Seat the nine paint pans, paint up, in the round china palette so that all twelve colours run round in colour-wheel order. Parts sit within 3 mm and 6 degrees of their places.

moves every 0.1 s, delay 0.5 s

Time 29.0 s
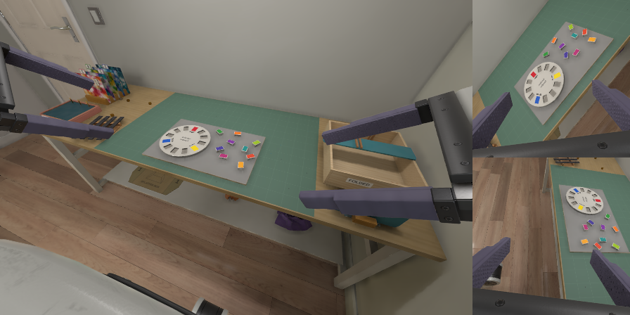C544 R534550296436565542550493586128e612570248 L430547334541565563550542424128e372560255

hold
B505500503
B518500512
B534501523
B546501531
L499501501 B551501534
B548501532
R499500500 B539501526
B523501516
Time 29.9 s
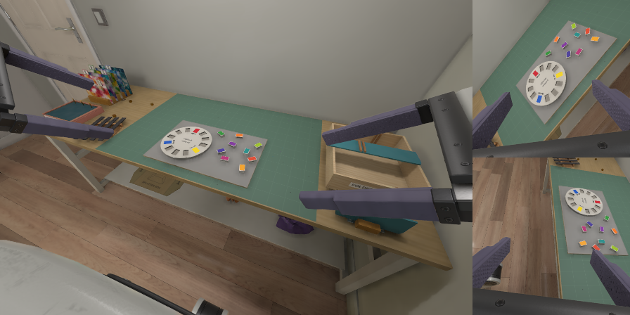C543 R534550296437565542550492586128e611571245 L430546335541565564550542424128e371560254

R500499499 L501499499
hold
hold
hold
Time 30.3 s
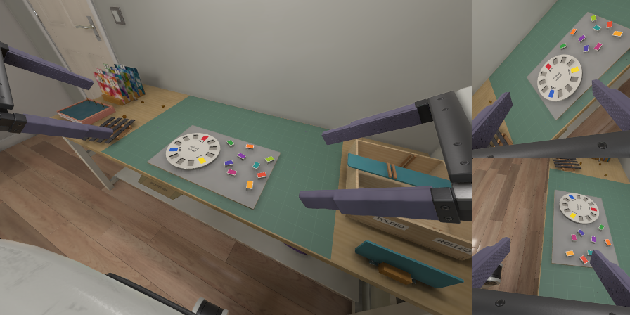C544 R534550296436565542550493586128e611570244 L430547334541565563550542424128e371560253

hold
hold
L506505502499502500460
L514512503497505500460
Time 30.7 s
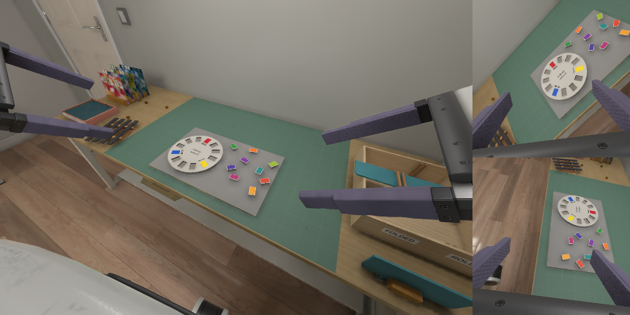C544 R534550296436565542550493586128e612570248 L430547334541565563550542424128e372560255

L524521506496509500460
L533527508495512500500
L538532509493514500460
L541535509493515501460
L542536510493516501462
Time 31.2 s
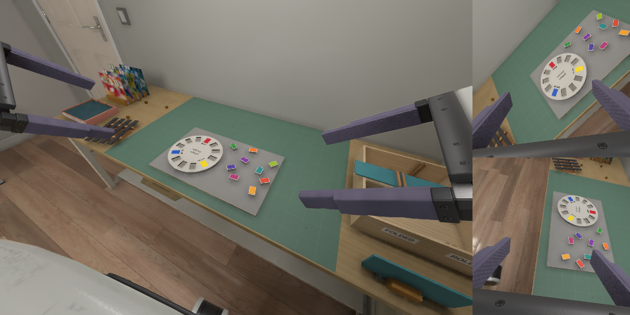C544 R534550296436565542550493586128e612570248 L431547335542566563549542423128e372560255

L542536510493516500500
L541536510493515500500
L541537509493515500500
L542536509493516500500
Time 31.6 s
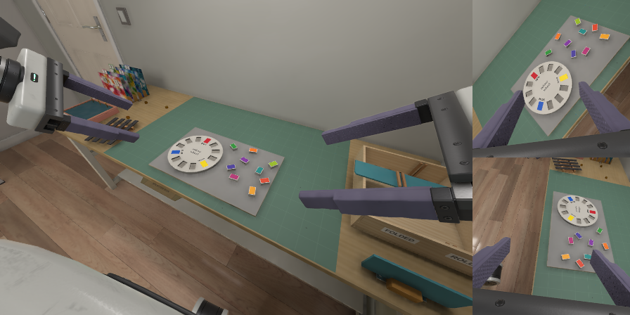C544 R534550296436565542550493586128e612570248 L445559338551571549535535413080e371555259

L541536509493516500500e531455548
L539536509493515500500e541459550
L538536510493514500500e550469550
L538537510494514500500e556483549
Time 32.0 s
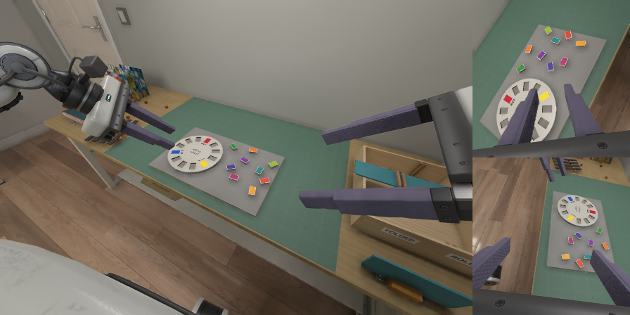C544 R534550296437565542550493586128e612570248 L463575342559576527513524404042e373542271

L536536509494514500500e558496544
L531531506495513499500e555500535
L525527503496510499500e556495527
L517519502497507500500e550489517
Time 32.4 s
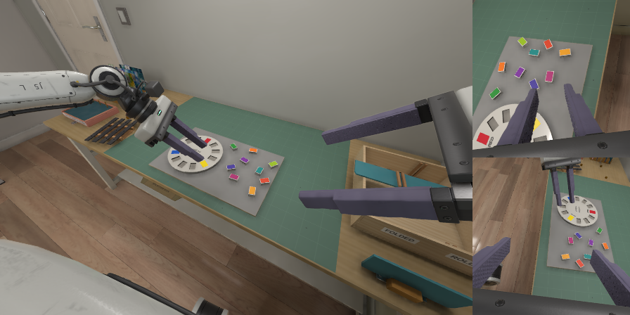C544 R534550296437565542550493586128e612570248 L481591346563578503489513401042e386523292

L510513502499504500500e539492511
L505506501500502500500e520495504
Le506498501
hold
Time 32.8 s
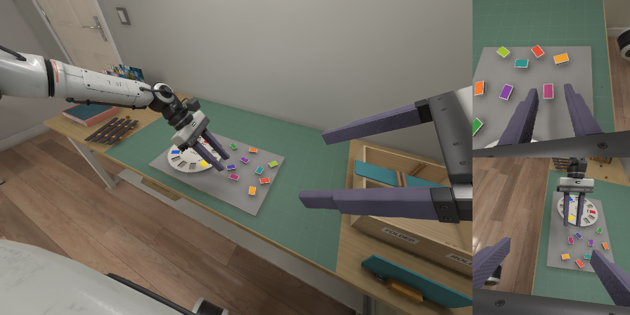C544 R534550296437565542550493586128e612570248 L495606349561577482469503405042e410519311

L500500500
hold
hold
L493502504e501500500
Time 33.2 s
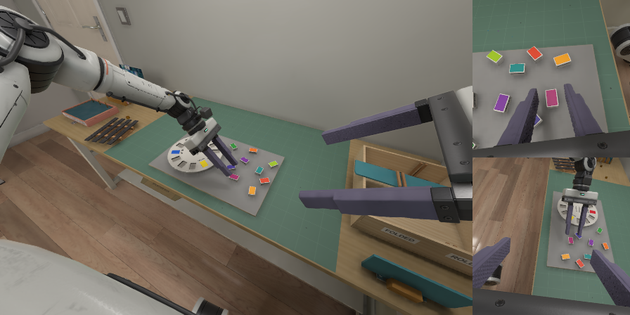C544 R534550296436565542550493586128e612570248 L501613350559577475461500408042e427516316

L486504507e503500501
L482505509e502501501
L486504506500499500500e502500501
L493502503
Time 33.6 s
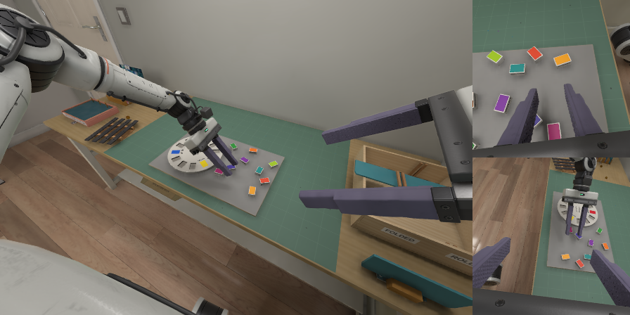C544 R534550296436565542550493586128e612570248 L501613350559577475461500408042e427516316

hold
hold
hold
L497493501e493499498
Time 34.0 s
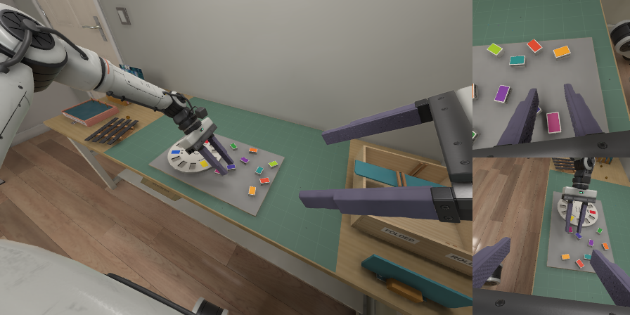C544 R534550296436565542550493586128e612570248 L496614352559577475461500408042e428516316

L494488503e489499497
L490497505e494502499
L489508506e507503503
L492509504e510501503
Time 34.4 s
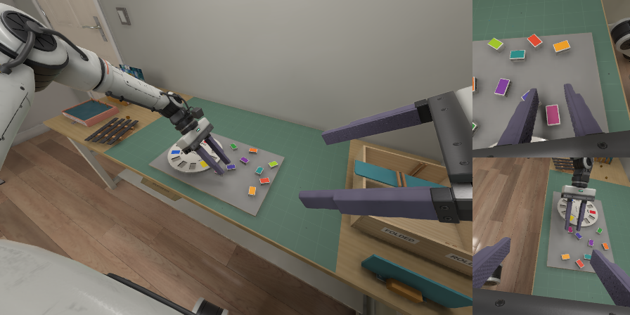C544 R534550296436565542550493586128e612570248 L494615353559577476462500407042e428516316

L497504501
L499501500
hold
hold
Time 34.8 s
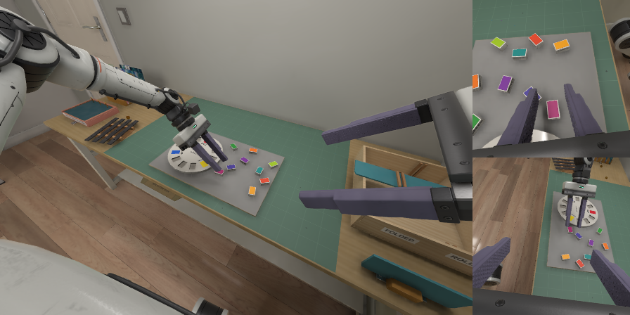C544 R534550296436565542550493586128e612570248 L491613355559577476462500407042e425516316

L498493501
L496488502e491497497
L497498502e493503499
L498510501e505504502
L500510500e509501502
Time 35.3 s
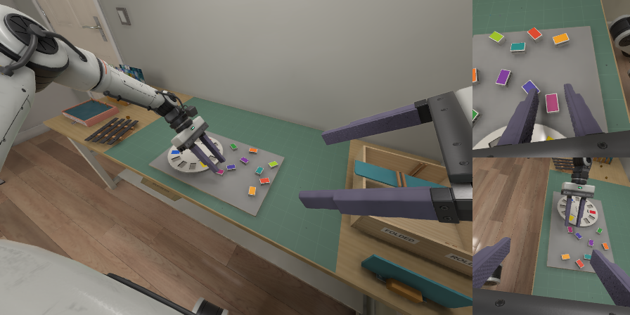C544 R534550296436565542550493586128e612570248 L489615355559577476462500407042e428516316

L500503500501500500500e504499501
hold
hold
hold
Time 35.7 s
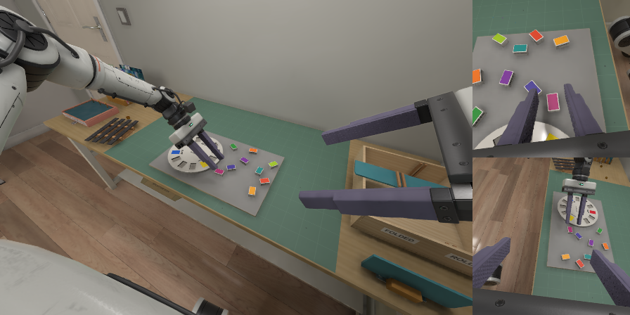C544 R534550296436565542550493586128e612571248 L488612356559577476462500407042e426516316

L498493501
L496488502e490498497
L498498501499500500500e494503499
L501510499e506504502
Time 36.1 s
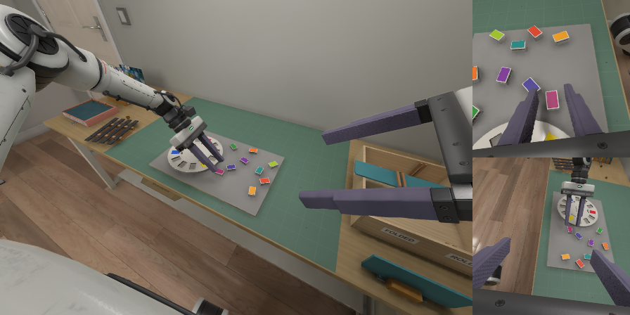C544 R534550296436565542550493586128e612570248 L488615356560577476462501407042e428516316

L502510499500500500500e509501502
hold
hold
hold
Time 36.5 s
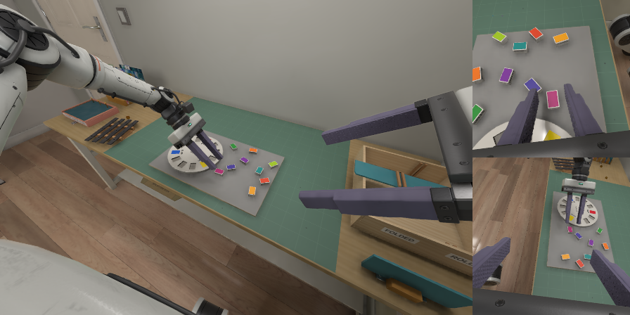C544 R534550296436565542550493586128e612570248 L487612357560577477462501407042e426515316

L498493500e495497498
L497488501e490496496
L499497501
L503509499e506504503
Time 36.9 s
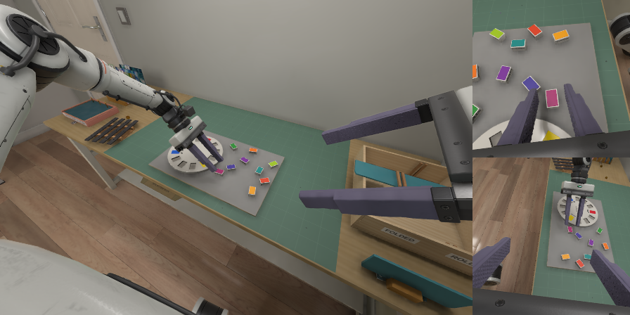C544 R534550296436565542550493586128e612570248 L487615356560577476462501407042e428516317

L503510499e509501502
hold
hold
hold
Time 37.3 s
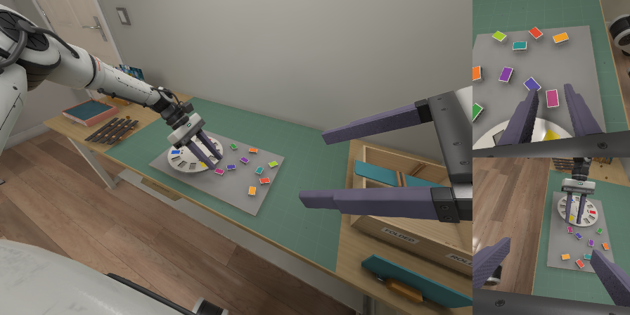C544 R534550296436565542550493586128e612570248 L487612357560577477462501407042e426515316

L498493500e494498498
L497488501e489497496
L499497501e496501499
L503509499e507502502
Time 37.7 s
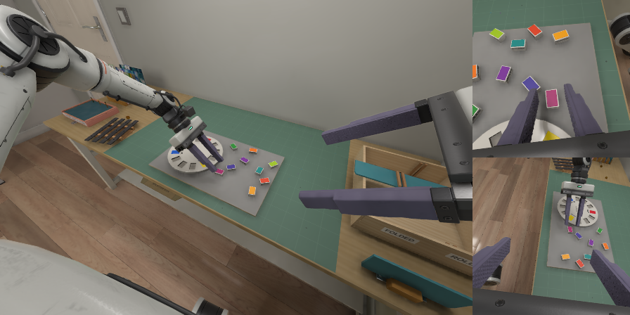C544 R534550296436565542550493586128e612570248 L488615356560577476462501407042e428516317

L502510499e509502503
hold
hold
hold
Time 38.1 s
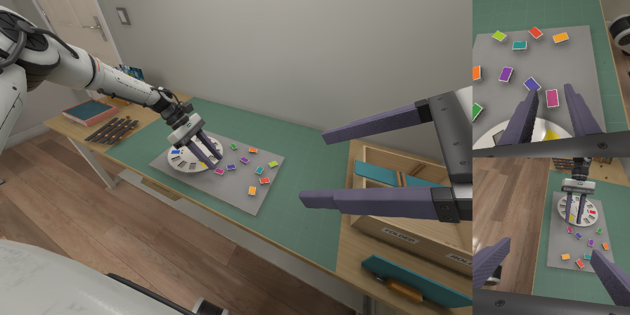C544 R534550296436565542550493586128e612570248 L487612357560577477462501407042e426515316

L499493501e494497497
L497488501e490496496
L499497500
L503509499e507503503
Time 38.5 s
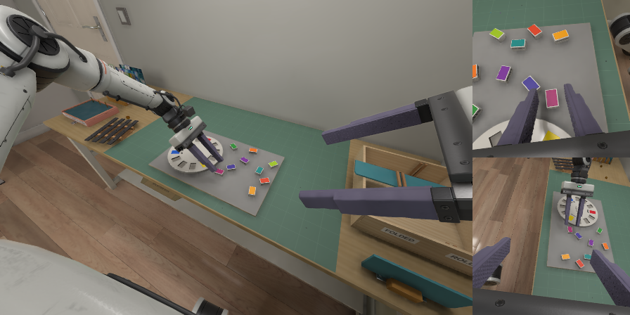C544 R534550296436565542550493586128e612570248 L487615356560577476462500407042e428516317

L503510499e509501502
hold
hold
hold
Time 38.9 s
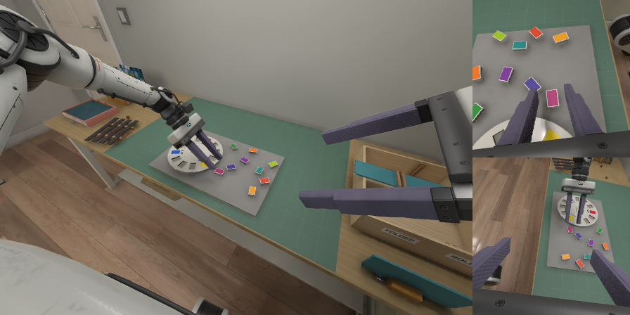C544 R534550296436565542550493586128e612570248 L487612357560577477462501407042e426515316

hold
L498493501e494497497
L497488502e490498497
L499497501e496501499
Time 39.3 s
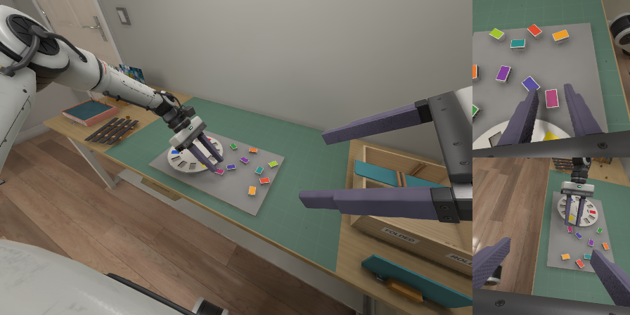C544 R534550296436565542550493586128e612570248 L488615356560577476462501407042e428516317

L503509499e507502502
L502510499500499501500e509501503
hold
L500500500500500500500
hold
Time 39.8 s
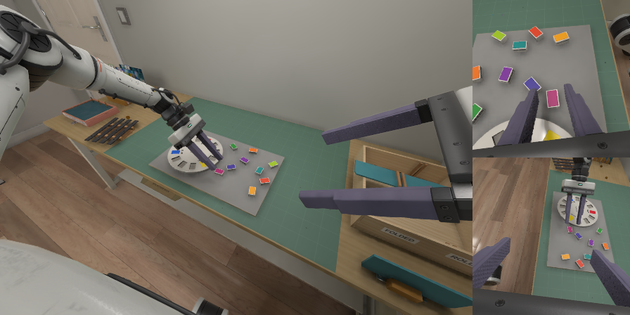C544 R534550296436565542550493586128e612570248 L487612356560577476462501407042e426516316

hold
hold
L495496499500498500500e491497497
L489491497500497500500e480495493
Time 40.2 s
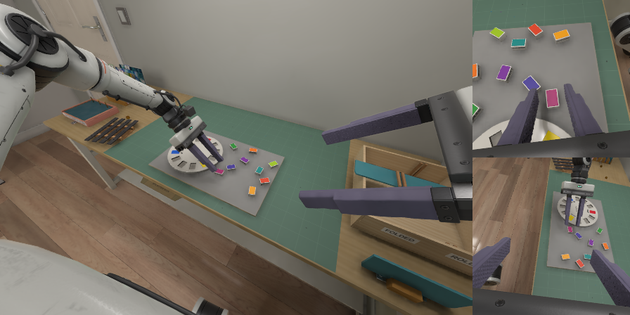C544 R534550296436565542550493586128e612570248 L488615356559577477463500407042e428516316

L481485495500495500500e469492488
L475480494500493500500e465486482
L469475493500491499500
L466472492499490499500
L466472492499491500500
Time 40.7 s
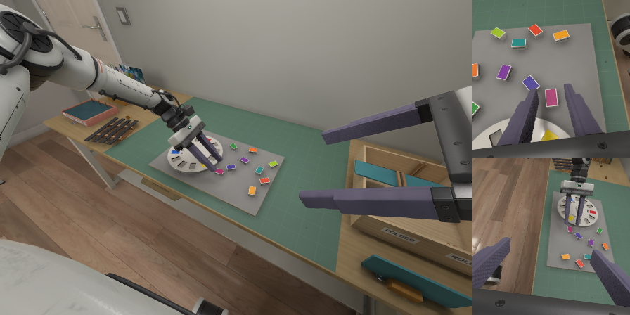C544 R534550296436565542550493586128e612570248 L486614356560577478465500406042e426516316

L468474492499492500500
L472478493499492500500
L477483495499494500500
L484488497499496501500
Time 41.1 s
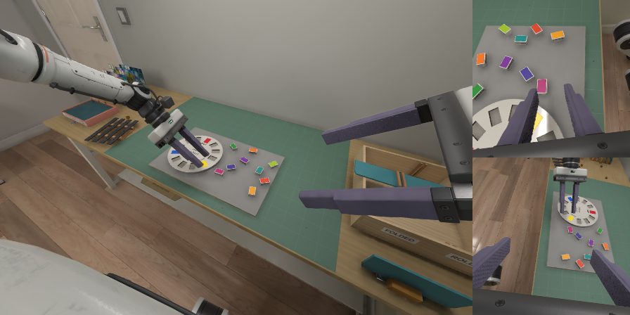C544 R534550296436565542550493586128e612570248 L474604353563577485476501403042e412510308

L490492497500498501500
L495496498500499500500
hold
hold
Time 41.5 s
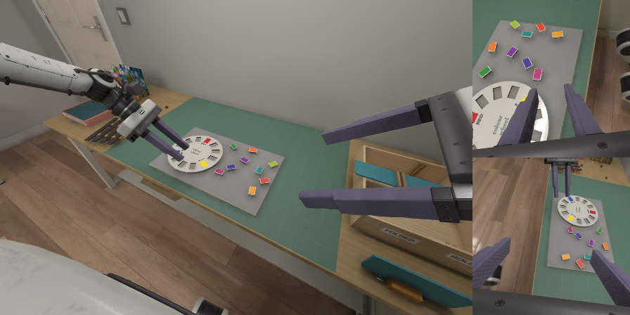C544 R534550296436565542550493586128e612570248 L461593350564576493489500401042e399503295

hold
hold
L499499501
L496498502500499500500
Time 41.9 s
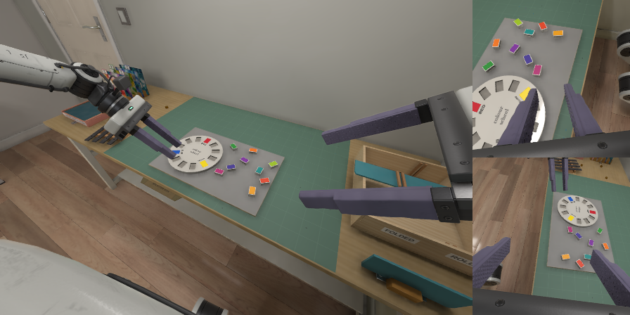C544 R534550296436565542550493586128e612570248 L457590349564576495492500400042e395501291

L491496502501498499500
L485495503502498499500
L481494504502497499500
L478494504501496499500e484509487
L476494503501496498500e480515485
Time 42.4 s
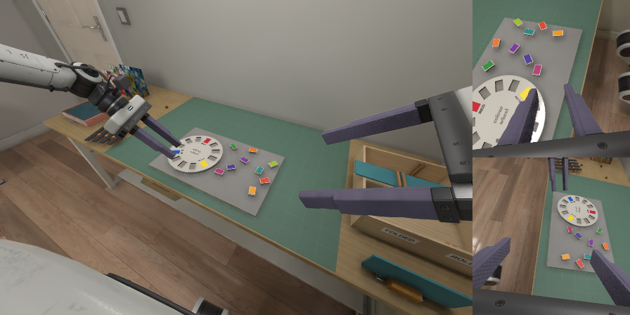C544 R534550296436565542550493586128e612570248 L457590349564576495492500400042e395501291

L474496502501496497500e479518484
L474498501501496497500e478521482
L476502499501496497500e479525484
L478506498500497496500e481529485
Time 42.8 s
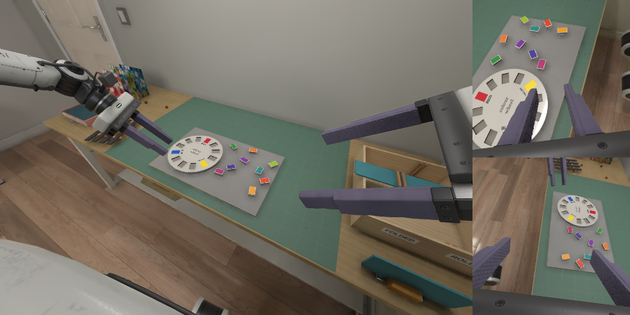C544 R534550296436565542550493586128e612570248 L450588351566575499496503400042e392501287

L483510498499498495500e484534489
L489514498498499495500e487538492
L496517497498500496500e490541495
L504518498498501496500e494543500
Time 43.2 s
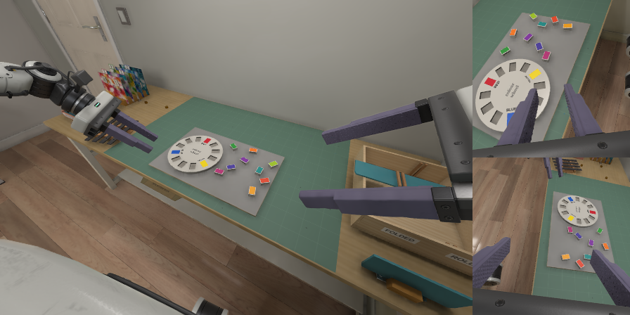C544 R534550296436565542550493586128e612570248 L439586352569572505503504400042e383509280

L512519499497503496500
L520520501497505497500
L526519502498506498500e510539516
L532515504498508498500e516532522
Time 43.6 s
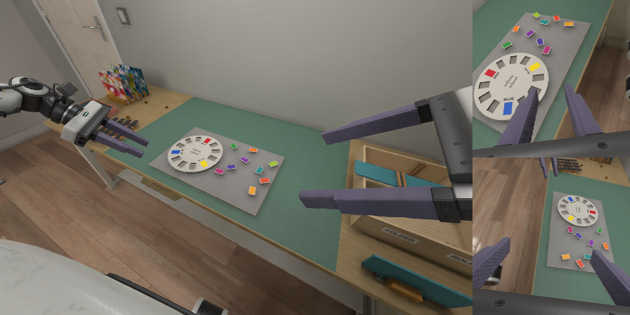C544 R534550296436565542550493586128e612570248 L432591351574567506506502400042e375524275

L537511505498509500500e520528525
L540509506499509501500e523524527
L540505507501510502500e525519527
L539501507502510504500e527513529
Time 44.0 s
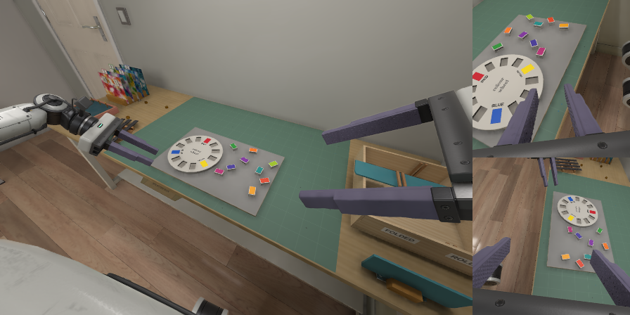C544 R534550296436565542550493586128e612570248 L439600351578563499501498400042e375543277

L538498507502509505500e527508527
L535495507502509505500e527503525
L532494506503508505500e525499523
L528493506503507505500
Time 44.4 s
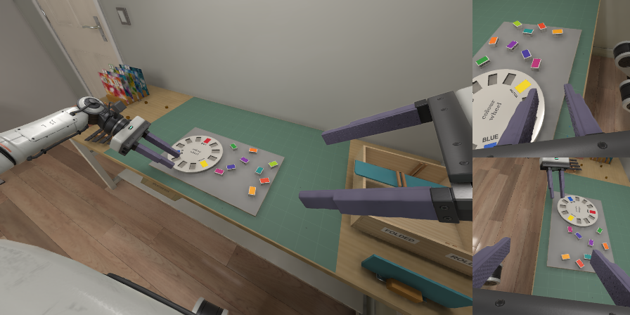C544 R534550296436565542550493586128e612570248 L455605353577563487487496401042e383556287

L524492505503506505500
L519492504503505505500
L515494504503504504500
L511495503503503503500
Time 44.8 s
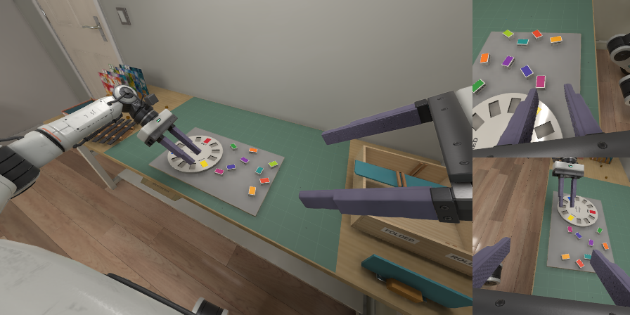C544 R534550296437565542550493586128e612570248 L471603356569569478472497404042e396560299

L507497501
L502499500
L500499500500500500500
hold
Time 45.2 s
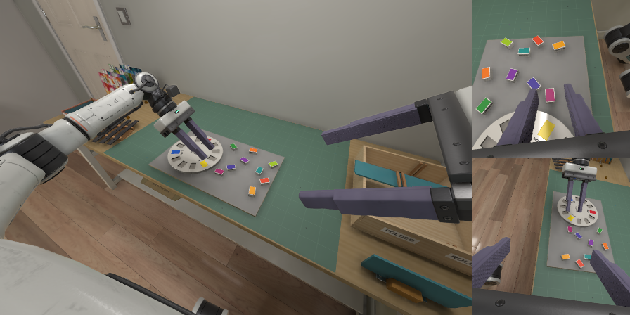C544 R534550296436565542550493586128e612570248 L481600358562575475464499407042e405559307

L500500500
hold
L501504500
L503509499
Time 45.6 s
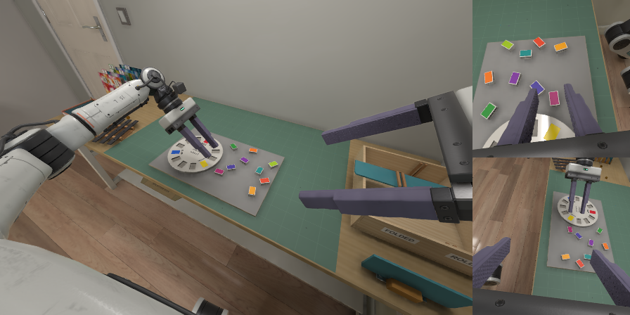C544 R534550296436565542550493586128e612570248 L483599358560577476462500407042e408558309

L505517498
L507524497
L507525497
L507523497
L505518498
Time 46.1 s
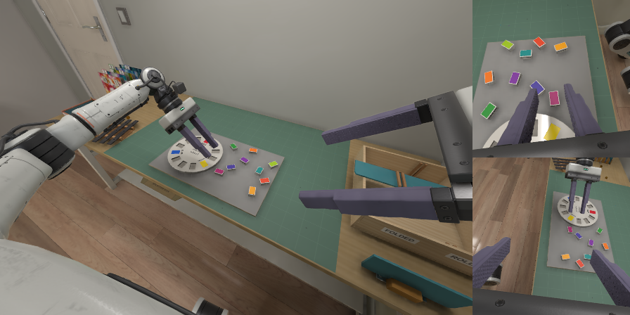C544 R534550296436565542550493586128e612570248 L483600358560577476462500407042e408558309

L504513498
L502507499
hold
hold
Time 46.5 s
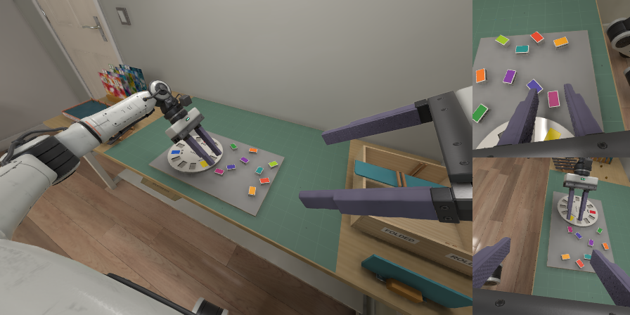C544 R534550296436565542550493586128e612570248 L486609357559577475462500407042e409562308

L501508500
L503516500
L504517499
L503513499
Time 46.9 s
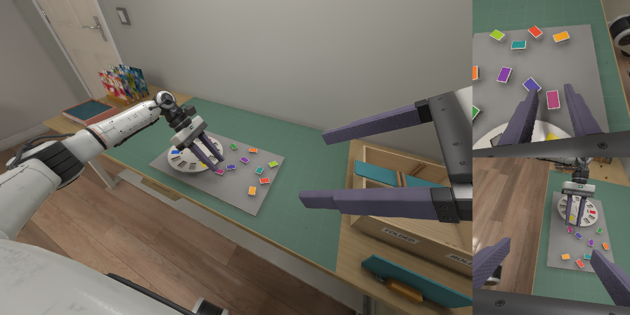C544 R534550296436565542550493586128e612570248 L488615357560577476462500407042e410564308

L501507499
hold
L500500500
hold
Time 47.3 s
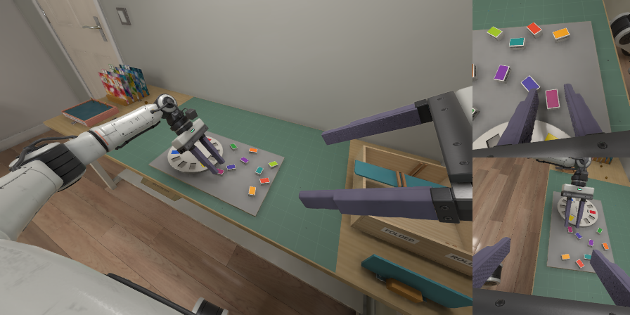C544 R534550296436565542550493586128e612570248 L488618356560577475462500407042e411565308

L500500500500500500475
hold
hold
hold
hold
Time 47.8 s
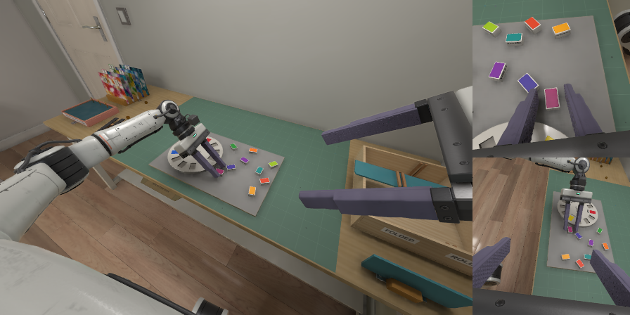C544 R534550296436565542550493586128e612570248 L489622356560577476462500407042e411567308

hold
L500500500500500500494
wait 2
L500494501500498500500
L500487502500495500500
L498485504500491500500
L496486508500486500500
L494488512500483499500
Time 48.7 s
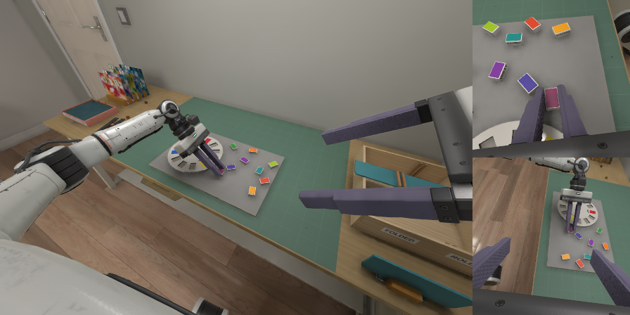C544 R534550296436565542550493586128e612570248 L489622356560577476462500407021e411567308

L493489515500482499500
L492492517500482500500
L492493518500481500500
L491494518500481500500
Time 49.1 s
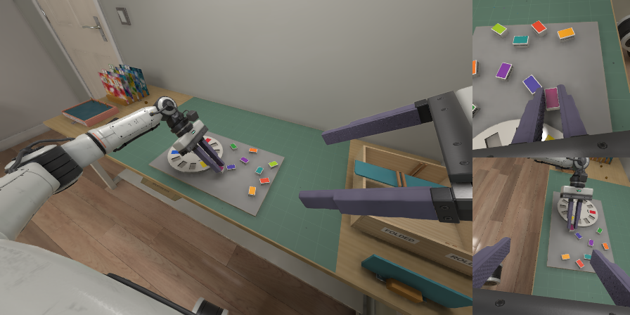C544 R534550296436565542550493586128e612570248 L489618357561577480469500405021e408565306

L490495518500481500500
L490497518500481500500
L490497518501482500500
L490497518501482500500e492492496
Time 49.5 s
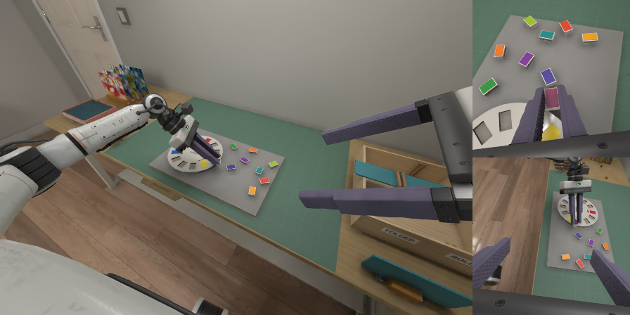C544 R534550296436565542550493586128e612570248 L486613363564577497496500400021e401563303

L490498518500481500500
L490498519500481500500
L490498519500481500500
L490499519500481500500
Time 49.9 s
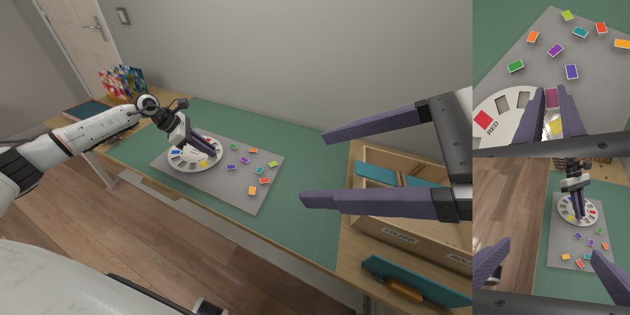C544 R534550296436565542550493586128e612570248 L482611371562577516525500403021e396561299

L490500518500481500500
L490500518500481500500
L490500518500481500500
L489501518500481500500
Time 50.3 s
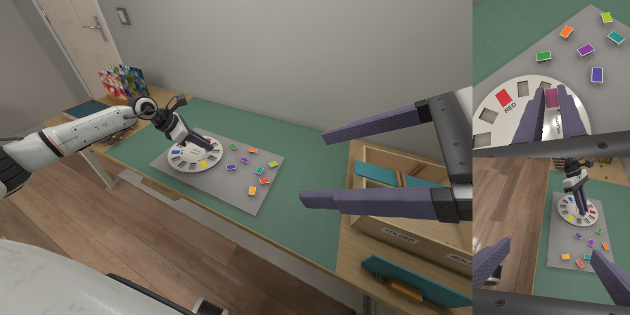C544 R534550296436565542550493586128e612570248 L477610379555577533551500414021e393558298

L489501518501481500500
L489502518501481500500
L489502518500481500500
L489503517500481500500
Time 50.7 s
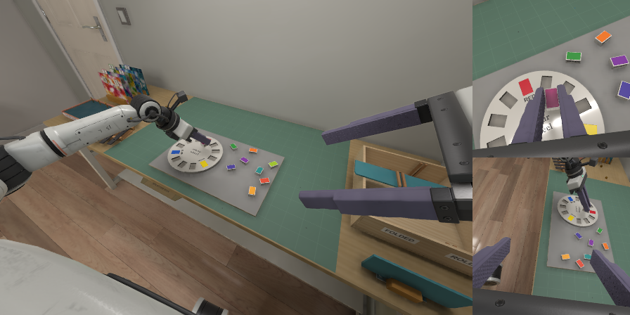C544 R534550296436565542550493586128e612570248 L473610387544577547573500432021e394558299

L489504517500481500500
L490506516500482500500
L491506515500483500500
L493507511500485500500
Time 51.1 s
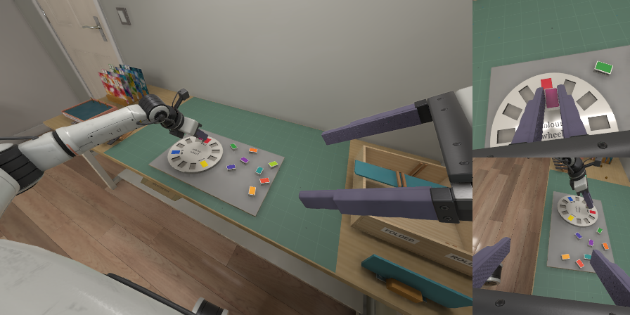C544 R534550296436565542550493586128e612570248 L468610395529576558589501455021e398560301

L495508508500488500500
L497507505501491500500
L498505502501494500500
hold
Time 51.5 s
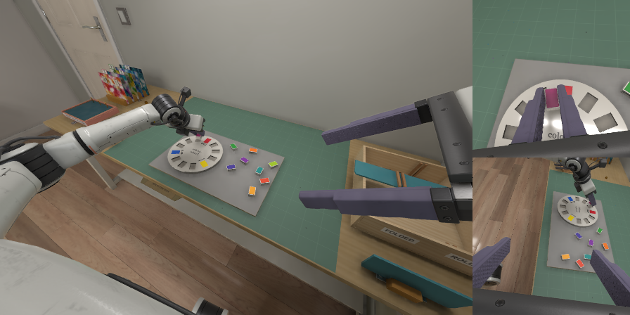C544 R534550296436565542550493586128e612570248 L463612403512576563598500482021e404563305

hold
L500500500
hold
hold
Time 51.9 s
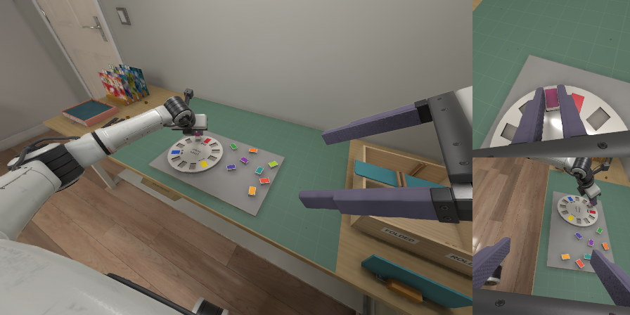C544 R534550296436565542550493586128e612570248 L461615407500576565600500501021e410565308

L499502501499500500500
L497504501
L498505501
L499506500
L501506500
L500506500
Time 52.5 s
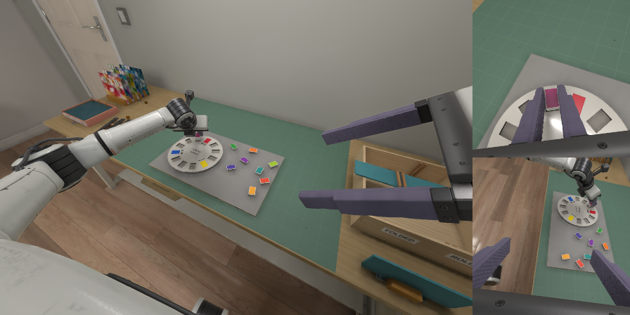C544 R534550296436565542550493586128e612570248 L461616407498576565600500503021e411566308

L500506500
L500505500
hold
hold
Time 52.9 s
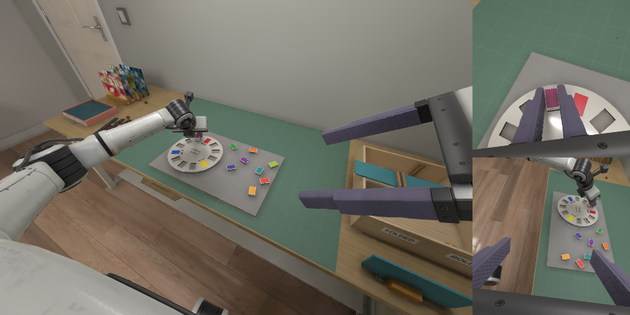C544 R534550296436565542550493586128e612570248 L460618407498577564600500503021e411566308

L500502500500500500521
hold
hold
hold
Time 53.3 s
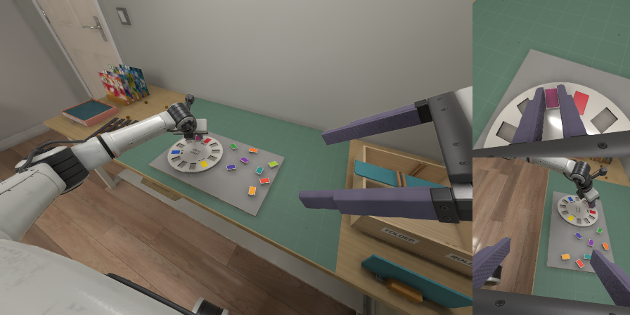C544 R534550296436565542550493586128e612570248 L460620407498577564600500503021e412567308

hold
hold
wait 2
L501490497500499500500
L503481493500497500500
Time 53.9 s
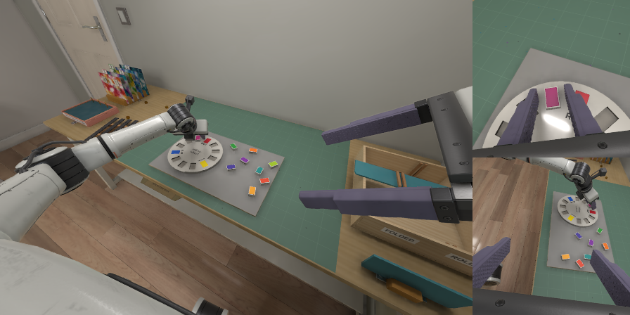C544 R534550296436565542550493586128e612570248 L460621407498577564600500503042e412567307

L513477489500493500500
L525478486500490500500
L536482484500488500500
L541488484500486501500
L544494484499486501500e547494516
L545498485499486500500e547484516
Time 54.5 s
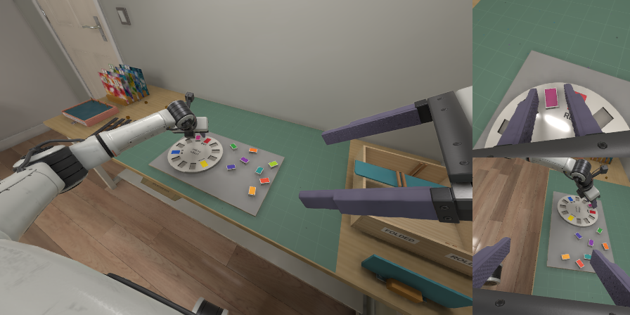C544 R534550296436565542550493586128e612570248 L461616406497576564600500505042e411566308

L542502487500487500500e546480513
L540505489500488500500e547482508
L533509492500490500500e544486504
L524512495500492500500e535492500
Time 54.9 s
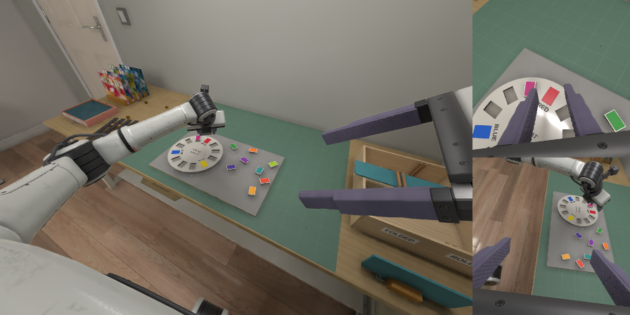C544 R534550296436565542550493586128e612570248 L475609399486576563597500522042e424567313

L514512499500494500500e524495498
L507510500500496499500e514497499
L502506501
hold
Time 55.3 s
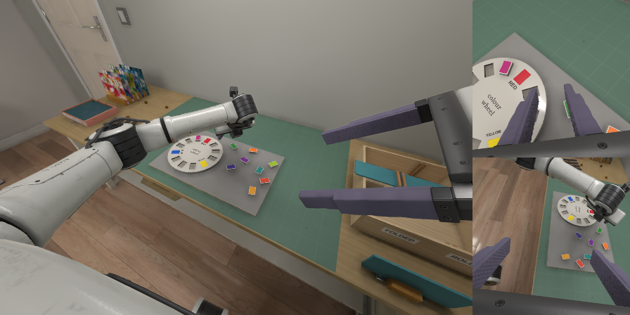C544 R534550296437565542550493586128e612570248 L493609393473577559591500541042e445559319

hold
hold
L498508503
L497516506
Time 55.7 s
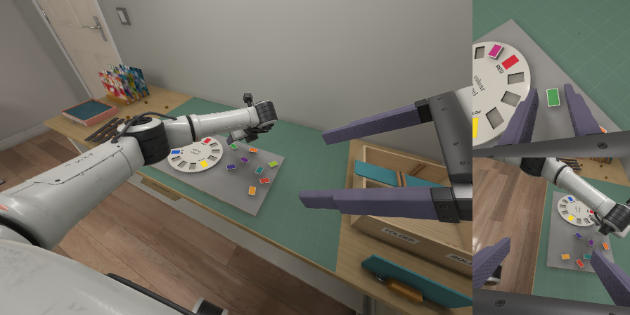C544 R534550296436565542550493586128e612570248 L501614392467576556586500550042e457556318

L497518506
L498514504
L498508502
hold
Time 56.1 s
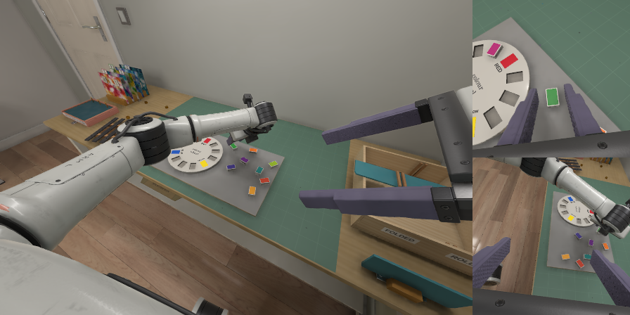C544 R534550296436565542550493586128e612570248 L501615393468577556586500550042e457556318

hold
hold
L500499500500500500475
hold
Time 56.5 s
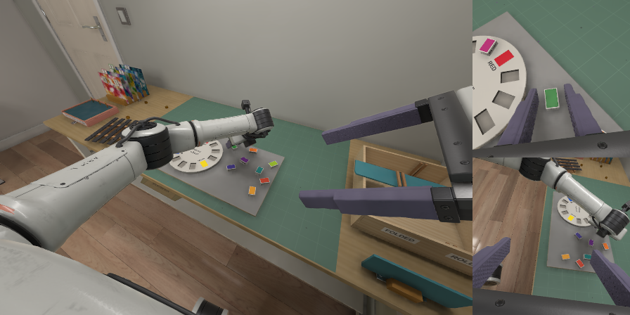C544 R534550296436565542550493586128e612570248 L499621395468577555586500550042e458559318

hold
hold
hold
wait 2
L500500500500500500494
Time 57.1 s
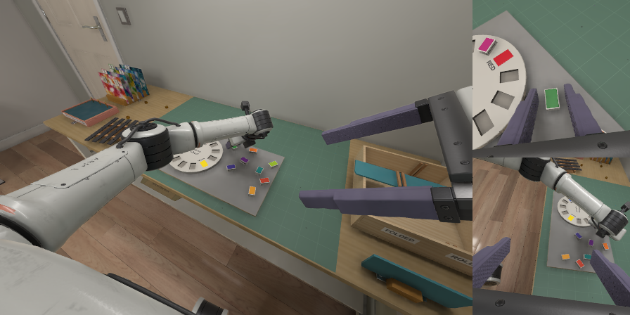C544 R534550296436565542550493586128e612570248 L499622395468577556587500550042e458559317

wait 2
L499492500500502501500
L497484499500504501500
L489480494500509500500
L480481489500514500500
L472484486499518500500
L469488483499519500500
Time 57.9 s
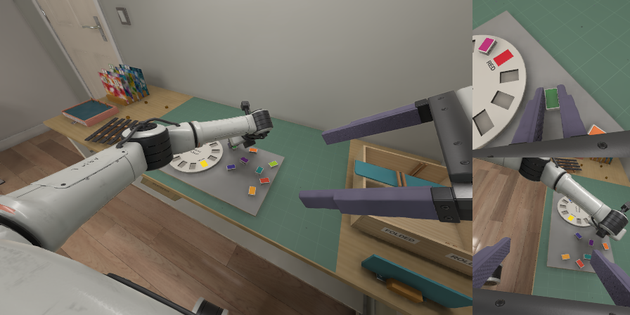C544 R534550296436565542550493586128e612570248 L499622395468577556586500550021e458559317

L466492480499519500500
L465495480499519500500
L465498481499519500500
L466499481499519500500
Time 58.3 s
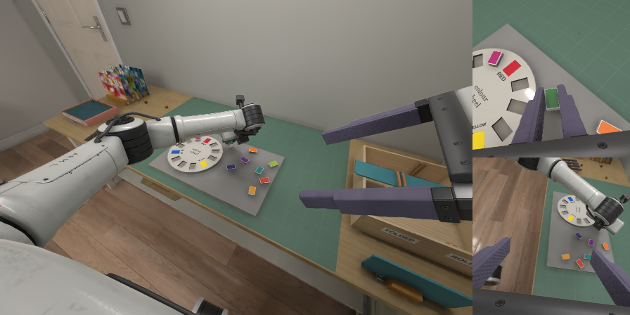C544 R534550296436565542550493586128e612570248 L494614392475576560593500538021e444556319

L466500480499519500500
L466503480499519500500
L466505481500519500500
L468506482500519500500
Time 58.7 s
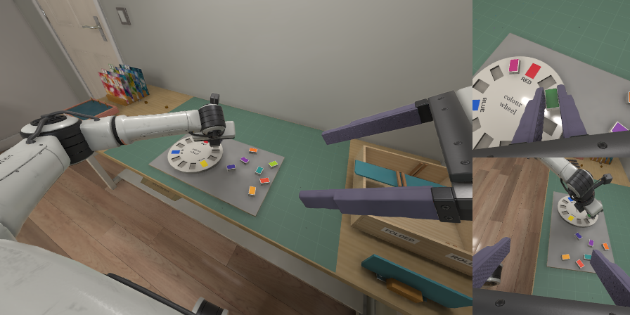C544 R534550296436565542550493586128e612570248 L480610385494576564600500510021e415553314

L474508484500516500500
L480511488499513500500
L487511493500509500500
L493508497500506500500
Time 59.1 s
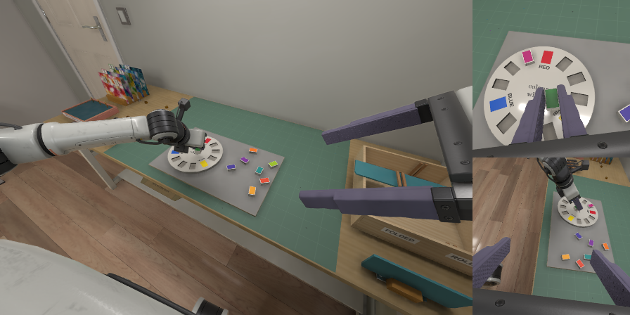C544 R534550296436565542550493586128e612570248 L465610376512577563598500481021e391549299

L498505498
L499502500
hold
hold
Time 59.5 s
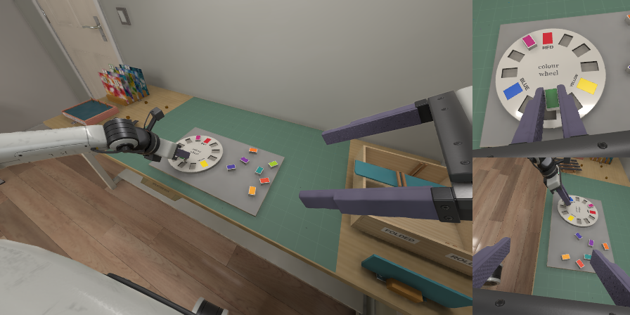C544 R534550296436565542550493586128e612570248 L454613369527577558591500458021e379543284

L500504499
L500508498
L500509499
L500507500
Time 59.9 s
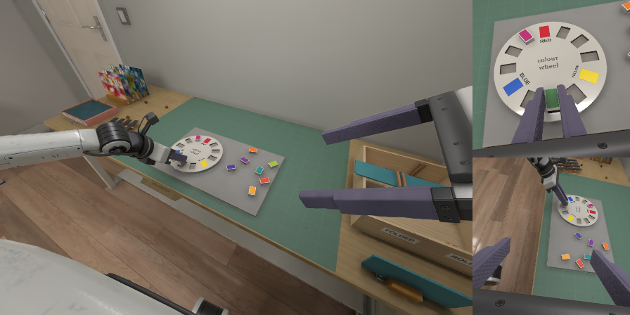C544 R534550296436565542550493586128e612570248 L452616368530577557588500453021e378543282

L500506500
L500505500
hold
hold
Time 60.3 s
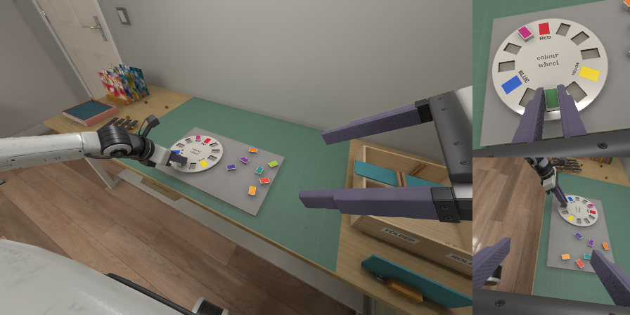C544 R534550296436565542550493586128e612570248 L452618368530577557588500453021e378543282

L500502500500500500512
hold
hold
hold
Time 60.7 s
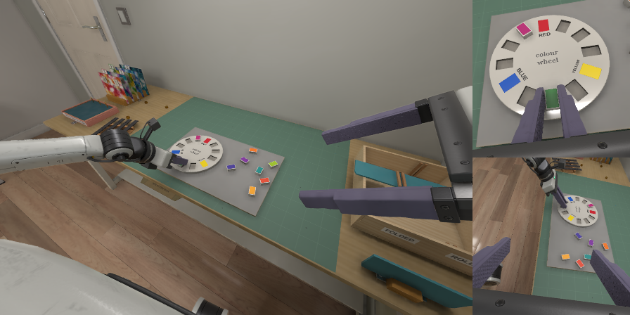C544 R534550296436565542550493586128e612570248 L452620368530577557588500453021e378544283

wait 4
L500489497500502500500
L504480493500504500500
L519477488500509500500
L536481485500514500500
L547485485500516500500
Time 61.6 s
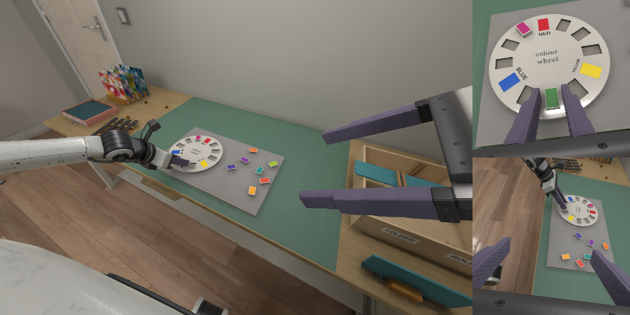C544 R534550296436565542550493586128e612570248 L452620368530577557588500453033e378544283

L552490484500517500500e514504522
L554494485500518500500
L554495486500518500500
L554498486499517500500
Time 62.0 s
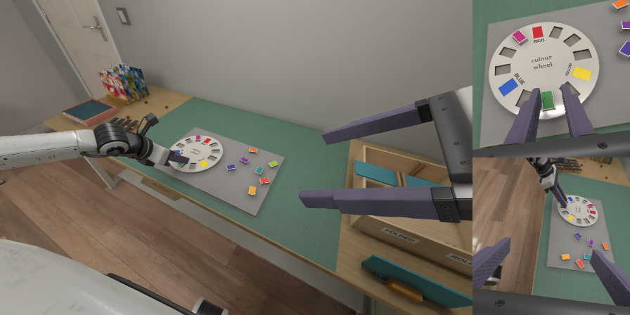C544 R534550296436565542550493586128e612570248 L455614365534577554585500447033e377542281

L554500486500517500500
L554501486500517499500
L553503486500517499500e532507526
L551505488500517500500e534505525
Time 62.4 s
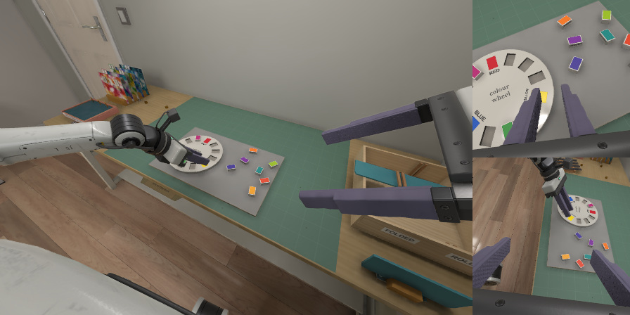C544 R534550296436565542550493586128e612570248 L477609358547577544568500427033e383544290

L548507489500516500500
L541508490500513500500
L532510492500511500500
L521510496500508499500
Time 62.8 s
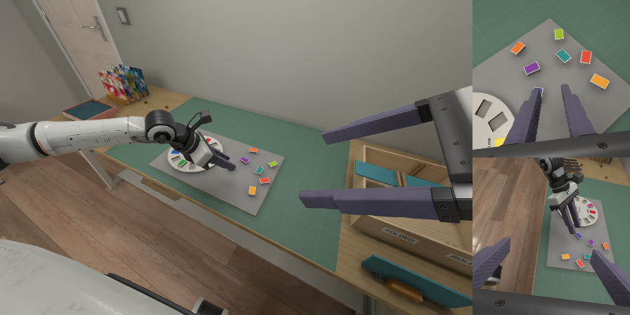C544 R534550296437565542550493586128e612570248 L501608352557577530547500412033e394548302

L512509498500505499500
L505505499
hold
hold
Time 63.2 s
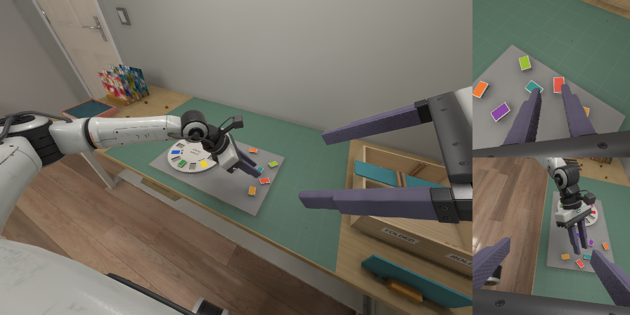C544 R534550296436565542550493586128e612570248 L522611347562577516525500403033e410552312

L502508501
L504515502
L505517501
L504513501
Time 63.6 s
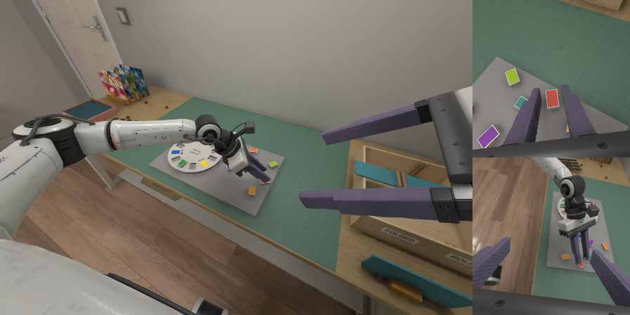C544 R534550296436565542550493586128e612570248 L528615346564577510516500401033e415554314

L502508501
L500503500
hold
hold
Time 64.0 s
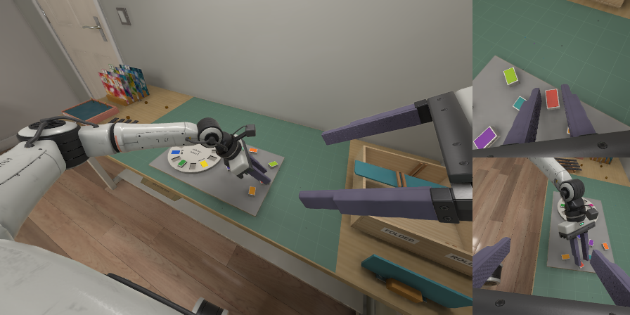C544 R534550296436565542550493586128e612570248 L529618346564576510517500401033e417556314

L500500500500500501484
hold
hold
hold
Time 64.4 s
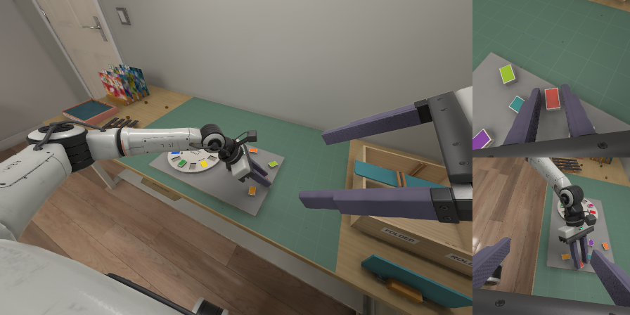C544 R534550296436565542550493586128e612570248 L530622346564576510517500401033e418558314

hold
hold
hold
L500499500500500499494
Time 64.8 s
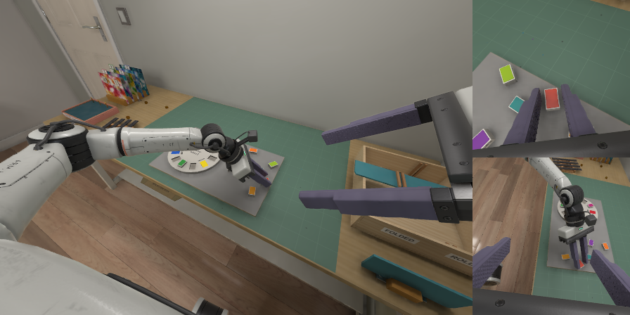C544 R534550296436565542550493586128e612570248 L530622346563577510517500401033e418557314

hold
hold
hold
L499492501500499501500
L497484503
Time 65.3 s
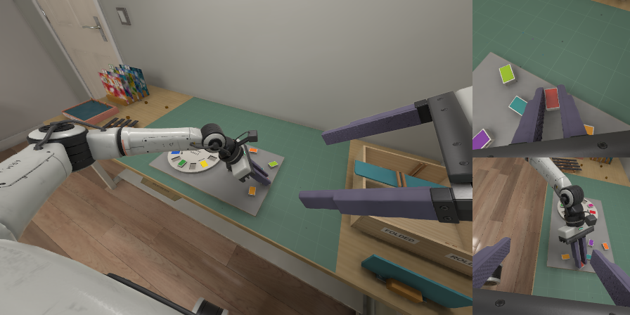C544 R534550296436565542550493586128e612570248 L530622346563577510517500401021e418557314

L489479512500497500500
L479479522500494500500
L471482529500493500500
L466487534500493500500e482488494
L464491537500493499500e483492493
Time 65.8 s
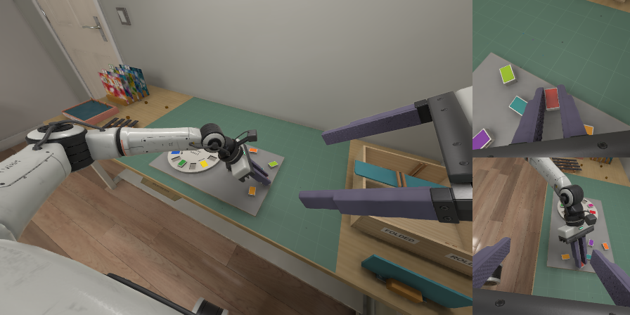C544 R534550296436565542550493586128e612570248 L530621346563577511517500401021e418557314

L464493537500492500500
L464496536500492500500
L464498536501492500500
L463501537501492501500
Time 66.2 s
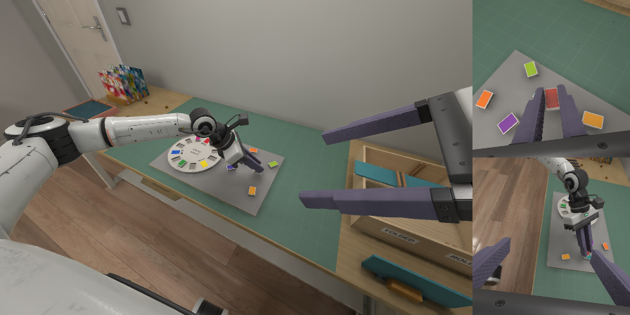C544 R534550296436565542550493586128e612571248 L522612355562577515524500403021e412553313

L464503537500492501500
L465505535500493500500
L467506532501493500500
L473509527501494500500
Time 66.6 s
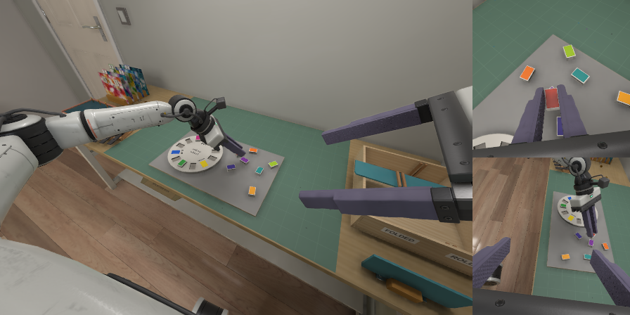C544 R534550296436565542550493586128e612570248 L506609371560577522535499406021e406550310

L480511521500495500500
L487511513500496500500
L493509507
L497506503
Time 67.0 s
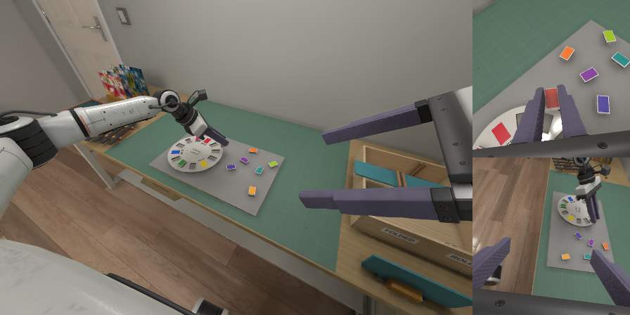C544 R534550296436565542550493586128e612570248 L490610386557577529545500411021e405551309

L499502501500499501500
L500500500
hold
hold
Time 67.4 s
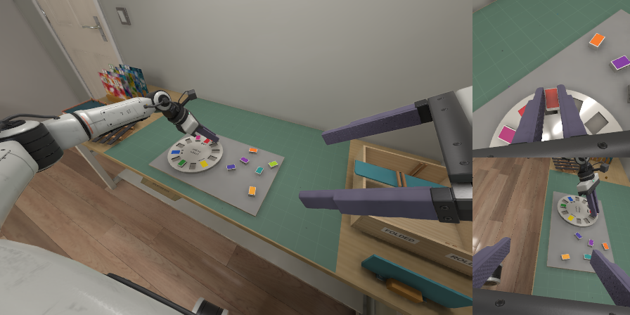C544 R534550296436565542550493586128e612570248 L481614396555576533552500415021e406553309

hold
L500504500
L500509499
L500510499
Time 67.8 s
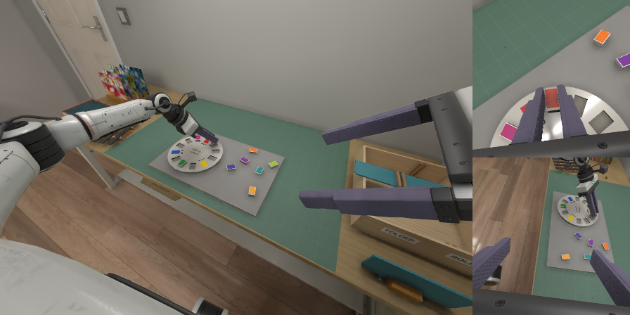C544 R534550296436565542550493586128e612570248 L480615397554577534553500415021e406553309

L500507500
L500505500
L500505500
hold
L500501500
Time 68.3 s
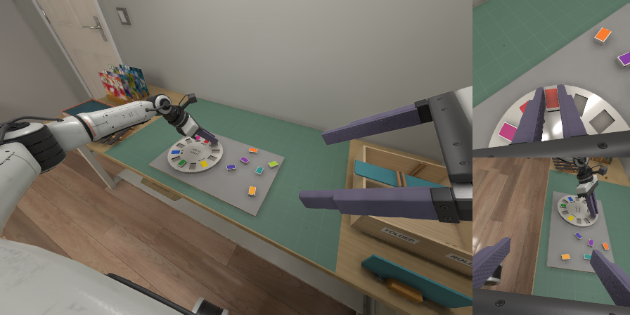C544 R534550296436565542550493586128e612570248 L480617396554577534553500415021e406554309

hold
hold
L500501500500500500532
hold
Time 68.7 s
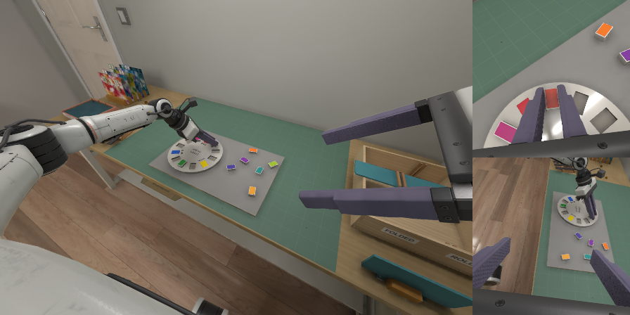C544 R534550296436565542550493586128e612570248 L480620396554577534553500415021e407555309

hold
hold
hold
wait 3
L498489497
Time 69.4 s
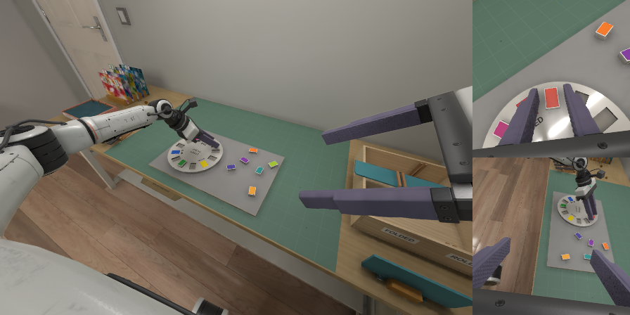C544 R534550296436565542550493586128e612570248 L480621396554577534553500415050e407555309

L499478493500498500500
L510474484500495500500
L524477475500493499500e488482496
L534484470500491499500e494485499
L539491468500490499500e503494503
L542499468500491499500
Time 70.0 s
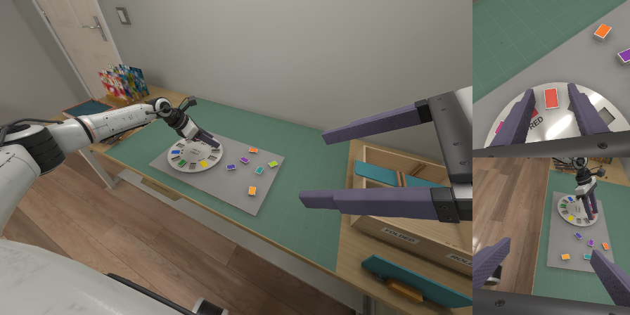C544 R534550296436565542550493586128e612570248 L480617395554577535553500415053e406555309

L541503471500491499500
L535509478500492499500
L528512484500494499500
L518513491500496500500
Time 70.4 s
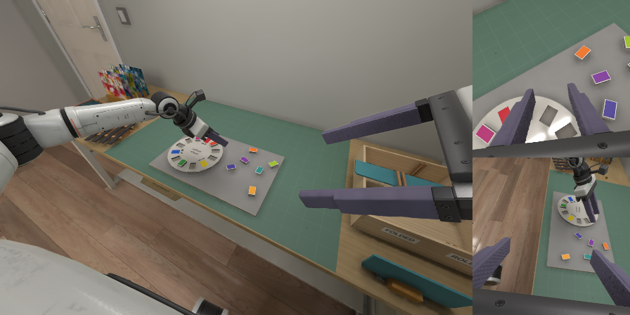C544 R534550296436565542550493586128e612570248 L491609384550576541563501422053e401548307

L510511497500497500500
L504507500
hold
hold
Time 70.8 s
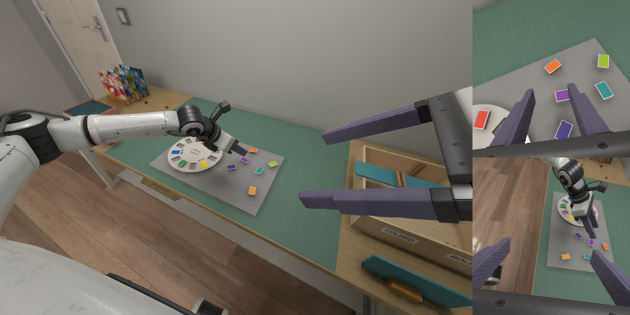C544 R534550296436565542550493586128e612570248 L507611373545575547572500430053e407550311

L502508502
L503516504
L503518504
L502513503
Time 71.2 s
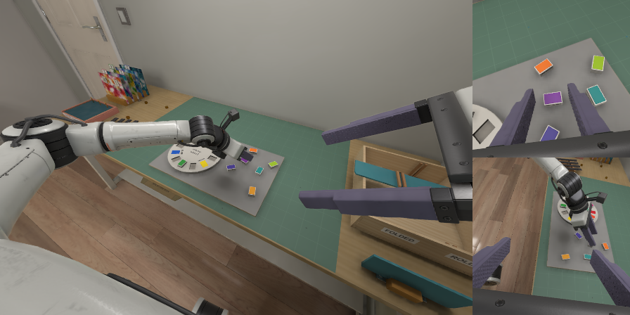C544 R534550296436565542550493586128e612570248 L511615372544575549574500433053e412554312

L502507501
hold
L499500501500499500500
hold
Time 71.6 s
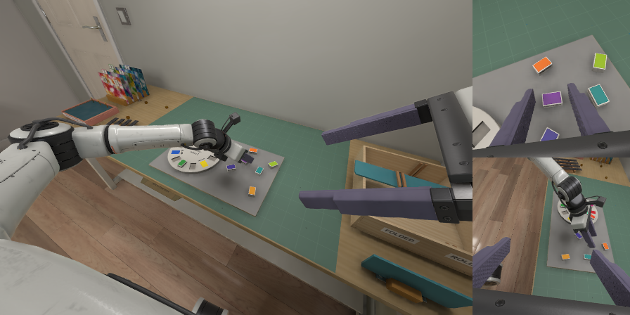C544 R534550296436565542550493586128e612570248 L512619373544576549574500433053e413555313

L500500500
L500500500500500500475
hold
L500500500
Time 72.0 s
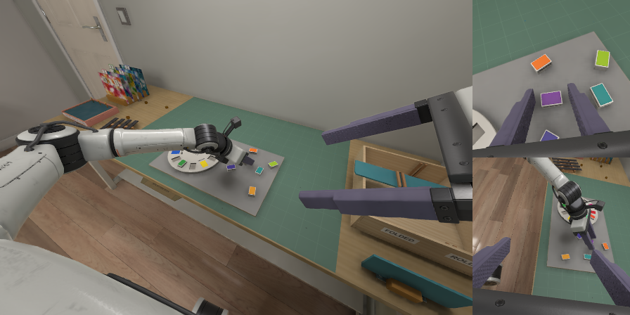C544 R534550296436565542550493586128e612570248 L513622373544575549574500433053e415557313

hold
hold
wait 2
L500499500500500500494
hold
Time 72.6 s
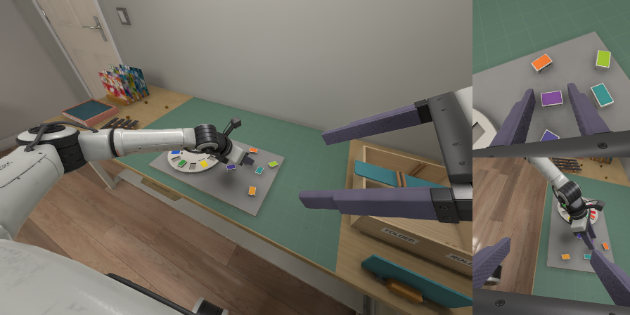C544 R534550296436565542550493586128e612570248 L513622373544575549575500434045e415557313

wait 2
L499492501500501500500e497492501
L496484502
L486479506500502500500
L475479512500504500500
L465482518500506500500
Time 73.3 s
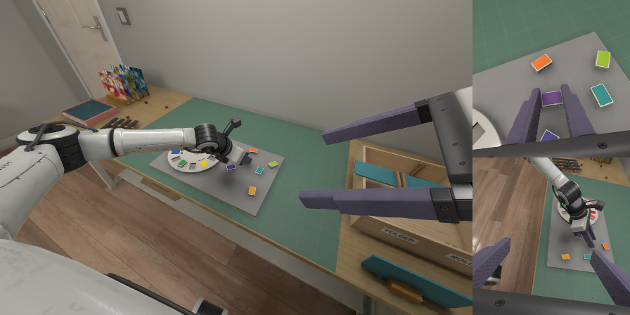C544 R534550296436565542550493586128e612570248 L513622373544576549575500434032e415557313

L459487520499506500500
L456491522500505500500
L456494522500505500500
L456497522500506500500
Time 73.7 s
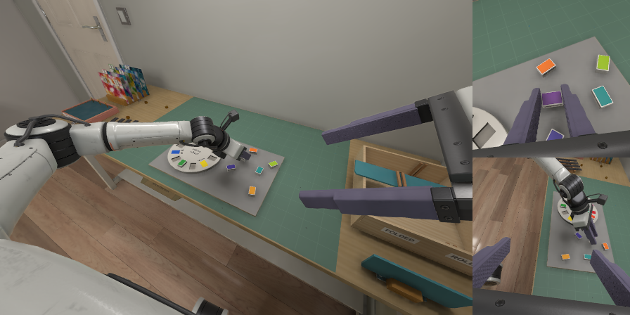C544 R534550296436565542550493586128e612570248 L510616375544575549574500432032e412553312

L456498522500506500500
L455501521500505501500
L456502521501505501500
L458505521501506500500
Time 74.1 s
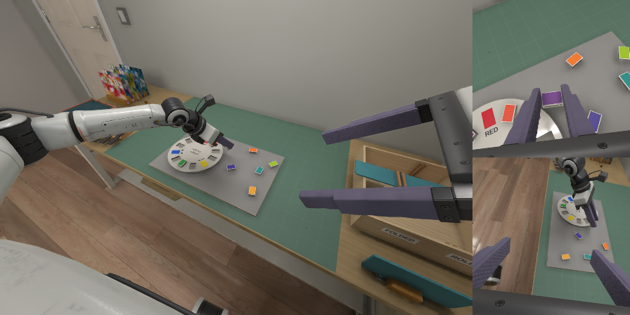C544 R534550296436565542550493586128e612570248 L493610383548576544568500426032e402548307

L461507520500505500500
L468509516500504501500
L475510512501504501500
L483512508
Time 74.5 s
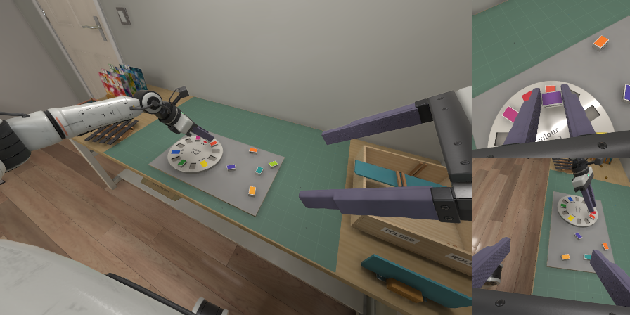C544 R534550296436565542550493586128e612570248 L473609393552576540562500421032e397548304

L491511504500501500500
L497506502
hold
hold
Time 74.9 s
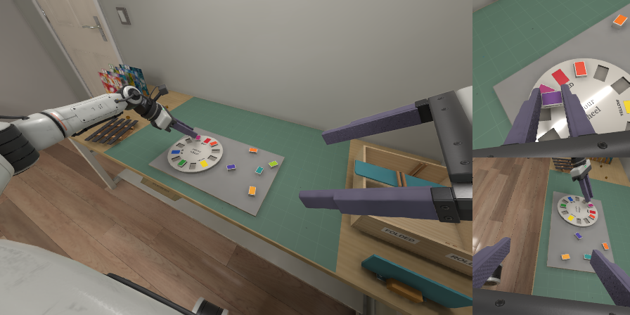C544 R534550296436565542550493586128e612570248 L456611401555576536555500417032e399551305

hold
L499504500
L499507500
L500508500
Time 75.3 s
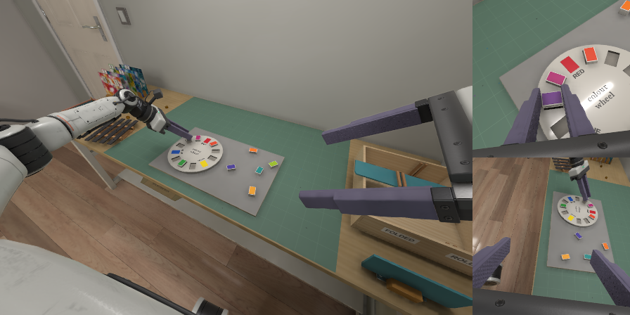C544 R534550296436565542550493586128e612570248 L451616403556575535553500415032e402553306

L500507500
L500507500
L500506500
hold
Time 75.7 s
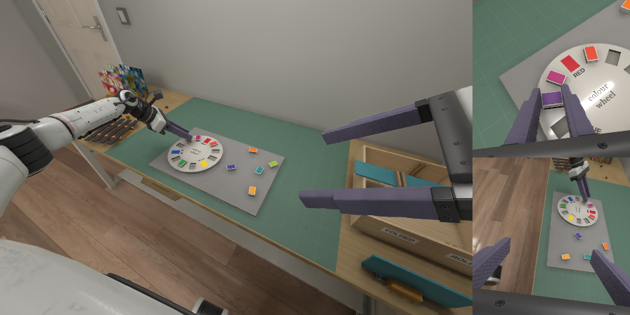C544 R534550296436565542550493586128e612570248 L451617403555576535553500415032e402554307

L500501500500501500500
hold
hold
L500501500500500500521
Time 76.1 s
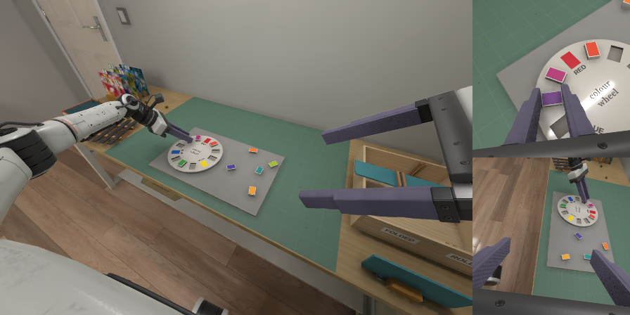C544 R534550296436565542550493586128e612570248 L451620403556575535553500415032e403555307

hold
hold
hold
hold
hold
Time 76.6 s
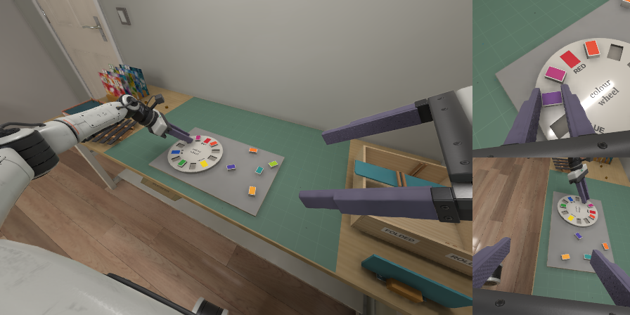C544 R534550296436565542550493586128e612570248 L451620403556575535552500415032e403555307

L499489498500498500500
L501479495499496500500e486484495
L515477491499492501500e484482494
L532480489498489502500
L543485487498487502500
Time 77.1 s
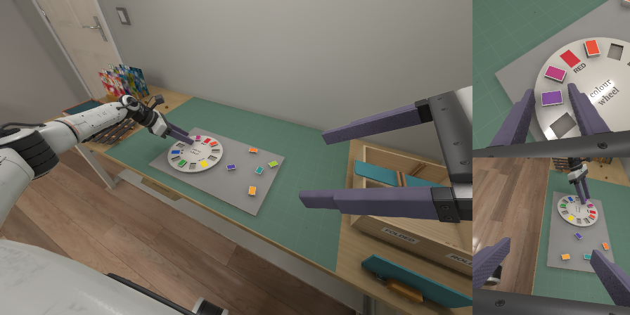C544 R534550296436565542550493586128e612570248 L451620403556575535552500415053e403556307

L548490487498485501500
L550494487497484501500
L550496488497485501500
L549498489498485501500
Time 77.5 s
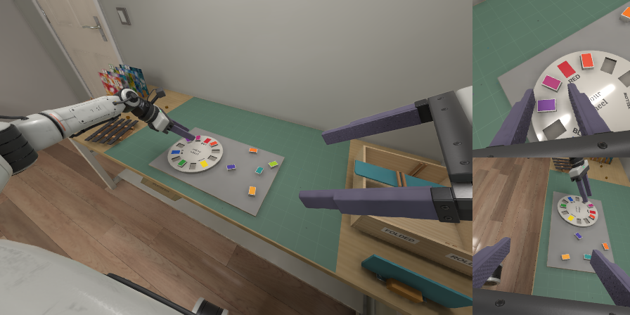C544 R534550296436565542550493586128e612570248 L456613400552577538560500420053e398550305

L549500489498484501500
L549501490498484501500
L549502490498485501500
L548504490498485501500e550499517
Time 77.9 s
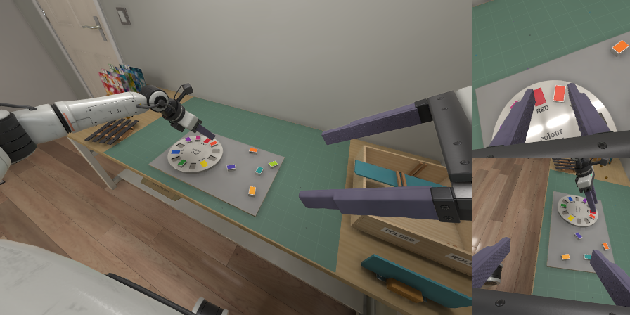C544 R534550296436565542550493586128e612570248 L477608395540579546576499435053e400546307

L545506491498486501500
L539509494498488501500
L530511495498490501500
L520511498499493500500
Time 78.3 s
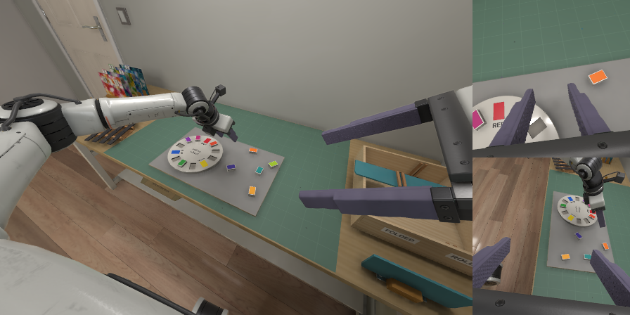C544 R534550296436565542550493586128e612570248 L498609390528581551589499454053e414545315

L511510500500495500500
L504506500
hold
hold
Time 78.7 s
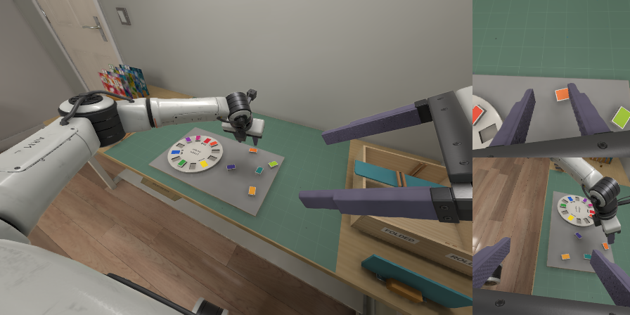C544 R534550296437565542550493586128e612570248 L517612387516583553596500472053e436546321

hold
L500508503
L500516505
L501518504
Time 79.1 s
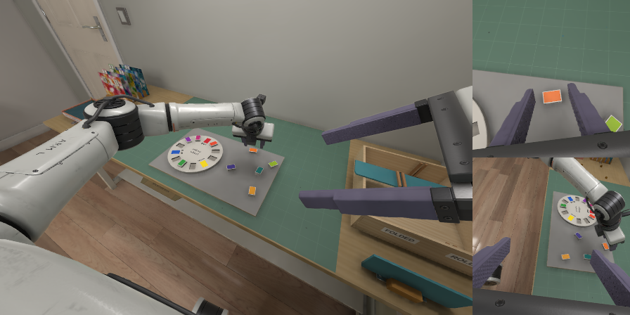C544 R534550296436565542550493586128e612570248 L521615386512584554598500478053e445548321

L501513503
L501507502500500500500
hold
hold
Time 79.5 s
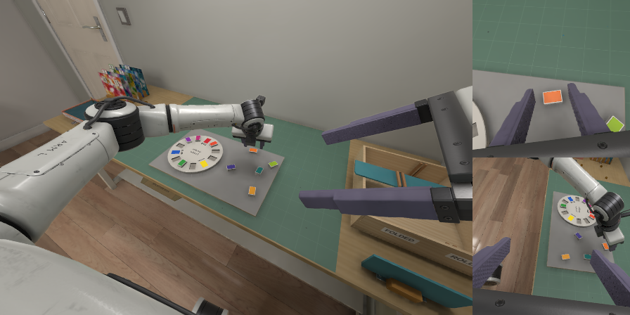C544 R534550296436565542550493586128e612570248 L521617387512584553598500478053e445549321

hold
L500500500500500500475
hold
hold
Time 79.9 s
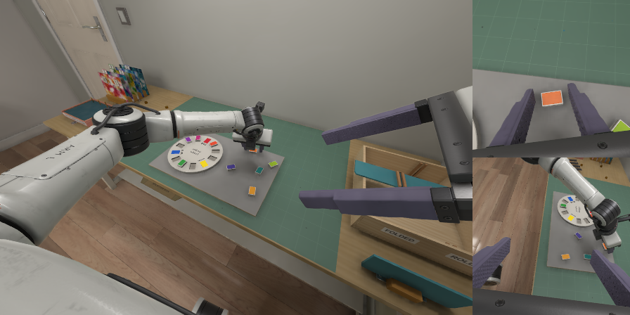C544 R534550296436565542550493586128e612570248 L521622389512584553598500478053e447552320

hold
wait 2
L500500500500500500494
hold
hold
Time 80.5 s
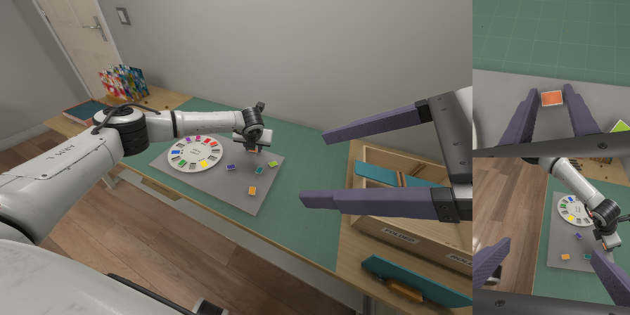C544 R534550296436565542550493586128e612570248 L521622388512584553598500478033e447552320

L498491500
L495482500500498500500
L482478500500496500500
L468479499500494500500
L455484499499492500500
L449490499499491500500
L449496499500491500500e463493494
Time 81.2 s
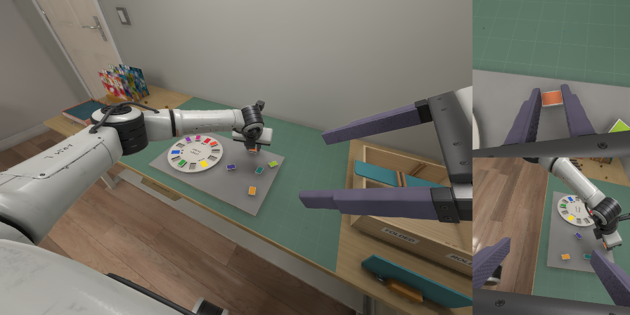C544 R534550296436565542550493586128e612570248 L521620388512584553598500478032e446551320

L451501499500492501500
L458505499499493501500
L468508499499494500500
L480510499500496500500
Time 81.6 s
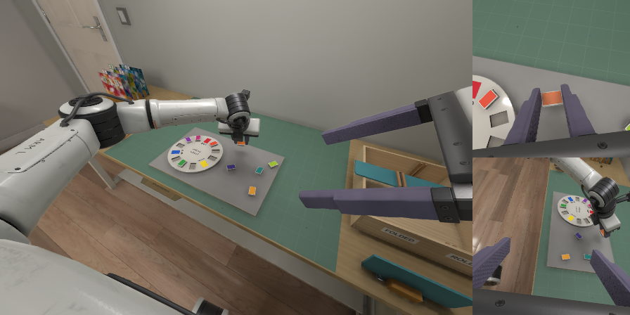C544 R534550296436565542550493586128e612570248 L505612388507584554599500488032e436547320

L489511500
L495507500500499500500
L499502500500499500500
hold
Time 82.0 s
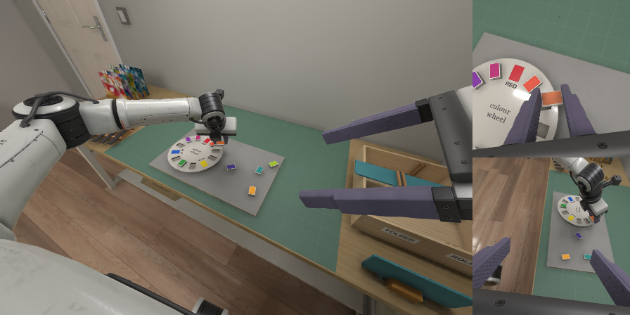C544 R534550296436565542550493586128e612570248 L486612387500584554600500500032e421545317

hold
L500504499
L500508498
L500509499
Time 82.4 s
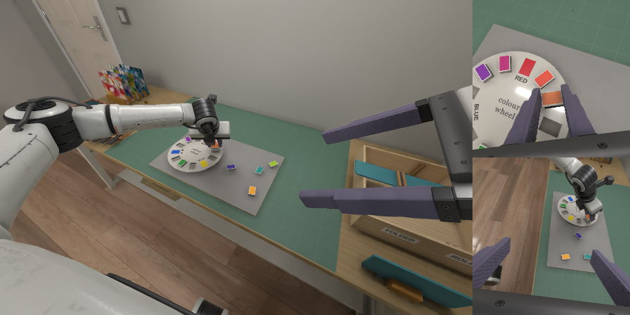C544 R534550296436565542550493586128e612570248 L481616387499584554600500503032e417547316

L500508500
L500506500
L500505500
L500503500
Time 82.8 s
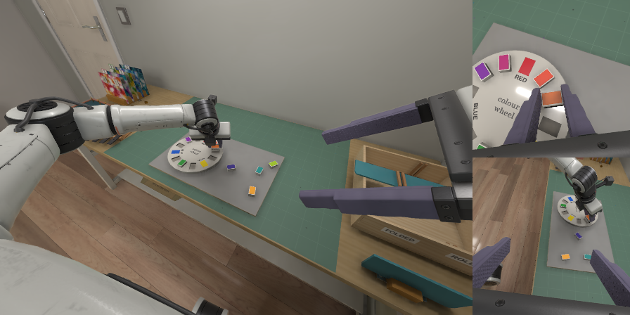C544 R534550296436565542550493586128e612570248 L481617387498584554600500503032e417547316

hold
hold
L500501500500500500512
hold
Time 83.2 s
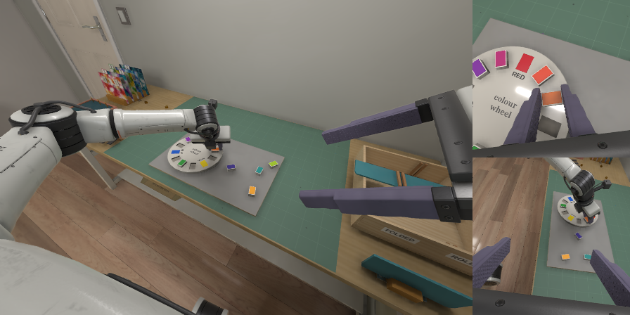C544 R534550296436565542550493586128e612570248 L481620387499584554600500503032e417548316

hold
hold
hold
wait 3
L501490497500501500500
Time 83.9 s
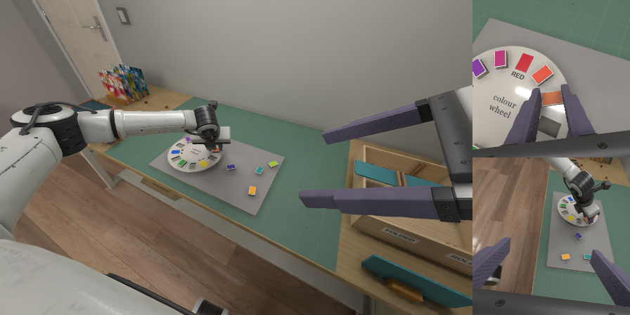C544 R534550296436565542550493586128e612570248 L481620387498584555600500503040e418549316

L504480492501503500500
L515476485502507500500
L527477478502511499500
L536483473502513499500e503492502
L541489470502514500500e509495504
L544494470503515500500e513499505
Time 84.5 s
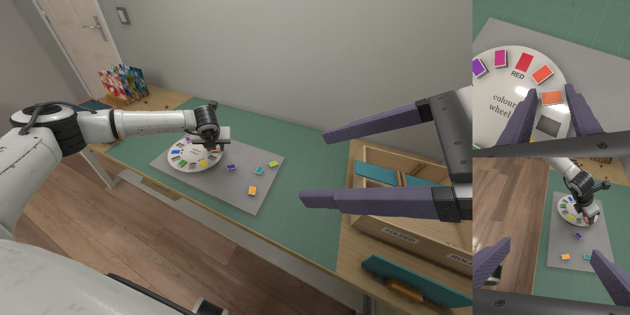C544 R534550296436565542550493586128e612570248 L482619386499584555600500502044e417548315

L545499470503514499500e518502506
L544503472502514499500
L542506475502513499500
L535509480502511499500
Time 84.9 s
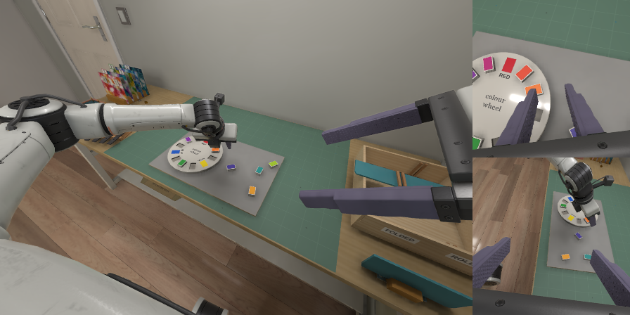C544 R534550296436565542550493586128e612570248 L492610377508582557599499488044e416545316

L528512485501509500500
L518512493501507500500
L510511498501505499500
L503506500
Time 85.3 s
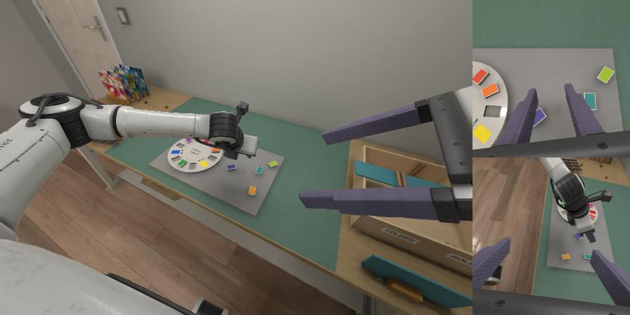C544 R534550296436565542550493586128e612570248 L511609365521579557594500467044e423545318

L501502500
hold
hold
L501508502
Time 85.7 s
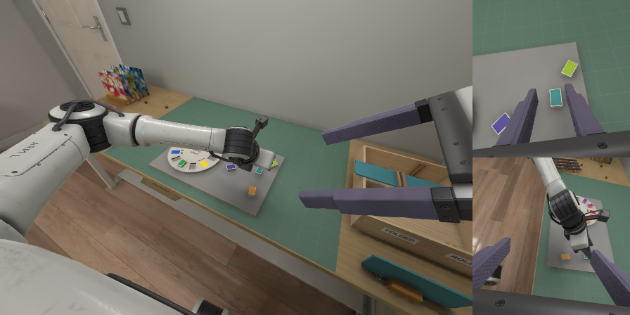C544 R534550296436565542550493586128e612570248 L524613358529578556589500454044e430549319

L502516504e504504500
L502517504
L502512504
hold
L500502500
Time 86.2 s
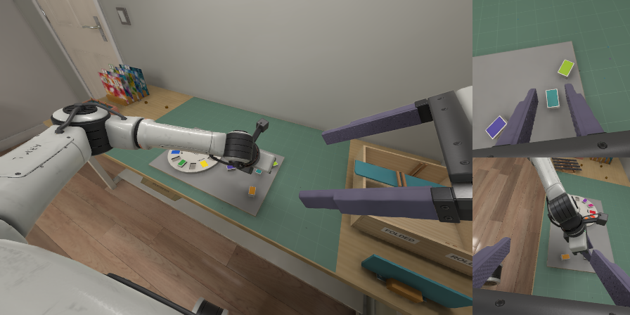C544 R534550296436565542550493586128e612570248 L525615358530578555588500452044e430550319

hold
hold
L500500500500500500473
hold
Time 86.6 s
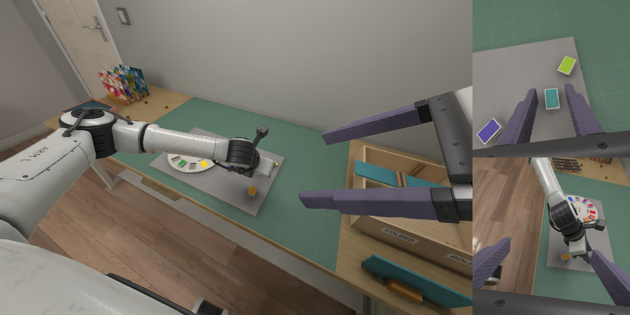C544 R534550296436565542550493586128e612570248 L526621360530578555588500452044e432553319

hold
hold
hold
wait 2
L500500500500500500494
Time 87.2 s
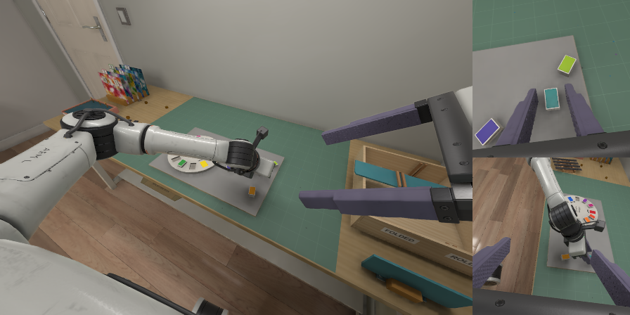C544 R534550296436565542550493586128e612570248 L526622360530578555588500452044e432553319

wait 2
L498492501500501500500
L495483501500502500500
L483479503499504500500
L470480506500506500500
L459484508500508500500
L453488509500509500500e449484481
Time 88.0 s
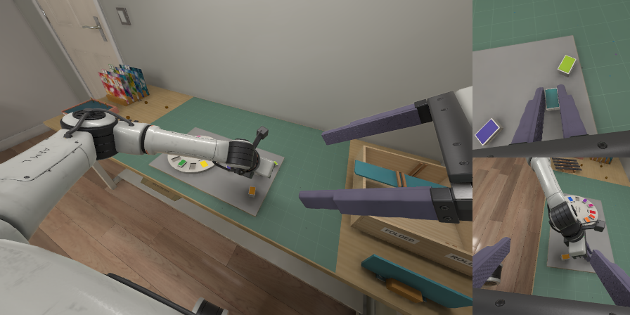C544 R534550296436565542550493586128e612570248 L526622360531578555588500452021e432553319

L451491509500509500500
L451493509500508500500
L450496509499508501500
L450497509500509501500
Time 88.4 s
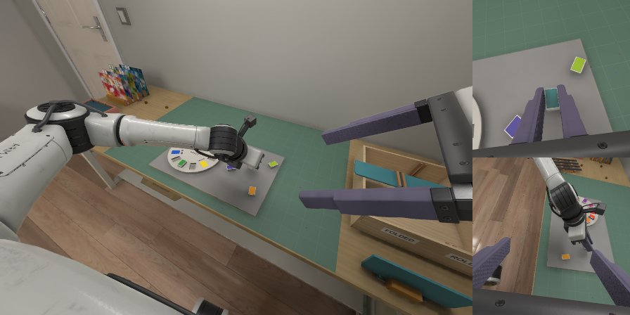C544 R534550296436565542550493586128e612570248 L516613362535578553584500446021e422548317

L450499510500509500500
L450500510500509500500
L450502509500509500500
L451503509500508501500
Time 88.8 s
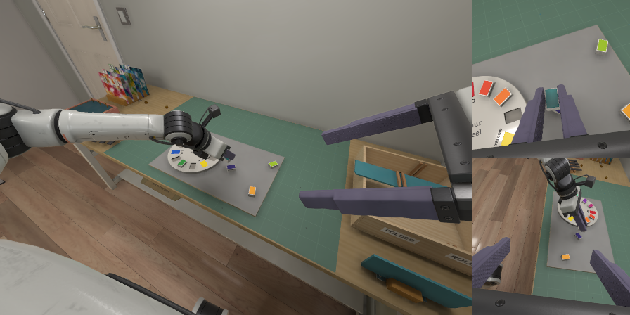C544 R534550296436565542550493586128e612570248 L495609365541578548576500435021e401543307

L452505509500508501500
L455507508500508500500
L462509506500507500500
L471510505500506501500
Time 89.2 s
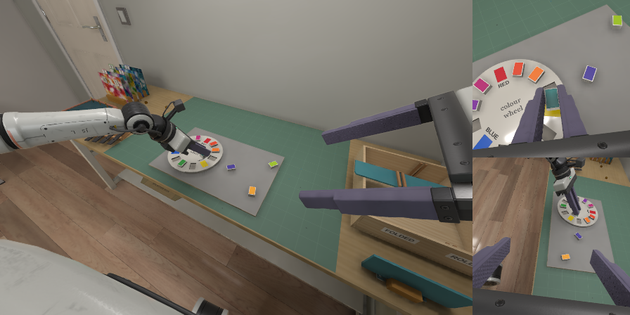C544 R534550296436565542550493586128e612570248 L473609370547578542567500426021e386541295

L482510503500505501500
L490510502501503500500
L496506501
L499502500
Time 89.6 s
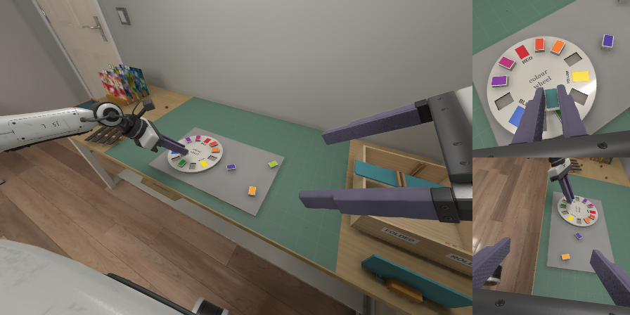C544 R534550296436565542550493586128e612570248 L452611373552578536558499419021e380541287

hold
hold
L500504500
L499508499500501499500
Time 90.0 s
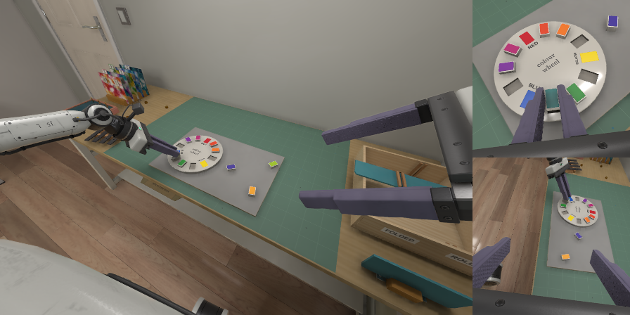C544 R534550296436565542550493586128e612570248 L445615374554578533553500415021e380542286

L499509499
L500507500
L501506500
L500505500
L500503500
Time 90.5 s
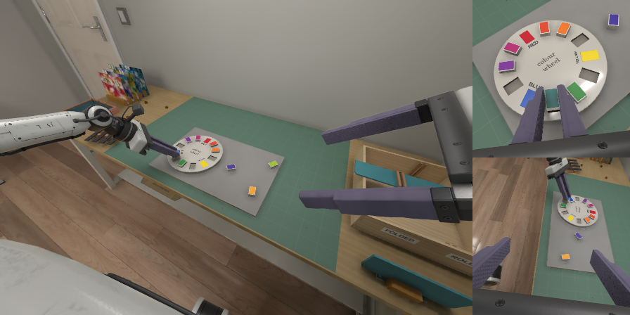C544 R534550296436565542550493586128e612570248 L445616375553578534553500415021e380542286

hold
hold
L500502500499500500514
hold
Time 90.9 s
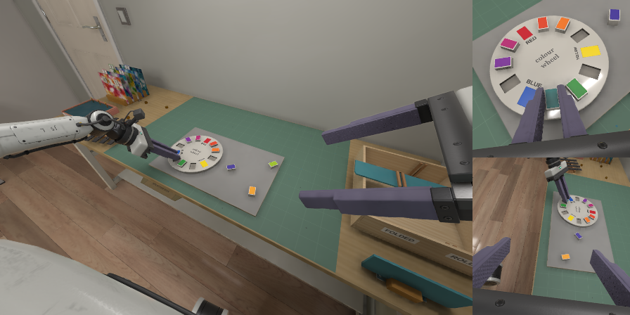C544 R534550296436565542550493586128e612570248 L445620374554577533552500415021e380543287

hold
hold
hold
hold
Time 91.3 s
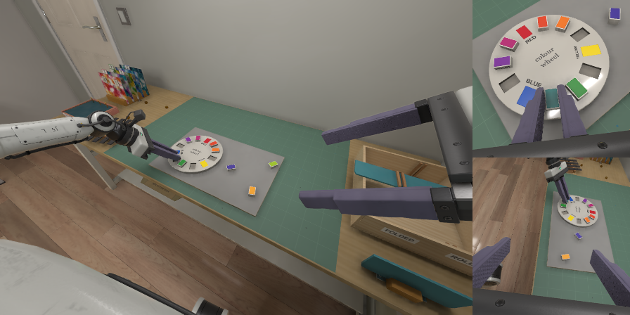C544 R534550296436565542550493586128e612570248 L445620374555577533552500415021e381543287

L500499500
hold
hold
L499489497500501500500
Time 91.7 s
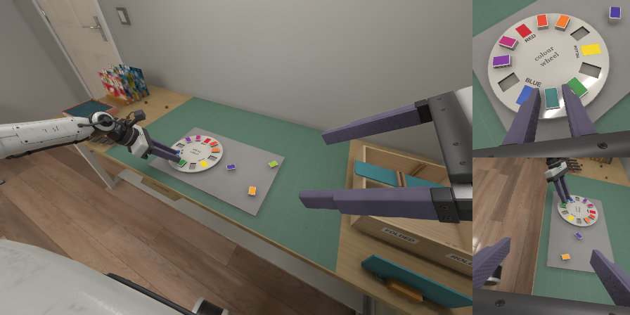C544 R534550296436565542550493586128e612570248 L445620374554577533552499415035e381543287

L502479493500503501500
L517477485500507501500
L534481477500512500500
L544486474500514500500e503496507
L548490473500514500500e507496511
L550493473500514500500
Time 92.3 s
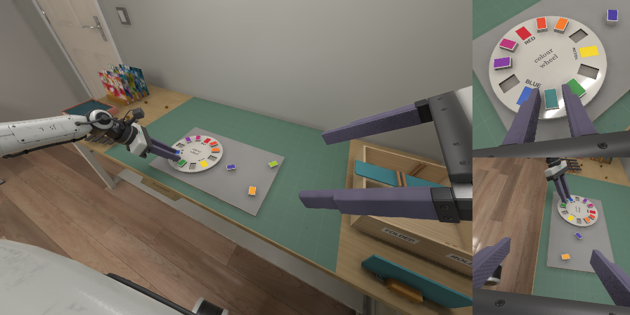C544 R534550296436565542550493586128e612570248 L444617373555577532551499414035e380543286

L550497473500514501500
L551499474500514500500
L551499475500514500500
L550501474500514500500
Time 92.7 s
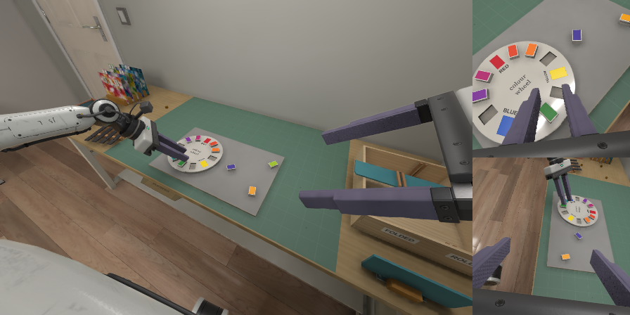C544 R534550296436565542550493586128e612570248 L460610364559578523536500407035e380541286

L550503475500514500500e527500526
L549505475499513500500
L546506477500513500500
L539509480500511500500
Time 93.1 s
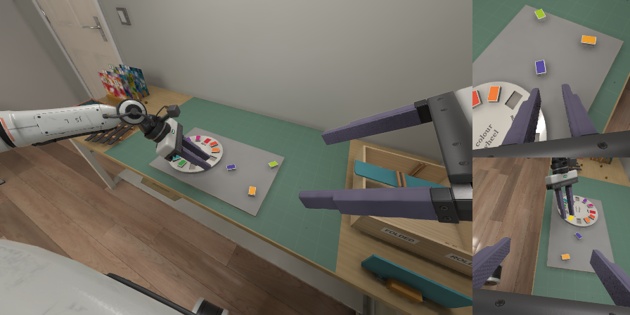C544 R534550296436565542550493586128e612570248 L482608352562578510515500401035e386541294

L532510485500509500500
L522510491500507500500
L512509495500504500500
L505505498
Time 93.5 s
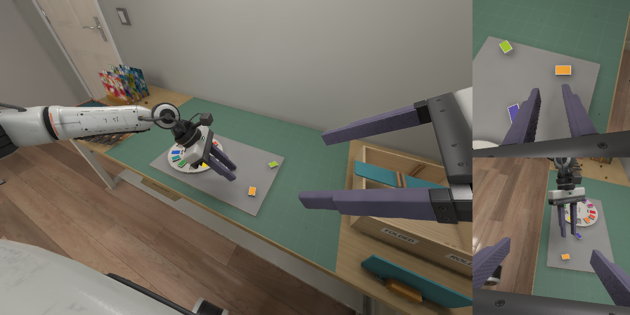C544 R534551296436565542550493586128e612571248 L504610341562579497495500400035e397542305

hold
hold
hold
L500503500500501500518
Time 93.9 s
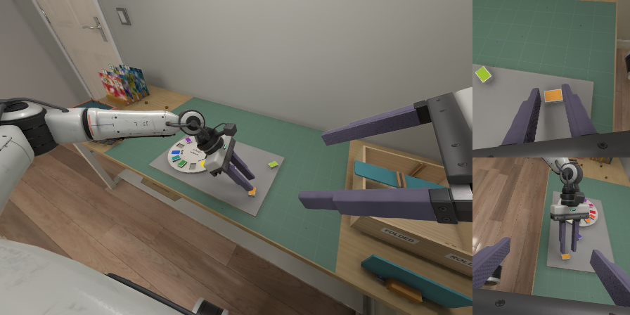C544 R534551296436565542550493586128e612571248 L516614336560579489482500402035e408545312

L501507500
L503512499500500500500
L504514499
L504512499
L503509499
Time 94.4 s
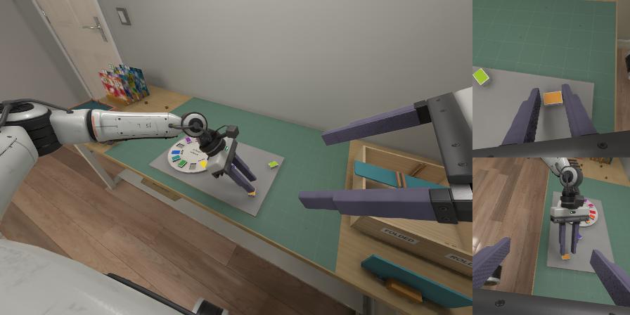C544 R534551296436565542550493586128e612571248 L517615335561579488481500402035e409546312

L501506500
hold
hold
hold
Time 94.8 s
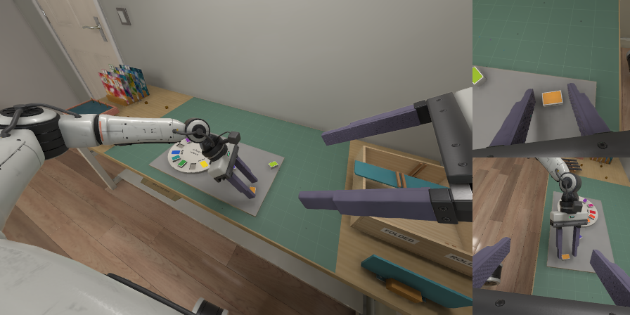C544 R534551296436565542550493586128e612571248 L518620335560579488481500402053e411548313

L500499500500500500475
hold
L500500500
hold
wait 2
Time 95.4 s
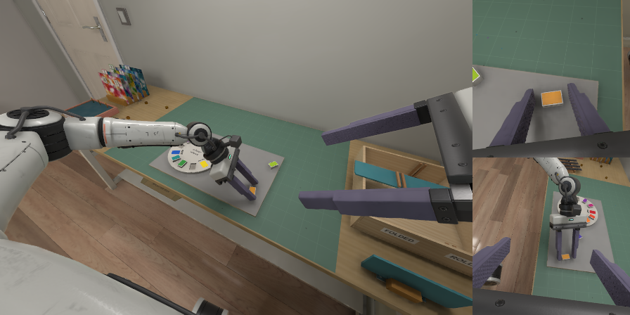C544 R534551296436565542550493586128e612571248 L519622335560579488481500402053e412549313

hold
L500500500500500500494
hold
hold
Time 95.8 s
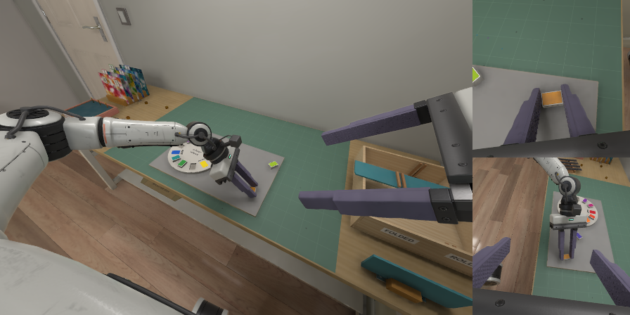C544 R534551296436565542550493586128e612571248 L519622335561579488481500402032e412549313

L500493501500498500500
L498486502500496500500e494488499
L494482507500491500500
L490482512500486500500
L485485517500483500500
L482488521500482500500
L480491523500482500500
L479493523500482500500
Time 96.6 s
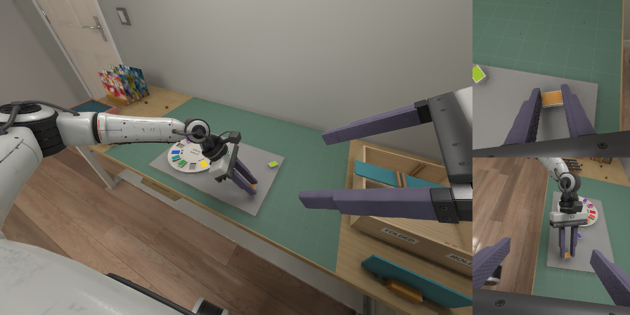C544 R534550296436565542550493586128e612570248 L518618336561579491486500401032e411546313

L479495523500481500500
L479496523500481500500
L479497524500481500500
L478498524500481500500
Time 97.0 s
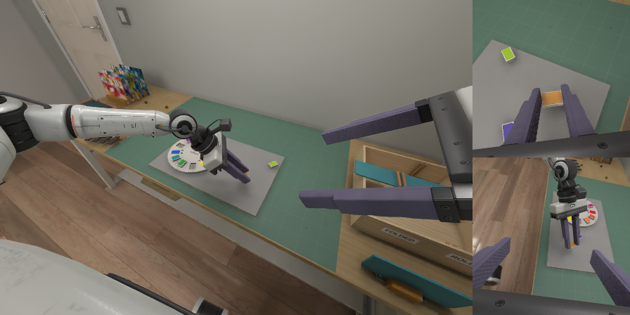C544 R534550296436565542550493586128e612570248 L511612344561579507511500401032e404541310

L478499523500481500500
L478500523500481500500
L478502523500481501500e497498498
L478503523500482500500e500497500
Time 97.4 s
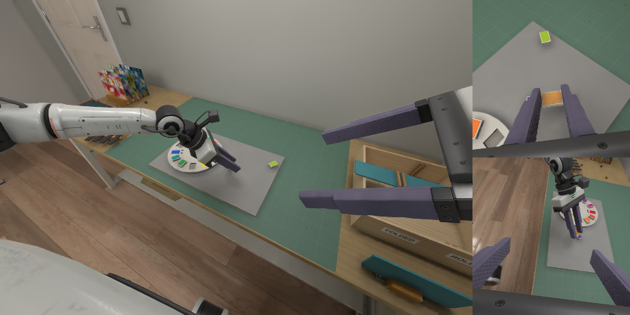C544 R534550296436565542550493586128e612570248 L502610354557579524539500408032e398539306

L479504523500482500500e501501500
L479507521500482500500e503504502
L483509517501485500500
L487509513501488500500
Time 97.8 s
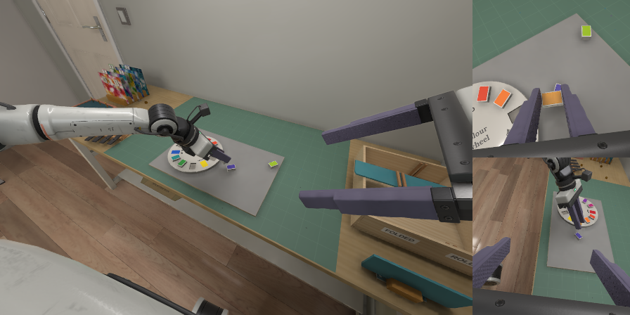C544 R534550296436565542550493586128e612570248 L492610364548579539563500423032e395539303

L493508508500491500500
L497507503500494501500
L499504501
L500502500500499500500
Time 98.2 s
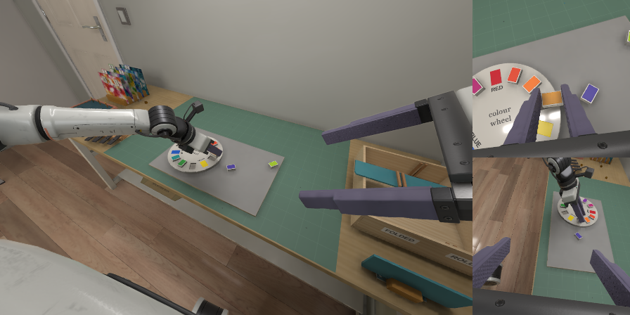C544 R534550296436565542550493586128e612570248 L483612373536579550582500442032e395539304

hold
L500500500
L500500500
L500504500
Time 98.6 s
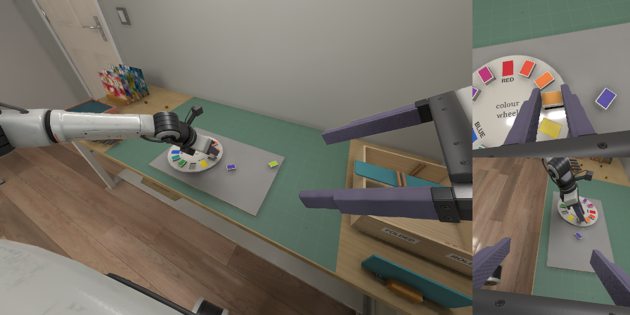C544 R534550296436565542550493586128e612570248 L480615376529579554588500452032e397541305

L500508499
L500509499
L500507500500500499500
L500506500
L500506500
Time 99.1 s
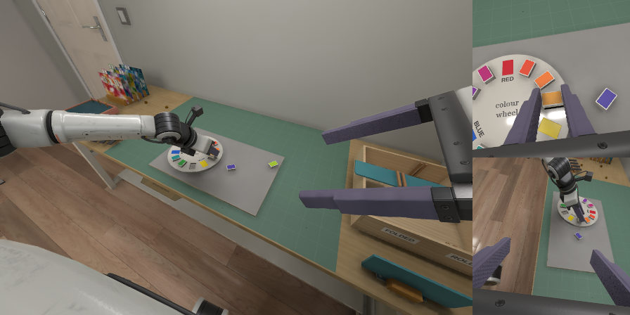C544 R534550296436565542550493586128e612570248 L480616376529579554588500453032e397541305

L500503500
hold
hold
L500501499499500500512
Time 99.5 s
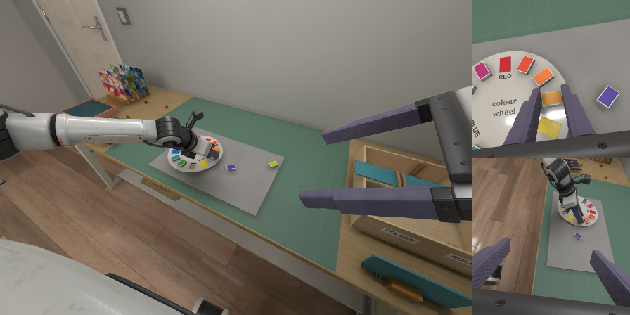C544 R534550296436565542550493586128e612570248 L480619376529579554588500453032e398543305

hold
L500501500
hold
hold
hold
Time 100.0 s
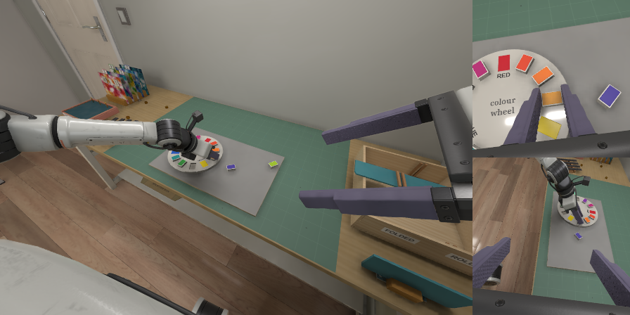C544 R534550296436565542550493586128e612570248 L480620376530578554588500453032e398543305

L500490498500501500500
L502481495501503500500
L515477492501507500500
L530479490500510500500
L543483490500513500500e518491514
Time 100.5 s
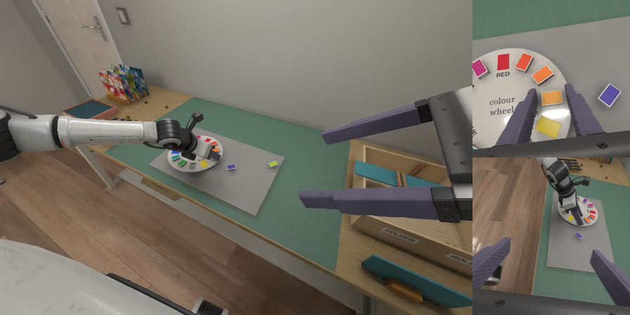C544 R534550296436565542550493586128e612570248 L480620376530579554588499453044e398543305

L548489491500514500500e524492517
L551494492500514500500e528495518
L552497492500514500500
L551499493501514500500
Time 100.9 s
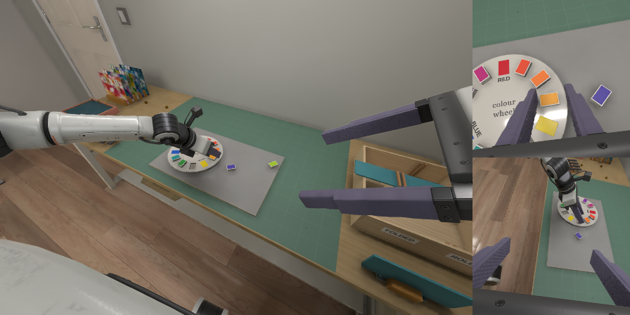C544 R534550296436565542550493586128e612570248 L482614374532578553585500448044e397541304

L550502494501513499500
L548505494500513499500
L545507495500512499500
L538508497501510499500e531505508
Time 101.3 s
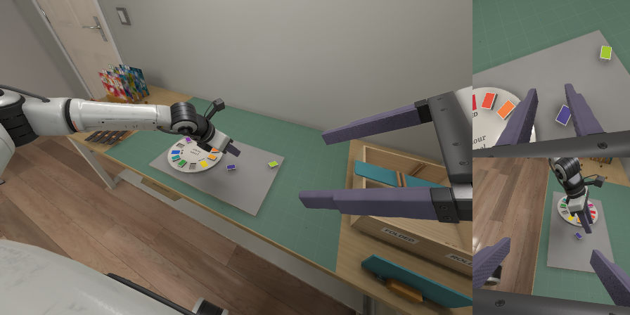C544 R534550296436565542550493586128e612570248 L503609370542578545573500432044e407539311

L529510498501508500500e524504505
L518510499500506500500
L509510500500504500500
L504505501500502499500
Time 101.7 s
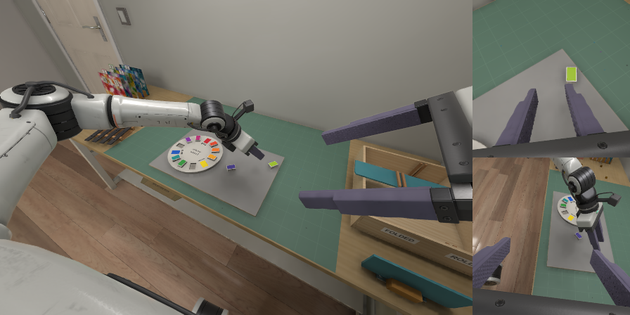C544 R534550296437565542550493586128e612570248 L525609367551578536558500418044e422540318

hold
hold
hold
L502508501
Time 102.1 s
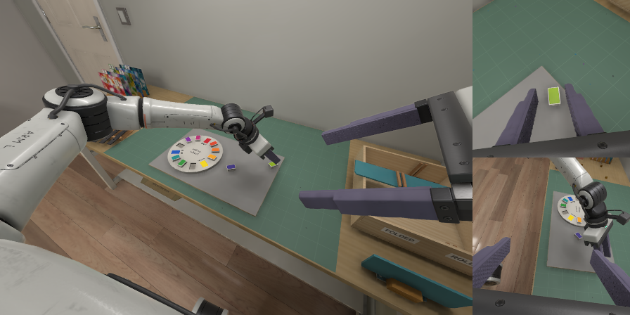C544 R534550296436565542550493586128e612570248 L538613366555578529547500412044e433542320

L504515502
L504517502
L502513502
L502508501
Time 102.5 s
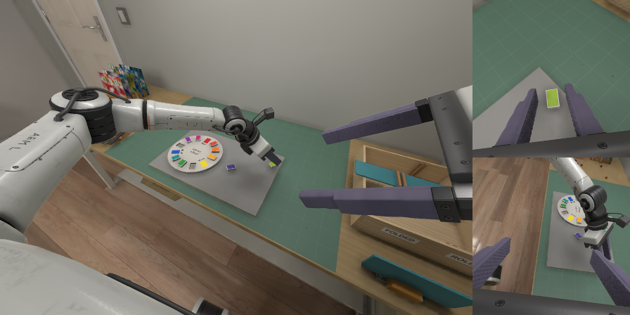C544 R534550296436565542550493586128e612570248 L539615366556578528545500411044e434544321

hold
L500500500
hold
hold
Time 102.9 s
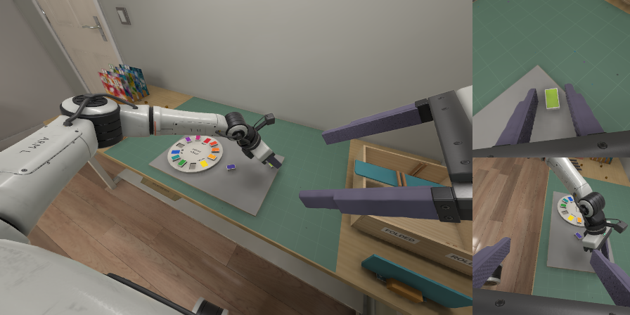C544 R534550296436565542550493586128e612570248 L540621367556578528545500411044e436546321

L500500500500501500500
L500500500500501500473
hold
hold
hold
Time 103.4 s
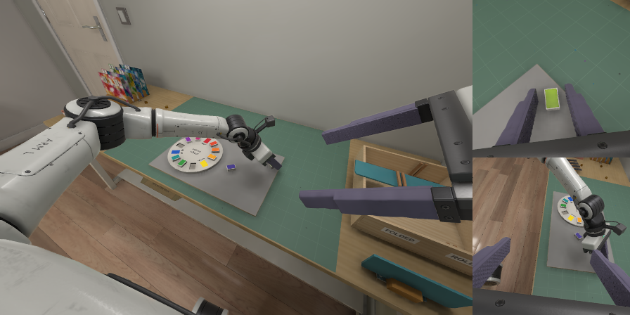C544 R534550296436565542550493586128e612570248 L541622367556578528545500411044e437547321

hold
hold
hold
hold
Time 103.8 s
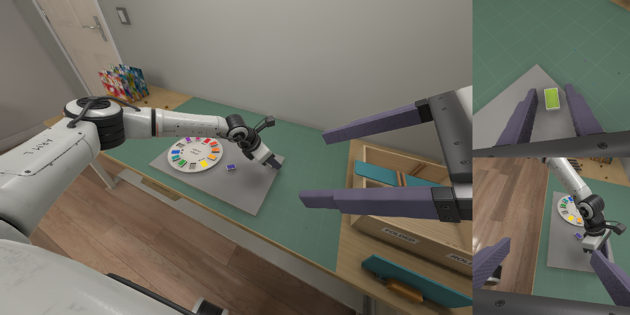C544 R534550296436565542550493586128e612570248 L541622367557578528544500410044e437548321

L500500500500500500494
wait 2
L498492500500498500500
L495483500500495500500
L483479500500491500500
L470480500500486501500
L460484500500483500500
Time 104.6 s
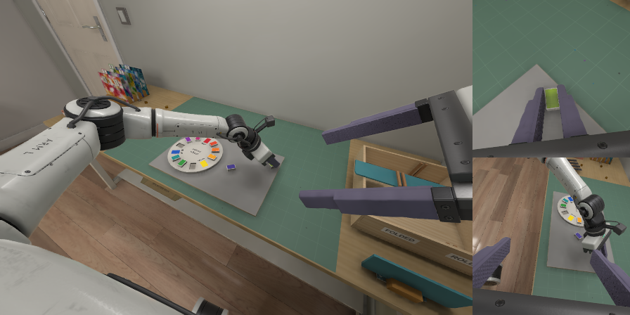C544 R534550296436565542550493586128e612570248 L541622367557578528544500410021e437548321

L455488500500482500500e468491492
L452492500500481500500e467492490
L452494499500481500500
L452497499499481500500
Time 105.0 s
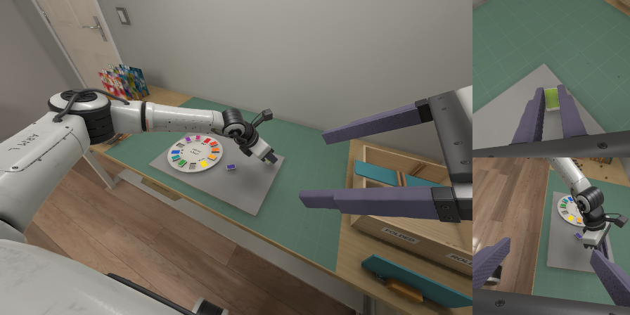C544 R534550296436565542550493586128e612570248 L535615367553578534554500416021e433544320

L452497500499481500500
L451499499500481501500
L451500499500481501500e478500487
L451502499500481500500e480498487
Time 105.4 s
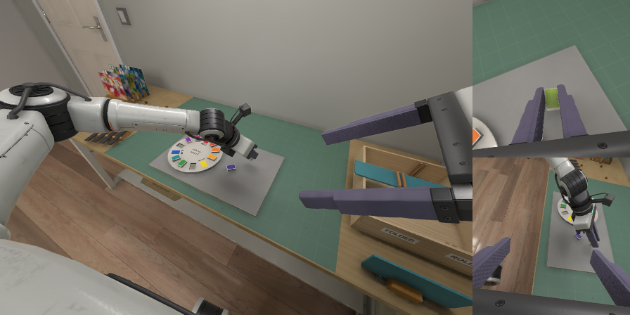C544 R534550296436565542550493586128e612570248 L515610367542577547575500433021e418540317

L451504499500481500500
L453505499500482501500
L456507499499482501500
L462509499499484500500
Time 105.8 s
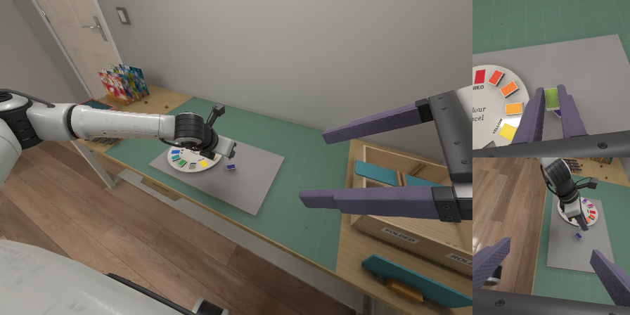C544 R534550296436565542550493586128e612570248 L494609366527577557590500457021e406541311

L470510499500488500500
L481510499500491500500
L490510499500494501500
L496506500500497501500
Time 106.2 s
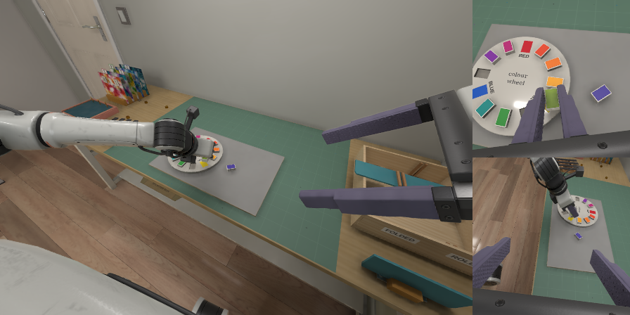C544 R534550296436565542550493586128e612570248 L473610366510577562599500484021e397541305

hold
hold
hold
L500504499
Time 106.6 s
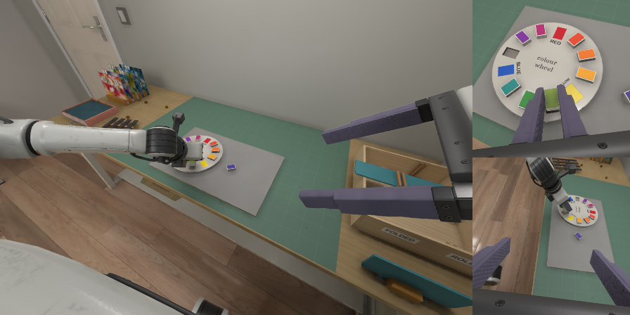C544 R534550296436565542550493586128e612570248 L462614366499578563600500502021e393542301

L500508499500501499500
L500509500
L500507500
L500506500e503500502
L500505500e502497502
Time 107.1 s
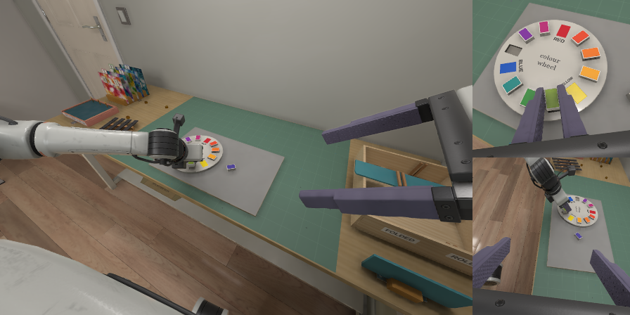C544 R534550296436565542550493586128e612570248 L461616366498578563600500503021e394543302

Le501498501
hold
hold
hold
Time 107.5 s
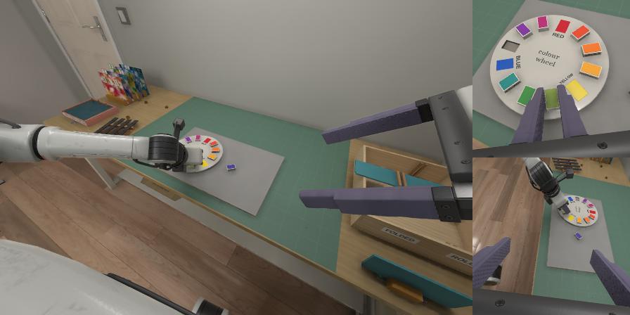C544 R534550296436565542550493586128e612570248 L461619365499578563600500502021e393544302

L500501500500500500514
hold
hold
hold
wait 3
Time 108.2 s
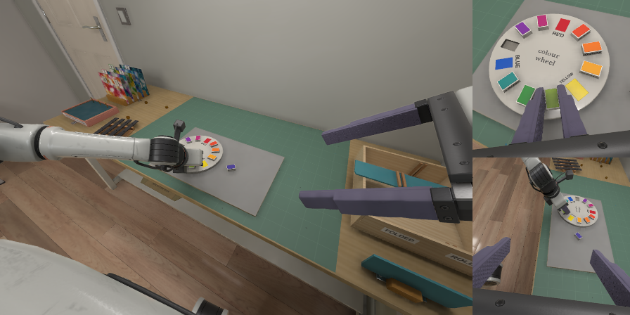C544 R534550296436565542550493586128e612570248 L461620365499578563600500502021e394544302

hold
L501490497
L505480493500498500500
L518476492501496500500
L532478492501495500500
L542484494500494500500
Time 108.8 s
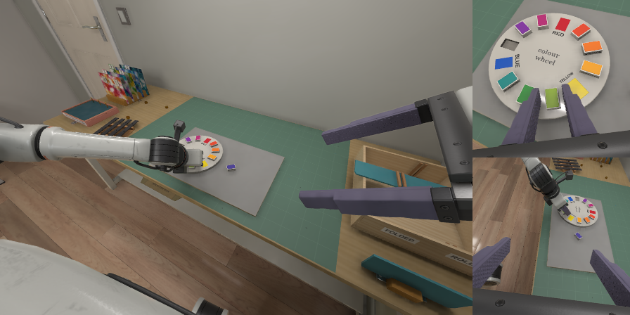C544 R534550296436565542550493586128e612570248 L461620365499578563600500502035e394544302

L547492496500493501500e552501531
L549499497500493501500e558501528
L547502499501494500500
L539507501501495500500
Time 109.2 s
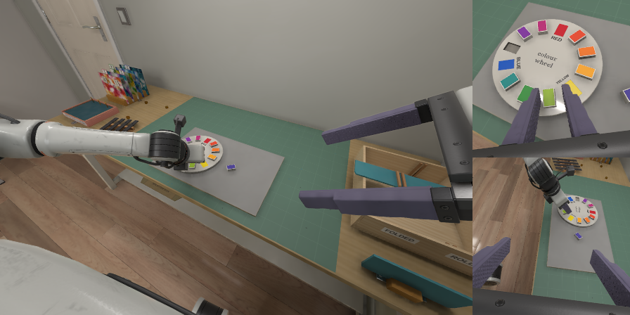C544 R534550296436565542550493586128e612570248 L465614363497577563600499505035e396543304

L529511501500496500500
L517512502500497500500
L508511503501498499500
L503507502
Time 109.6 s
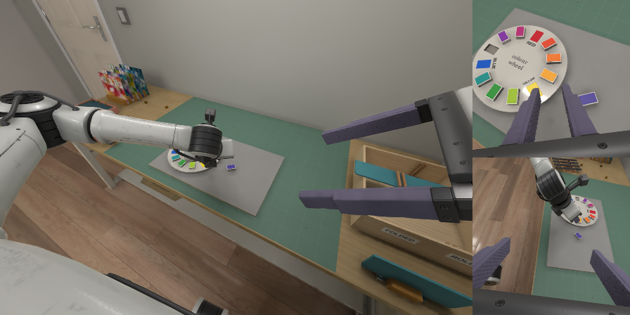C544 R534550296437565542550493586128e612570248 L484609361490577563599500515035e417543316

L501502501500500500500
hold
hold
L499503501500500500518
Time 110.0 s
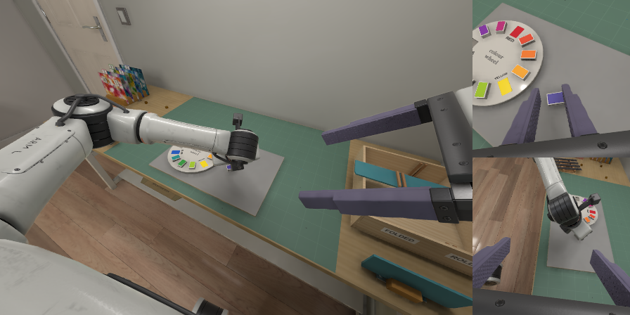C544 R534550296436565542550493586128e612570248 L497613362486577562598501522035e434547320

L499507502
L499511503
L499514504
L499513503
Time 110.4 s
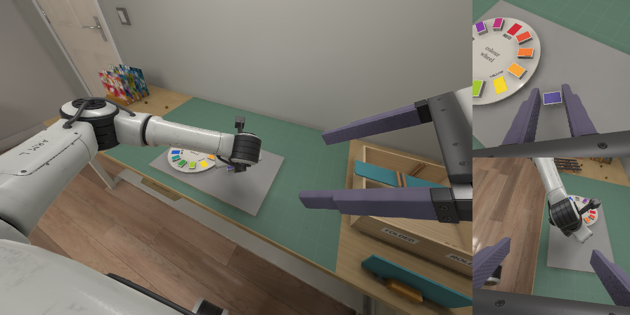C544 R534550296436565542550493586128e612571248 L498615362485577563597500523035e435548320

L499509503
L500505501
L500502500
hold
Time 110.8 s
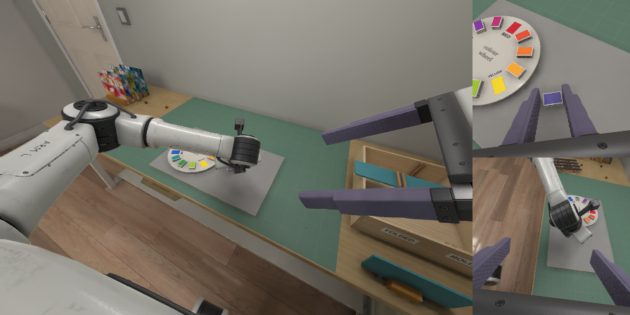C544 R534550296436565542550493586128e612570248 L498618363485577563597500523035e435549320

hold
L500500500500500500475
hold
hold
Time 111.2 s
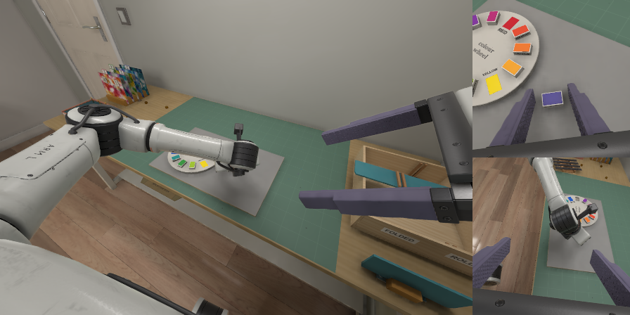C544 R534550296436565542550493586128e612570248 L498622364485577563597500523053e435551320

hold
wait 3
L500500500500500500494
hold
hold
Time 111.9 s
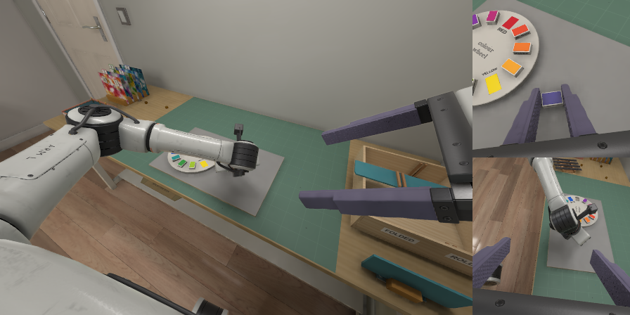C544 R534550296436565542550493586128e612570248 L498622364485577563597500523032e435551320

L499491501500502500500
L495482503500504500500
L483477510500508500500
L472477518500512500500e453481491
L462481523500514499500e445482484
L457487525500515500500e441485477
L455492526500516500500
L455495526500516500500
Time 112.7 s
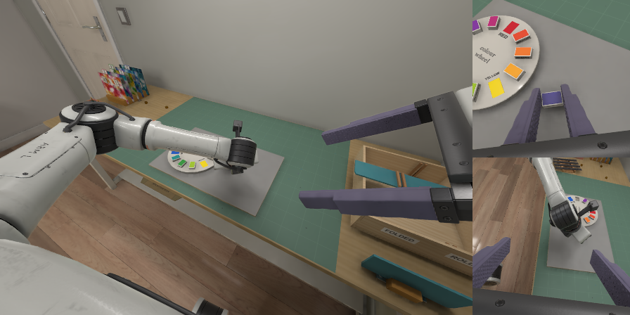C544 R534550296436565542550493586128e612570248 L497618365487577563598500520032e432549320

L455498527500516500500
L455501527500516500500
L456503525500516500500
L458505524500515500500
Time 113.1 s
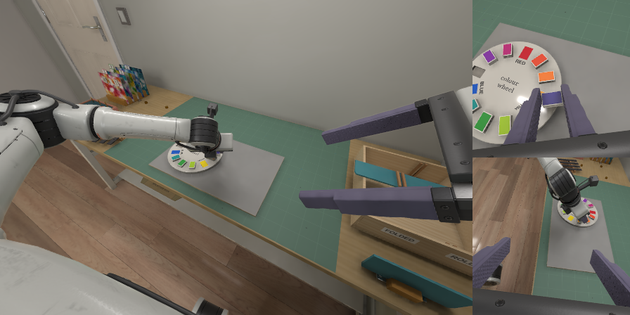C544 R534550296436565542550493586128e612570248 L481610374500577564600500499032e410541313

L464508521501513501500e491498491
L472511516501511501500
L483511510501508500500
L490512505500505500500
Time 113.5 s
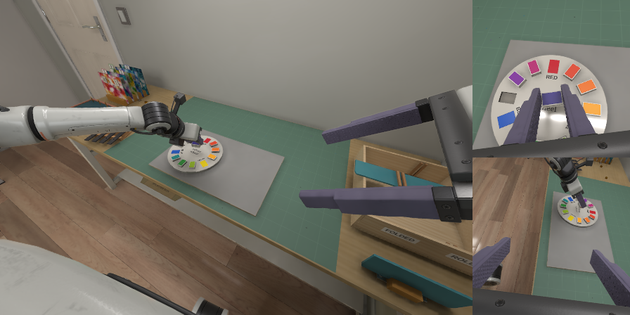C544 R534550296436565542550493586128e612570248 L462609385516577562597499476032e392540300

L496507502500503501500
hold
L501500500
hold
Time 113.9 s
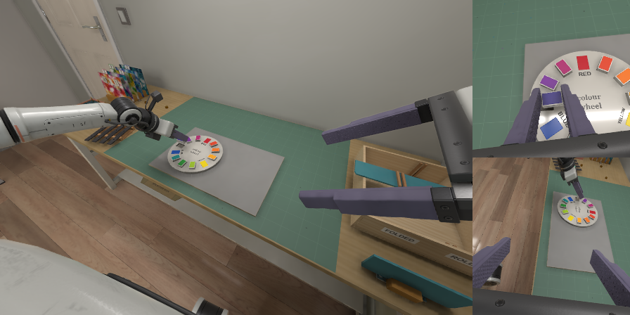C544 R534550296436565542550493586128e612570248 L446612395528577558590500457032e387540295

hold
L500504500
L500508500
L500509499
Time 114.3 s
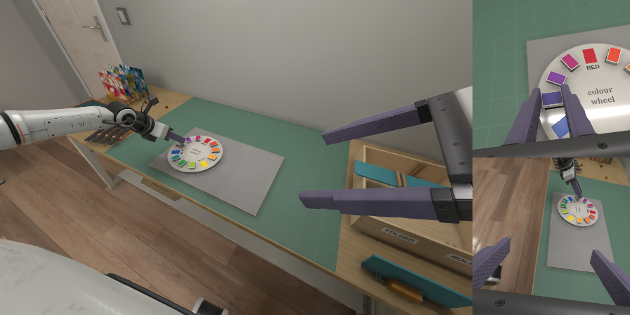C544 R534550296436565542550493586128e612570248 L443616396531576557588500452032e387541296

L500507500
L500506500
L500506500
hold
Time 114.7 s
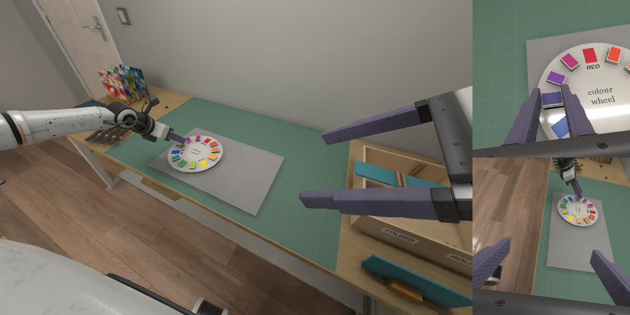C544 R534550296436565542550493586128e612570248 L443617396531577556588500452032e387541296

hold
L500501500500500500512
hold
hold
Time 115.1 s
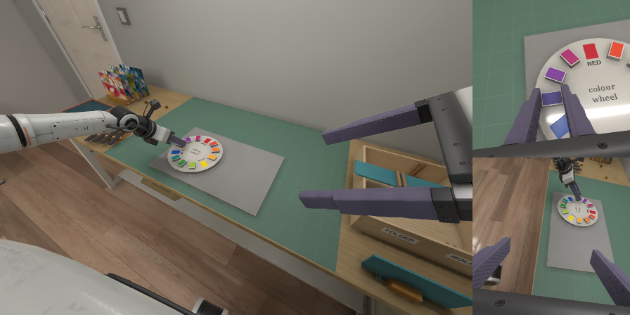C544 R534550296436565542550493586128e612570248 L443620396531577556588500452032e388542296

L500500500
hold
hold
L498489497500499500540
L497476493500499500540
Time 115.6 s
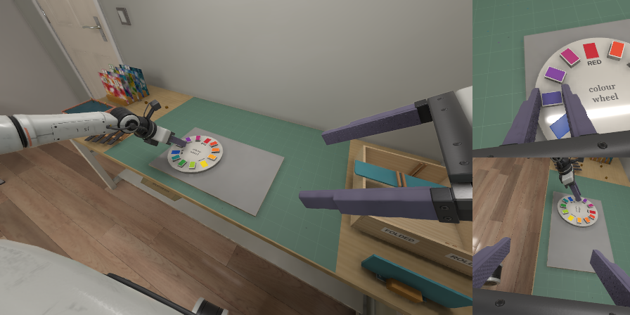C544 R534550296436565542550493586128e612570248 L443620396531577557588500452044e388542297

L496464486500500500540
L496458480500500500540
L496454475500499500540
L496453473499499500540
L497454472499500500540
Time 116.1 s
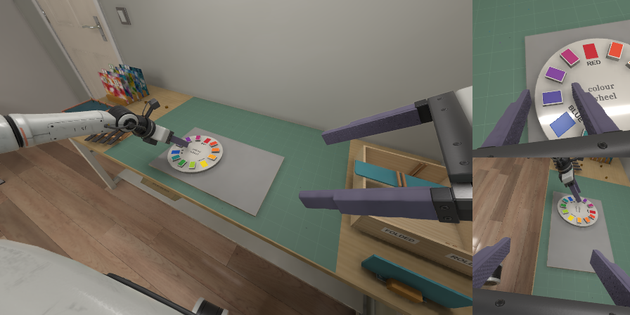C544 R534550296436565542550493586128e612570248 L443617395530576557588500453076e387542296

L498456473499500500529
L499462476
L499469480
L499479485
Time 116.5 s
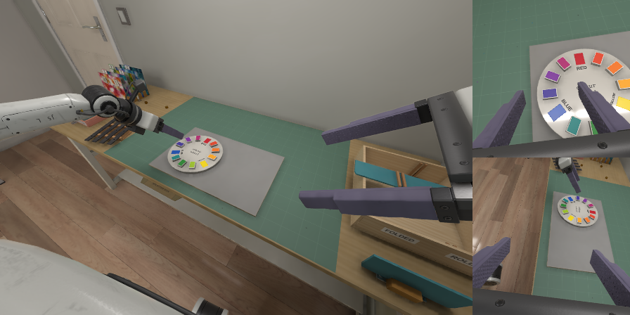C544 R534550296436565542550493586128e612570248 L441598386529576558589500454088e380538287

L500486490
L500493495500500500500
hold
hold
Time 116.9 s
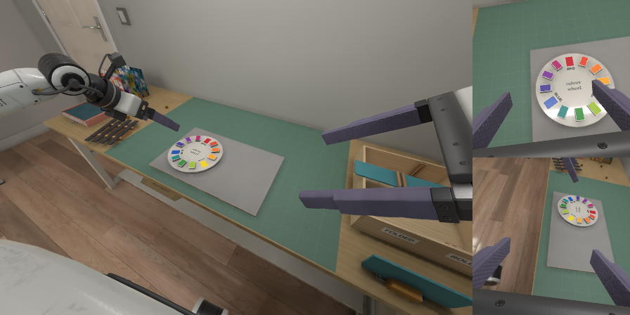C544 R534550296436565542550493586128e612570248 L440580375529577557589500454128e375537278

hold
hold
hold
hold
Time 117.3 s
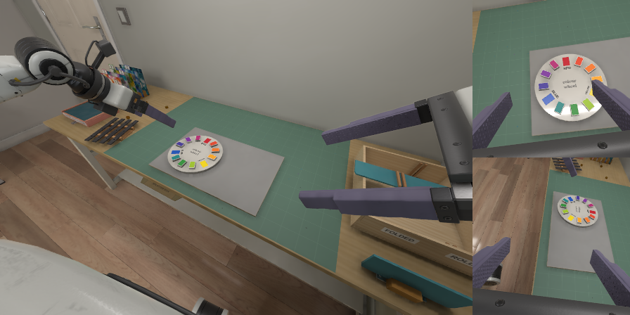C544 R534550296436565542550493586128e612570248 L440575371529577557589500454128e374537275

hold
hold
hold
hold
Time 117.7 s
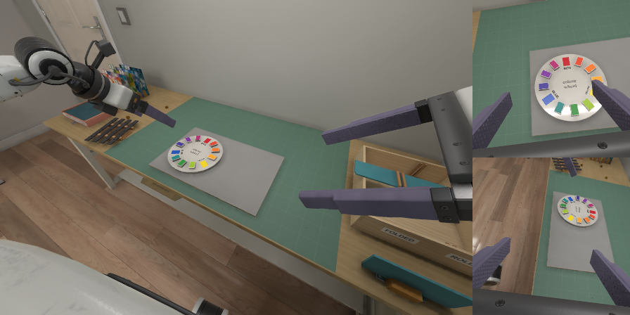C544 R534550296436565542550493586128e612570248 L440575371529577557589500454128e374537275

hold
hold
hold
hold
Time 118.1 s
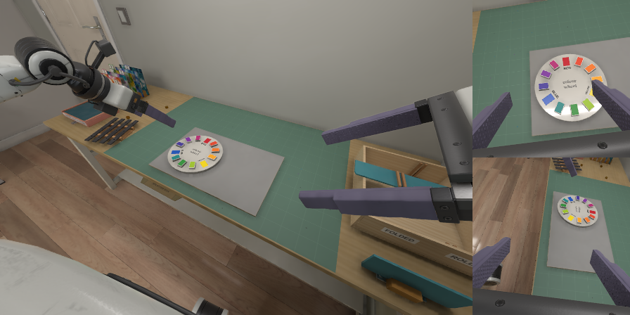C544 R534550296436565542550493586128e612570248 L440575371529577557589500454128e374537275

done
